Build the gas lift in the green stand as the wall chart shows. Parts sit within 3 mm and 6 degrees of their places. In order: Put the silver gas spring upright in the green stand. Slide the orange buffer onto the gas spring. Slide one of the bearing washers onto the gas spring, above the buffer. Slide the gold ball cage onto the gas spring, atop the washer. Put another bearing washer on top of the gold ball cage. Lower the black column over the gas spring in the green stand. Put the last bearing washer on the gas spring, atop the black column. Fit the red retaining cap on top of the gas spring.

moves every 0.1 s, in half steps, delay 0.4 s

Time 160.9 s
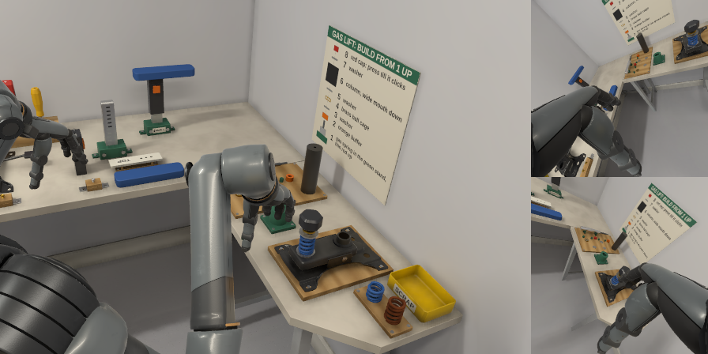C532 R509646431500600501543499590096t517487622i529606624m506607625r482607621e491654339 L403639458499600500457499410096t517513622i529394623m506393625r482393621e352662402

hold
B502500503
B509500512
B518500524
B527501537
R498504510 L500504509 B535502548
L496504506 B542502557
B548503563
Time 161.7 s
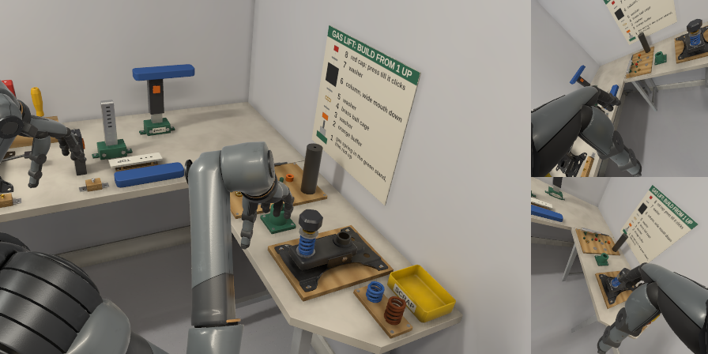C532 R508645433500600501542499591096t517487622i529606624m506607625r482607621e492654341 L402639459499600500458500409096t517513622i529394623m506393625r482393621e352662403

R499500503 B553503569
B556504574
B559504577
R496500502 B560504578
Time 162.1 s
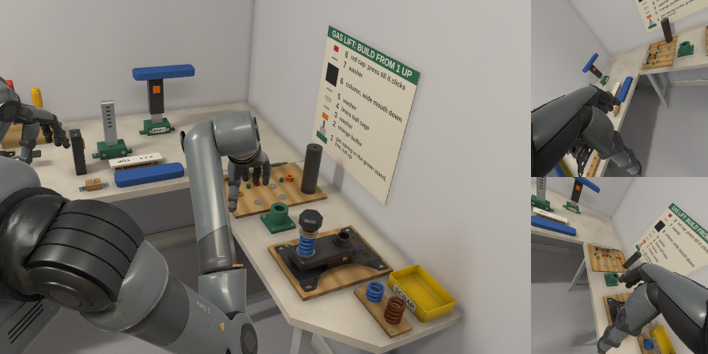C532 R497646467500600501527499596096t517487622i529606624m506607625r482607621e495654368 L388639475499600499473499404096t517513622i529394623m506393625r482393621e348662410

B560504577
B556504574
L498498496 B553504571
B548503563
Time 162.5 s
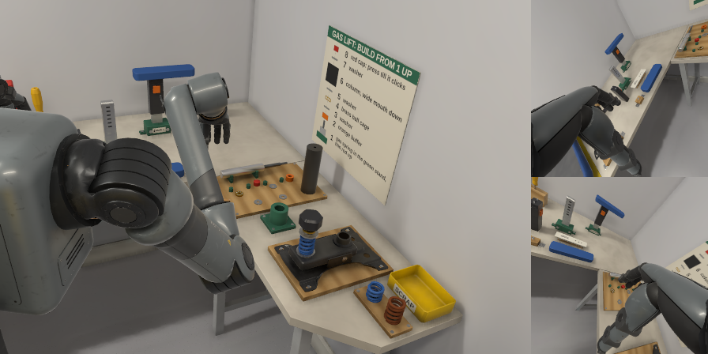C532 R472646510499600501505499600096t517487622i529606624m506607625r482607621e493654412 L364639493500600499495499400096t517513622i529394623m506393625r482393621e340662420

B542503553
R503498496 B535502544
L503498496 B527502534
B518501522
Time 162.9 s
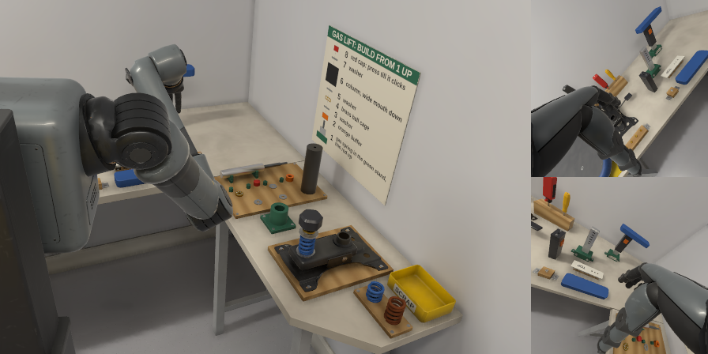C532 R439646546499600501483499599096t517487622i529606623m506607625r482607621e480654456 L337640506500600499517499402096t517513622i529394623m506393625r482393621e330662429

R504496494 L505496496 B509501511
R506496495 L505496497 B503501501
B501501494
B501501488
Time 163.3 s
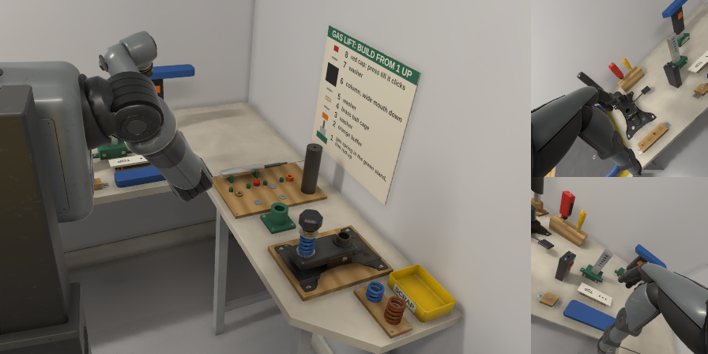C532 R416646563500600500470499596096t517487622i529606623m506607625r482607621e468654482 L320640511500600499530499404096t517513622i529394623m506393625r482393621e323662434

B502501481
B504501474
R502502499 B505501467
L503500501 B506501460
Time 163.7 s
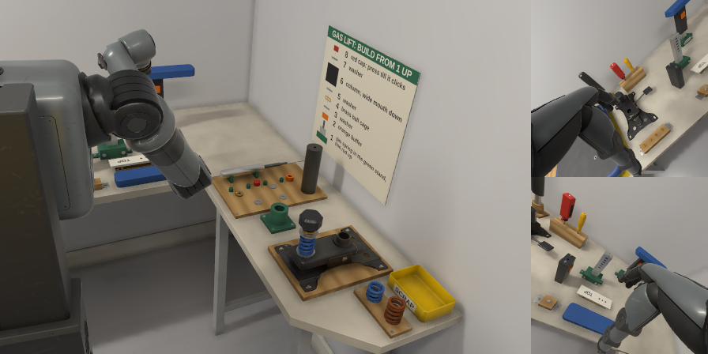C532 R416645564499600501470499595096t517487622i529606623m506607625r482607621e466654485 L320639511500600499530499405096t517513622i529394623m506393625r482393621e322662436

B506501455
B507501449
B508500443
R503500501 B509500437
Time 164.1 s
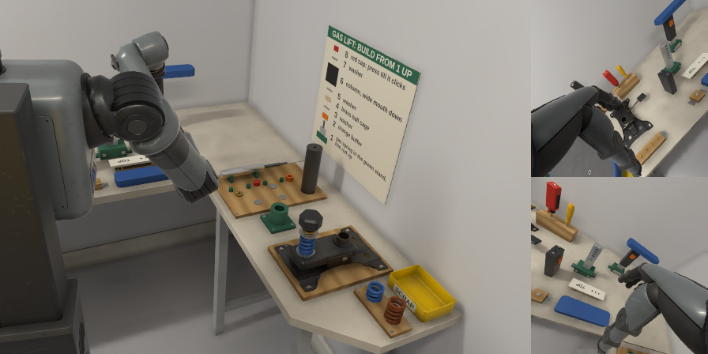C532 R429646564500600501479499598096t517487622i529606623m506607625r482607621e471654481 L329639520500600499522499402096t517513622i529394623m506393625r482393621e323662443

R503500501 B510500432
L503500501 B510500428
B511500424
B511500420
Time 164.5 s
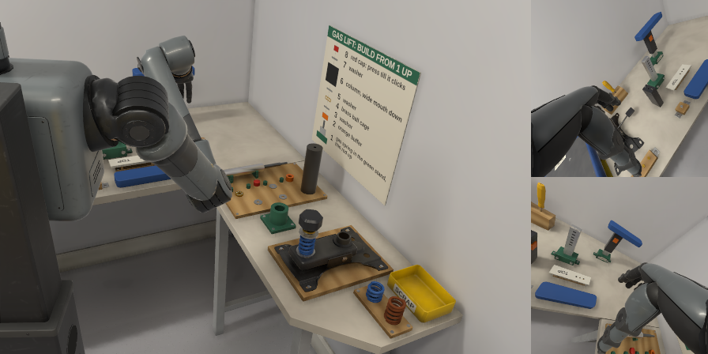C532 R447646561500600501491499600096t517487622i529606623m506607625r482607621e479654473 L342639530500600499509499400096t517513622i529394623m506393625r482393621e327662456

B512500416
R502500499 B512500413
B513500411
B513500409
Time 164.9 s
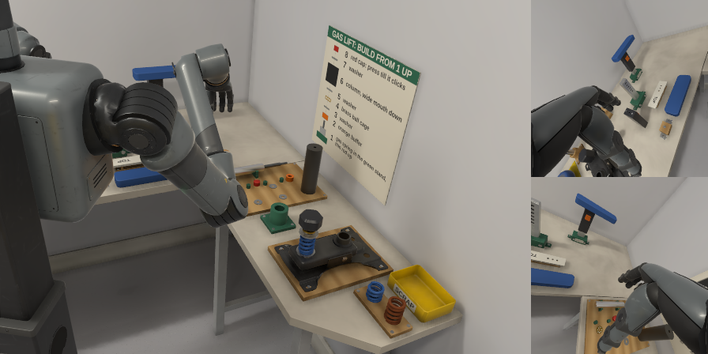C532 R479646551500600501514499599096t517487622i529606623m506607625r482607621e489654459 L370639545500600499486499401096t517513622i529394623m506393625r482393621e337662473

B513500408
B513500407
B513499407
B513499408
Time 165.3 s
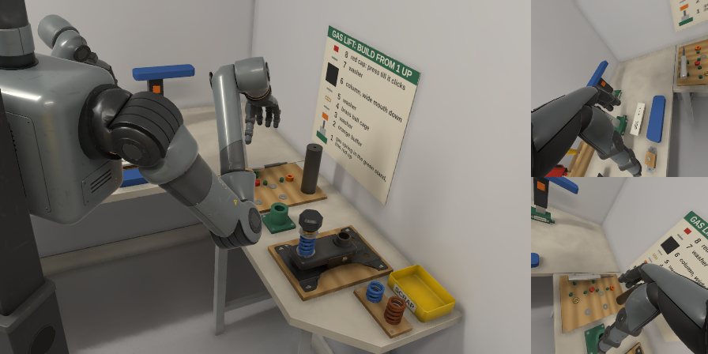C532 R509646532500600501537499593096t517487622i529606623m506607625r482607621e496654441 L401640553499600499463499407096t517513622i529394623m506393625r482393621e352662491

B513499409
B513499410
B513500413
B513500415
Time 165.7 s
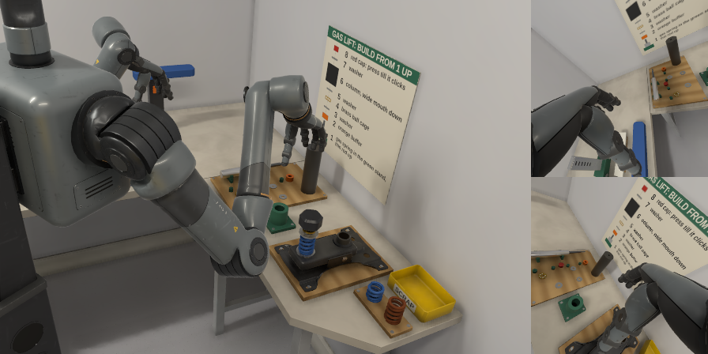C532 R532646509500600501557499582096t517487622i529606623m506607625r482607621e499654421 L432640553499600499443499418096t517513622i529394623m506393625r482393621e372662506

B512500418
B511500421
B511500426
B510500430
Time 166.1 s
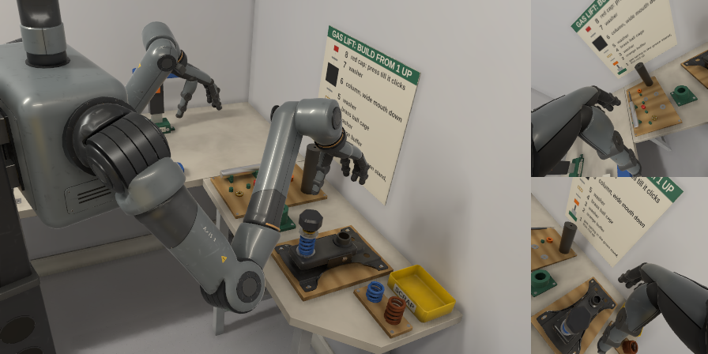C532 R552646474500600501578499563096t517487622i529606623m506607625r482607621e497654400 L468640544499600500422499437096t517513622i529394623m506393625r482393621e396662514

B509500435
B509500440
R498498501 B508500447
B507500453
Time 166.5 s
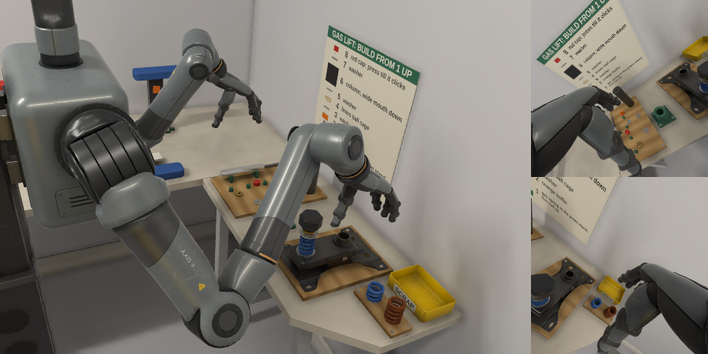C532 R561646444501600501589499545096t517487622i529606623m506607625r482607621e491654383 L494639530499600500411499455096t517513622i529394623m506393625r482393621e417662517

R499500503 L498500501 B506500459
B506500466
B505500473
L499500503 B503500480
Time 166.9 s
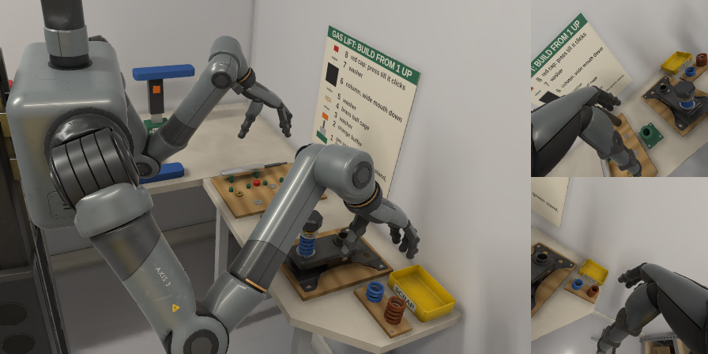C532 R563646420501600501596499529096t517487622i529606623m506607625r482607621e484654371 L511640516499600500404499471096t517513622i529394623m506393625r482393621e434662516

B502500486
R499498503 B501500494
hold
hold
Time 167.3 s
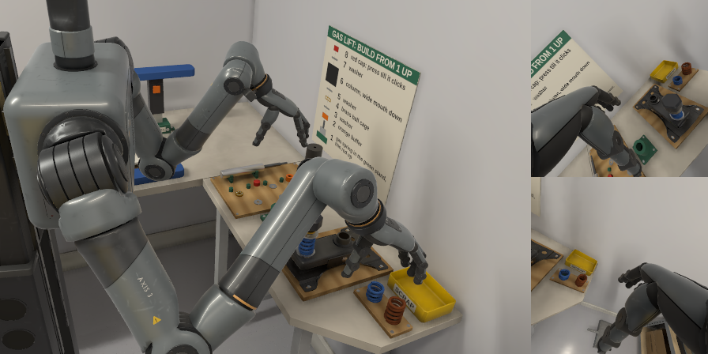C532 R562646406501600501598499520096t517487622i529606623m506607625r482607621e479654365 L520640507499600500402499480096t517513622i529394623m506393625r482393621e444662514

hold
hold
hold
hold
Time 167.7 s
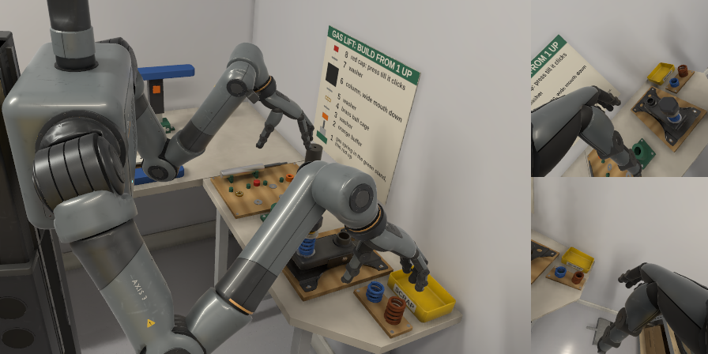C532 R562646404501600501598499518096t517487622i529606623m506607625r482607621e477654363 L522639505499600500402499482096t517513622i529394623m506393625r482393621e446662513

L494504516500508500500t500497501i500503501m500503500r500503500
L488510535498516501500t500492502i499508501m500509500r501509500
L481518553498524501500t500489501i499511501m500512500r501512500
L477520564498532501500t500489501i499512500m500512500r501512500
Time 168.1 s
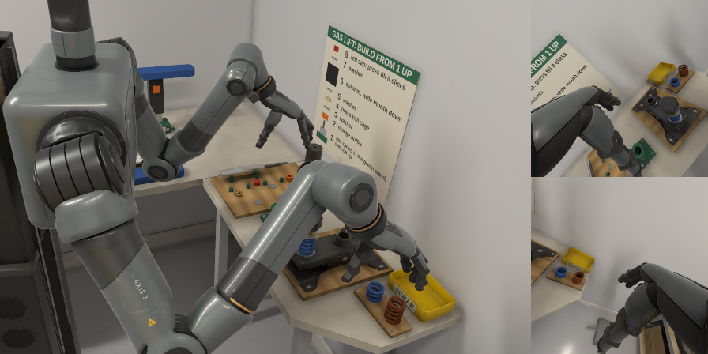C532 R562646404501600501598499518096t517487622i529606623m506607625r482607621e477654364 L521640505499600500402499482096t517513622i529394623m506393625r482393621e446662513

L475524569496534502500t500489500i499511500m500512500r501512500
L476524571496536502500t500489500i499512500m500512500r501512500
L475526574496536502500t500490500i500505500m500505500r500505500e463494540
L477524573498536501500t500496500i500504500m500505500r500504500e455486564
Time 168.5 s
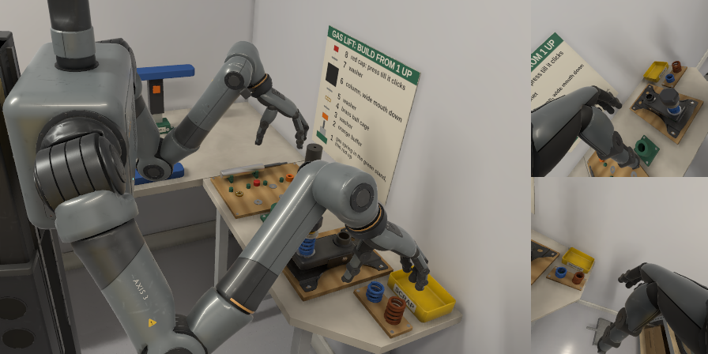C532 R562646404501600501598499518096t517487622i529606623m506607625r482607621e477654364 L518642514498600499400498495082t517503624i528404625m506403625r483404621e441663515

L475524574498536501500t500497500i500502500e448478573
L474522572496534502500t500494500i500505500e450470572
L474524572496534502500t499500500i500501500r500501500e451464570
L474524572496536502500t500496500i500503500m500502500r500501500e455458568
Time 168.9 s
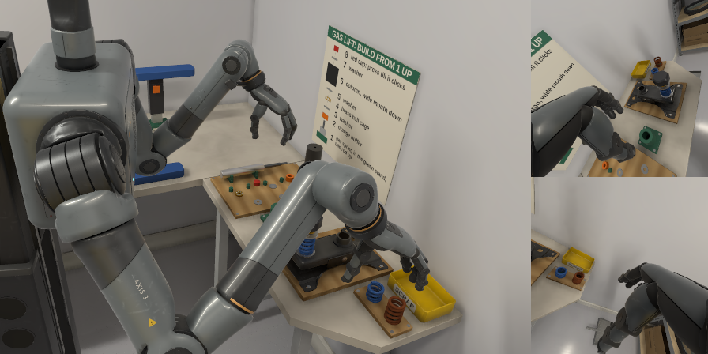C532 R562646404501600501598499518096t517487622i529606623m506607625r482607621e477654364 L513648529497600497403498522058t517491624i527416625m506415625r484415621e434663520

L474524572496536502500t500501500i500499500m500501500e460452565
L474524572496536502500m500499500e466448563
L476524571496534502500m500499500e471444560
L476524571496534502500e478438557
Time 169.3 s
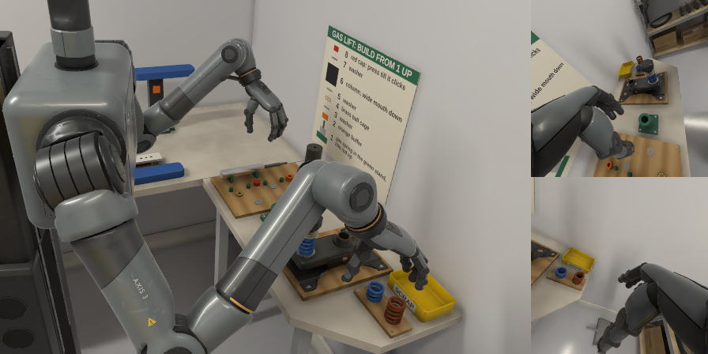C532 R562646404501600501598499518096t517487622i529606623m506607625r482607621e477654364 L508653545495600496412497547052t517488624i527419625m506418625r484417621e423657536

L476524571496536502500e487434553
L476524571496536502500e496434548
L477522568498534501500e505434544
L479520563498532501500e511438537
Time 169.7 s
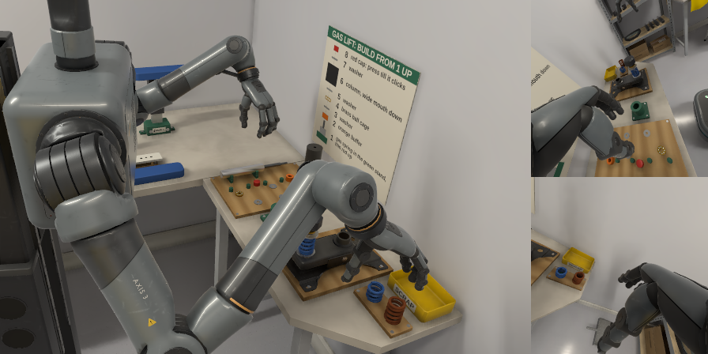C532 R562646404501600501598499518096t517487622i529606623m506607625r482607621e477654364 L502658560492600495428498569053t517488624i527419625m506418625r484418621e416645549

L484516550498524501500e513450527
L489512534500516500500e511472515
L494506516500508500500
hold
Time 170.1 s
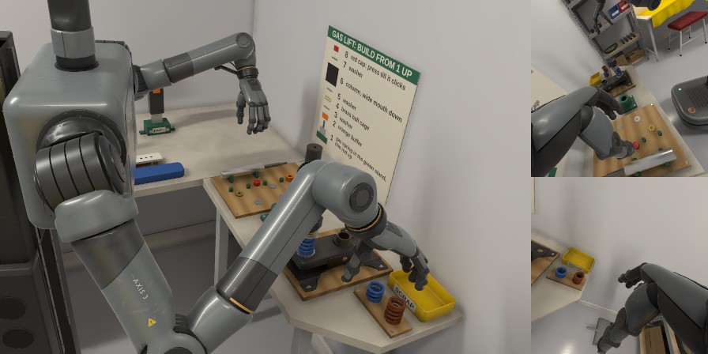C532 R562646404501600501598499518096t517487622i529606623m506607625r482607621e477654364 L497663575490599494448500586053t517488624i527419625m506418625r484418621e415631560

hold
L499500498
hold
R500504500 L500504500
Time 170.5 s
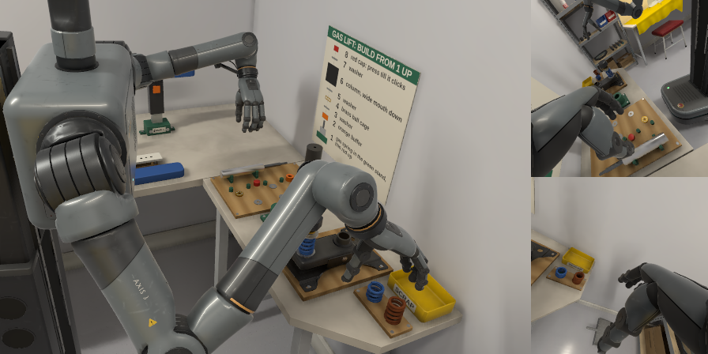C532 R562646404501600501598499518096t517487622i529606623m506607625r482607621e478654364 L495665582489599494457501590053t517488624i527419625m506418625r484418621e418624564

R500516500e500514500 L500514500e500514500
R500532500e500532500 L500530500e500530500
R500544500e498542501 L500544500e500542500
R500552500e493546499 L500554500e501546497
R500548500e496544500 L500548500e499544498
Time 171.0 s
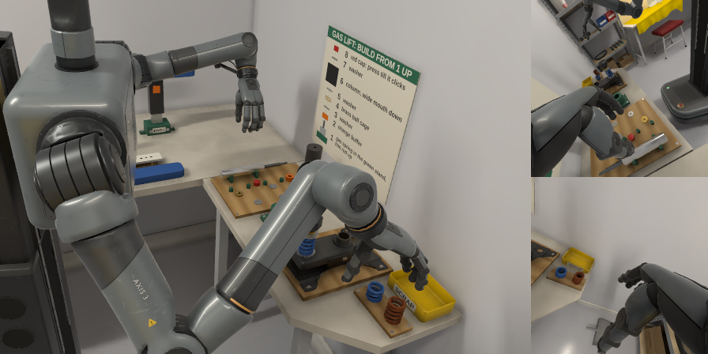C532 R562646404501600501598499518096t517487622i529606623m506607625r482607621e477654363 L495666581489599494457500590053t517488624i527419625m506418625r484418621e417624564

R500542500e500542500 L500542500e500542500
R500540500e502540499 L500538500e500542500
R500540500e500540500 L500540500e500542500
R500540500e500542500 L500540500e500540500
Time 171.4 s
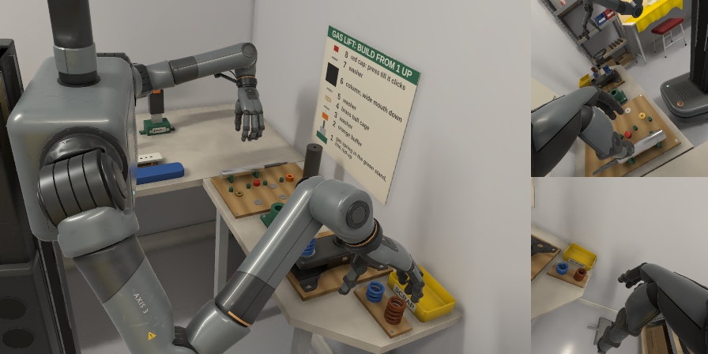C532 R562655404501600501598499518096t517487622i529606623m506607625r482607621e477662363 L495675582489599494457500590053t517488624i527419625m506418625r484418621e418632564

R500534500e503540501 L500534500e498538501
R500524500e509536500 L499526498e499534503
hold
hold
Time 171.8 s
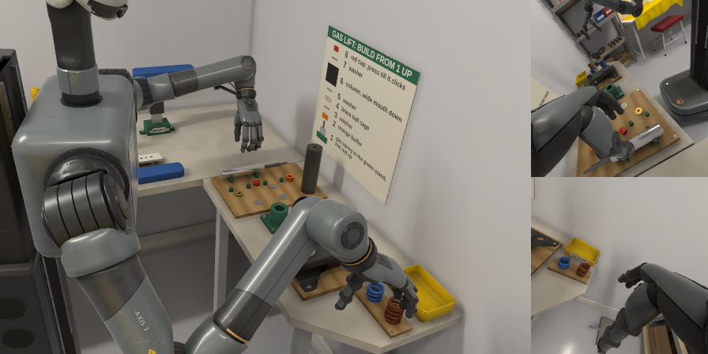C532 R562664404501600501598499518096t517487622i529606623m506607625r482607621e476671363 L495684582489599494457500590053t517488624i527419625m506418625r484418621e418642563

R499500498
hold
hold
L503524501t500497500i500503500m500503500r500503500
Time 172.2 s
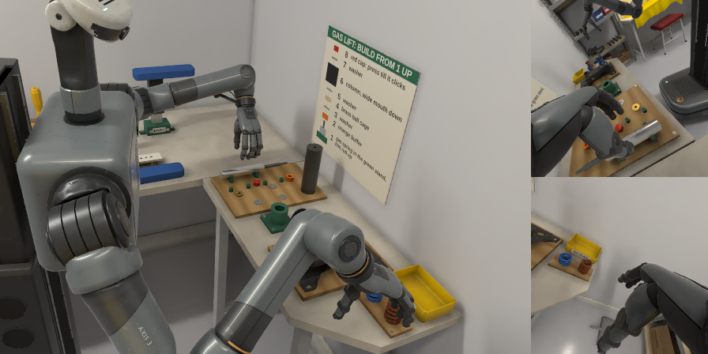C532 R562670404501600501598499518096t517487622i529606623m506607625r482607621e478678364 L495689581489599494457500590053t517488624i527419625m506418625r484418621e417648564

L504544503t500496500i500502500m500501500r500505500
L504552503500502500500t501484498i499509499m500505499
L504552503t500498500i500503500m500504500
L503546501t501489498i499507499m500505499
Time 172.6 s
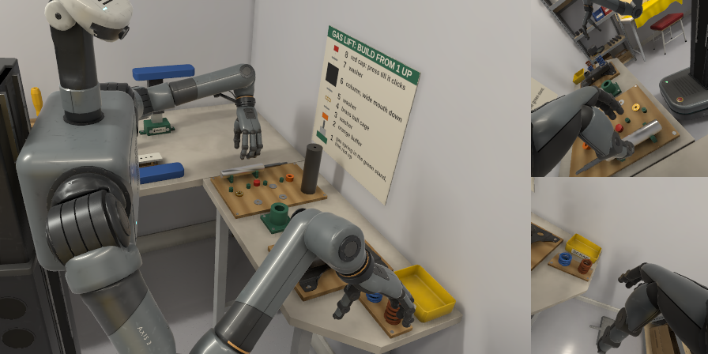C532 R562669404501600501598499518096t517487622i529606623m506607625r482607621e478678363 L494689581489599494457500590053t517488624i527419625m506418625r484418621e417648564

L502536499t499506500i500498500m500501500
L500532500
L500530500
L500518500
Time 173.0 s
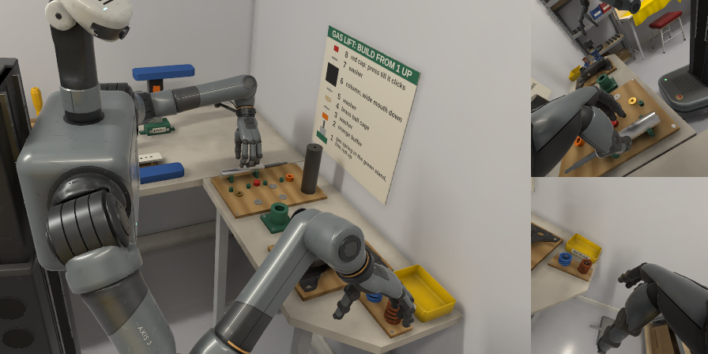C532 R562669404501600501598499518096t517487622i529606623m506607625r482607621e477678363 L495700582489599494458500591037t517478623i526425624m506422624r485422621e419651562

L500506500
hold
hold
L497502499t500494500i500505500m500505500r501506500
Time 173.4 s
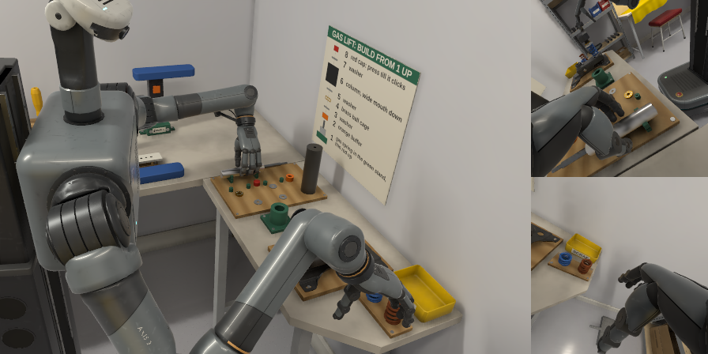C532 R562669404501600501598499518096t517487622i529606623m506607625r482607621e477678363 L495706582489599494458500591041t517482623i526424624m506424624r485423621e421654561

Lt500489500i499511500m500510500r501511500
L499502498t500489500i499511500m500511500r501512500
Lt500490500i499510500m500510500r500506500
Lt501496499i500502499m500500499r500502499
Lt502483495i499508497m500502498r500504499
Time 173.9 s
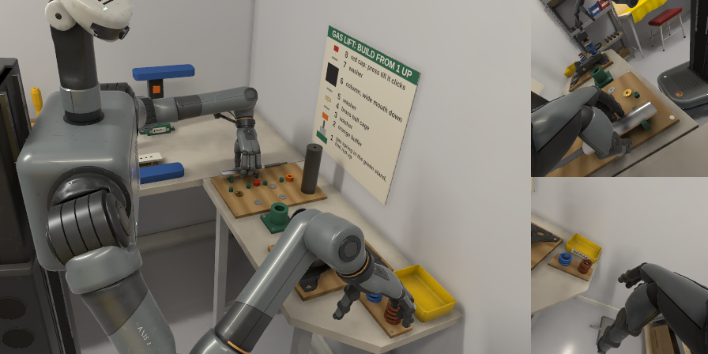C532 R562670404501600501598499518096t517487622i529606623m506607625r482607621e477678363 L495708582489599494458500591038t516481623i526426624m506426624r485426621e421654561

Lt504470488i499516494m500506497r500506498
Lt504469487i499518494m500508497
Lt504468486i498522492m500512496
Lm500513496
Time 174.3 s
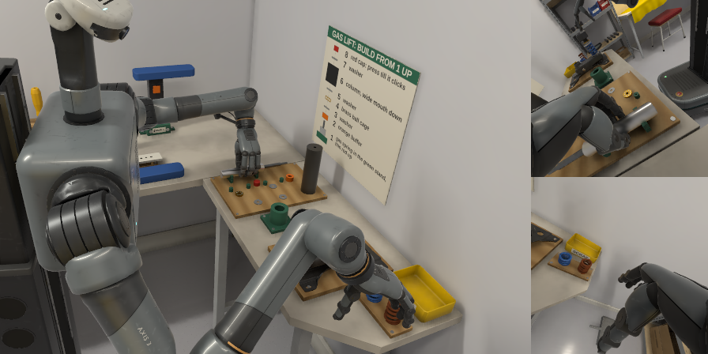C532 R562670404501600501598499518096t517487622i529606623m506607625r482607621e477678363 L495708581489599495458500591024t516473623i525432625m506432624r486433621e420654561

Lm500512496
hold
L498484501
L498462501
L502444495505500496500
L507442483507500488500
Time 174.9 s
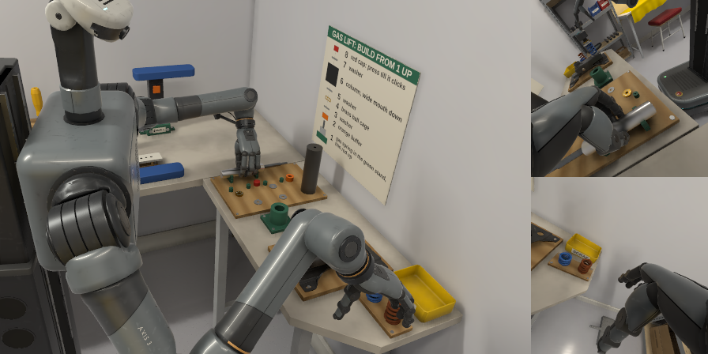C532 R562670404501600501598499518096t517487622i529606623m506607625r482607621e477678363 L495708582489599495458500591021t516470622i525433624m506433624r486433621e420654561

L511448472510500480500
L516464464513500472500
R499500498 L518476458515502466500
L520482457515502466500
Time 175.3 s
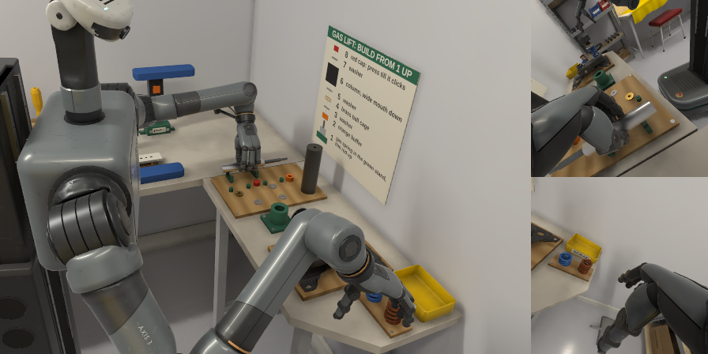C532 R562670404501600500598499518096t517487622i529606623m506607625r482607621e478678363 L495704582489599495458500591021t516471623i525433624m506433624r486433621e419652562

L520482457517500465500
L518484458517500465500
L516484459515502466500
R498500501 L516484459515502466500
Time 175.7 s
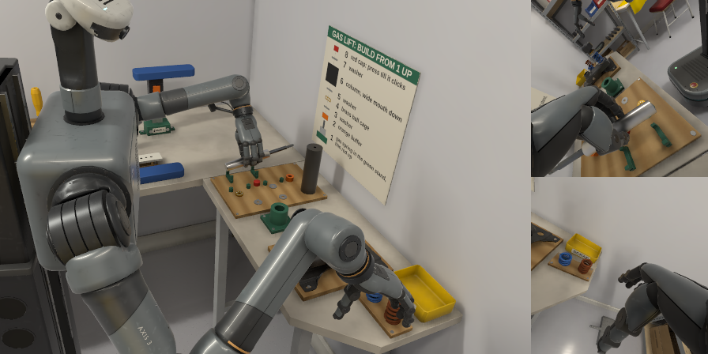C532 R562670404501600501598499518096t517487622i529606623m506607625r482607621e477678363 L499694575509599505458499591021t516471623i525433624m506433624r486433621e409654560

L518486458517500465500
L519486460517500465500
L518486458517502465500
L520486457515502466500
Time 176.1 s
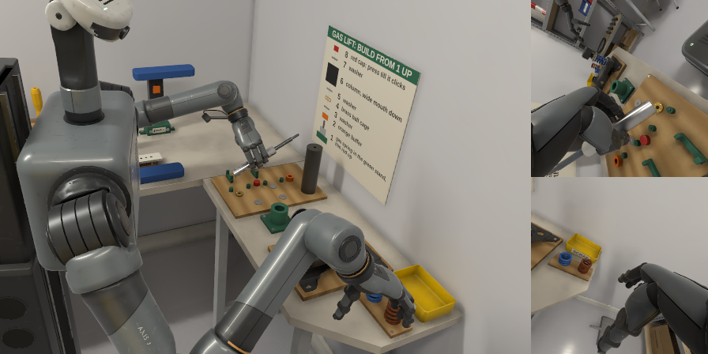C532 R562670404501600501598499518096t517487622i529606623m506607625r482607621e477678363 L504691566534593517459498591021t516471623i525433624m506433624r486433621e400660554

L520486457515500466500
L519486460517500465500
L519486460517502465500
L520488459517502465500
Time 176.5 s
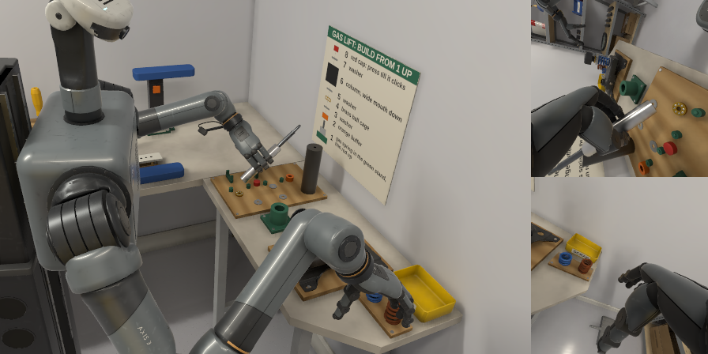C532 R562670404501600501598499518096t517487622i529606623m506607625r482607621e477678363 L509688558555578528458497591021t517471623i525433624m506433624r486433621e392665545

L520488459517500465500
L520488459518500467500
L520490457518502467500
L521492455515502466500
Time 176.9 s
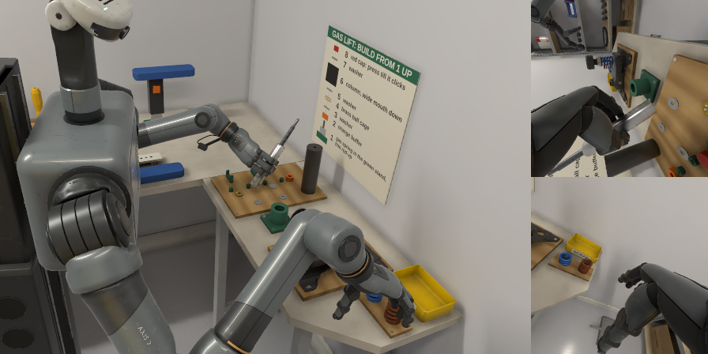C532 R562670404501600501598499518096t517487622i529606623m506607625r482607621e477678363 L515684550573558536458497591021t517471623i525433624m506433624r486433621e387671536

L520496453514500469500
L515500453512500474500
L510508451507502483500
L504516452503502492500
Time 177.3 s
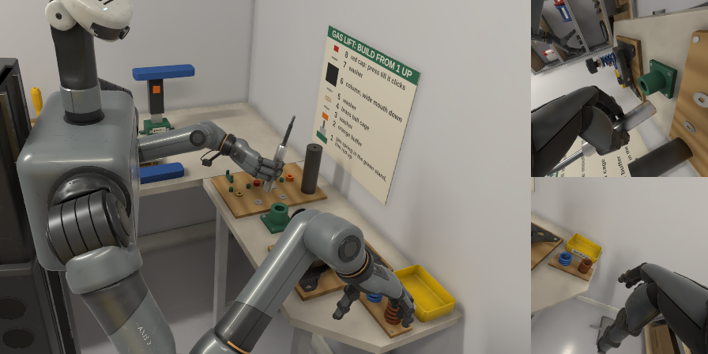C532 R562670404501600501598499518096t517487622i529606623m506607625r482607621e477678363 L520681541585533541458495590021t517471623i525433624m506433624r486434621e385675526

L499514465e501512464
L499506483e500508478
Le502502495
hold
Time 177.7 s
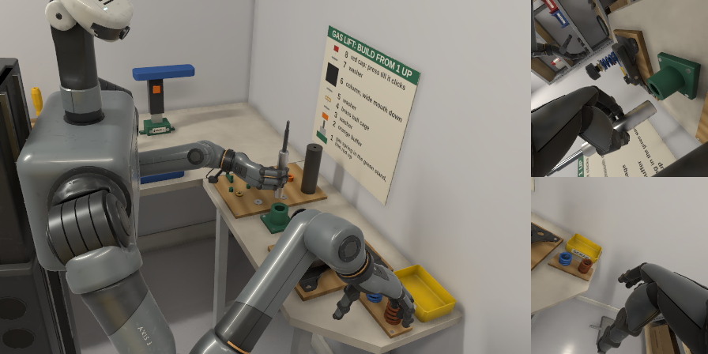C532 R562670404501600501598499518096t517487622i529606623m506607625r482607621e477678363 L524681531589513543457495590020t517471623i525433624m506433624r486434621e384678519

hold
L503506501
L507516501
L507520501
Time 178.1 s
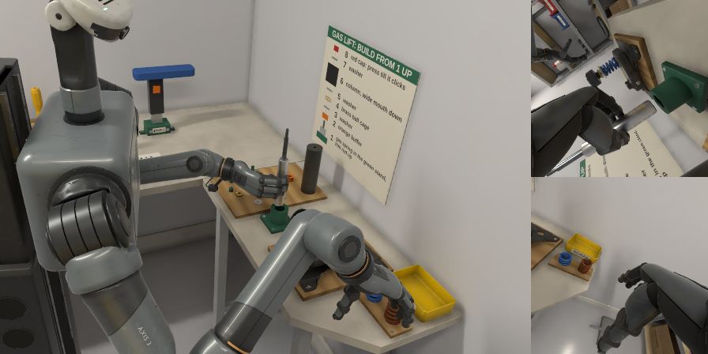C532 R562670404501600501598499518096t517487622i529606623m506607625r482607621e477678363 L524683526590512543457496590020t517471623i525433624m506433624r486434621e384679514

L503520501
L500524500
L499528498
L500532500
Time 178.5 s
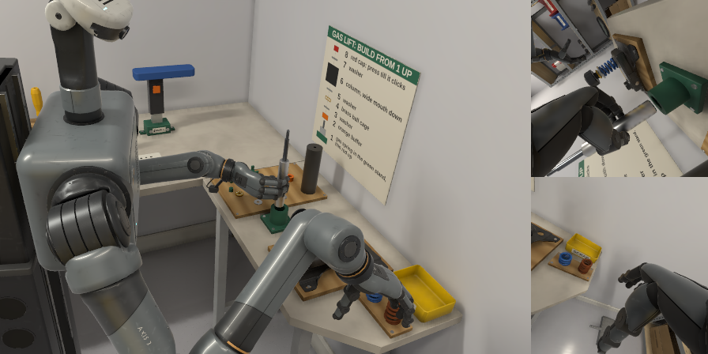C532 R562670404501600501598499518096t517487622i529606623m506607625r482607621e477678363 L524685527590512543458496590020t517471623i525433624m506433624r486434621e384680515

L498534501
L498534501
L498532501
L500518500
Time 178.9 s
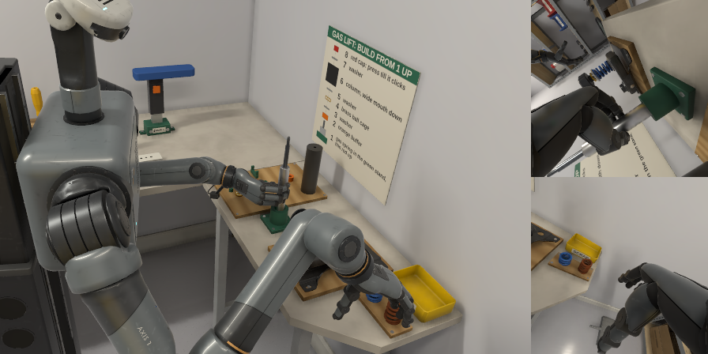C532 R562670404501600501598499518096t517487622i529606623m506607625r482607621e477678363 L525689527590512543458496590020t517471623i525433624m506433624r486434621e384679518

L500506500
hold
hold
L501502502t502475491i499516495m500508497r500504499
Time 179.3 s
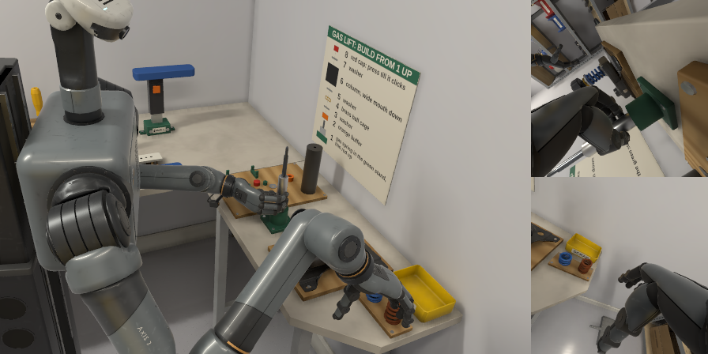C532 R562670404501600501598499518096t517487622i529606623m506607625r482607621e477678363 L525697527590512543458496590020t517470623i525433624m506434624r486434621e384677522

L501500502t500491498i500506499m500503499r500501500
Lt500501500i500499500m500499500r500499500
L498500501499498503500t500501500i500499500m500499500r500499500
L489496496495498509500t500501500i500499500m500498500r500498500
L477492489493500514500t500502500i500498500m500498500r500498500
R500498500 L467488482490500520500t500507500i500495500m500495500r499494500e482506444
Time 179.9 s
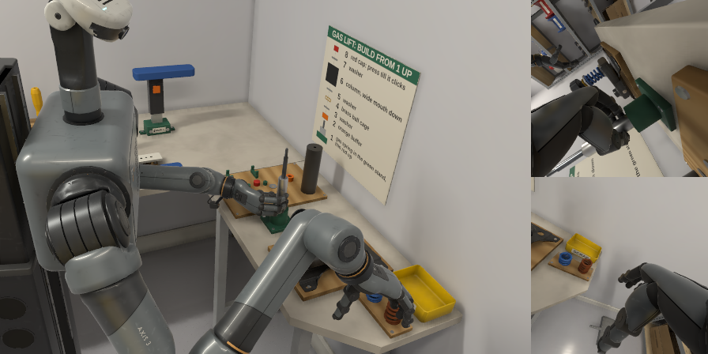C532 R562670404501600501598499518096t517487622i529606623m506607625r482607621e477678363 L525698527590512542458496591021t517471623i525433624m506433624r486434621e384677522

L463484482489500523500t500513500i501489500m500489500r499489500e485506441
L466486485491498522500t500514500i501487500m500488500r499488500e489504454
L475492490493498517500i501492500r499491500e492500473
R500500500 L488496493495500509500
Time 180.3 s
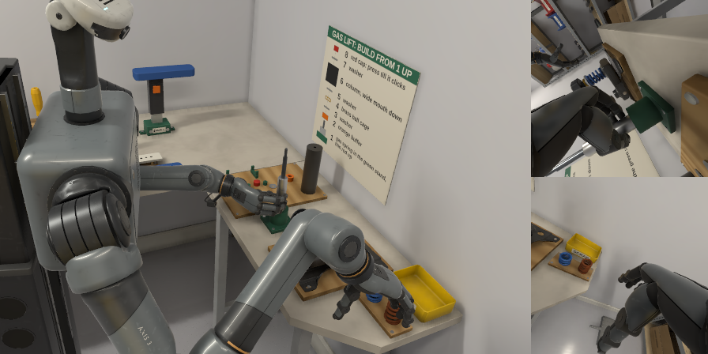C532 R562670404501600501598499518096t517487622i529606623m506607625r482607621e477678363 L523698526589517543457496590026t517473623i526430625m506431624r485431621e383678516

Lt500502501
hold
hold
hold
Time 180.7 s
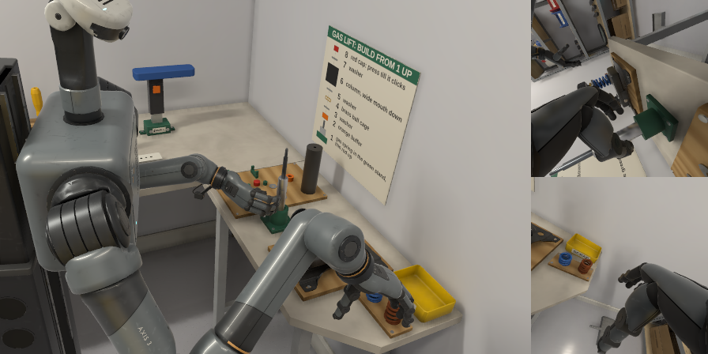C532 R562670404501600501598499518096t517487622i529606623m506607625r482607621e478678364 L515696522584535541457496590053t517487623i527417625m506418624r484419621e380679507

hold
Lt500501500i500499501m500501500
Lt500506500i500493501m500513495r501507498
Lt500515500i501485501m500532477r502524488
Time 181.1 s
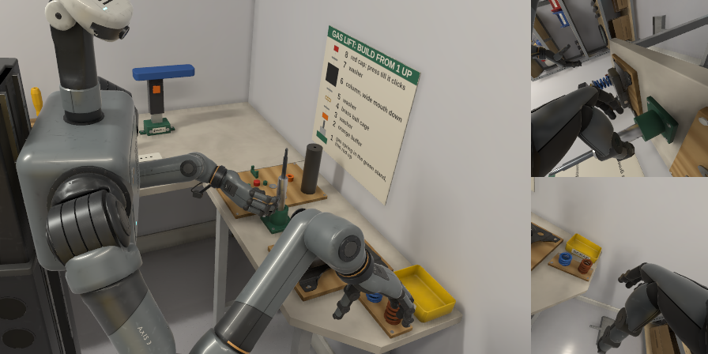C532 R562670404501600501598499518096t517487622i529606623m506607625r482607621e477678363 L515695522584536541458496590055t516489624i527417625m506417624r484417621e380679506

Lt501520499i502482499m500535460r503540466
Lt501517498i502486498m500522460r502533454
Lr501516464
Lt500504499
Lm500500496r500501493
Lm500500498r500500495
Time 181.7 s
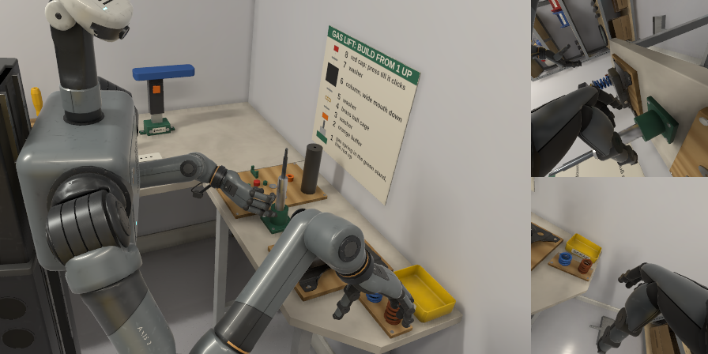C532 R562670404501600501598499518096t517487622i529606623m506607625r482607621e477678363 L515695522584536541458496590060t516500624i528404626m506442609r486435613e380679506

Li500502501
L495500513495496504500t500494502i499511502
L490498529488492508500t500489502i499517502
L485498547482488513500t500488501i499513500
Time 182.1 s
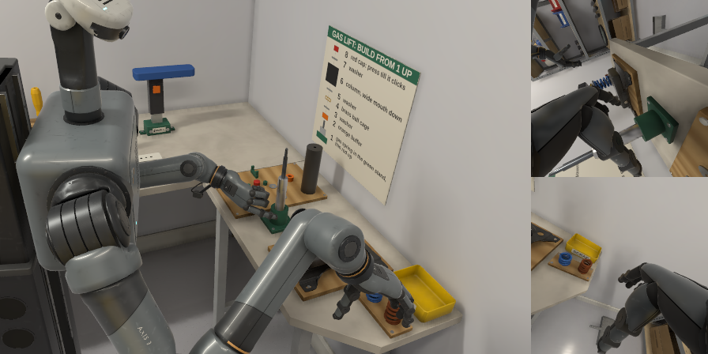C532 R562670404501600501598499518096t517487622i529606623m506607625r482607621e477678363 L515695522584536541458496590071t517513622i529395623m506456576r487460570e380679506

L480498560475484516500t500488500i499510499e508504507
L482498564474482519500t500490500i499510500e515508508
L487500561474482519500t500488500i499512500e523510516
L493500559472482520500t500488500i500505500e530512521
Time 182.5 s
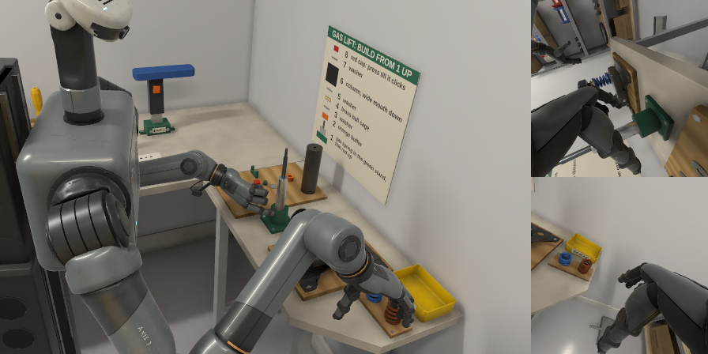C532 R562670404501600501598499518096t517487622i529606623m506607625r482607621e477678363 L514695525582540542455498589060t517507624i528406626m506456575r487460566e380679507

L500500555472482520500t500490500i500505500
L505500553474482519500t500498500i500506500m500500499
L510500549474482519500t500487498i498519496m500500497r500499498
L513500545472482520500t499500500i500501500m500501500r500499500
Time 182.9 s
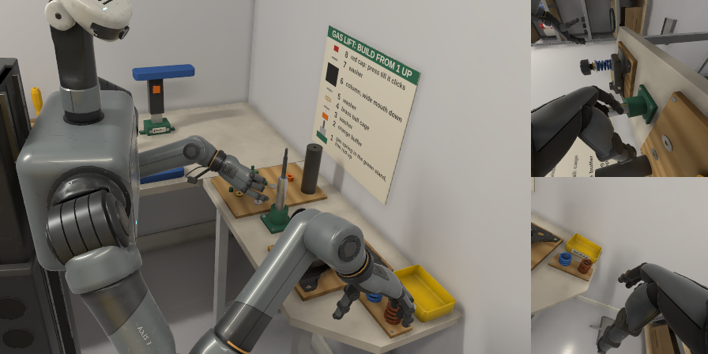C532 R562669404501600501598499518096t517487622i529606623m506607625r482607621e477678363 L510696536571556542445507584041t517495624i527418625m506456575r487460566e383680509

L516500543472482520500t499500500i501494501m500500501r500500501
L520500542474482519500
L520500542474482519500t500501500
L520500542474482519500
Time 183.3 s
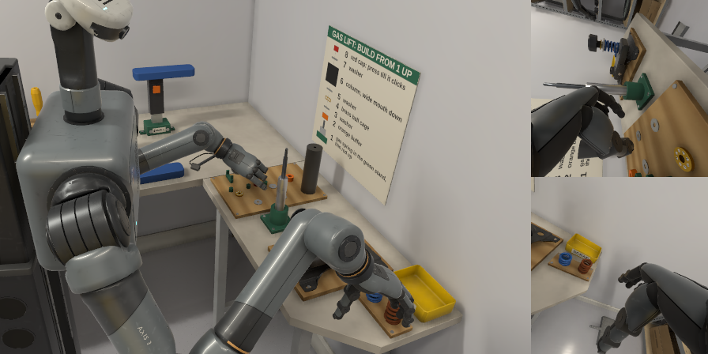C532 R562670404501600501598499518096t517487622i529606623m506607625r482607621e477678363 L510697549555575536432515572023t517483624i526431624m506456574r487460566e391683516

L522502541474482519500e558498532
L522502542474482519500e559496532
L522502542474482519500
L523502544474482519500
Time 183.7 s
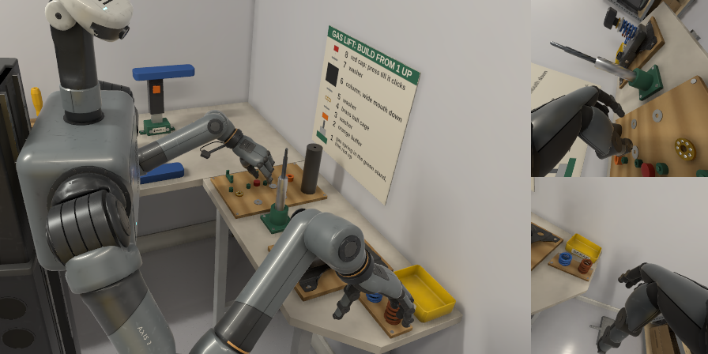C532 R562670404501600501598499518096t517487622i529606623m506607625r482607621e477678363 L513697557541587527422518560025t516483624i526425625m506456575r487460567e402684524

L526502545474482519500
L528502544472482520500
L530504545474482519500
L535504550474482519500
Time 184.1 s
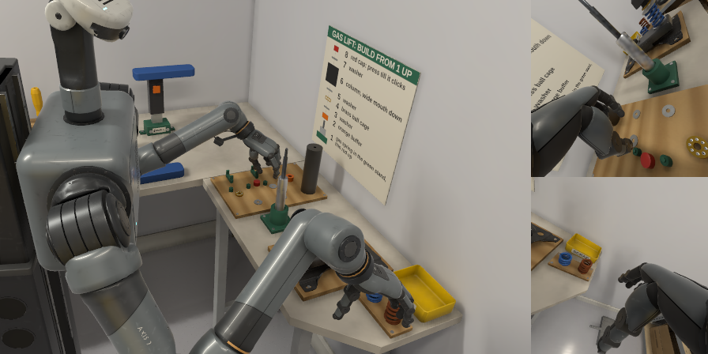C532 R562670404501600501598499518096t517487622i529606623m506607625r482607621e477678363 L517698566522597510411516543025t516483624i526425625m506456575r487460567e414682532

L541504554474482519500
L549504556474482519500
L554506558475482518500
L552504553478484515500
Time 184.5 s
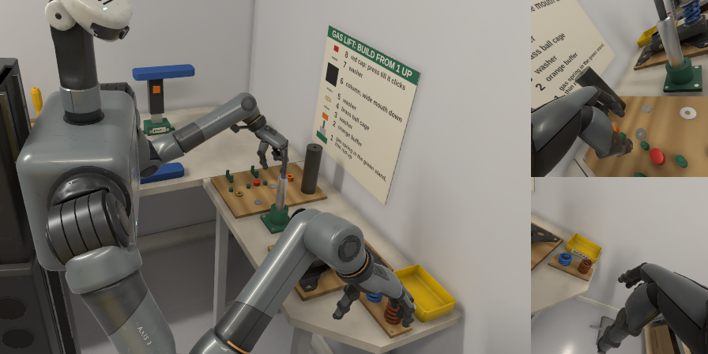C532 R562670404501600501598499518096t517487622i529606623m506607625r482607621e477678363 L523699576508599492405510528025t516483624i526425625m506456575r487460567e428677540

L542502542484486512500
L524502526491492509500
L508502512
hold
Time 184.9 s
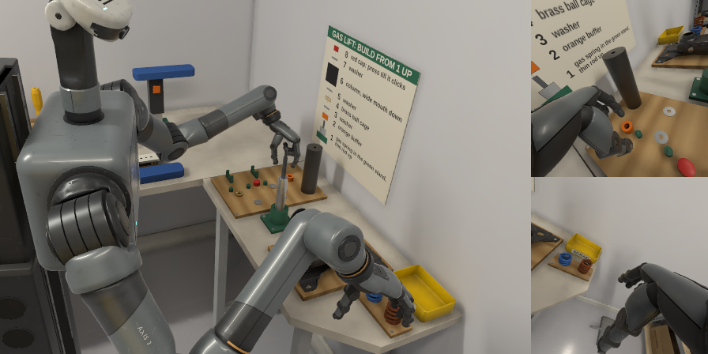C532 R562669404501600501598499518096t517487622i529606623m506607625r482607621e477678363 L532700587496596472401500514026t516483624i526425625m506456575r487460567e446665548

L500500500
hold
hold
hold
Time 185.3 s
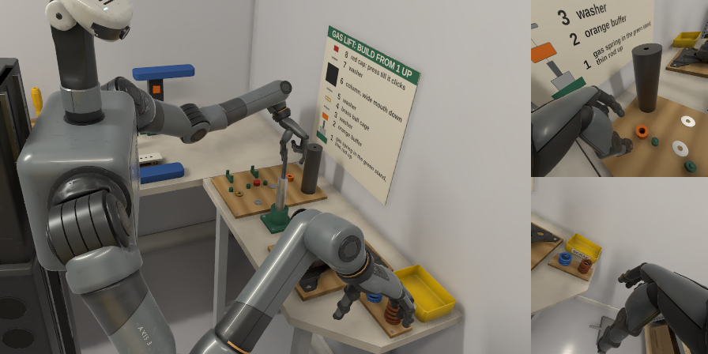C532 R562670404501600501598499518096t517487622i529606623m506607625r482607621e477678363 L538700593491592463401494509026t516483624i526425625m506456575r487460567e458654551

L501500497
hold
hold
L499502498
L494516483
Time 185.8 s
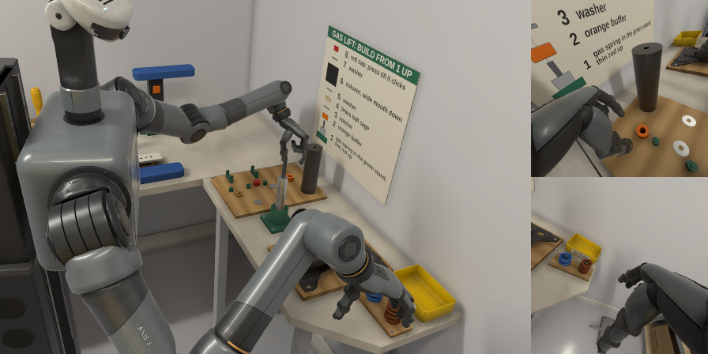C532 R562670404501600501598499518096t517487622i529606623m506607625r482607621e477678363 L538701593491593463401494508026t516483624i526425625m506456575r487460567e458654551

L489532468
L488538466
L492532475
L496530482
L498528487
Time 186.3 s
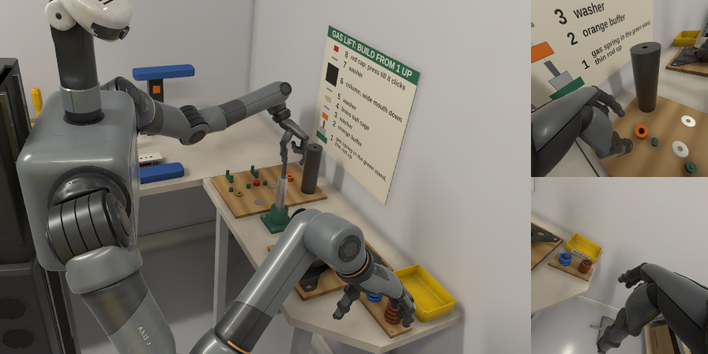C532 R562670404501600501598499518096t517487622i529606623m506607625r482607621e477678363 L538702591491593464401494508026t516483624i526425625m506456575r487460567e457656550

L498516492
L499506498
hold
hold
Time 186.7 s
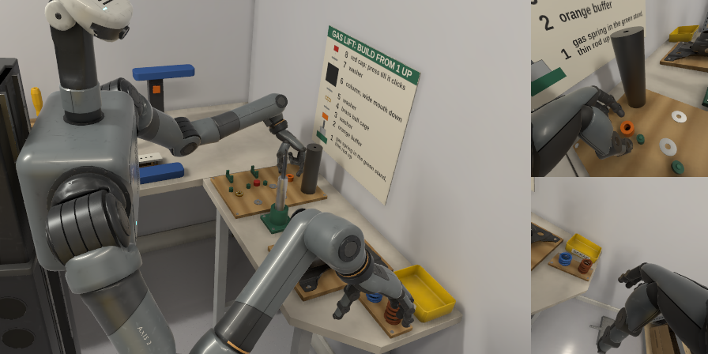C532 R562670404501600501598499518096t517487622i529606623m506607625r482607621e477678363 L536708586491593464401494508026t516483624i526425625m506456575r487460567e452663547

hold
hold
L499500498t500494500i499506500
L499502498t500488500i499512500
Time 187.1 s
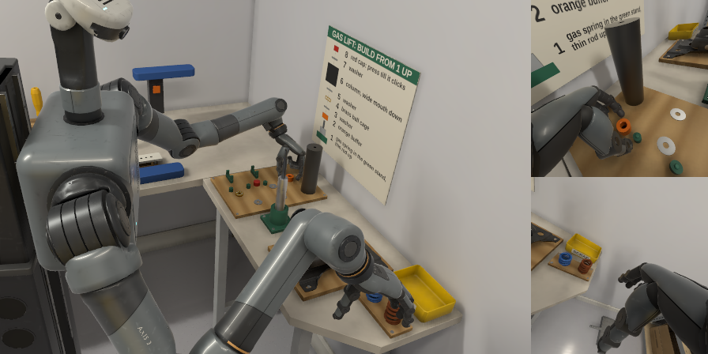C532 R562670404501600501598499518096t517487622i529606623m506607625r482607621e477678363 L536711584491593463401494509026t516483624i526425625m506456575r487460567e452664546

Lt500488500i499513500
Lt500490500i499507500
Lt501501500i500503499
Lt501496498i499508497m500500499r500500499
Lt502489496i499514495m500500497r500500497
Lt502484495i499515495
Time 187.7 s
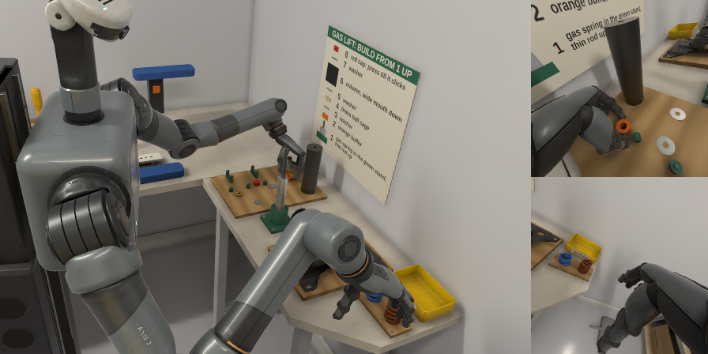C532 R562670404501600501598499518096t517487622i529606623m506607625r482607621e477678363 L536712584491593463401494508011t516473624i525435626m506456575r487460567e452664546

Lm500500497r500500497
Li499515495m500500497r500500497
L500498500m500500497r500500497
L500490500m500500497r500500497
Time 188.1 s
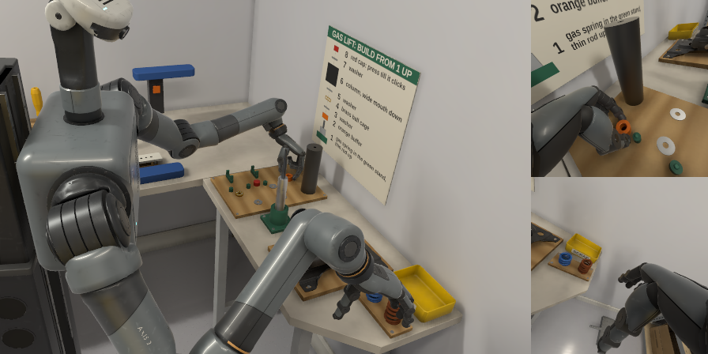C532 R562670404501600501598499518096t517487622i529606623m506607625r482607621e477678363 L536712584491593463401494509010t516474623i525437625m506456573r487460566e452664546

L499476498
L495460494m500500497r500499497
L490444487
L476430469m500500497r500499498
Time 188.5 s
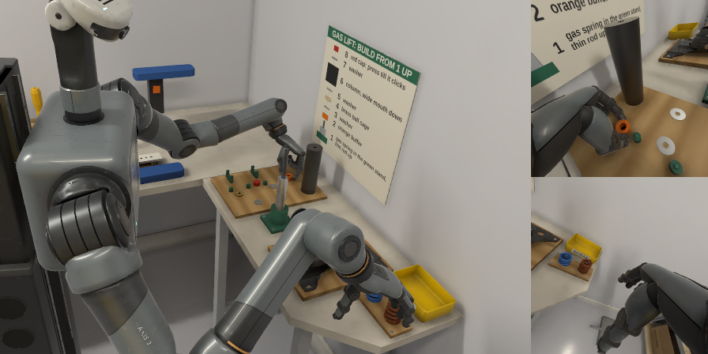C532 R562670404501600501598499518096t517487622i529606623m506607625r482607621e477678363 L536712584491593463401494508009t516472623i525437625m506456570r487460562e452664546

L463422451
L460418439m500499498r500499499
L466416434
L476418432
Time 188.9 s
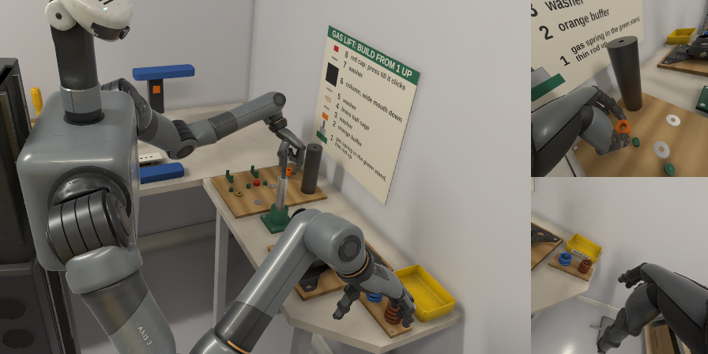C532 R562670404501600501598499518096t517487622i529606623m506607625r482607621e477678363 L535704583492593464401494508009t515472623i525437625m506456566r487459558e449665547

L484416430
L492414428e492494511
L499416428e483476530
L501416427e484466541
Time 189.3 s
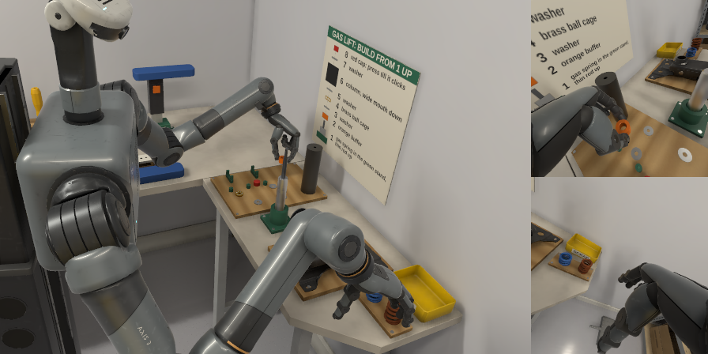C532 R562669404501600501598499518096t517487622i529606623m506607625r482607621e477678363 L528686571492593464400495508010t515472623i525437625m506455564r487458557e440671544

L502418426e497464535
L506424429e504464531
L503434432e505464529
L499456438e507480514
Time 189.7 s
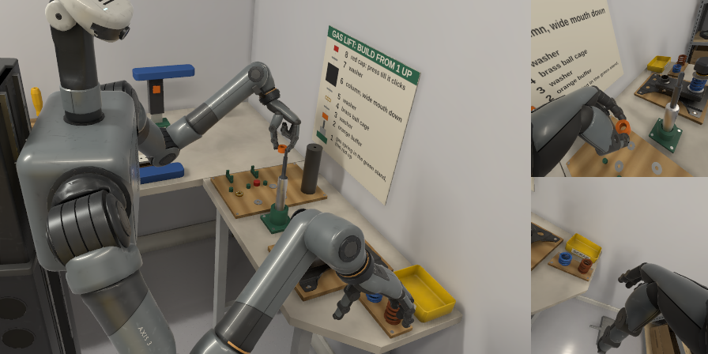C532 R562670404501600501598499518096t517487622i529606623m506607625r482607621e477678363 L526668556492593464400494508010t515472623i525437625m506455564r487458557e437670547

L497474446
L498490468
L499496489
hold
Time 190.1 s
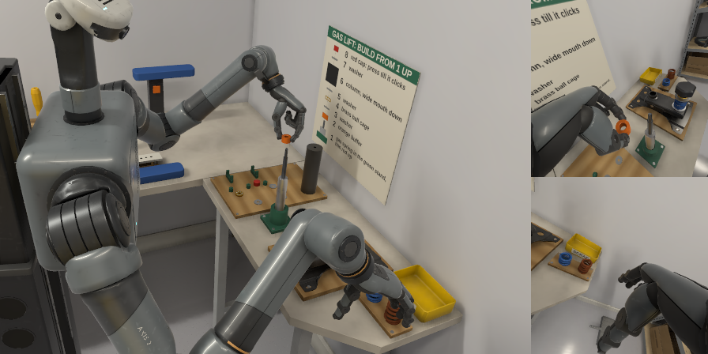C532 R562670404501600501598499518096t517487622i529606623m506607625r482607621e477678363 L526652541492593464400494508010t515472623i525437625m506455564r487458557e437662554

hold
Lt504485497r500499499
hold
L500504491
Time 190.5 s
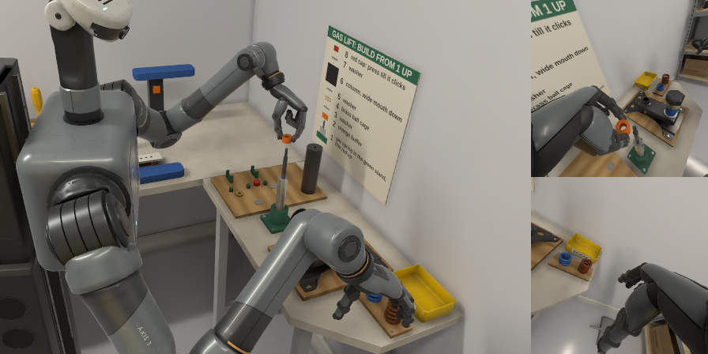C532 R562670404501600501598499518096t517487622i529606623m506607625r482607621e477678363 L526649533492593464400494508010t515472623i525437625m506455564r487458557e438662554

L502510477
L502514472
L502518477
L502524486
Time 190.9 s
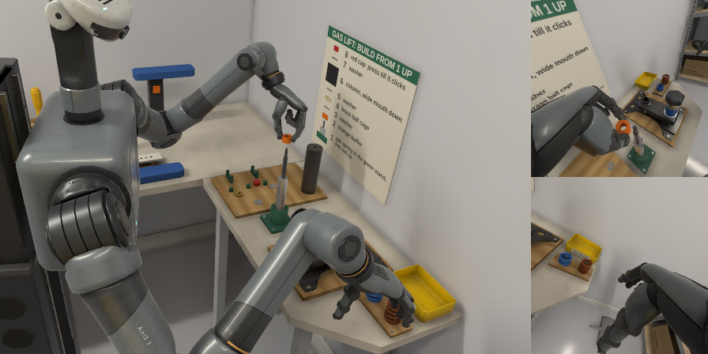C532 R562670404501600501598499518096t517487622i529606623m506607625r482607621e477678363 L526649533492593464400494508010t516473623i525437625m506455564r486457556e438662554

L500528496
L500532500
L500534500
L500538500
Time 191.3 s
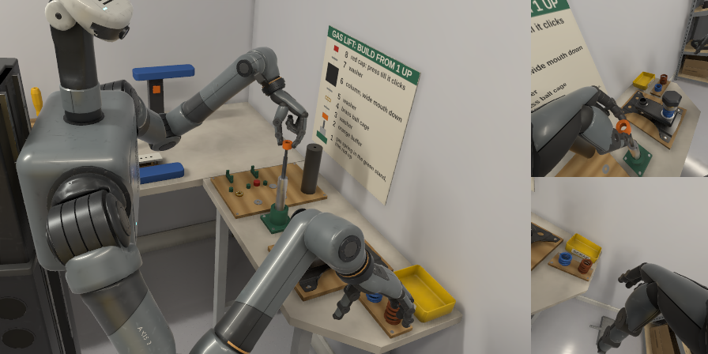C532 R562670404501600501598499518096t517487622i529606623m506607625r482607621e477678363 L527652529492593464400494508010t516472624i525437625m506455564r486457556e438663553

L500546500
L500562500
L501558502
L500554500
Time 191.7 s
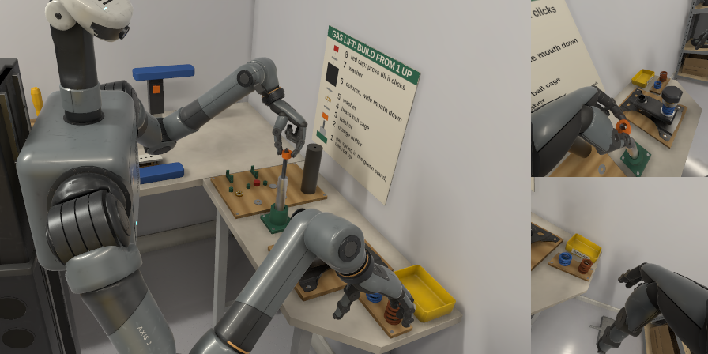C532 R562670404501600501598499518096t517487622i529606623m506607625r482607621e477678363 L527658528492593463400494508010t516472624i525437625m506455564r486457556e434666551

L498544501
L499528498
L500512500
hold
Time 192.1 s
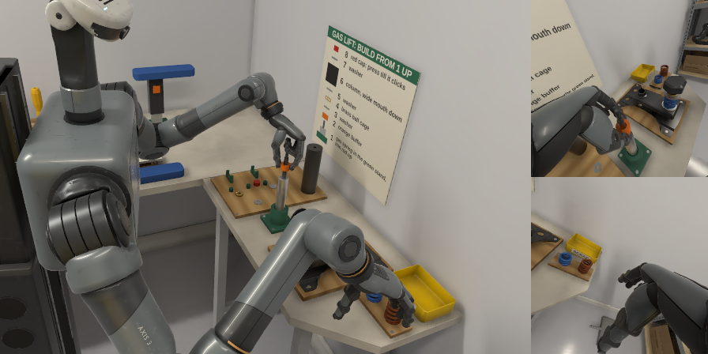C532 R562670404501600501598499518096t517487622i529606623m506607625r482607621e477678363 L527669528491593463401494508010t516473624i525437625m506455564r486457556e430670549

hold
hold
hold
hold
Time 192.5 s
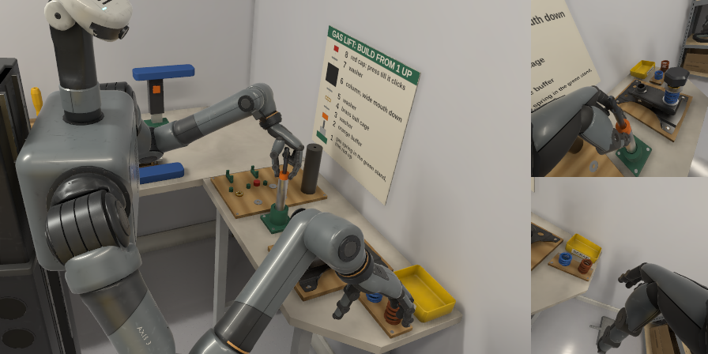C532 R562669404501600501598499518096t517487622i529606623m506607625r482607621e477678363 L526675528492593464400495508010t516473624i525437625m506455564r486457556e427671547

hold
Lt503487497i499512497
Lt502497500i500498501m500501501r500501501
Lt501512502i501482503m500501505r500502503
Lt500529501i503465501m500499507r500503506
Lt499535498i503466498m500499507r500502507
Lt500525497i502477496m500500506r500501507
Lt500515497i501490497m500501504r500500505
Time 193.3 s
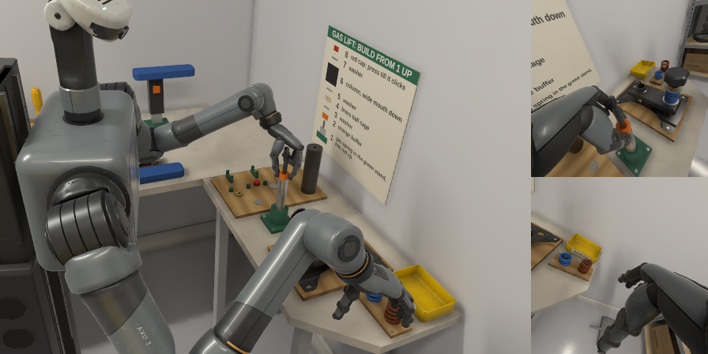C532 R562669404501600501598499518096t517487622i529606623m506607625r482607621e477678363 L526675528492593464400495508011t517473624i525435626m506455564r486457557e427671547

Lm500501503
hold
hold
hold
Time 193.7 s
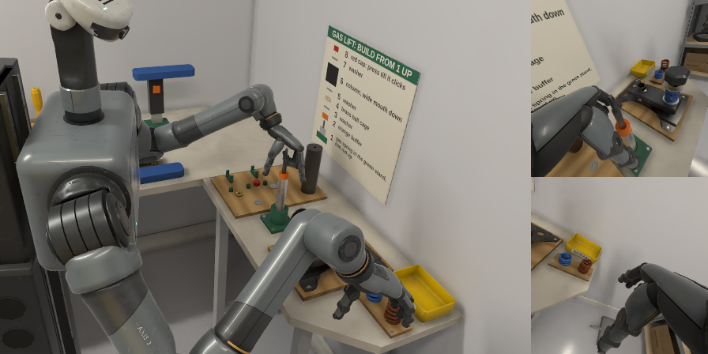C532 R562669404501600501598499518096t517487622i529606623m506607625r482607621e477678363 L526676528492593464401494508064t517508623i529399625m506455573r487460565e427671547

L500500524t500495501i500501500
L500506551502500499500t500488502i500506501
L488526559510500498500t500485499i499510500
L472548553518500496500t500487495i499508499
L459564544526500494500t500488489
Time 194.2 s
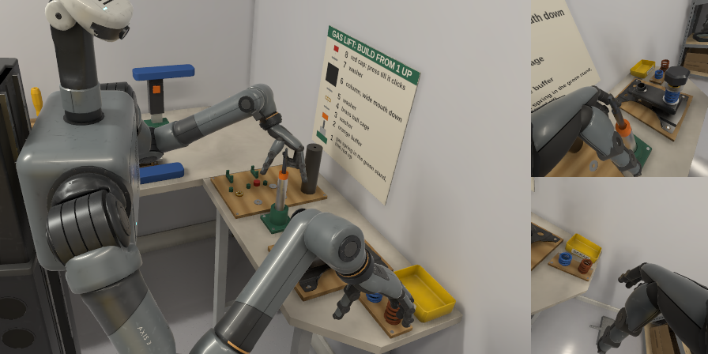C532 R562670404501600501598499518096t517487622i529606623m506607625r482607621e477678363 L527676528492593464401494508069t517512622i529397625m506456575r487460567e427671547

L453572536530502493500t500488486i500506492
L453574531531502492500t500489489i499511485
L455572530530500493500i499511485
L463558524524500495500i499510491
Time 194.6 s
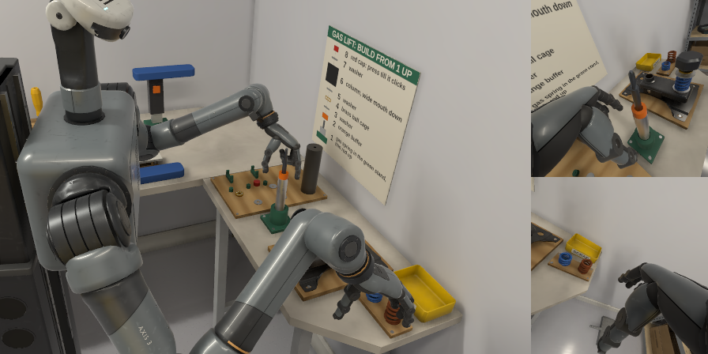C532 R562670404501600501598499518096t517487622i529606623m506607625r482607621e477678363 L525680538493594468400495508050t517499623i528408627m506456575r487460567e422671548

L473544517519500498500t500498500i500503498
L486524509t500499500
Lt500497500i500502499m500500499r500500499
L500500500500500500500t500499500i500502499m500501500r500499500
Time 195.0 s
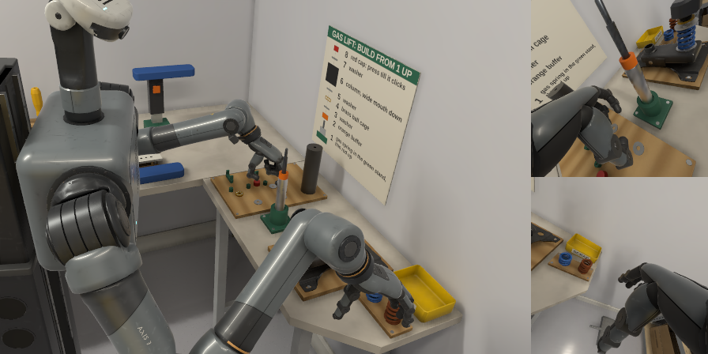C532 R562670404501600501598499518096t517487622i529606623m506607625r482607621e477678363 L515695547498599489400499508028t517483608i527420614m506456575r487460567e406672544

Lt500498500i500504499m500500499r500500499
L500504500t500501500i500500501m500500501r500500501
L498522496t500501500
L498540492i500499500
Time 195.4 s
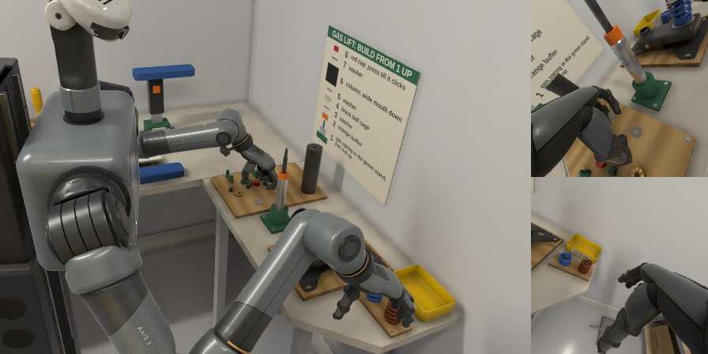C532 R562670404501600501598499518096t517487622i529606623m506607625r482607621e477678363 L510703550500600500400500508022t517480607i526426609m506456575r487460566e400672542

L499542494
L500532496m500500499
L498526496
L499524498
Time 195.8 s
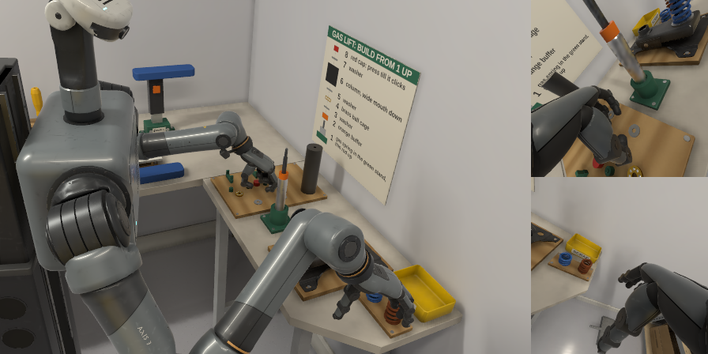C532 R562670404501600501598499518096t517487622i529606623m506607625r482607621e477678363 L510706550500600500400500508022t517480608i526427609m506456575r487460567e400673542

L500522500
L500520500
L500512500
hold
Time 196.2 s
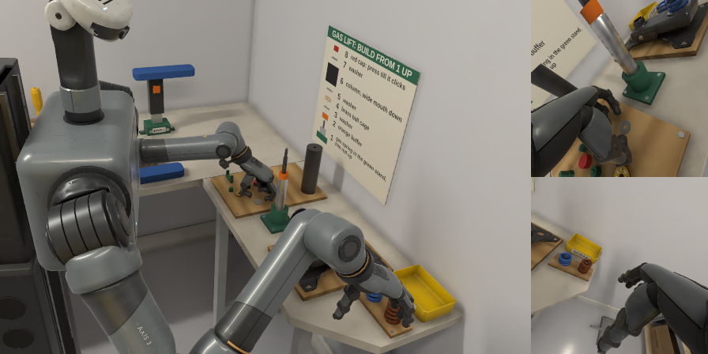C532 R562670404501600501598499518096t517487622i529606623m506607625r482607621e477678363 L510713549500600500400500508022t517480608i526427609m506456575r487460567e399674539

hold
Li500500501
Lt500497501i500502501
Lt500492500i499508500
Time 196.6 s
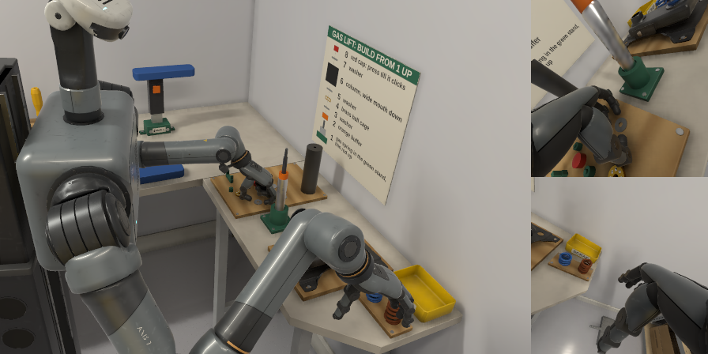C532 R562669404501600501598499518096t517487622i529606623m506607625r482607621e477678363 L510716549500600500400500508022t517480607i526427608m506456575r487460567e399675538

L500502500t500491500i500507500
Lt500498499i500502499m500500499r500500499
Lt500498499i500502499m500500497r500500497
Lt500498499
Lm500500497r500500497
Lt500497500i500503500m500500497r500500497
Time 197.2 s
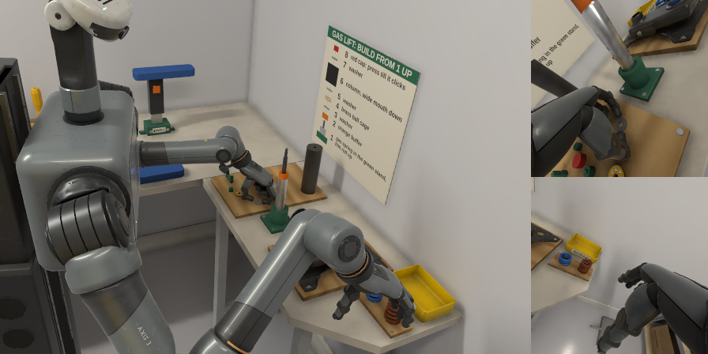C532 R562670404501600501598499518096t517487622i529606623m506607625r482607621e477678363 L510716549500600500400500508012t517473607i526434609m506456575r487460567e399675538

Lm500500497r500500497
Li500504499m500500497r500500497
Lt501496499m500500497r500500497
L500498500i500504499m500500497
L499490498m500500497r500499497e500504496
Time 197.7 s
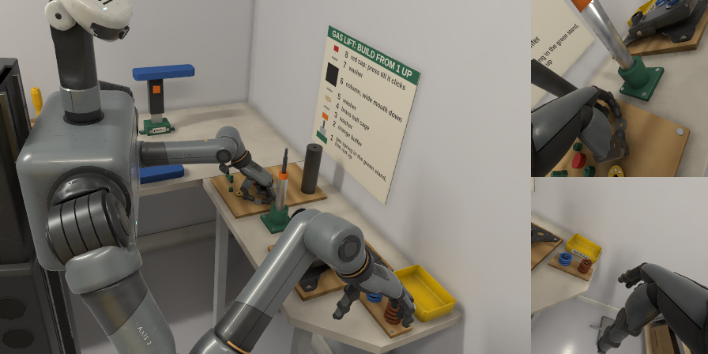C532 R562670404501600501598499518096t517487622i529606623m506607625r482607621e477678363 L510716549500600500400500508009t517472607i526435608m506456570r487460562e399675538

L499478498t500496499m500500497
L501458497
L505436497i499505498m500499499r500499499
L512414492
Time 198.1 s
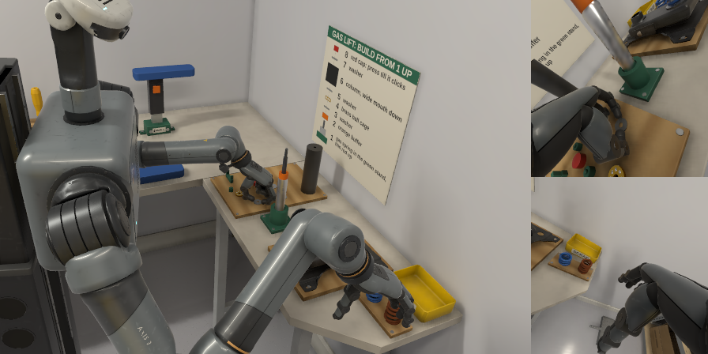C532 R562670404501600501598499518096t517487622i529606623m506607625r482607621e477678363 L510716549499600500400499508009t518472607i526436609m506456566r487460559e399675539

L515400486
L518394482
L520390482
L520390482
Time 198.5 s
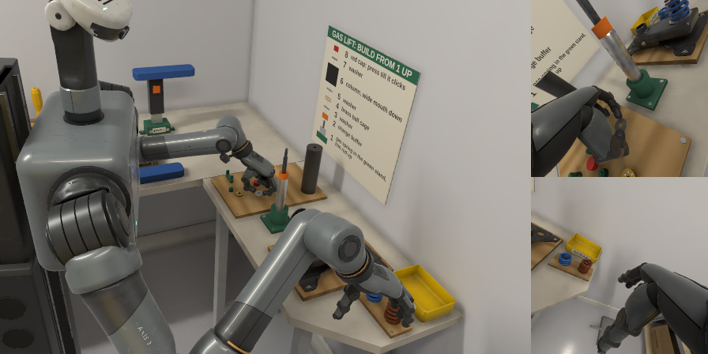C532 R562669404501600501598499518096t517487622i529606623m506607625r482607621e477678363 L511705548500600500400500508009t517472608i526436609m506456564r487458557e400674540

L521390483
L521392483
L524396480
L528414471
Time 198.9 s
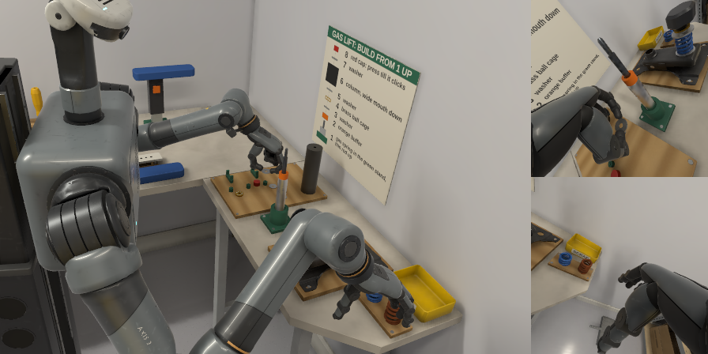C532 R562670404501600501598499518096t517487622i529606623m506607625r482607621e477678363 L514685545500600500400500508009t517472608i526436609m506455564r487458557e408671547

L534440464
L531468454
L522488452e538496495
L510498469
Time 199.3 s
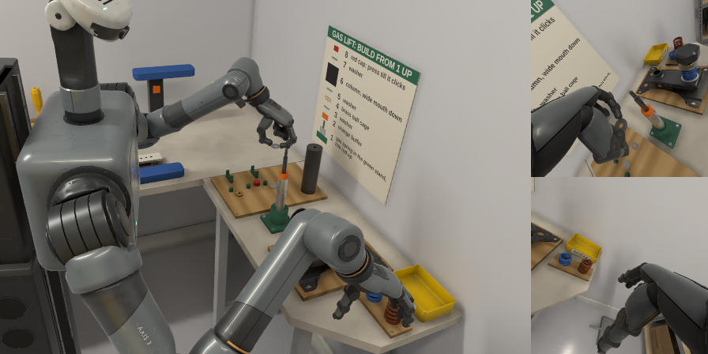C532 R562670404501600501598499518096t517487622i529606623m506607625r482607621e477678363 L519662541500600500400500508009t517472608i526436609m506455564r487458557e423664554

L503500488
hold
hold
L500504491t502495498r500499500
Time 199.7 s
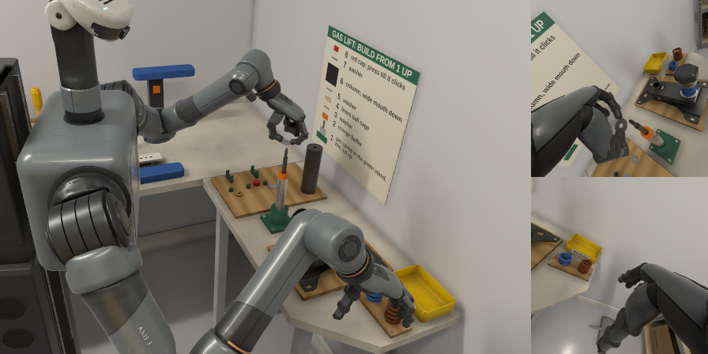C532 R562670404501600501598499518096t517487622i529606623m506607625r482607621e477678363 L526653531499600500400499508009t517472608i526436609m506455564r487458557e434660556

L500508482
L499512485
L499514494
L500520500
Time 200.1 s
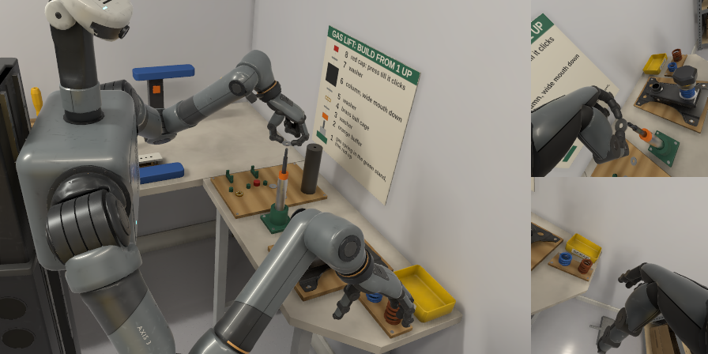C532 R562670404501600501598499518096t517487622i529606623m506607625r482607621e477678363 L526653530500600500400500508009t517472608i526436609m506455564r486458557e435660556

L498526501
L498530501
L500530500
L500520500
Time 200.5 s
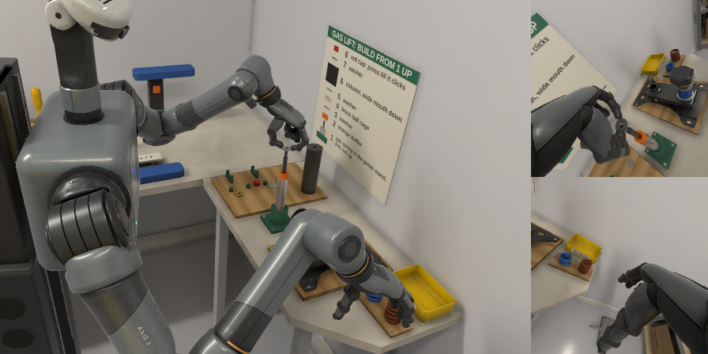C532 R562670404501600501598499518096t517487622i529606623m506607625r482607621e477678363 L526656528500600500400500508009t518472608i526436609m506455564r486457557e434661555

hold
hold
hold
L500500500t500498499i500502499
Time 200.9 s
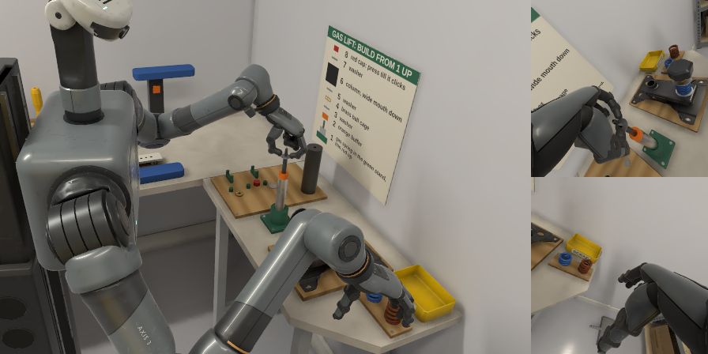C532 R562670404501600501598499518096t517487622i529606623m506607625r482607621e477678363 L526662528500600500400500508009t518472608i526436609m506455564r486457557e431663554

L500498500t500500501i500501500
Lt500501500i500499500
Lt500502500i500498500
Lt500503500i500497500
Lt500507500i501492500m500501505r500502504
Lt500507501m500502507r500501505
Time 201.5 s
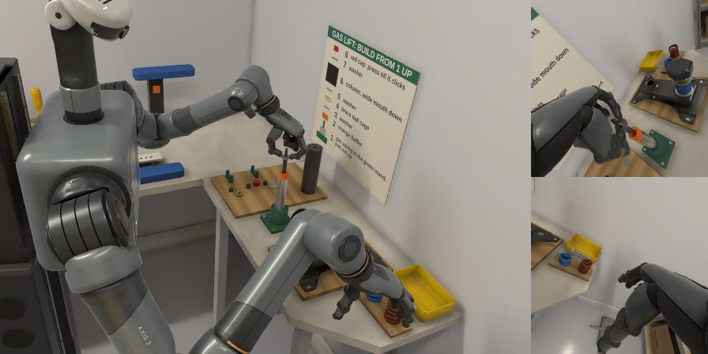C532 R562670404501600501598499518096t517487622i529606623m506607625r482607621e477678363 L526662528500600500400500508009t518472608i525436609m506455564r486457557e431663554

Lt499505500m500501507r500501505
Lm500500506r500501505
Lr500501505
Lm500499503r500501504
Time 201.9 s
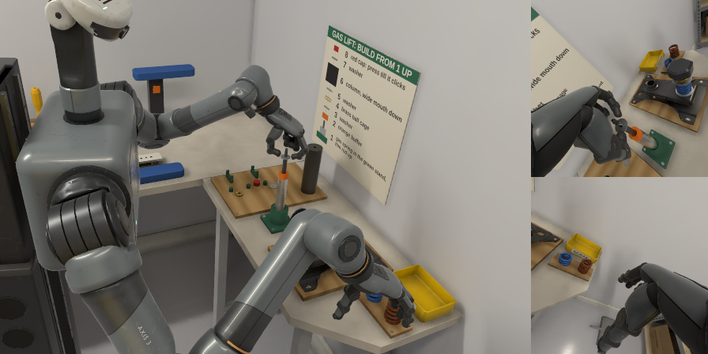C532 R562670404501600501598499518096t517487622i529606623m506607625r482607621e477678363 L526662528500600500400500508017t518477608i526430609m506456566r487458559e431663554

hold
Lm500500501
hold
L500500518
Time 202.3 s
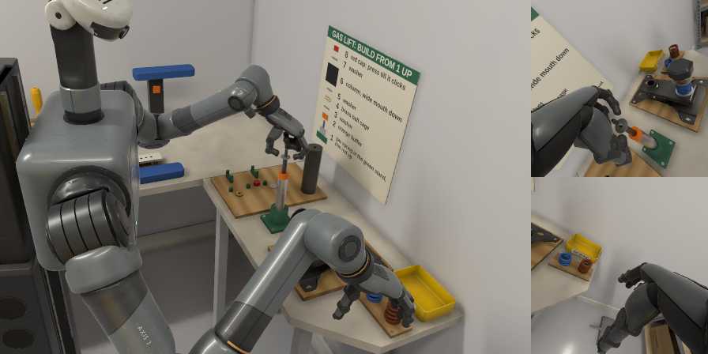C532 R562670404501600501598499518096t517487622i529606623m506607625r482607621e477678363 L526662528500600500400500508021t517480608i526427609m506457574r487459565e431663554

L500502547500502500500
L492512563500510500500
L477526564500524500500
L465538557502534499500
L461542548502538499500
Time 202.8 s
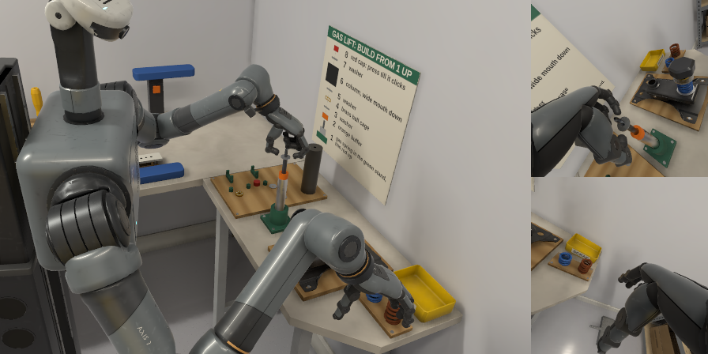C532 R562670404501600501598499518096t517487622i529606623m506607625r482607621e477678363 L526662530500600500400500508022t517480608i526427609m506456575r487460567e430663554

L458544542500538500500
L459544539500538500500
L463544538500538500500
L464544532501538502500
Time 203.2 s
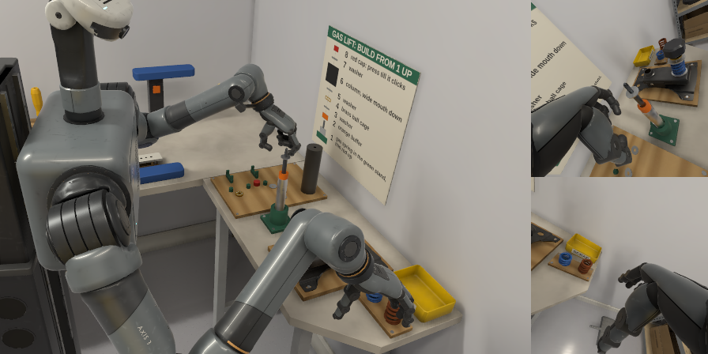C532 R562670404501600501598499518096t517487622i529606623m506607625r482607621e477678363 L520668543500600500404500527022t517480608i526427609m506456575r487460567e422664554

L466544527501538502500
L468542522500538500500
L469542519500538500500
L471544514500538500500
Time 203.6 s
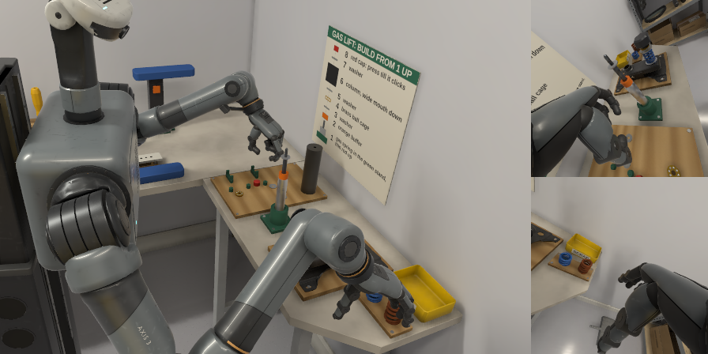C532 R562670404501600501598499518096t517487622i529606623m506607625r482607621e477678363 L512678552500600500415500553022t517480608i526427609m506456575r487460567e413665553

L474544510501540502500
L476544505501540502500
L479542503502538499500
L479542501502536499500
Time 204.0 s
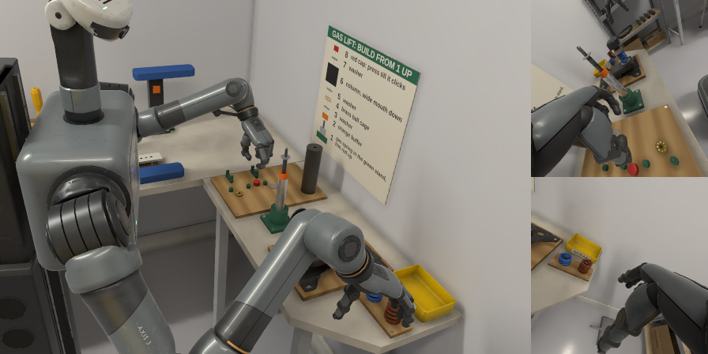C532 R562670404501600501598499518096t517487622i529606623m506607625r482607621e477678363 L505687556500600500434501575022t517480608i526427609m506456575r487460567e410664553

L480536501500532500500
L486528502501526502500
L490518502501516502500
L496508500500506500500
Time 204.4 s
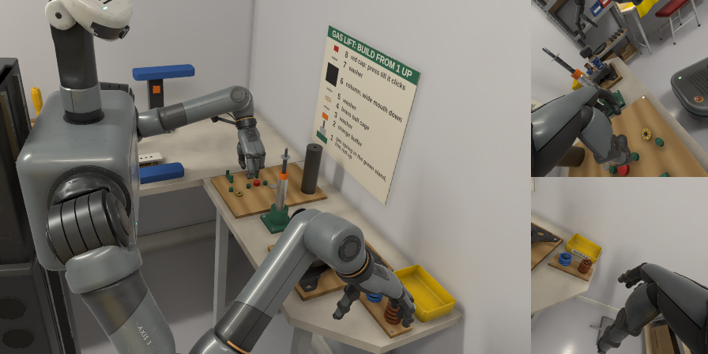C532 R562670404501600501598499518096t517487622i529606623m506607625r482607621e477678363 L500697557500600500458500591022t517480608i526427609m506456575r487460567e411664553

hold
hold
hold
L499516498500490500500
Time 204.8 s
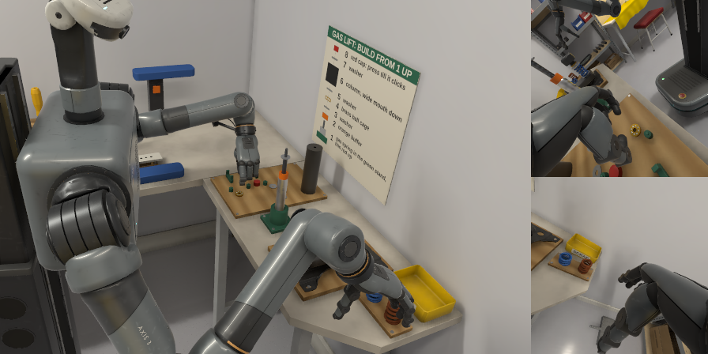C532 R562670404501600501598499518096t517487622i529606623m506607625r482607621e477678363 L497702558500600500473500596022t517480608i526427609m506456575r487460567e412663554

L498532496500480500500
L498538496500478500500
L498534496500482500500
L499530498500488500500
L499528498500494500500
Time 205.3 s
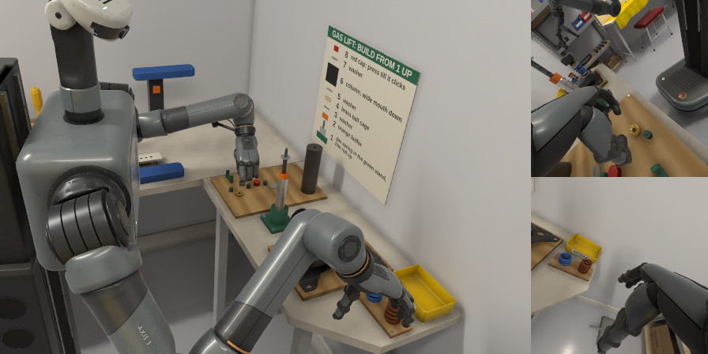C532 R562670404501600501598499518096t517487622i529606623m506607625r482607621e477678363 L497703558500600500473500596022t517480608i526427609m506456575r487460567e411664553

L499526498
L500524500500498500500
L500514500
L500504500
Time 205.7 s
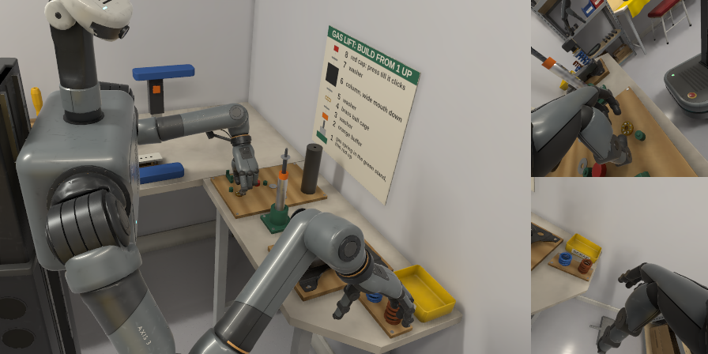C532 R562670404501600501598499518096t517487622i529606623m506607625r482607621e477678363 L496711557500600500458500591022t517480608i526427609m506456575r487460567e408667550

hold
hold
L498502501t500494500i499505500
L498504501t500489500i499511500
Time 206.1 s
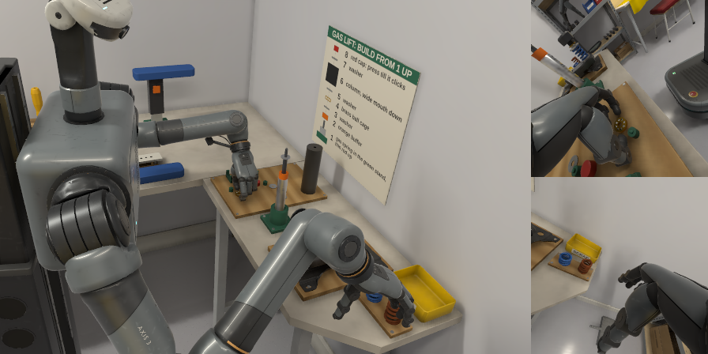C532 R562670404501600501598499518096t517487622i529606623m506607625r482607621e477678363 L496716557499600500457500590022t517480608i526427609m506456575r487460567e408668549

Lt500489500i499512500
Lt500492500i499507500
Lt501504499i500501499
Lt502500498i500505497m500500497r500500498
Lt502495497i500508495r500500497
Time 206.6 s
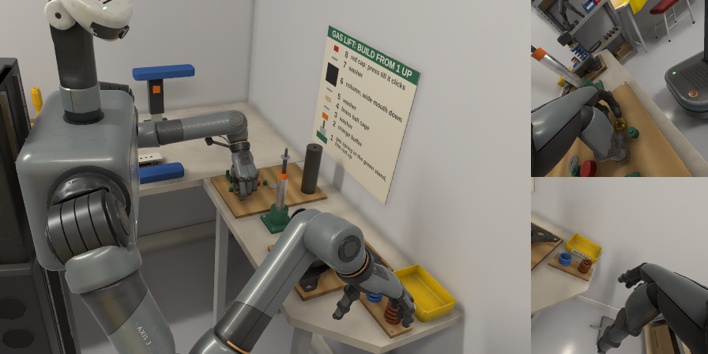C532 R562670404501600501598499518096t517487622i529606623m506607625r482607621e477678363 L496716557500600500457500590014t517475608i526432609m506456575r487460567e407668549

Lt501492497i499508496m500500497
L500502500t501489497i499511496m500500497r500500497
Lm500500497r500500497
L500502500i499512495m500500497r500500497
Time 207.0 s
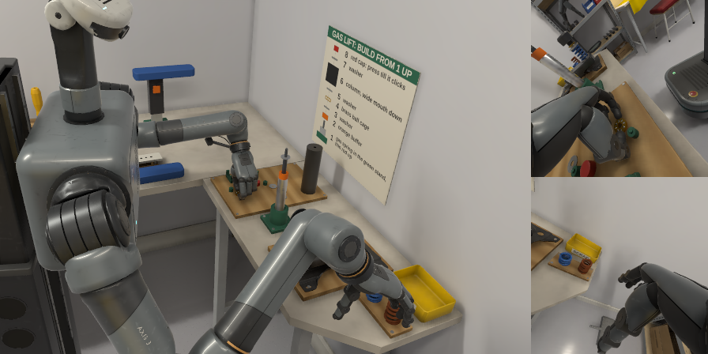C532 R562670404501600501598499518096t517487622i529606623m506607625r482607621e477678363 L496716557500600500457500590011t518474607i525437608m506456573r487460566e407668549

L500494500m500500497r500500497
L500484500
L502464499500498500500m500500497r500499497
L505450497500492500500e499498503
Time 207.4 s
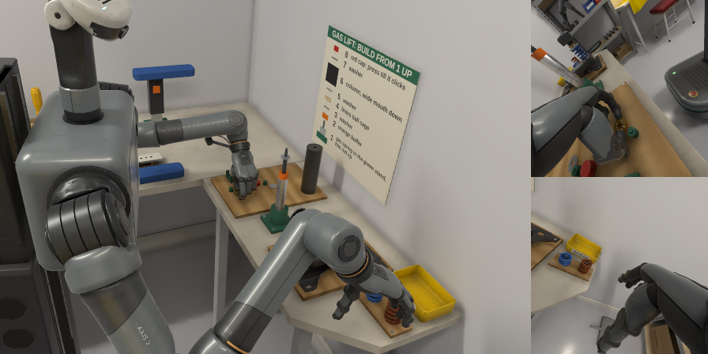C532 R562669404501600501598499518096t517487622i529606623m506607625r482607621e477678363 L496716557500600500457500590010t517473607i525437609m506456570r487460562e408668549

L514440493501482502500
L523436492502472504500m500499498r500499499
L527432492504466503500
L526434490504464503500
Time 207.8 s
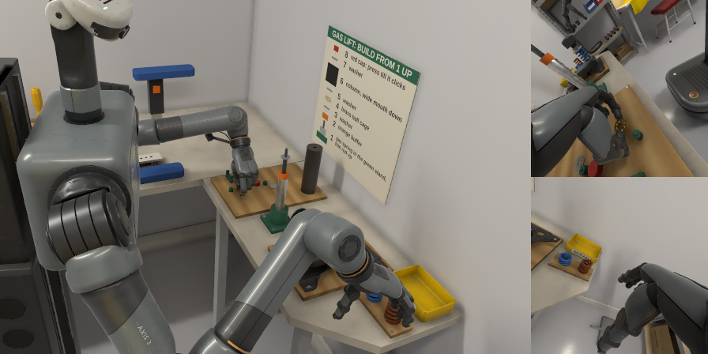C532 R562670404501600501598499518096t517487622i529606623m506607625r482607621e477678363 L496711557499600500456500590009t517473608i525437609m506456566r487459558e407667550

L526436490502464504500
L526438490502466504500
L528438489502466504500
L528436489502466504500
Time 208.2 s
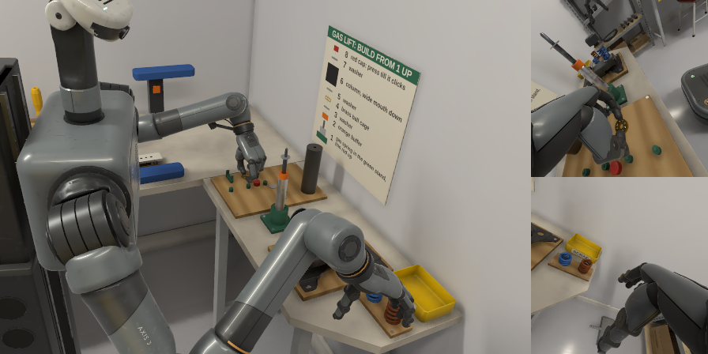C532 R562670404501600501598499518096t517487622i529606623m506607625r482607621e477678363 L501697555497600502438497578010t517473608i525438609m506455564r487458557e408666551

L529436486502464504500
L529436482502464504500
L532438478502466504500
L534438475502466504500
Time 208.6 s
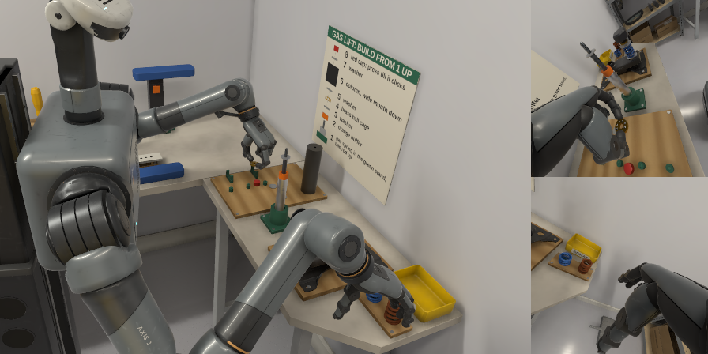C532 R562670404501600501598499518096t517487622i529606623m506607625r482607621e477678363 L507683553494600502420494559010t517473608i525438609m506455564r487458557e410665553

L538436464502466504500e556480515
L543438455504466503500e566476513
L543444446504468503500
L540452444502474504500
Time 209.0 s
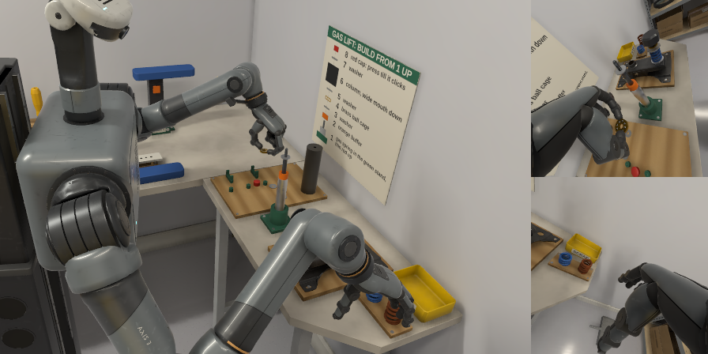C532 R562669404501600501598499518096t517487622i529606623m506607625r482607621e477678363 L514670549490600502407490537010t517473608i525438609m506455564r487458557e417661556

L530466446501484502500
L520482453
L509492472499498498500
hold
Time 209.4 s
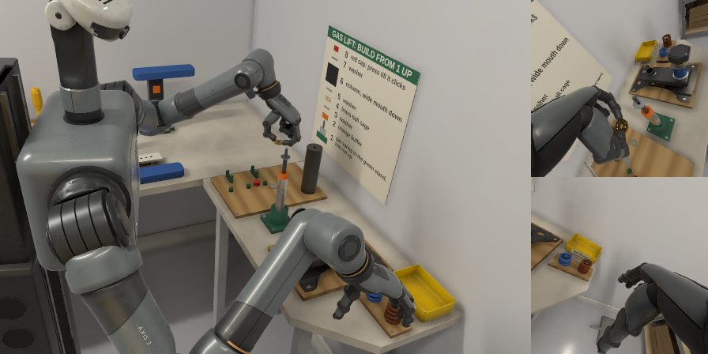C532 R562670404501600500598499518096t517487622i529606623m506607625r482607621e477678363 L523657539487599502402487513010t517473608i525438609m506455564r487458557e430656559

L500500500
hold
hold
hold
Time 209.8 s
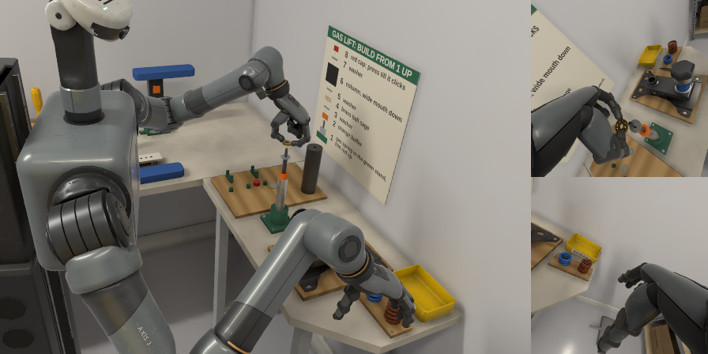C532 R562670404501600501598499518096t517487622i529606623m506607625r482607621e477678363 L526653531487599502401487508010t517473608i525438609m506455564r487458557e439652560

L498498487502500499500
L497500479505500496500
L498506481
L497514488501500497500
L498518496
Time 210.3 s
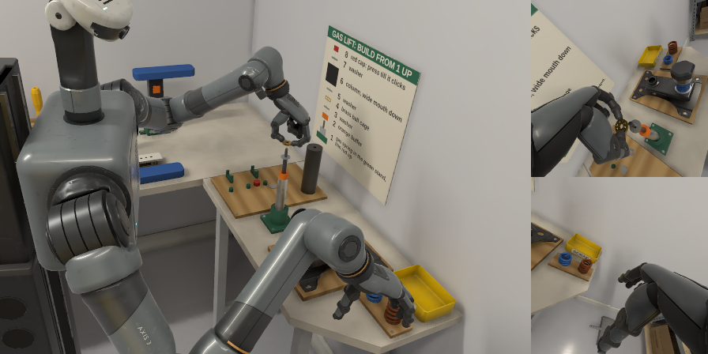C532 R562670404501600501598499518096t517487622i529606623m506607625r482607621e477678363 L527653531487599501401487508010t517473608i525438609m506455564r487458557e439653560

L500522500
L500528500
L500530500
L499520498
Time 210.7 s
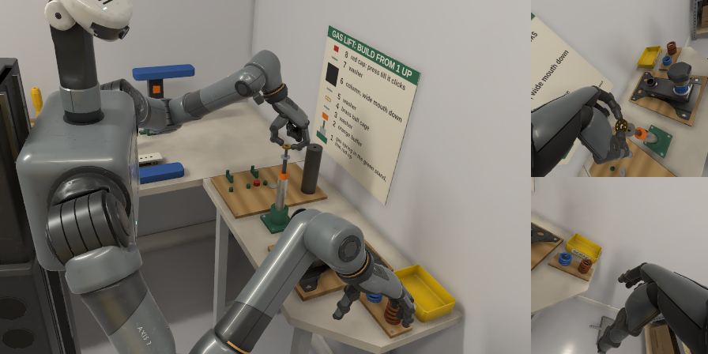C532 R562670404501600501598499518096t517487622i529606623m506607625r482607621e477678363 L526655528489599503401489508010t517473608i525438609m506455564r487458557e439654559

L500506500
hold
hold
hold
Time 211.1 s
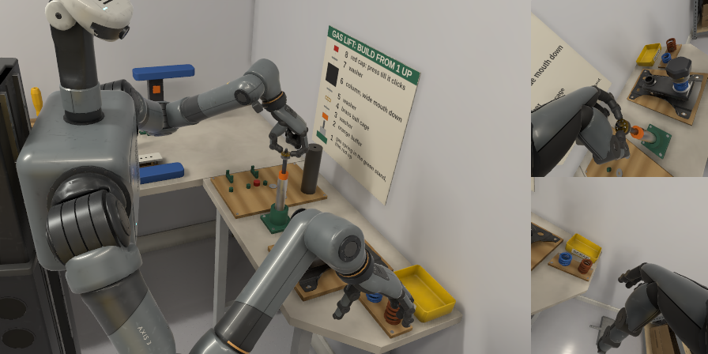C532 R562670404501600501598499518096t517487622i529606623m506607625r482607621e477678363 L526660528489599503401489508010t517473608i525438609m506455564r487458557e436656559

hold
hold
hold
Lt501490496i499510495r500499499
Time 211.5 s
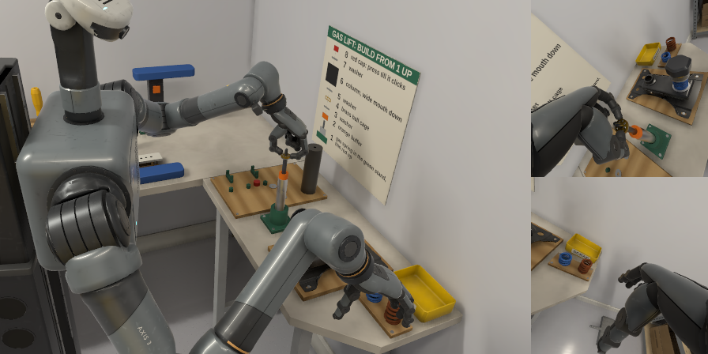C532 R562670404501600501598499518096t517487622i529606623m506607625r482607621e477678363 L526661528490599503401489508010t517473608i525438609m506455564r487458557e435656558

Lt501495498i500505498
L500498500t500501500i500500501r500501500
Li500499500r500501501
Lt500502500i500498500
Lt500503500i500497500
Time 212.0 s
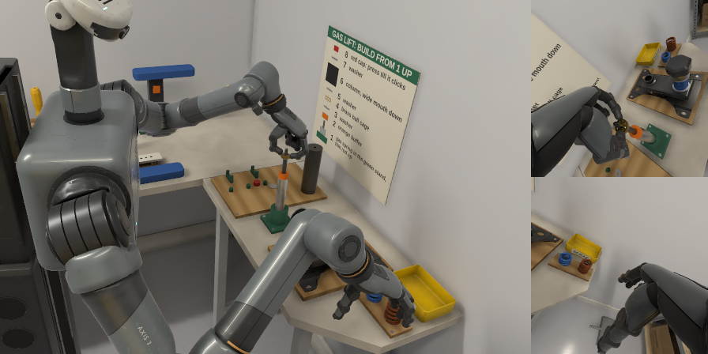C532 R562670404501600501598499518096t517487622i529606623m506607625r482607621e477678363 L526661528490599503401489508010t517473608i525438609m506455564r486458557e435656558

Lt500504500i500496500m500500501
Lt501508500i501491500m500501505r500501504
Lt501505500m500500506r500501505
Lt501502499m500500506r500501505
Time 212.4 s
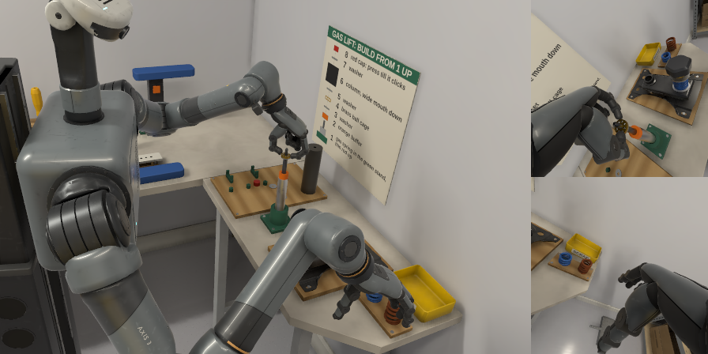C532 R562670404501600501598499518096t517487622i529606623m506607625r482607621e477678363 L526661528490599503401489508012t516475608i525436609m506455564r487458557e436656559

L500500504t500499499i500499499m500500506r500501505
L501500526r500501504
L504506551t500499500m500500503r500500503
L505532562501494497500
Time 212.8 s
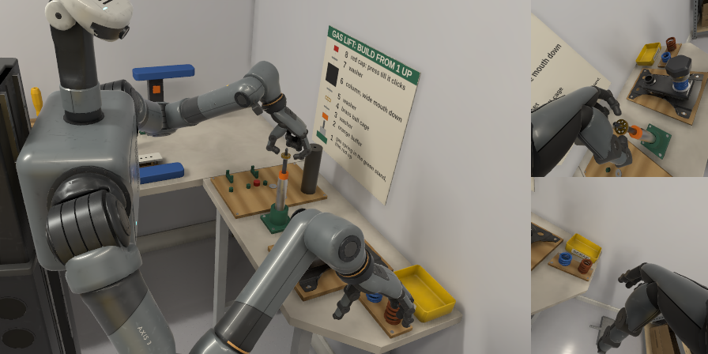C532 R562670404501600501598499518096t517487622i529606623m506607625r482607621e477678363 L526661528490599503401489508023t517482608i526428610m506456569r487459561e436656559

L507558561500490496500r500500501
L507576556499486494500
L505586553499484494500
L503592549499484494500
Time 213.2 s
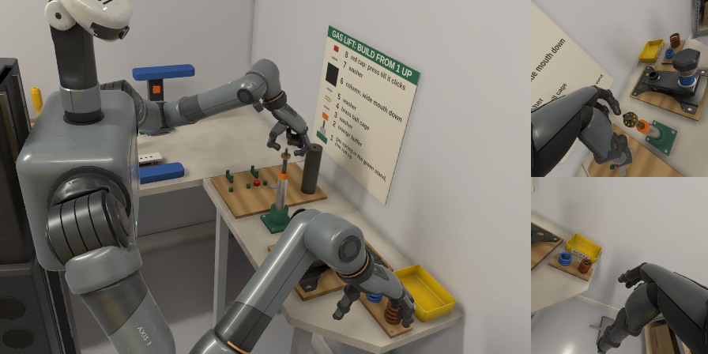C532 R562670404501600501598499518096t517487622i529606623m506607625r482607621e477678363 L527662535490599503401490507022t517480607i526427609m506456574r487460566e434656559

L505592548498484492500
L505588548498484492500
L505584544499484494500
L504568536499486494500
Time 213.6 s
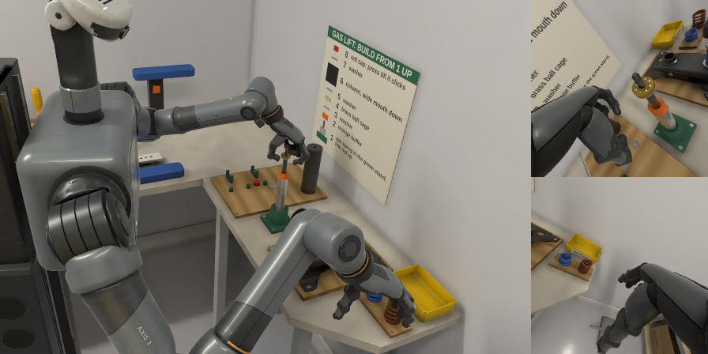C532 R562670404501600501598499518096t517487622i529606623m506607625r482607621e477678363 L528679547493600501400493497022t517480608i526427609m506456574r487460566e425660557

L501550526500490496500
L502526513
L502508504
L500500500502500499500
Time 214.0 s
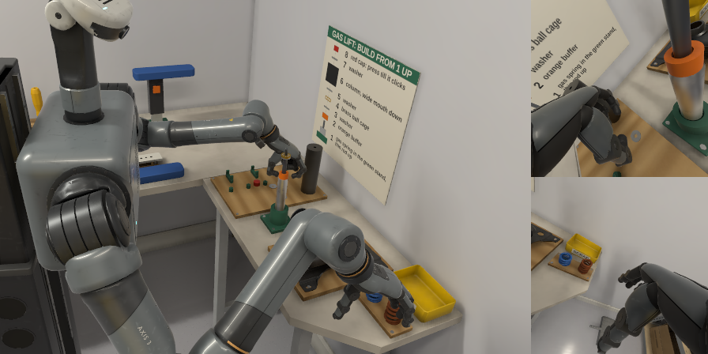C532 R562670404501600501598499518096t517487622i529606623m506607625r482607621e477678363 L529698557498600500401498485022t517480608i526427609m506456574r487460566e419666552

hold
hold
L500520496
L500542491
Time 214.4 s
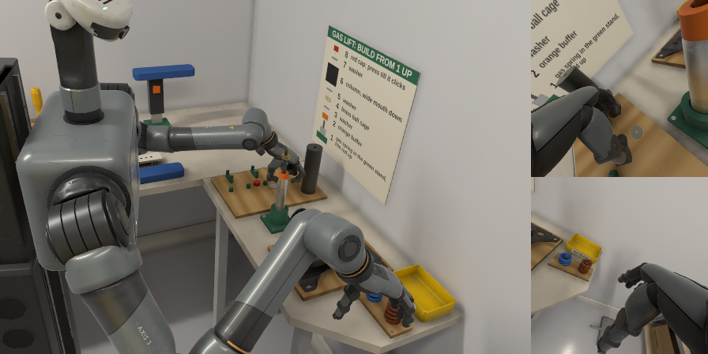C532 R562670404501600501598499518096t517487622i529606623m506607625r482607621e477678363 L530703559500600500402499482022t517480608i526427609m506456574r487460566e417668551

L499546494
L498536496
L499526498
L499524498
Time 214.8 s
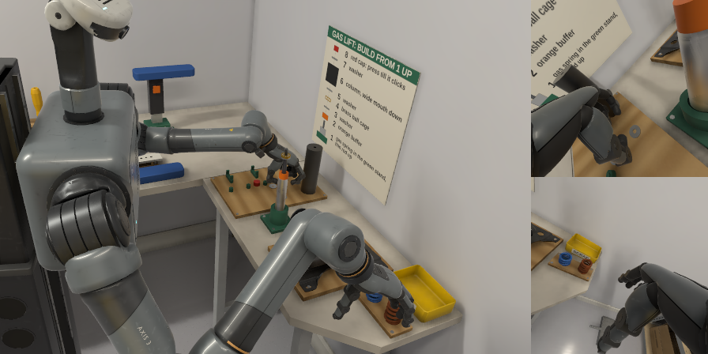C532 R562670404501600501598499518096t517487622i529606623m506607625r482607621e477678363 L529705559500600500402500482022t517480608i526427609m506456574r487460566e417669550

L502522499
L502520499
hold
hold
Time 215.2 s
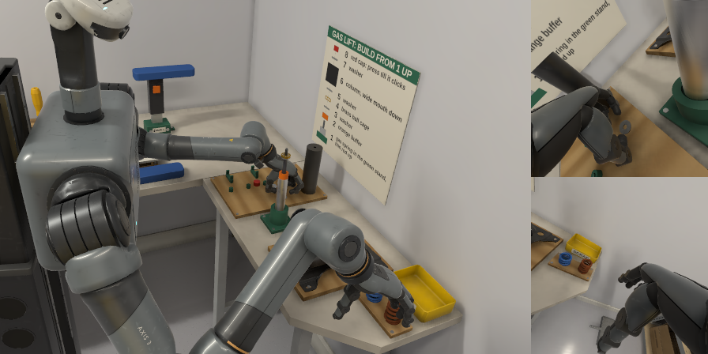C532 R562670404501600501598499518096t517487622i529606623m506607625r482607621e477678363 L529713558500600500402500482022t517480608i526427609m506456574r487460566e416671548

L498502501
hold
Lt500497500i500502500
Lt500492500i499508500
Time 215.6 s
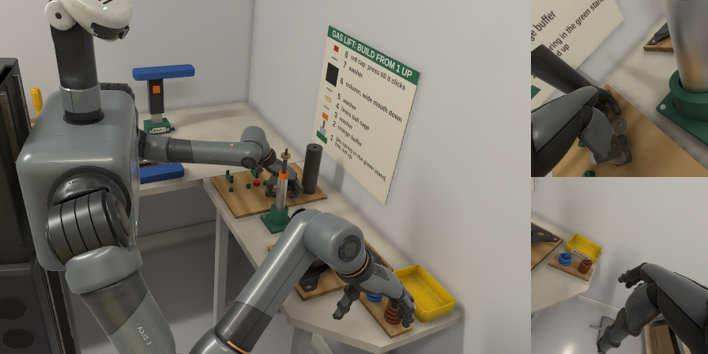C532 R562670404501600501598499518096t517487622i529606623m506607625r482607621e477678363 L529716558500600500402500482021t517480607i526428609m506456574r487460566e417672547

L501504502t500493501i500504501
Lt500498500i500501500m500500499r500500499
L500504500t500498499i500502499m500500497r500500497
Lt500498499
Lt500497499i500503499m500500497r500500497
Lt500497500i500503500m500500497r500500497
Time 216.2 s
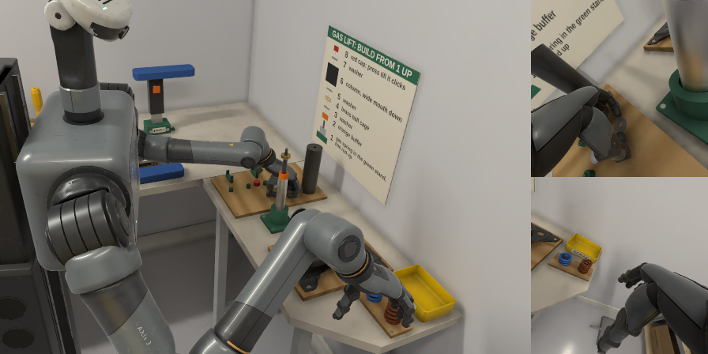C532 R562669404501600501598499518096t517487622i529606623m506607625r482607621e477678363 L529716558500600500402500482013t517474607i526433609m506456574r487460566e417672547

Lt500497500m500500497r500500497
Li500503500m500500497r500500497
Lt500497499m500500497r500500497
L500502500i500504499m500500497
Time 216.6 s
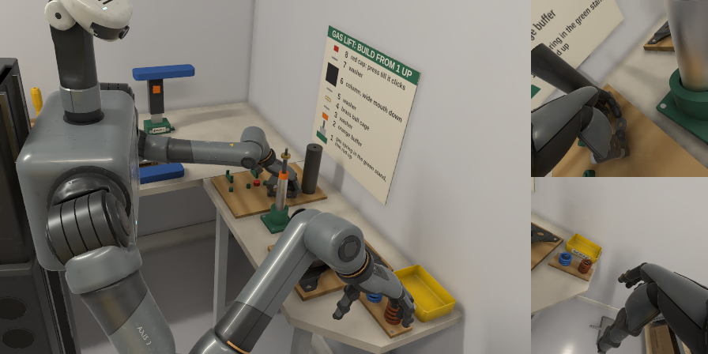C532 R562670404501600501598499518096t517487622i529606623m506607625r482607621e477678363 L529716558500600500402500482011t518473606i526434608m506456572r487460564e416672547

L500494500t501496499m500500497r500499498
L500480500m500500497
L499460498
L499440494500502500500t500496499m500499499r500499499
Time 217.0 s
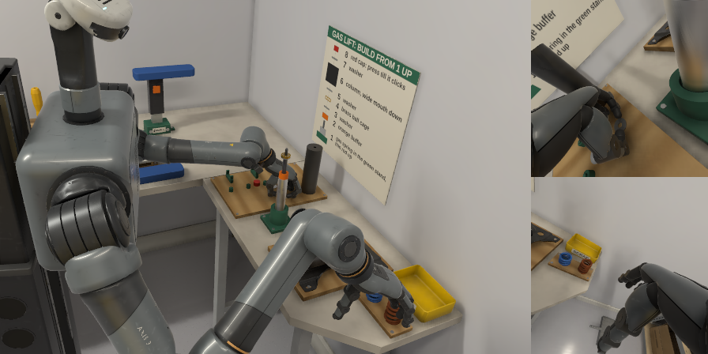C532 R562670404501600501598499518096t517487622i529606623m506607625r482607621e477678363 L529716558500600500402500482009t517471607i526435608m506456567r487460559e416672547

L498422481500506500500
L495404471500510500500
L493398468500512500500
L495396467500512500500
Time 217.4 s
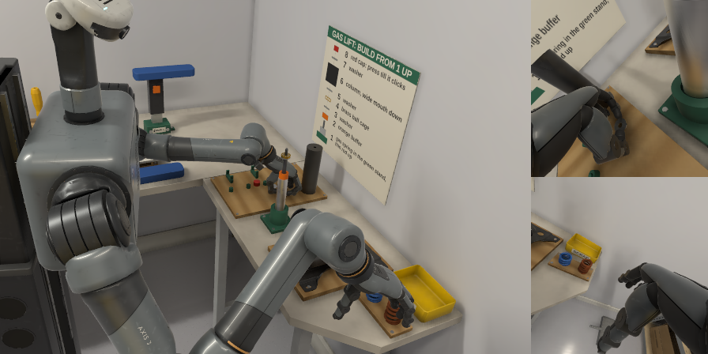C532 R562670404501600501598499518096t517487622i529606623m506607625r482607621e477678363 L529712558500600500402500482009t518471607i526436609m506456564r487459558e416671548

L494398465498512501500
L494398465498514501500
L494398465500514500500
L495400462501514502500
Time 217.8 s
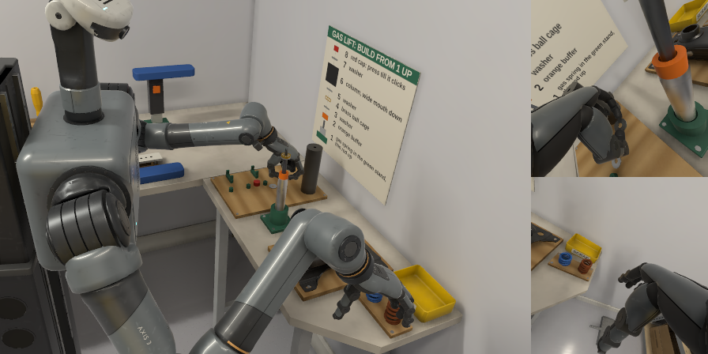C532 R562670404501600501598499518096t517487622i529606623m506607625r482607621e477678363 L529696553500600500401500487009t517471607i526436609m506455563r487458557e417666552

L494408454499514503500
L493424448498514501500
L492450446500510500500
L494474450500506500500
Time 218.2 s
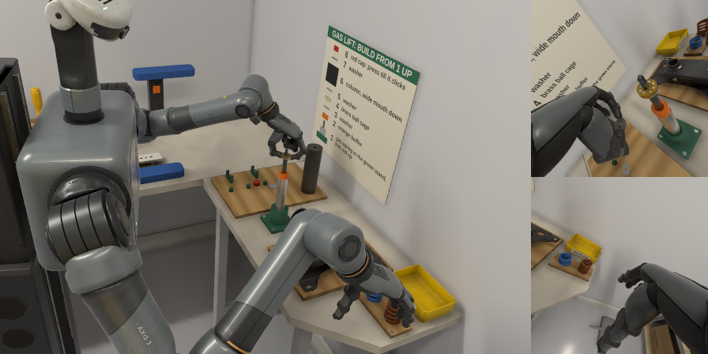C532 R562670404501600501598499518096t517487622i529606623m506607625r482607621e477678363 L528671545500600500400501498009t517471607i526436609m506455563r487458557e422661557

L496490469
hold
hold
hold
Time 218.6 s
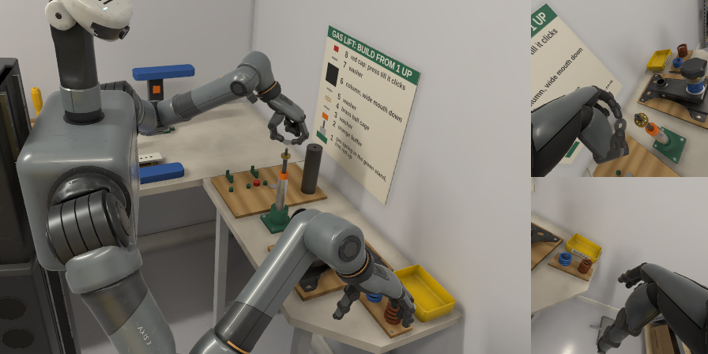C532 R562670404501600501598499518096t517487622i529606623m506607625r482607621e477678363 L526656536500600500400500506009t517471607i526436609m506455563r487458557e430656560

L500502491
L502506481
L501510484
L501512493
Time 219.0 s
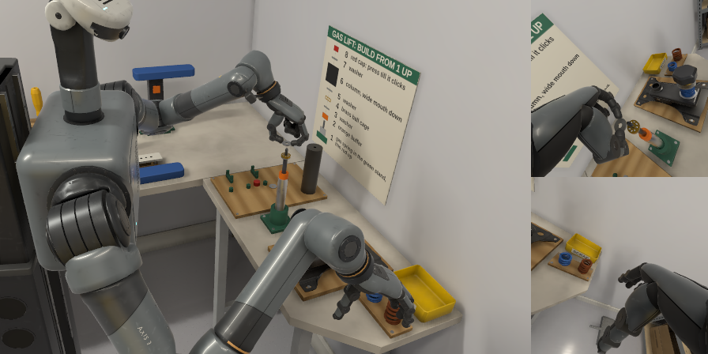C532 R562670404501600501598499518096t517487622i529606623m506607625r482607621e477678363 L526654531500600500400500508009t517471607i526436609m506455563r487458557e432655560

L501516497
L500518500
L500522500
L500524500
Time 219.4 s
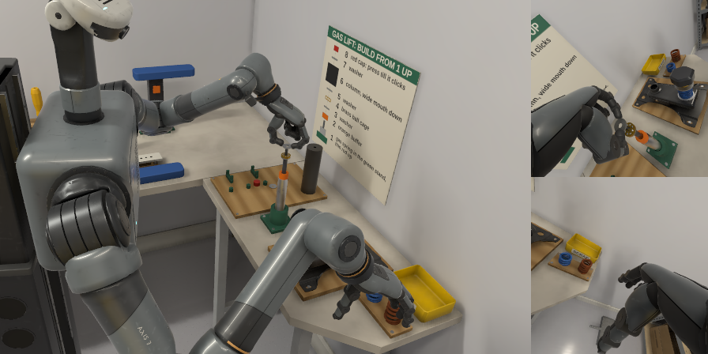C532 R562670404501600501598499518096t517487622i529606623m506607625r482607621e477678363 L526655528500600500400500508009t517471607i526436609m506455563r487458557e432656559

L500518500
hold
hold
hold
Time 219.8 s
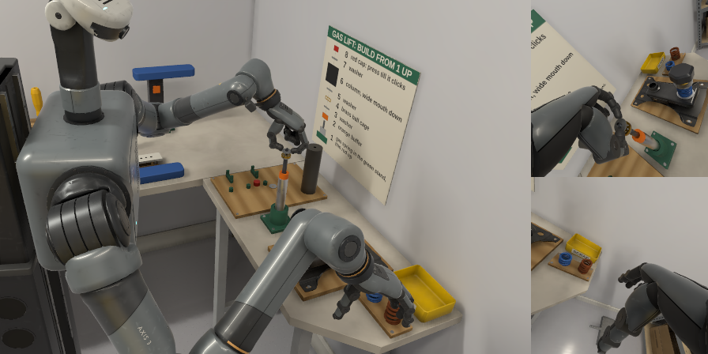C532 R562670404501600501598499518096t517487622i529606623m506607625r482607621e477678363 L526659528500600500400500508009t517471607i526436609m506455563r487458557e430657559

L500502500t501497499r500499500
L500500500t500499500i500501500
Lt500501500i500499500r500501500
Lt500502500i500498500r500501500
Lt500503500i500497500
Lt500503500i500497500
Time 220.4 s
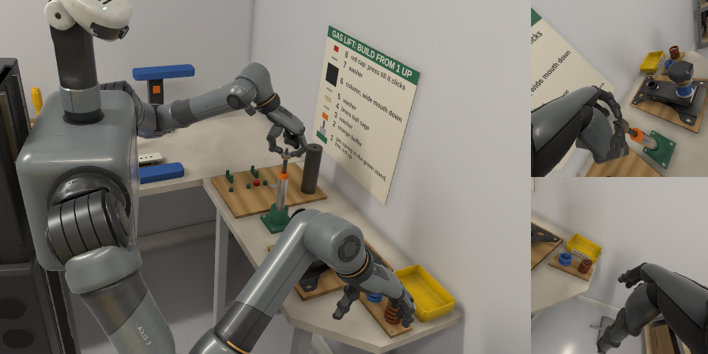C532 R562670404501600501598499518096t517487622i529606623m506607625r482607621e477678363 L526660528500600500400500508009t517471607i526436609m506455563r486458557e430658558

Lt500507501i501494500m500501503r500500502
Lm500500506r500501505
Lm500500506r500502506
L500498504t500502500i500498500m500500506r500501506
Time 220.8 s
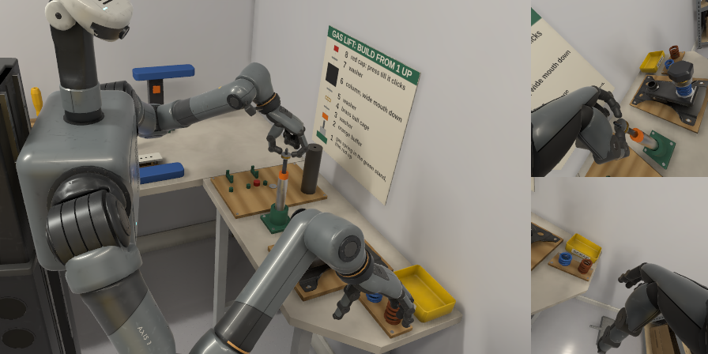C532 R562670404501600501598499518096t517487622i529606623m506607625r482607621e477678363 L526660528500600500400500508012t517473607i526433609m506455563r487458557e430658558

L501498526t500507501i501493501m500501505r500500505
L506500550t500512508i501488509m500501504
L519508568t500511510i501491510
L534512577t500507507i500494507r500500501
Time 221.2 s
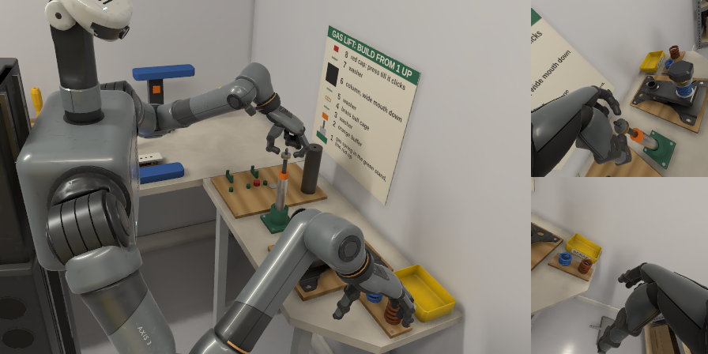C532 R562670404501600501598499518096t517487622i529606623m506607625r482607621e477678363 L526660528500600500400500508021t517479608i526428609m506455570r487460562e430658558

L548516577t500503503i500497503m500500501
L555520578t500502501
L557522577
L557522577
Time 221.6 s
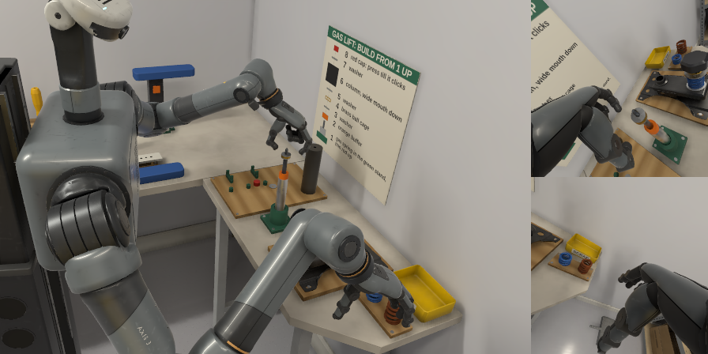C532 R562669404501600501598499518096t517487622i529606623m506607625r482607621e477678363 L528661537500600500400500508037t517490615i527417617m506456574r487460566e428657559

L554522576
L551522571
L543516557
L531512543
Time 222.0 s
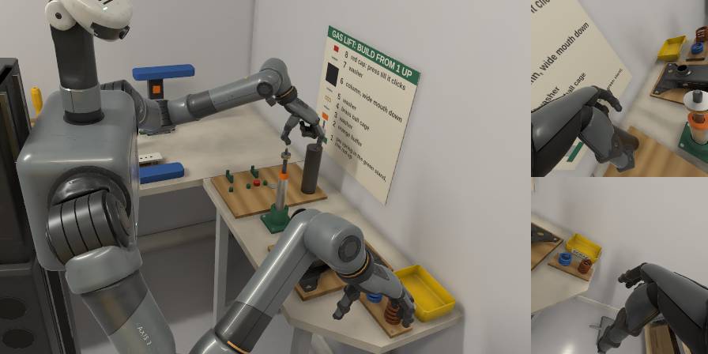C532 R562670404501600501598499518096t517487622i529606623m506607625r482607621e477678363 L539665554499600500400499508042t517493618i527414620m506456575r487460567e434654560

L517506521
hold
L500498500
hold
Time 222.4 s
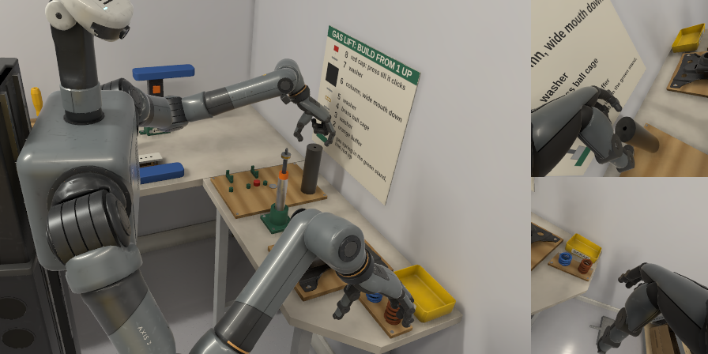C532 R562670404501600501598499518096t517487622i529606623m506607625r482607621e477678363 L549670569499600500400499508042t517494618i527414620m506456575r487460567e443651559

L500502500
L496516497
L495530494
L495532494
L497528495
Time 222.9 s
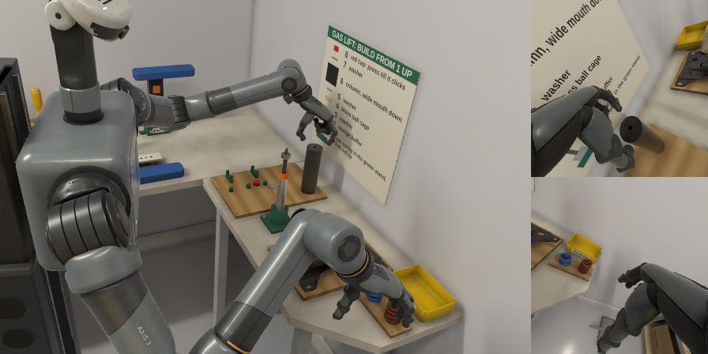C532 R562670404501600501598499518096t517487622i529606623m506607625r482607621e477678363 L552670572500600500400500508042t517494618i527414620m506456575r487460567e445651559

L498524496
L499522498
L500514500
hold
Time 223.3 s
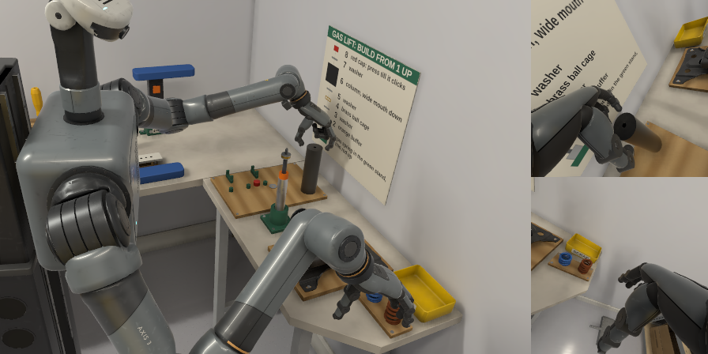C532 R562670404501600501598499518096t517487622i529606623m506607625r482607621e477678363 L551675571500600500400500508042t517494618i527414620m506456575r487460567e443653558

L500500500
hold
Lt500497497i500503497
L500500500t500491490i499509489
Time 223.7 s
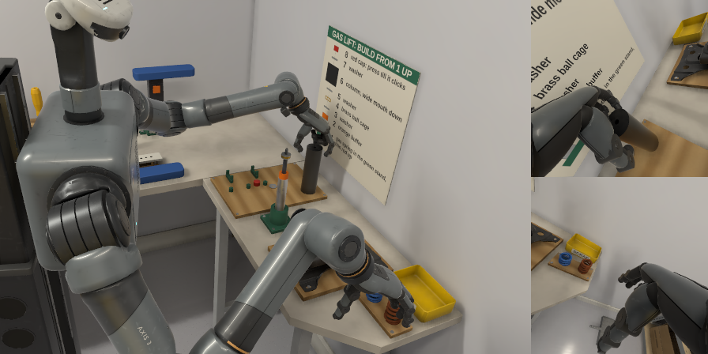C532 R562670404501600501598499518096t517487622i529606623m506607625r482607621e477678363 L551680570500600500400500508042t517494618i527414620m506456575r487460567e443654558

L500502500t500488490i499512490
Lt500489493i499510493
Lt500495499i500498500
Lt501494501i499507499m500500498r500500498
L499498498t502485499i499517495m500500497r500500497
Lt502479496i498524491m500500497r500500497
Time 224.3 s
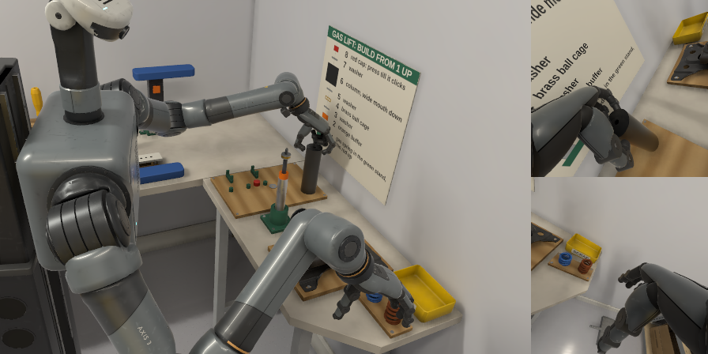C532 R562670404501600501598499518096t517487622i529606623m506607625r482607621e477678363 L551680570500600500400500508029t517485610i527423611m506456575r487460567e443655558

Lm500500497r500500497
Lt504478494m500500497r500500497
Lt505477491i498522489m500500497r500500497
L500498500m500500497r500500497
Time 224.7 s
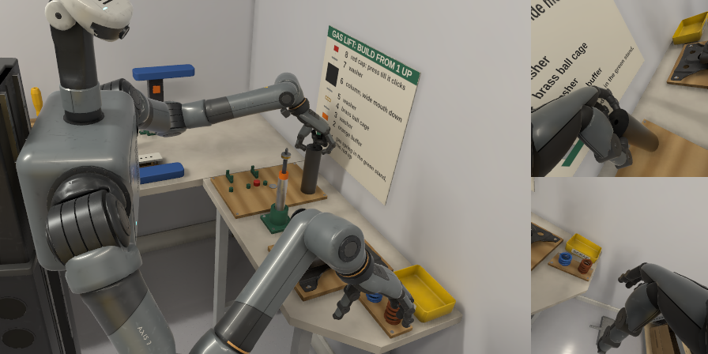C532 R562670404501600501598499518096t517487622i529606623m506607625r482607621e477678363 L551680570500600500400500508026t516483610i527424611m506456573r487460565e443655557

L500492500m500500497r500500497
L500482500
L500470500m500500497r500499498
L496460497
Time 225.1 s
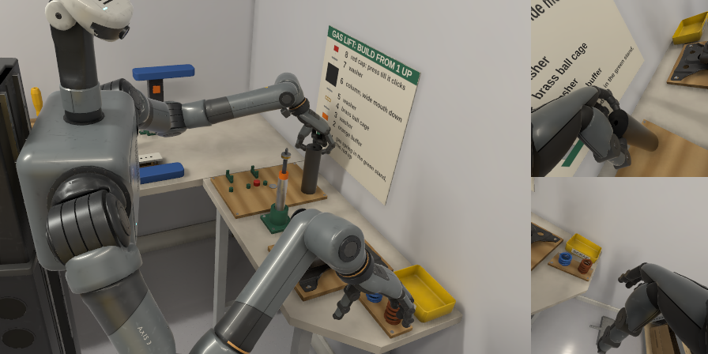C532 R562670404501600501598499518096t517487622i529606623m506607625r482607621e477678363 L551680570500600500400500508025t515482610i527425610m506456569r487460561e443655557

L495446494
L493436490t506477492m500499498r500499499
L490428483
L487424477
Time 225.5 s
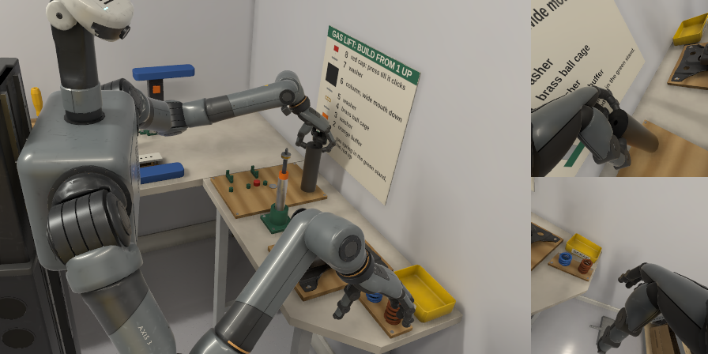C532 R562670404501600501598499518096t517487622i529606623m506607625r482607621e477678363 L551678570500600500400500508025t515483609i527425610m506456566r487459558e443654558

L484414470
L479408466
L475406461
L474402459
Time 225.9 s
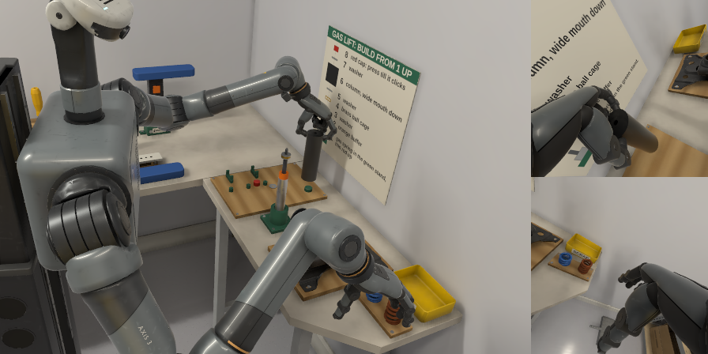C532 R562670404501600501598499518096t517487622i529606623m506607625r482607621e477678363 L549666568500600500400500508026t515483608i527425610m506455563r487458557e444650560

L476400458
L475400457
L471408454
L470418450
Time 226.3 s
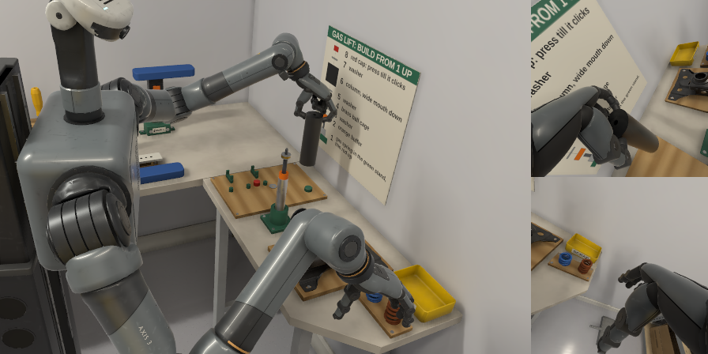C532 R562670404501600501598499518096t517487622i529606623m506607625r482607621e477678363 L546647561500600500400500508026t515483609i527425610m506455563r487458557e445645562

L466434443e501460511
L462452438e483464515
L461472437e476464516
L461484437e477474513
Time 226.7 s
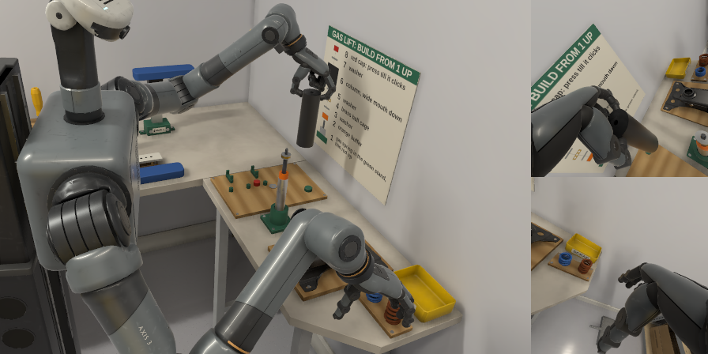C532 R562670404501600501598499518096t517487622i529606623m506607625r482607621e477678363 L540627552500600500400500508026t515483609i527425610m506455563r487458557e449637563

L467498445e486492507
L474504455e492502502
L482504467
L486502480
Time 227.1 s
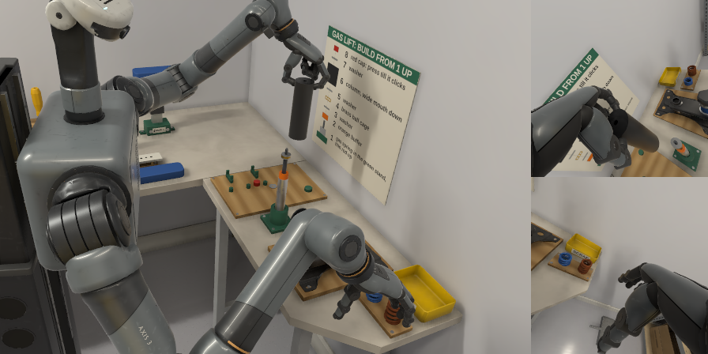C532 R562669404501600501598499518096t517487622i529606623m506607625r482607621e477678363 L534617541500600501400500508026t515483609i527425610m506455563r487458557e447629566

L493498490
hold
hold
hold
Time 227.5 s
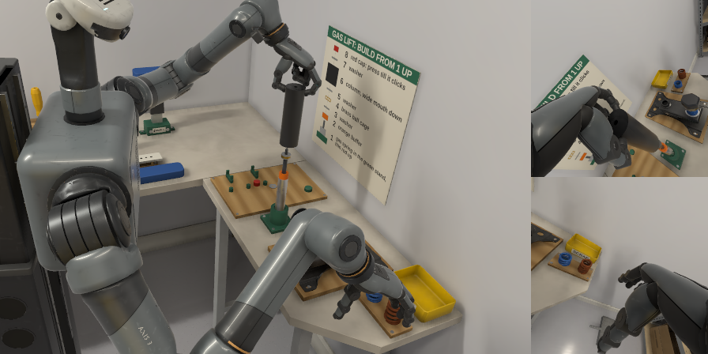C532 R562669404501600501598499518096t517487622i529606623m506607625r482607621e477678363 L527617530500600501400500508026t515483609i527425610m506455563r487458557e445628567

L497514499
L497532499
L500538500t506477493i498522489r500499500
L500538500
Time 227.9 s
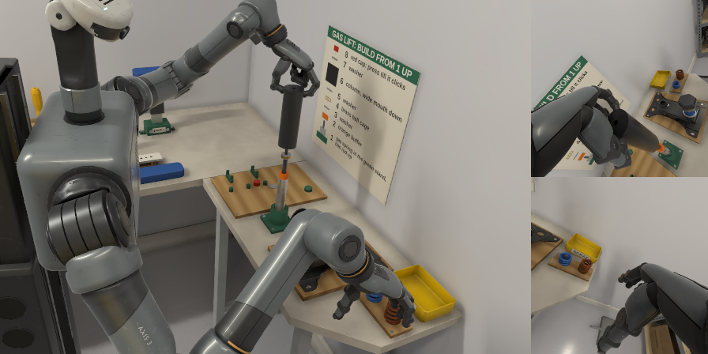C532 R562670404501600501598499518096t517487622i529606623m506607625r482607621e477678363 L526617528500600500400500508026t515483609i527425610m506455563r487458557e445628566

L499546498
L499556498
L497572499
L498584501
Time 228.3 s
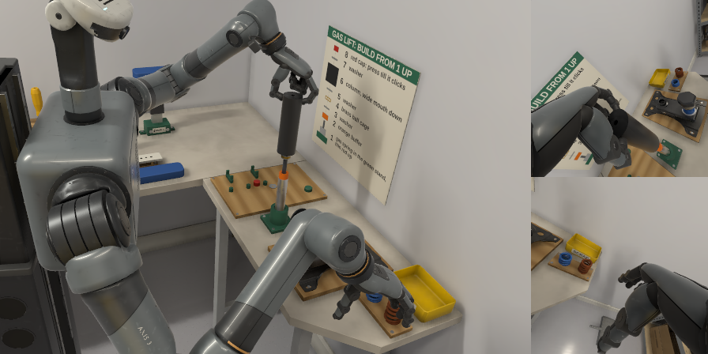C532 R562670404501600501598499518096t517487622i529606623m506607625r482607621e477678363 L526623528500600500400500508026t516483609i527425610m506455563r486458557e442632567

L498586501
L499584498
L499568498
L499550498
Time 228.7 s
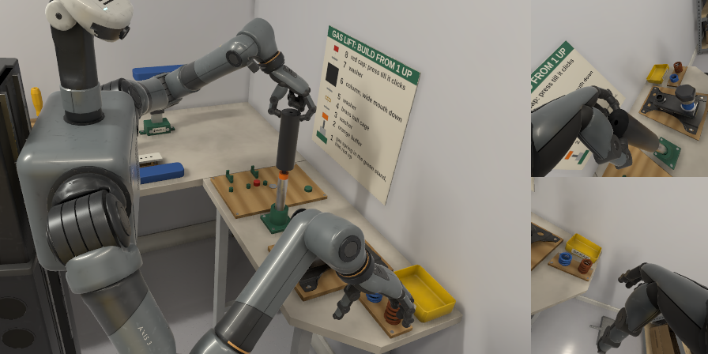C532 R562670404501600501598499518096t517487622i529606623m506607625r482607621e477678363 L526636528500600500400500508026t517483609i527425610m506455563r486457557e436639566

L499536498
L498528501
L498526501
L499524498
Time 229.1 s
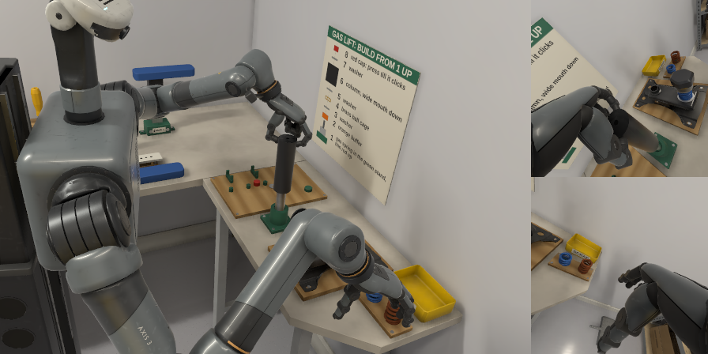C532 R562670404501600501598499518096t517487622i529606623m506607625r482607621e477678363 L526653528500600500400500508026t517483609i527425610m506455563r486457557e429646564

L499514498
hold
hold
hold
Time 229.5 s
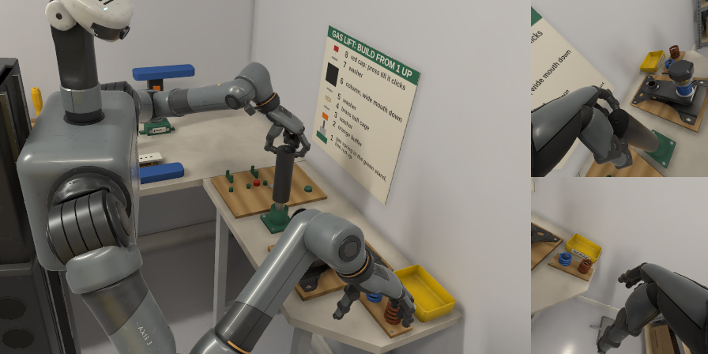C532 R562670404501600501598499518096t517487622i529606623m506607625r482607621e477678363 L526661528500600500400500508026t517483609i527425610m506455563r486457557e426649563

Lt504482495i499517493
Lt501494499i499506498
L500500500t500501500i500500501
Lt500501500i500499500
Lt500502500i500499500
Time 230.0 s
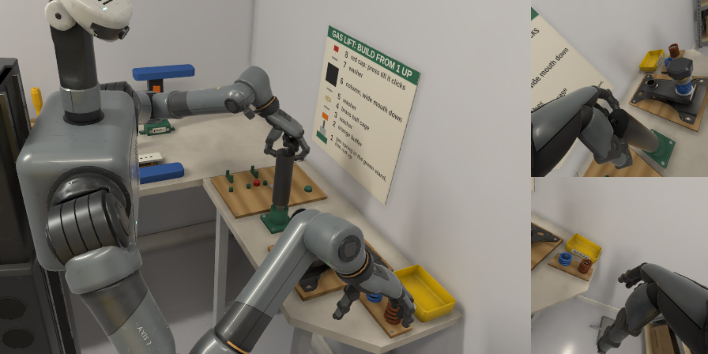C532 R562670404501600501598499518096t517487622i529606623m506607625r482607621e477678363 L526663528500600500400500508026t517483608i527425609m506455563r486457557e425650563

Lt500502500i500499499
Lt500506505i500495504m500500502r500501501
Lt501512512i501488512m500501506r500501505
Lt501508510i501491511m500500506r500503507
Lt500503505i500497506m500500506r500502507
L499498503t500497498i499506495m500500507r500501506
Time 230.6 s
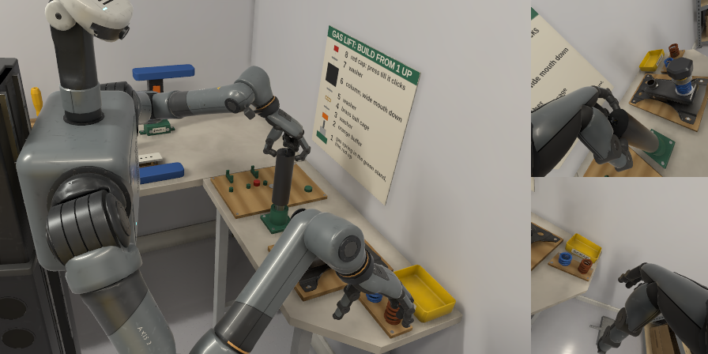C532 R562670404501600501598499518096t517487622i529606623m506607625r482607621e477678363 L526663528500600500400500508030t516486608i527422610m506455563r486457557e425650563

L501486517t500489488i499511488
L502478537500502500500t500488489i499511489
L504490560500508500500t500491493i499506495
L504514573500516500500t501496500i500504499m500500499r500500499
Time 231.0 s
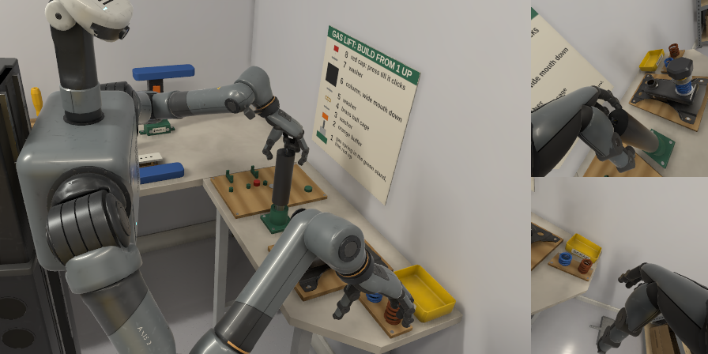C532 R562670404501600501598499518096t517487622i529606623m506607625r482607621e477678363 L526663528500600500400500508045t517495620i527412621m506456570r487460563e425650563

L500536566500526500500t501486496i499514495m500500497r500500497
L497550555500534500500t502482494i499518492
L496556546500536500500t500502499i500498500m500500501r500500501
L496558544502536499500
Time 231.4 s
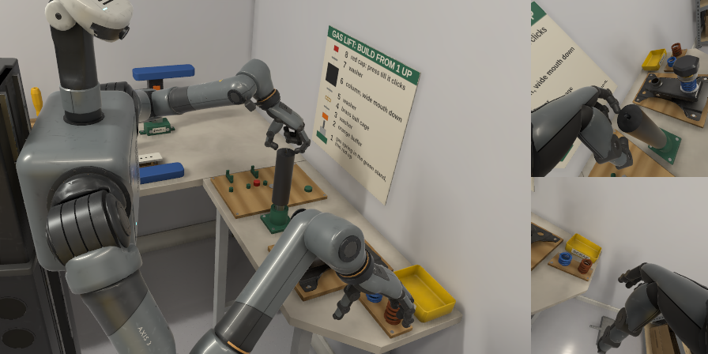C532 R562670404501600501598499518096t517487622i529606623m506607625r482607621e477678363 L526660535500600500401500511026t517483609i527424610m506456575r487460567e424648564

L496560544502538499500
L496558544500538500500
L496556544500536500500
L496558544502536499500
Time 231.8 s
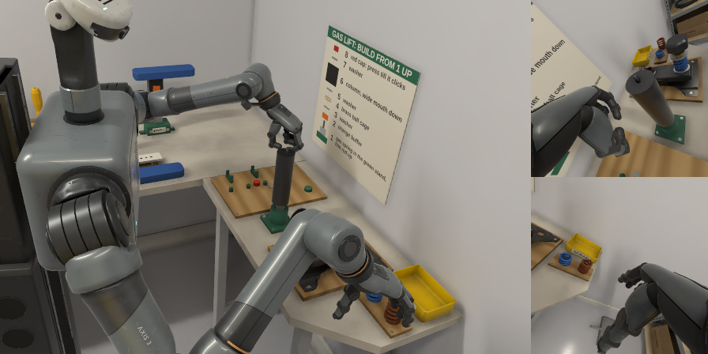C532 R562670404501600501598499518096t517487622i529606623m506607625r482607621e477678363 L526670548500600500406500533006t518470605i525438605m506456573r487460565e420650563

L496558544502538499500
L496558544500538500500
L496556542500536500500
L497552539502534499500
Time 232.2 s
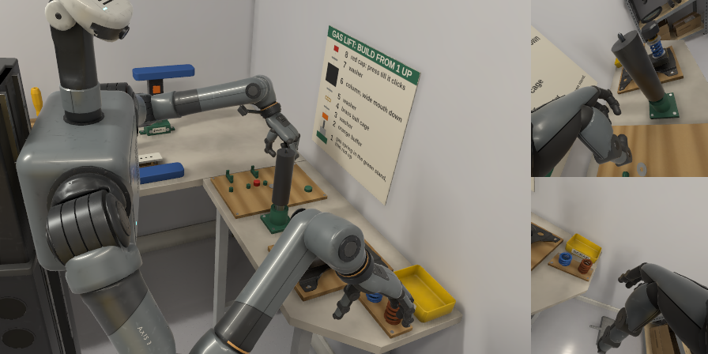C532 R562670404501600501598499518096t517487622i529606623m506607625r482607621e477678363 L525683557500600500418500557022t518480608i526428609m506456575r487460567e421652562

L498542532502526499500
L498528523503518501500
L499514512503510501500
hold
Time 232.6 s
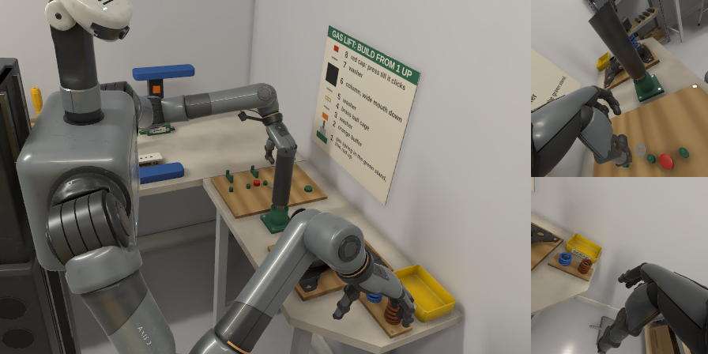C532 R562670404501600501598499518096t517487622i529606623m506607625r482607621e477678363 L524695567500600499437501578022t518480608i526427609m506456575r487460567e428653561

hold
L500498500500500500500
hold
L500504500
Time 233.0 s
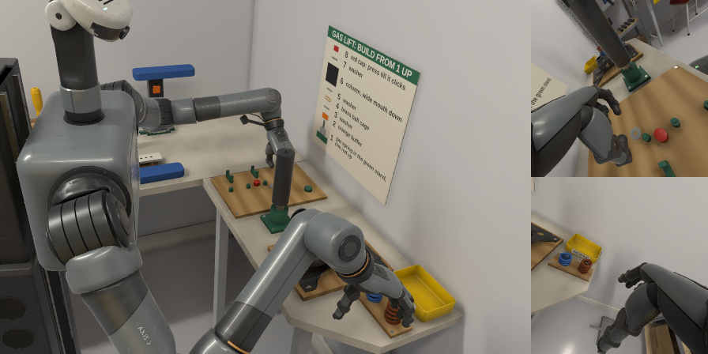C532 R562670404501600501598499518096t517487622i529606623m506607625r482607621e477678363 L523702572500600500449500586022t518480608i526427609m506456575r487460567e433653560

L497522499
L496542500
L496546500
L498536501
L500528500
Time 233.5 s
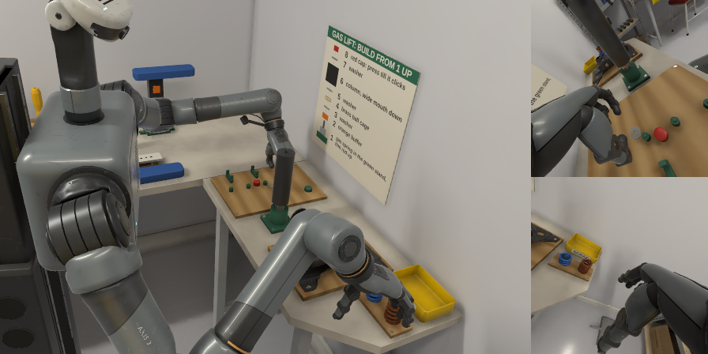C532 R562670404501600501598499518096t517487622i529606623m506607625r482607621e477678363 L523703572500600500449500586022t518480608i526427609m506456575r487460567e434653560

L500522500
L500520500
L500520500
L500514500
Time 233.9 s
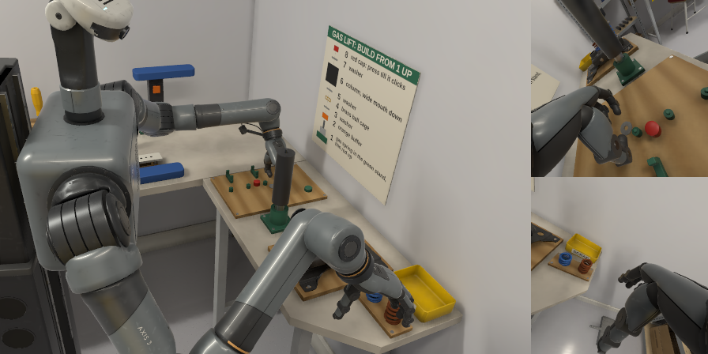C532 R562670404501600501598499518096t517487622i529606623m506607625r482607621e477678363 L523712572500600500449500586022t518480608i526427609m506456575r487460567e434656559

hold
hold
Lt500494500i500505500
L499504498t500489500i499511500
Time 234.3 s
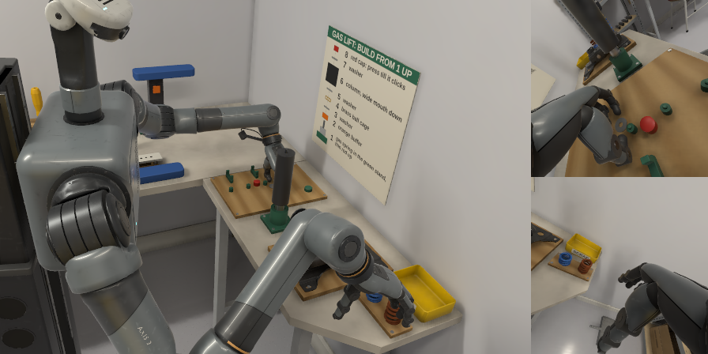C532 R562670404501600501598499518096t517487622i529606623m506607625r482607621e477678363 L523716572500600500449500586022t518480608i526427609m506456575r487460567e435657558

Lt500498500i500501500
Lt500498499i500501499m500500498r500500498
Lt500498499i500501499m500500497r500500497
Lm500500497r500500497
Lt500497500i500503500m500500497r500500497
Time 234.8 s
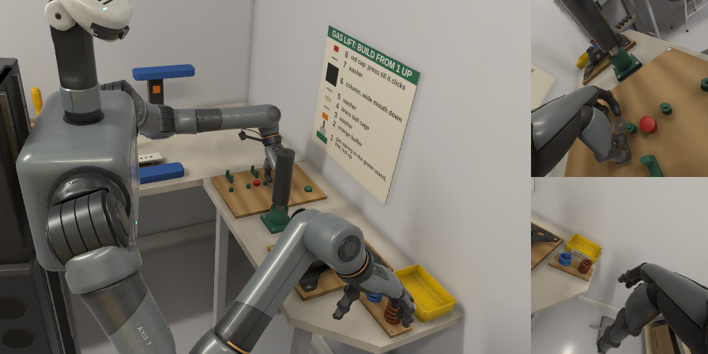C532 R562670404501600501598499518096t517487622i529606623m506607625r482607621e477678363 L523716572500600500449500586015t518476608i526433609m506456575r487460567e435658558

Lt500497500i500503500m500500497r500500497
Lm500500497r500500497
Lt501496499i500503499m500500497r500500497
L500502500m500500497r500500497
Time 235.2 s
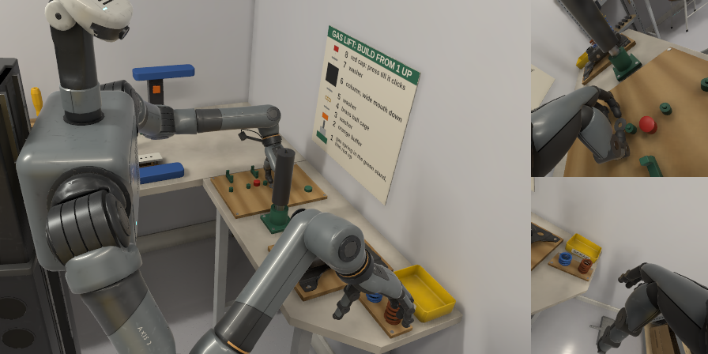C532 R562670404501600501598499518096t517487622i529606623m506607625r482607621e477678363 L523716572500600500449500586010t518472606i526435607m506456572r487460564e435658558

L500494500i500504499m500500497
L500482500t500496499m500500497r500499498
L501460497500498500500
L500442491500494500500
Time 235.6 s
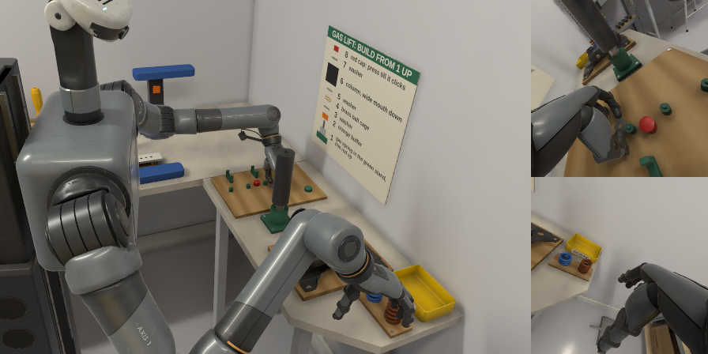C532 R562669404501600501598499518096t517487622i529606623m506607625r482607621e477678363 L523716572500600500449500586009t517472607i526435608m506456568r487460560e435658558

L500422478500482500500m500499499r500499499
L503410463500472500500
L504402458500466500500
L504402456497466499500
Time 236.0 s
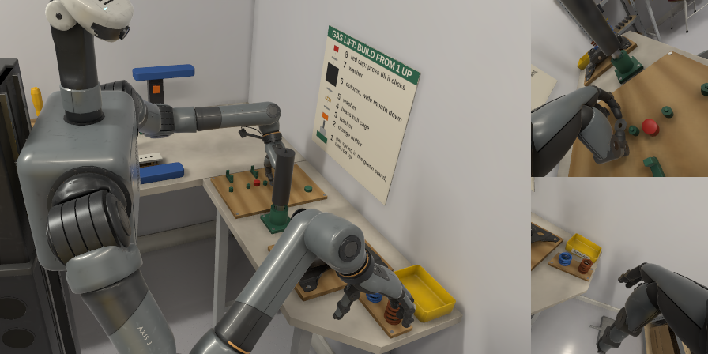C532 R562670404501600501598499518096t517487622i529606623m506607625r482607621e477678363 L523712571500600500449500586009t517472607i526436609m506456564r487459557e434657558

L504402456497466499500
L504402456498466501500
L503404454498464501500
L503406454500464500500
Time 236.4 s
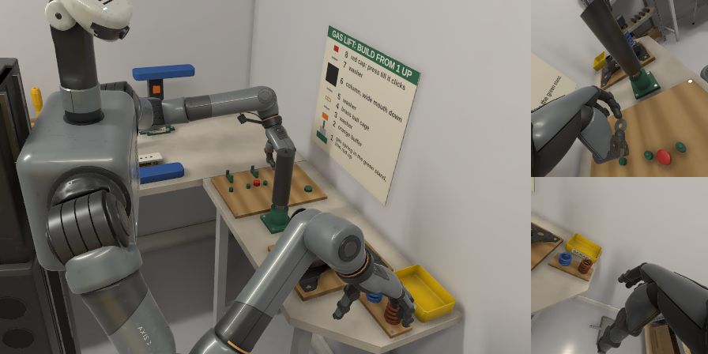C532 R562670404501600501598499518096t517487622i529606623m506607625r482607621e477678363 L523694565500600501434499575010t517472607i526436609m506455564r487458557e426653561

L504412456500464500500
L505420455498464501500
L504436454498464501500
L504456454498464501500
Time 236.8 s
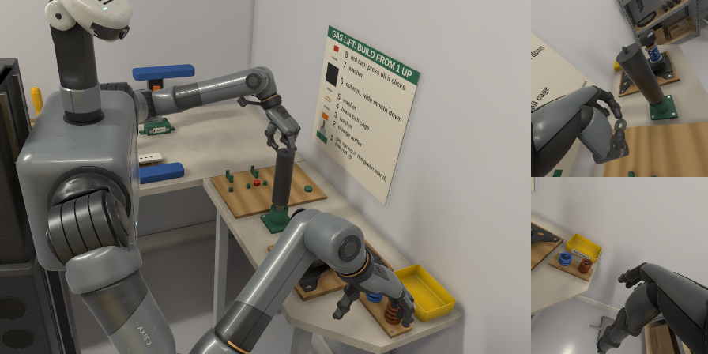C532 R562670404501600501598499518096t517487622i529606623m506607625r482607621e477678363 L524673555500600500417500556010t517472607i526436609m506455564r487458557e421649564

L504482452500464500500
L505502449499468498500
L502506448499478498500
L501500451498490501500
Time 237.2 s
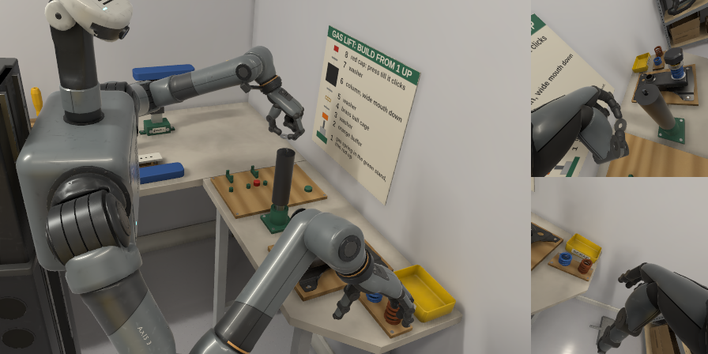C532 R562670404501600501598499518096t517487622i529606623m506607625r482607621e477678363 L525656546500600500405499532010t517472607i526436609m506455564r487458557e422643566

L500498467
hold
L499500498499500498500
hold
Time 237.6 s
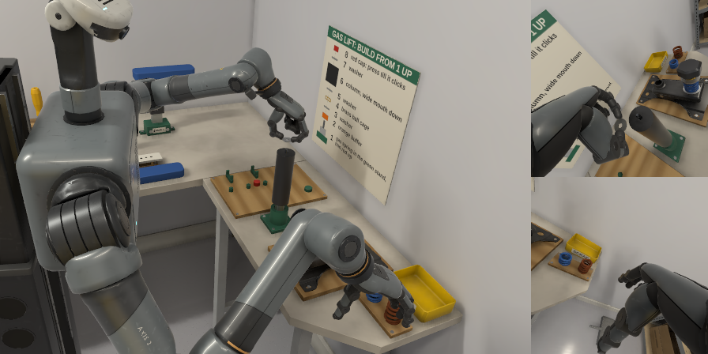C532 R562670404501600501598499518096t517487622i529606623m506607625r482607621e477678363 L526654535500600500400500510010t517472607i526436609m506455564r487458557e424642566

hold
L498502490
L498506481
L499510483
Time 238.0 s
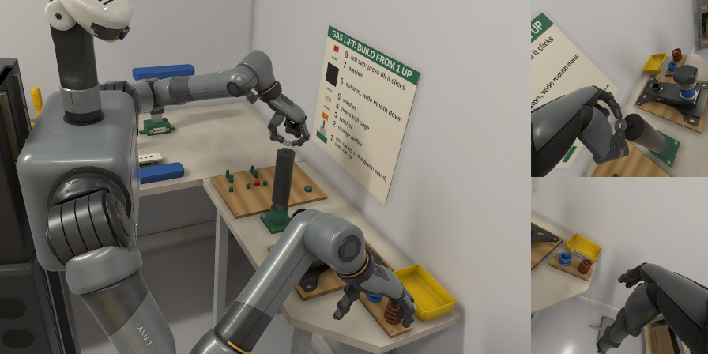C532 R562670404501600501598499518096t517487622i529606623m506607625r482607621e477678363 L526654531500600500400500508010t517472607i526436609m506455564r487458557e426641566

L498514492
L499522498
L500524500
L500516500t502495499i500505498r500499500
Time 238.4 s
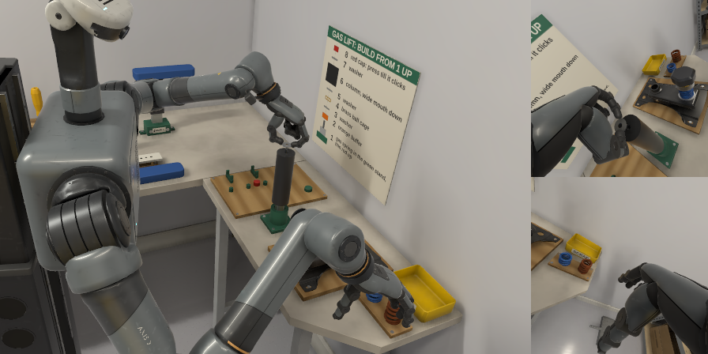C532 R562670404501600501598499518096t517487622i529606623m506607625r482607621e477678363 L526654529500600500400500508010t517472607i526436609m506455564r487458557e426642566

hold
hold
L500502500t501496499i500504498
L500500500501500502500t501498499i500502499
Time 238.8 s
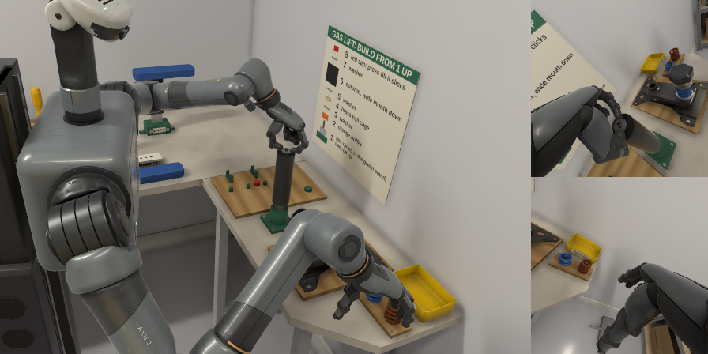C532 R562670404501600501598499518096t517487622i529606623m506607625r482607621e477678363 L526658528500600500400500508010t517472607i526436609m506455564r487458557e425643566

Lt500501500i500499500
hold
Lt500502500i500498500
Lt499503500i500497500
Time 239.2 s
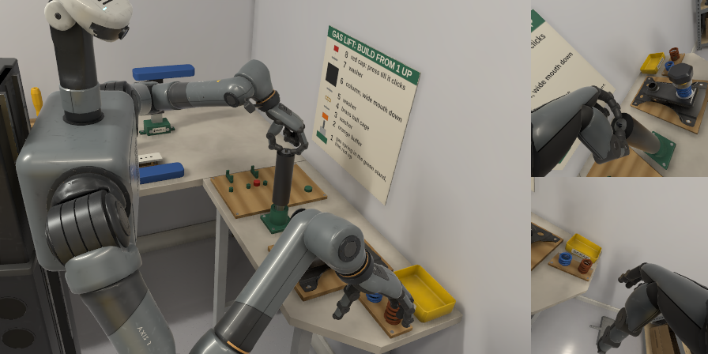C532 R562670404501600501598499518096t517487622i529606623m506607625r482607621e477678363 L526658528500600500400500508010t517472607i526436609m506455564r486457557e425643566

Lt500505500i501495500
Lt500506501i501494500m500501505r500502504
Lm500502507r500503506
L500496504t500502500i500499500m500501507r500502507
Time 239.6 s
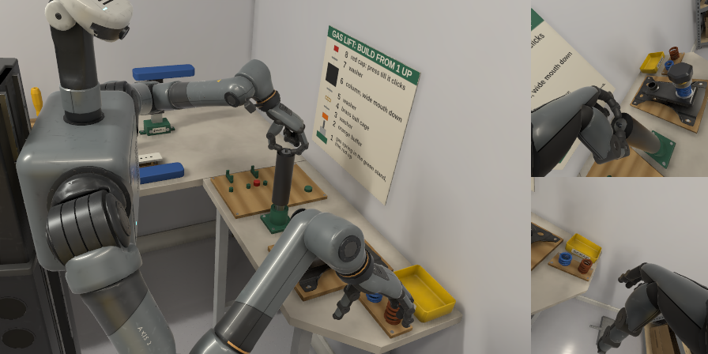C532 R562670404501600501598499518096t517487622i529606623m506607625r482607621e477678363 L526659528500600500400500508012t518473607i526434608m506455564r486457557e425643566

L502484519i500500501m500500506r500501506
L502480537m500500504
L500492560500502500500m500500503r500500502
L495514573500508500500
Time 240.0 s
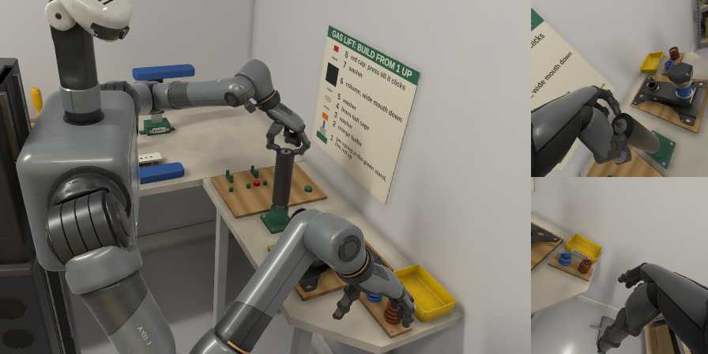C532 R562670404501600501598499518096t517487622i529606623m506607625r482607621e477678363 L526658528500600500400500508019t517478608i526429608m506456568r487459560e425643566

L485544571500514500500r500500501
L477566564500518500500
L474574561500520500500
L475574559502520499500
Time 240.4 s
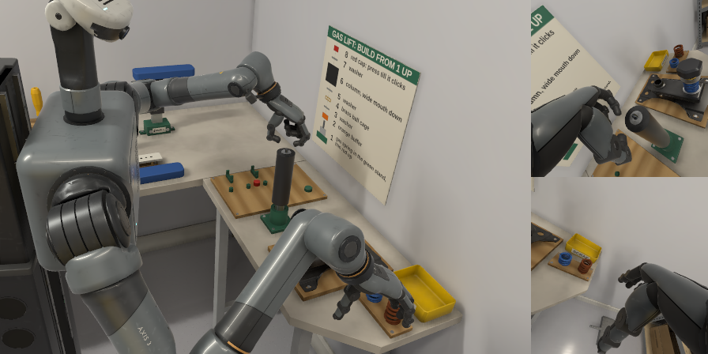C532 R562670404501600501598499518096t517487622i529606623m506607625r482607621e477678363 L526656537500600500400500510019t517479607i526428609m506456574r487460566e424642566

L475576559502520499500
L475578559500520500500
L473578559500520500500
L474576557502520499500
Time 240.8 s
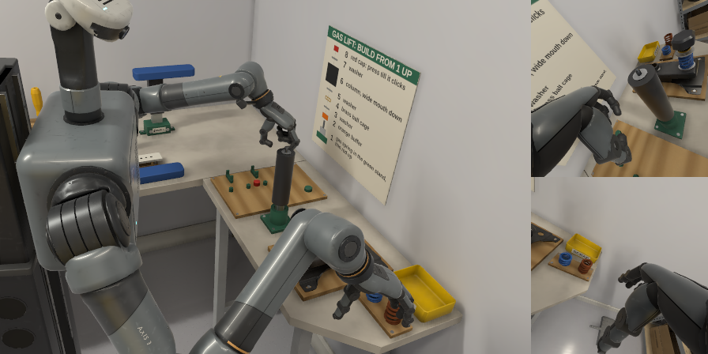C532 R562670404501600501598499518096t517487622i529606623m506607625r482607621e477678363 L522668550500600500402500521019t517479607i526428609m506456575r487460567e414647564

L476572556503520501500
L478566551501518502500
L481552540500514500500
L487536528500510500500
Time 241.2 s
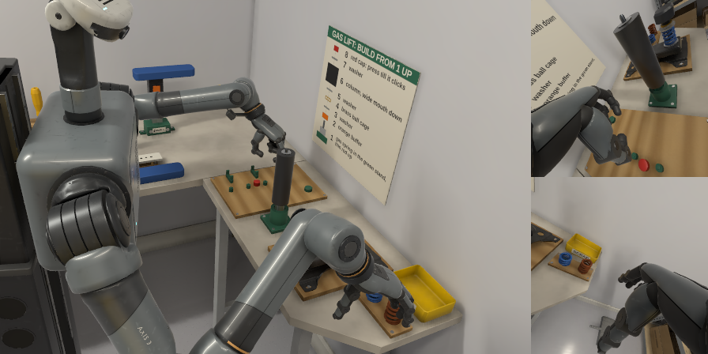C532 R562670404501600501598499518096t517487622i529606623m506607625r482607621e477678363 L515687564500600500407500537019t517479607i526428609m506456575r487460567e408651561

L493516514
hold
hold
hold
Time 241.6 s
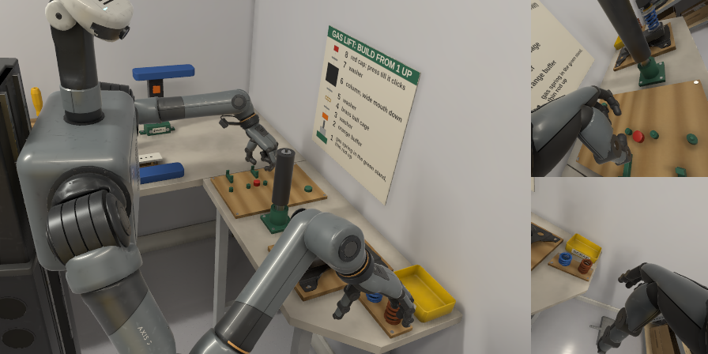C532 R562670404501600501598499518096t517487622i529606623m506607625r482607621e477678363 L511699573500600499412500548019t517479607i526428609m506456575r487460567e407654559

L496524495
L494548492
L495550494
L496538497
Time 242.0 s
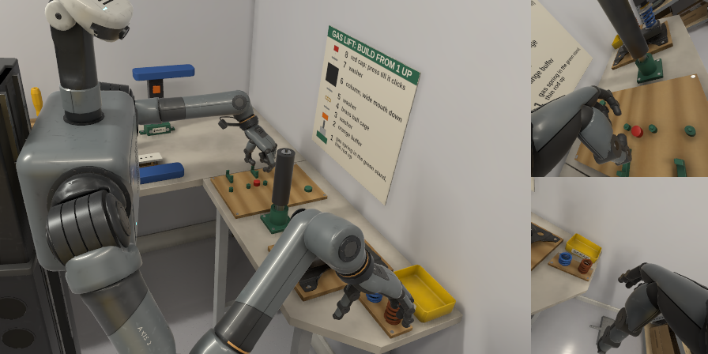C532 R562670404501600501598499518096t517487622i529606623m506607625r482607621e477678363 L510701575500600500413500550019t517479607i526428609m506456575r487460567e408654559

L497534499
L499530498
L500516500
L500506500
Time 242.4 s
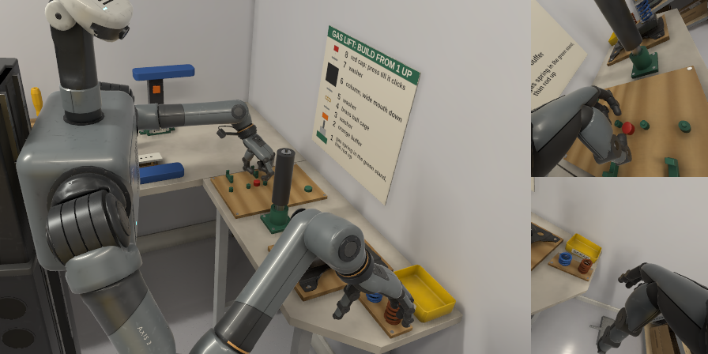C532 R562670404501600501598499518096t517487622i529606623m506607625r482607621e477678363 L509709574500600500413500549019t517479607i526428609m506456575r487460567e407657558

hold
hold
L499500498t500498500i500503499
L499502498t500492500i499509499
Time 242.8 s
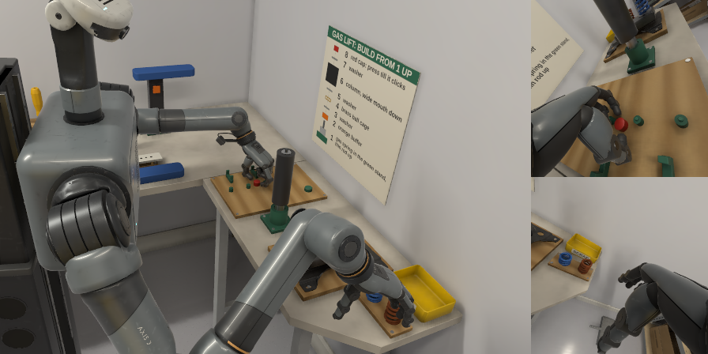C532 R562670404501600501598499518096t517487622i529606623m506607625r482607621e477678363 L509714573500600500413500550019t517479607i526428609m506456575r487460567e407659557

Lt500489500i499512500
Lt500490500i500505500
Lt500496500i500502500
Lt501499498i499507496m500500499r500500499
Lt502492494i499516491m500500497r500500497
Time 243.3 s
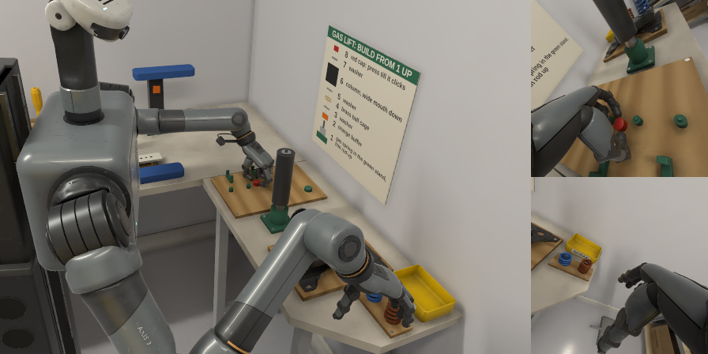C532 R562670404501600501598499518096t517487622i529606623m506607625r482607621e477678363 L509715573500600500413500549012t517474607i526434609m506456575r487460567e407659556

Lt503484491i498520487
Li499517489m500500497r500500497
Lt504480491i498521488m500500497r500500497
L500498500m500500497r500500497
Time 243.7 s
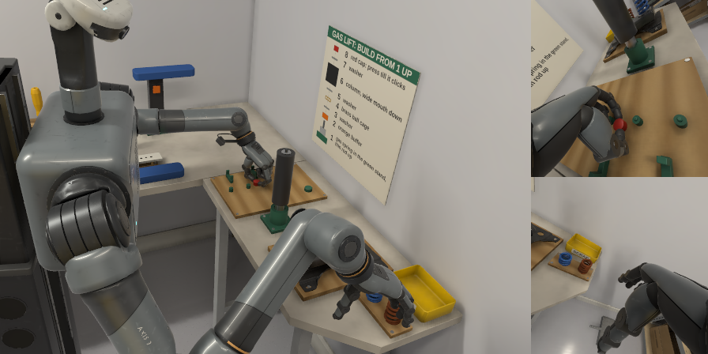C532 R562670404501600501598499518096t517487622i529606623m506607625r482607621e477678363 L509715573500600500413500549007t517471607i525438608m506456574r487460566e407659556

L500490500m500500497r500500497
L500480500t505482491i499519487m500500497r500500497
L501462497500498500500t505484493i499517489m500500497
L505446491502496499500t504486494i499516490m500500497r500499498
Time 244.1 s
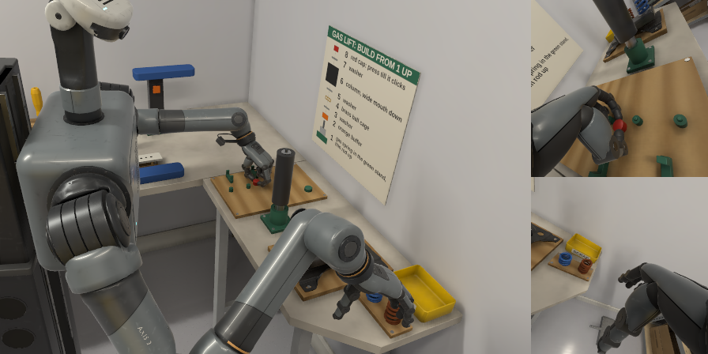C532 R562670404501600501598499518096t517487622i529606623m506607625r482607621e477678363 L509715573500600500413500549006t516471607i525439609m506456570r487460562e407659556

L512430474500492500500t504487495i499515491m500500497r500499498
L518418458500486500500t504488495i499514492m500499498
L521410450500484500500t503489495i499513492r500499499
L522410449500484500500
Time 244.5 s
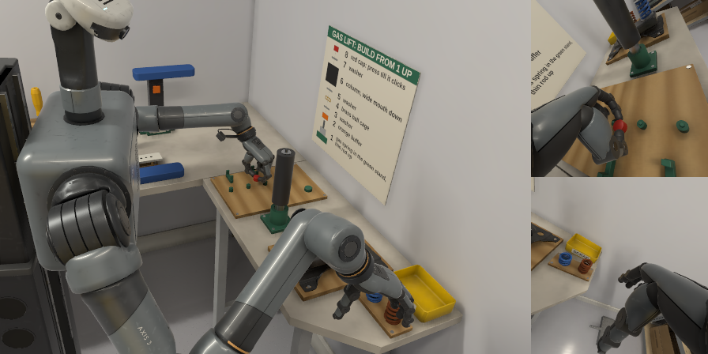C532 R562670404501600501598499518096t517487622i529606623m506607625r482607621e477678363 L509709573500600500413500549006t516471607i525440610m506456566r487460559e407658557

L522410449498482501500t503490496i499512493r500498499
L524410449498482501500
L524410449500482500500
L523412447500482500500
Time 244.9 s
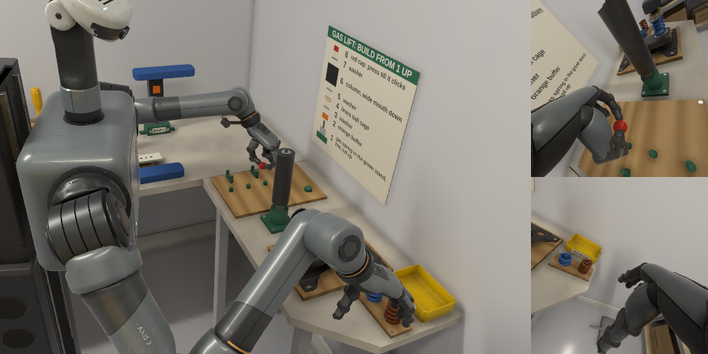C532 R562670404501600501598499518096t517487622i529606623m506607625r482607621e477678363 L513691564500600500408500540007t516471607i525440610m506455564r487458557e405654559

L524414444500482500500
L527420441498480501500
L527434436497480499500
L526448434499480498500
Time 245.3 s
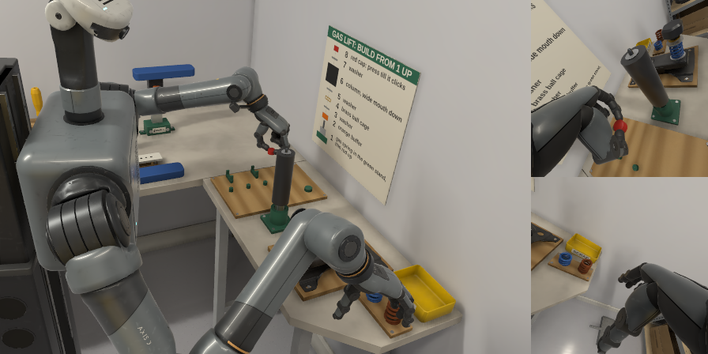C532 R562670404501600501598499518096t517487622i529606623m506607625r482607621e477678363 L518674555500600500404500528007t516471607i525440610m506455564r486457556e409649562

L519466438
L510482447500494500500e531480505
L505492469e515488504
L502498490
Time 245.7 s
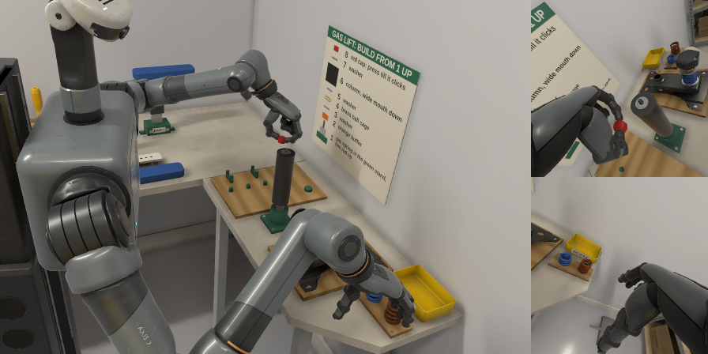C532 R562670404501600500598499518096t517487622i529606623m506607625r482607621e477678363 L524656540500600500401500512007t516471607i525440610m506455564r486457556e419642566

hold
hold
L498502490
L498504481
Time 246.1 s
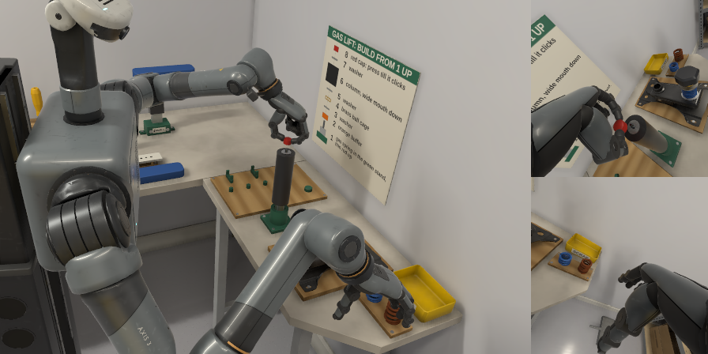C532 R562670404501600501598499518096t517487622i529606623m506607625r482607621e477678363 L527652531500600501400500508007t516471607i525440610m506455564r486457556e426638567

L499506483
L499510489
L499514494
L499516498
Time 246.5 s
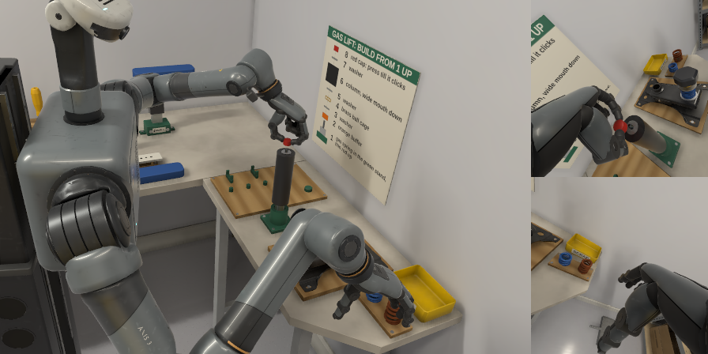C532 R562670404501600501598499518096t517487622i529606623m506607625r482607621e478678363 L526653530500600500400500508007t516471607i525440610m506455564r486457556e426638567

L500510500
hold
hold
hold
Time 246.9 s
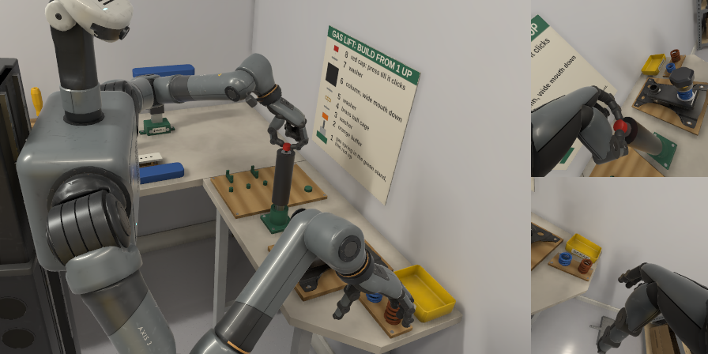C532 R562670404501600501598499518096t517487622i529606623m506607625r482607621e478678363 L526654528500600500400500508007t516471607i525440610m506455564r486457556e426639567

L500504500
L500508500
L500512500
L500516500t504491497i499513492
L500520500t504490497
L500522500t504488496i499515491
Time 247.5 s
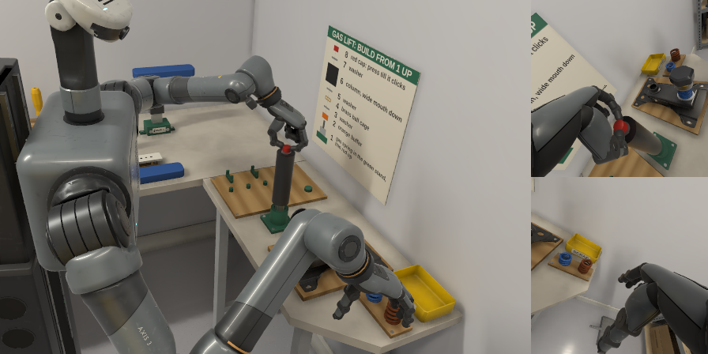C532 R562670404501600501598499518096t517487622i529606623m506607625r482607621e477678363 L526656528500600500400500508007t516471607i525440610m506455564r486457556e426640567

L501500502500500500500t504485494i499516490
L501500502499500503500t504484494i499517490
hold
hold
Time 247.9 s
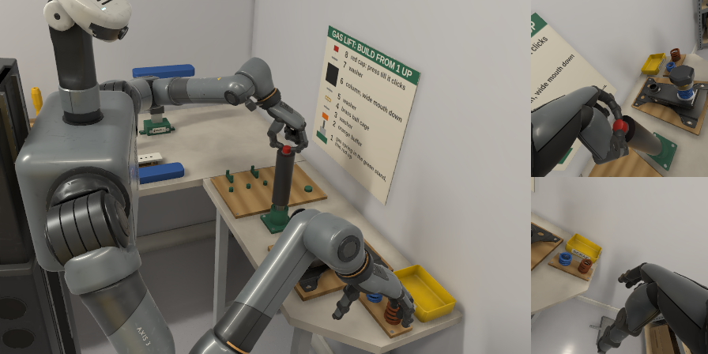C532 R562669404501600501598499518096t517487622i529606623m506607625r482607621e477678363 L526657527501600500400501508007t517471607i525440609m506455564r486457556e426640567

hold
hold
L500502500
L500500500
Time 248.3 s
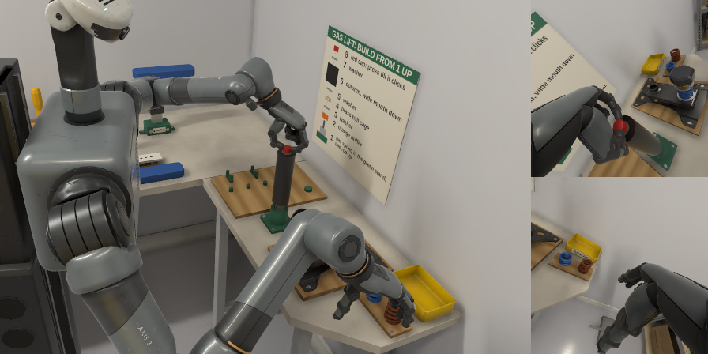C532 R562670404501600501598499518096t517487622i529606623m506607625r482607621e477678363 L527657528500600500400500508007t517471607i525440609m506455564r486457556e426640567

L500498500
L500496500
L500494500t504485494
L500492500
L500500500t504487495i499516490
hold
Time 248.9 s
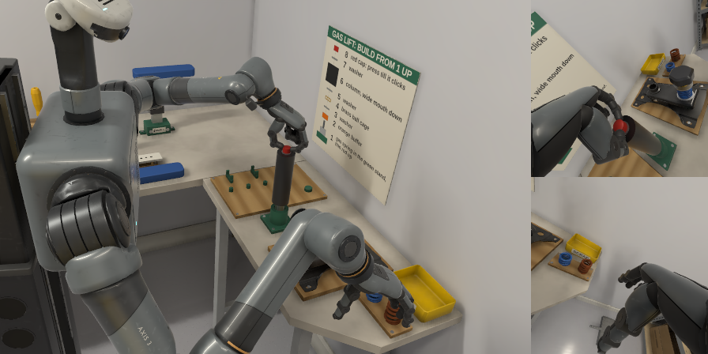C532 R562670404501600501598499518096t517487622i529606623m506607625r482607621e477678363 L526657527500600500400500508007t517471607i525440609m506455564r486457556e426640567

hold
hold
hold
hold
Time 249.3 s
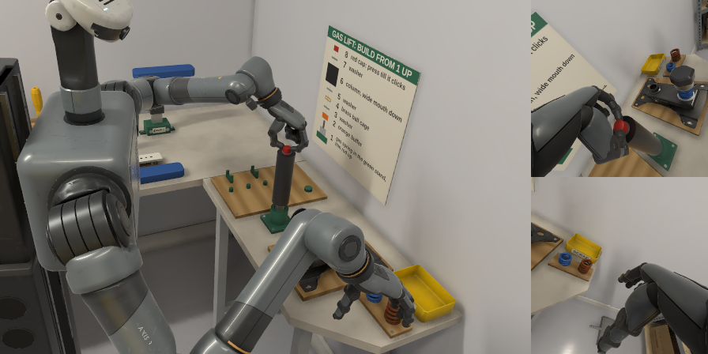C532 R562670404501600501598499518096t517487622i529606623m506607625r482607621e478678363 L527656528500600500400500508007t517471608i525440609m506455564r486457556e426640567

L499500498t502491496i499511493
L499498498t501497499i500503498
L500498500t500501500i500499500
Lt500502500i500499500
Lt500503500i500499500
L500496500t500503500i500498500
L498480501t500506501i501492500m500501502r500501502
L496464502t500510500i501487499m500500506r500502506
L488458508t500509500i501488499m500501507r500503506
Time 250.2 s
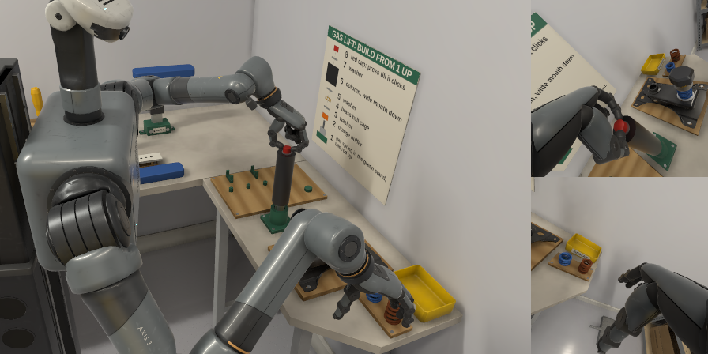C532 R562670404501600501598499518096t517487622i529606623m506607625r482607621e477678363 L526656527500600500400500508009t517473608i525438610m506455564r486457556e426640567

L475462518t501504499m500501507r500502506
L455470535m500500505r500501505
L438476547
L432478552m500500502
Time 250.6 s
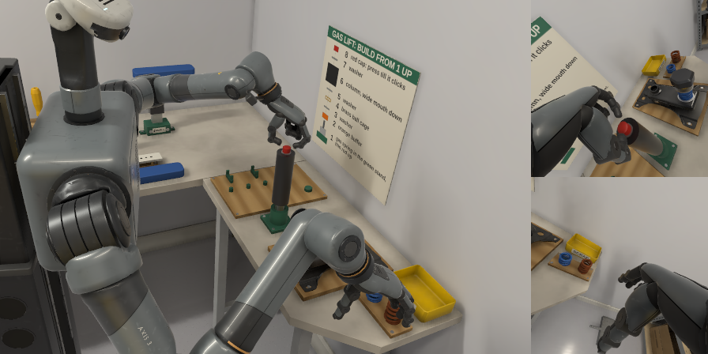C532 R562670404501600501598499518096t517487622i529606623m506607625r482607621e477678363 L526652528500600500400500508020t517480608i526430609m506456566r487458559e427638567

L432480552m500500501
L442484545m500500501r500500501
L456490534
L478494519
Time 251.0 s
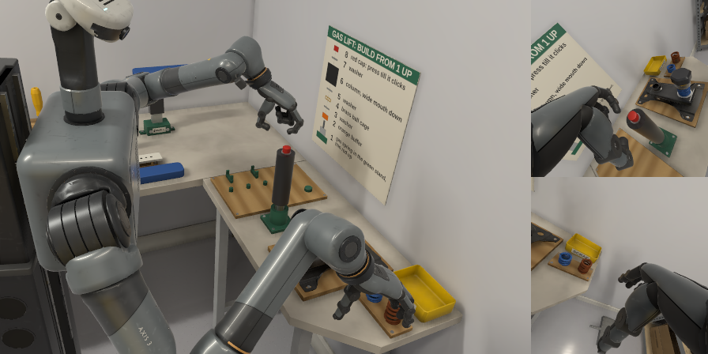C532 R562670404501600501598499518096t517487622i529606623m506607625r482607621e477678363 L518645534500600500400501508027t518484608i527423609m506456574r487460566e419639567

hold
hold
hold
hold
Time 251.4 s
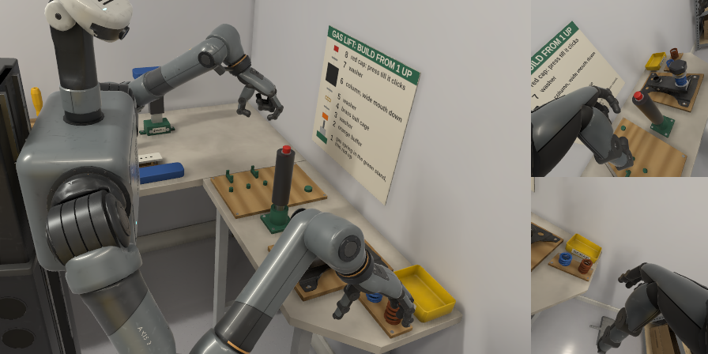C532 R562669404501600501598499518096t517487622i529606623m506607625r482607621e478678363 L505642544501600500400501508027t518484608i527423609m506456575r487460567e410646564

hold
hold
hold
hold
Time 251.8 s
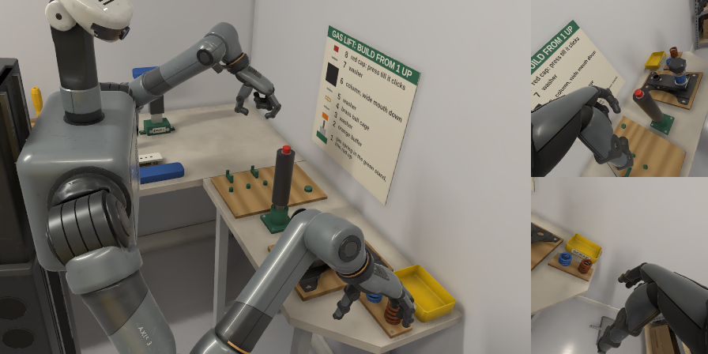C532 R562670404501600501598499518096t517487622i529606623m506607625r482607621e478678363 L504641545500600500400500508027t518484608i527423609m506456575r487460567e410646564

hold
hold
hold
hold
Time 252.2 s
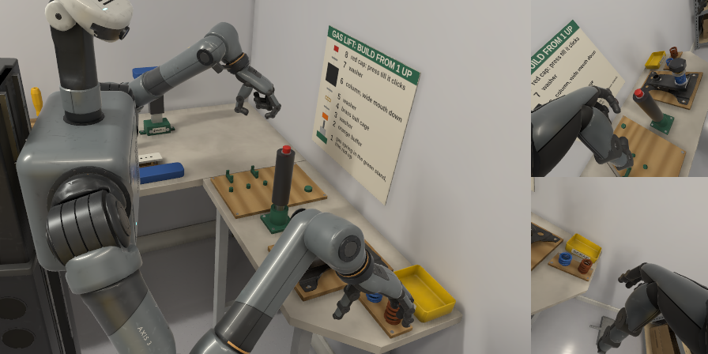C532 R562670404501600501598499518096t517487622i529606623m506607625r482607621e478678363 L504641545500600500400500508027t518484608i527423609m506456575r487460567e410646564

hold
hold
hold
hold
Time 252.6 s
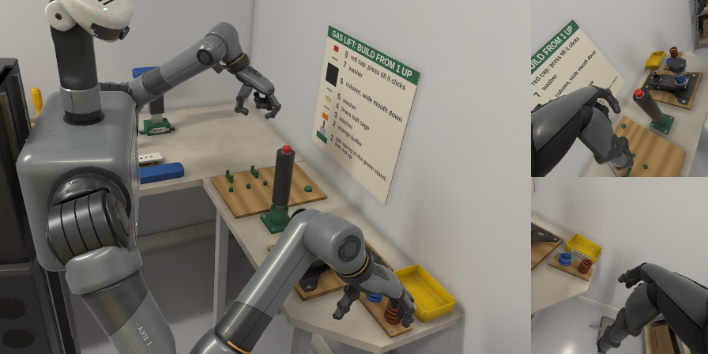C532 R562670404501600501598499518096t517487622i529606623m506607625r482607621e478678363 L504641545500600500400500508027t518484608i527423609m506456575r487460567e410646564

done
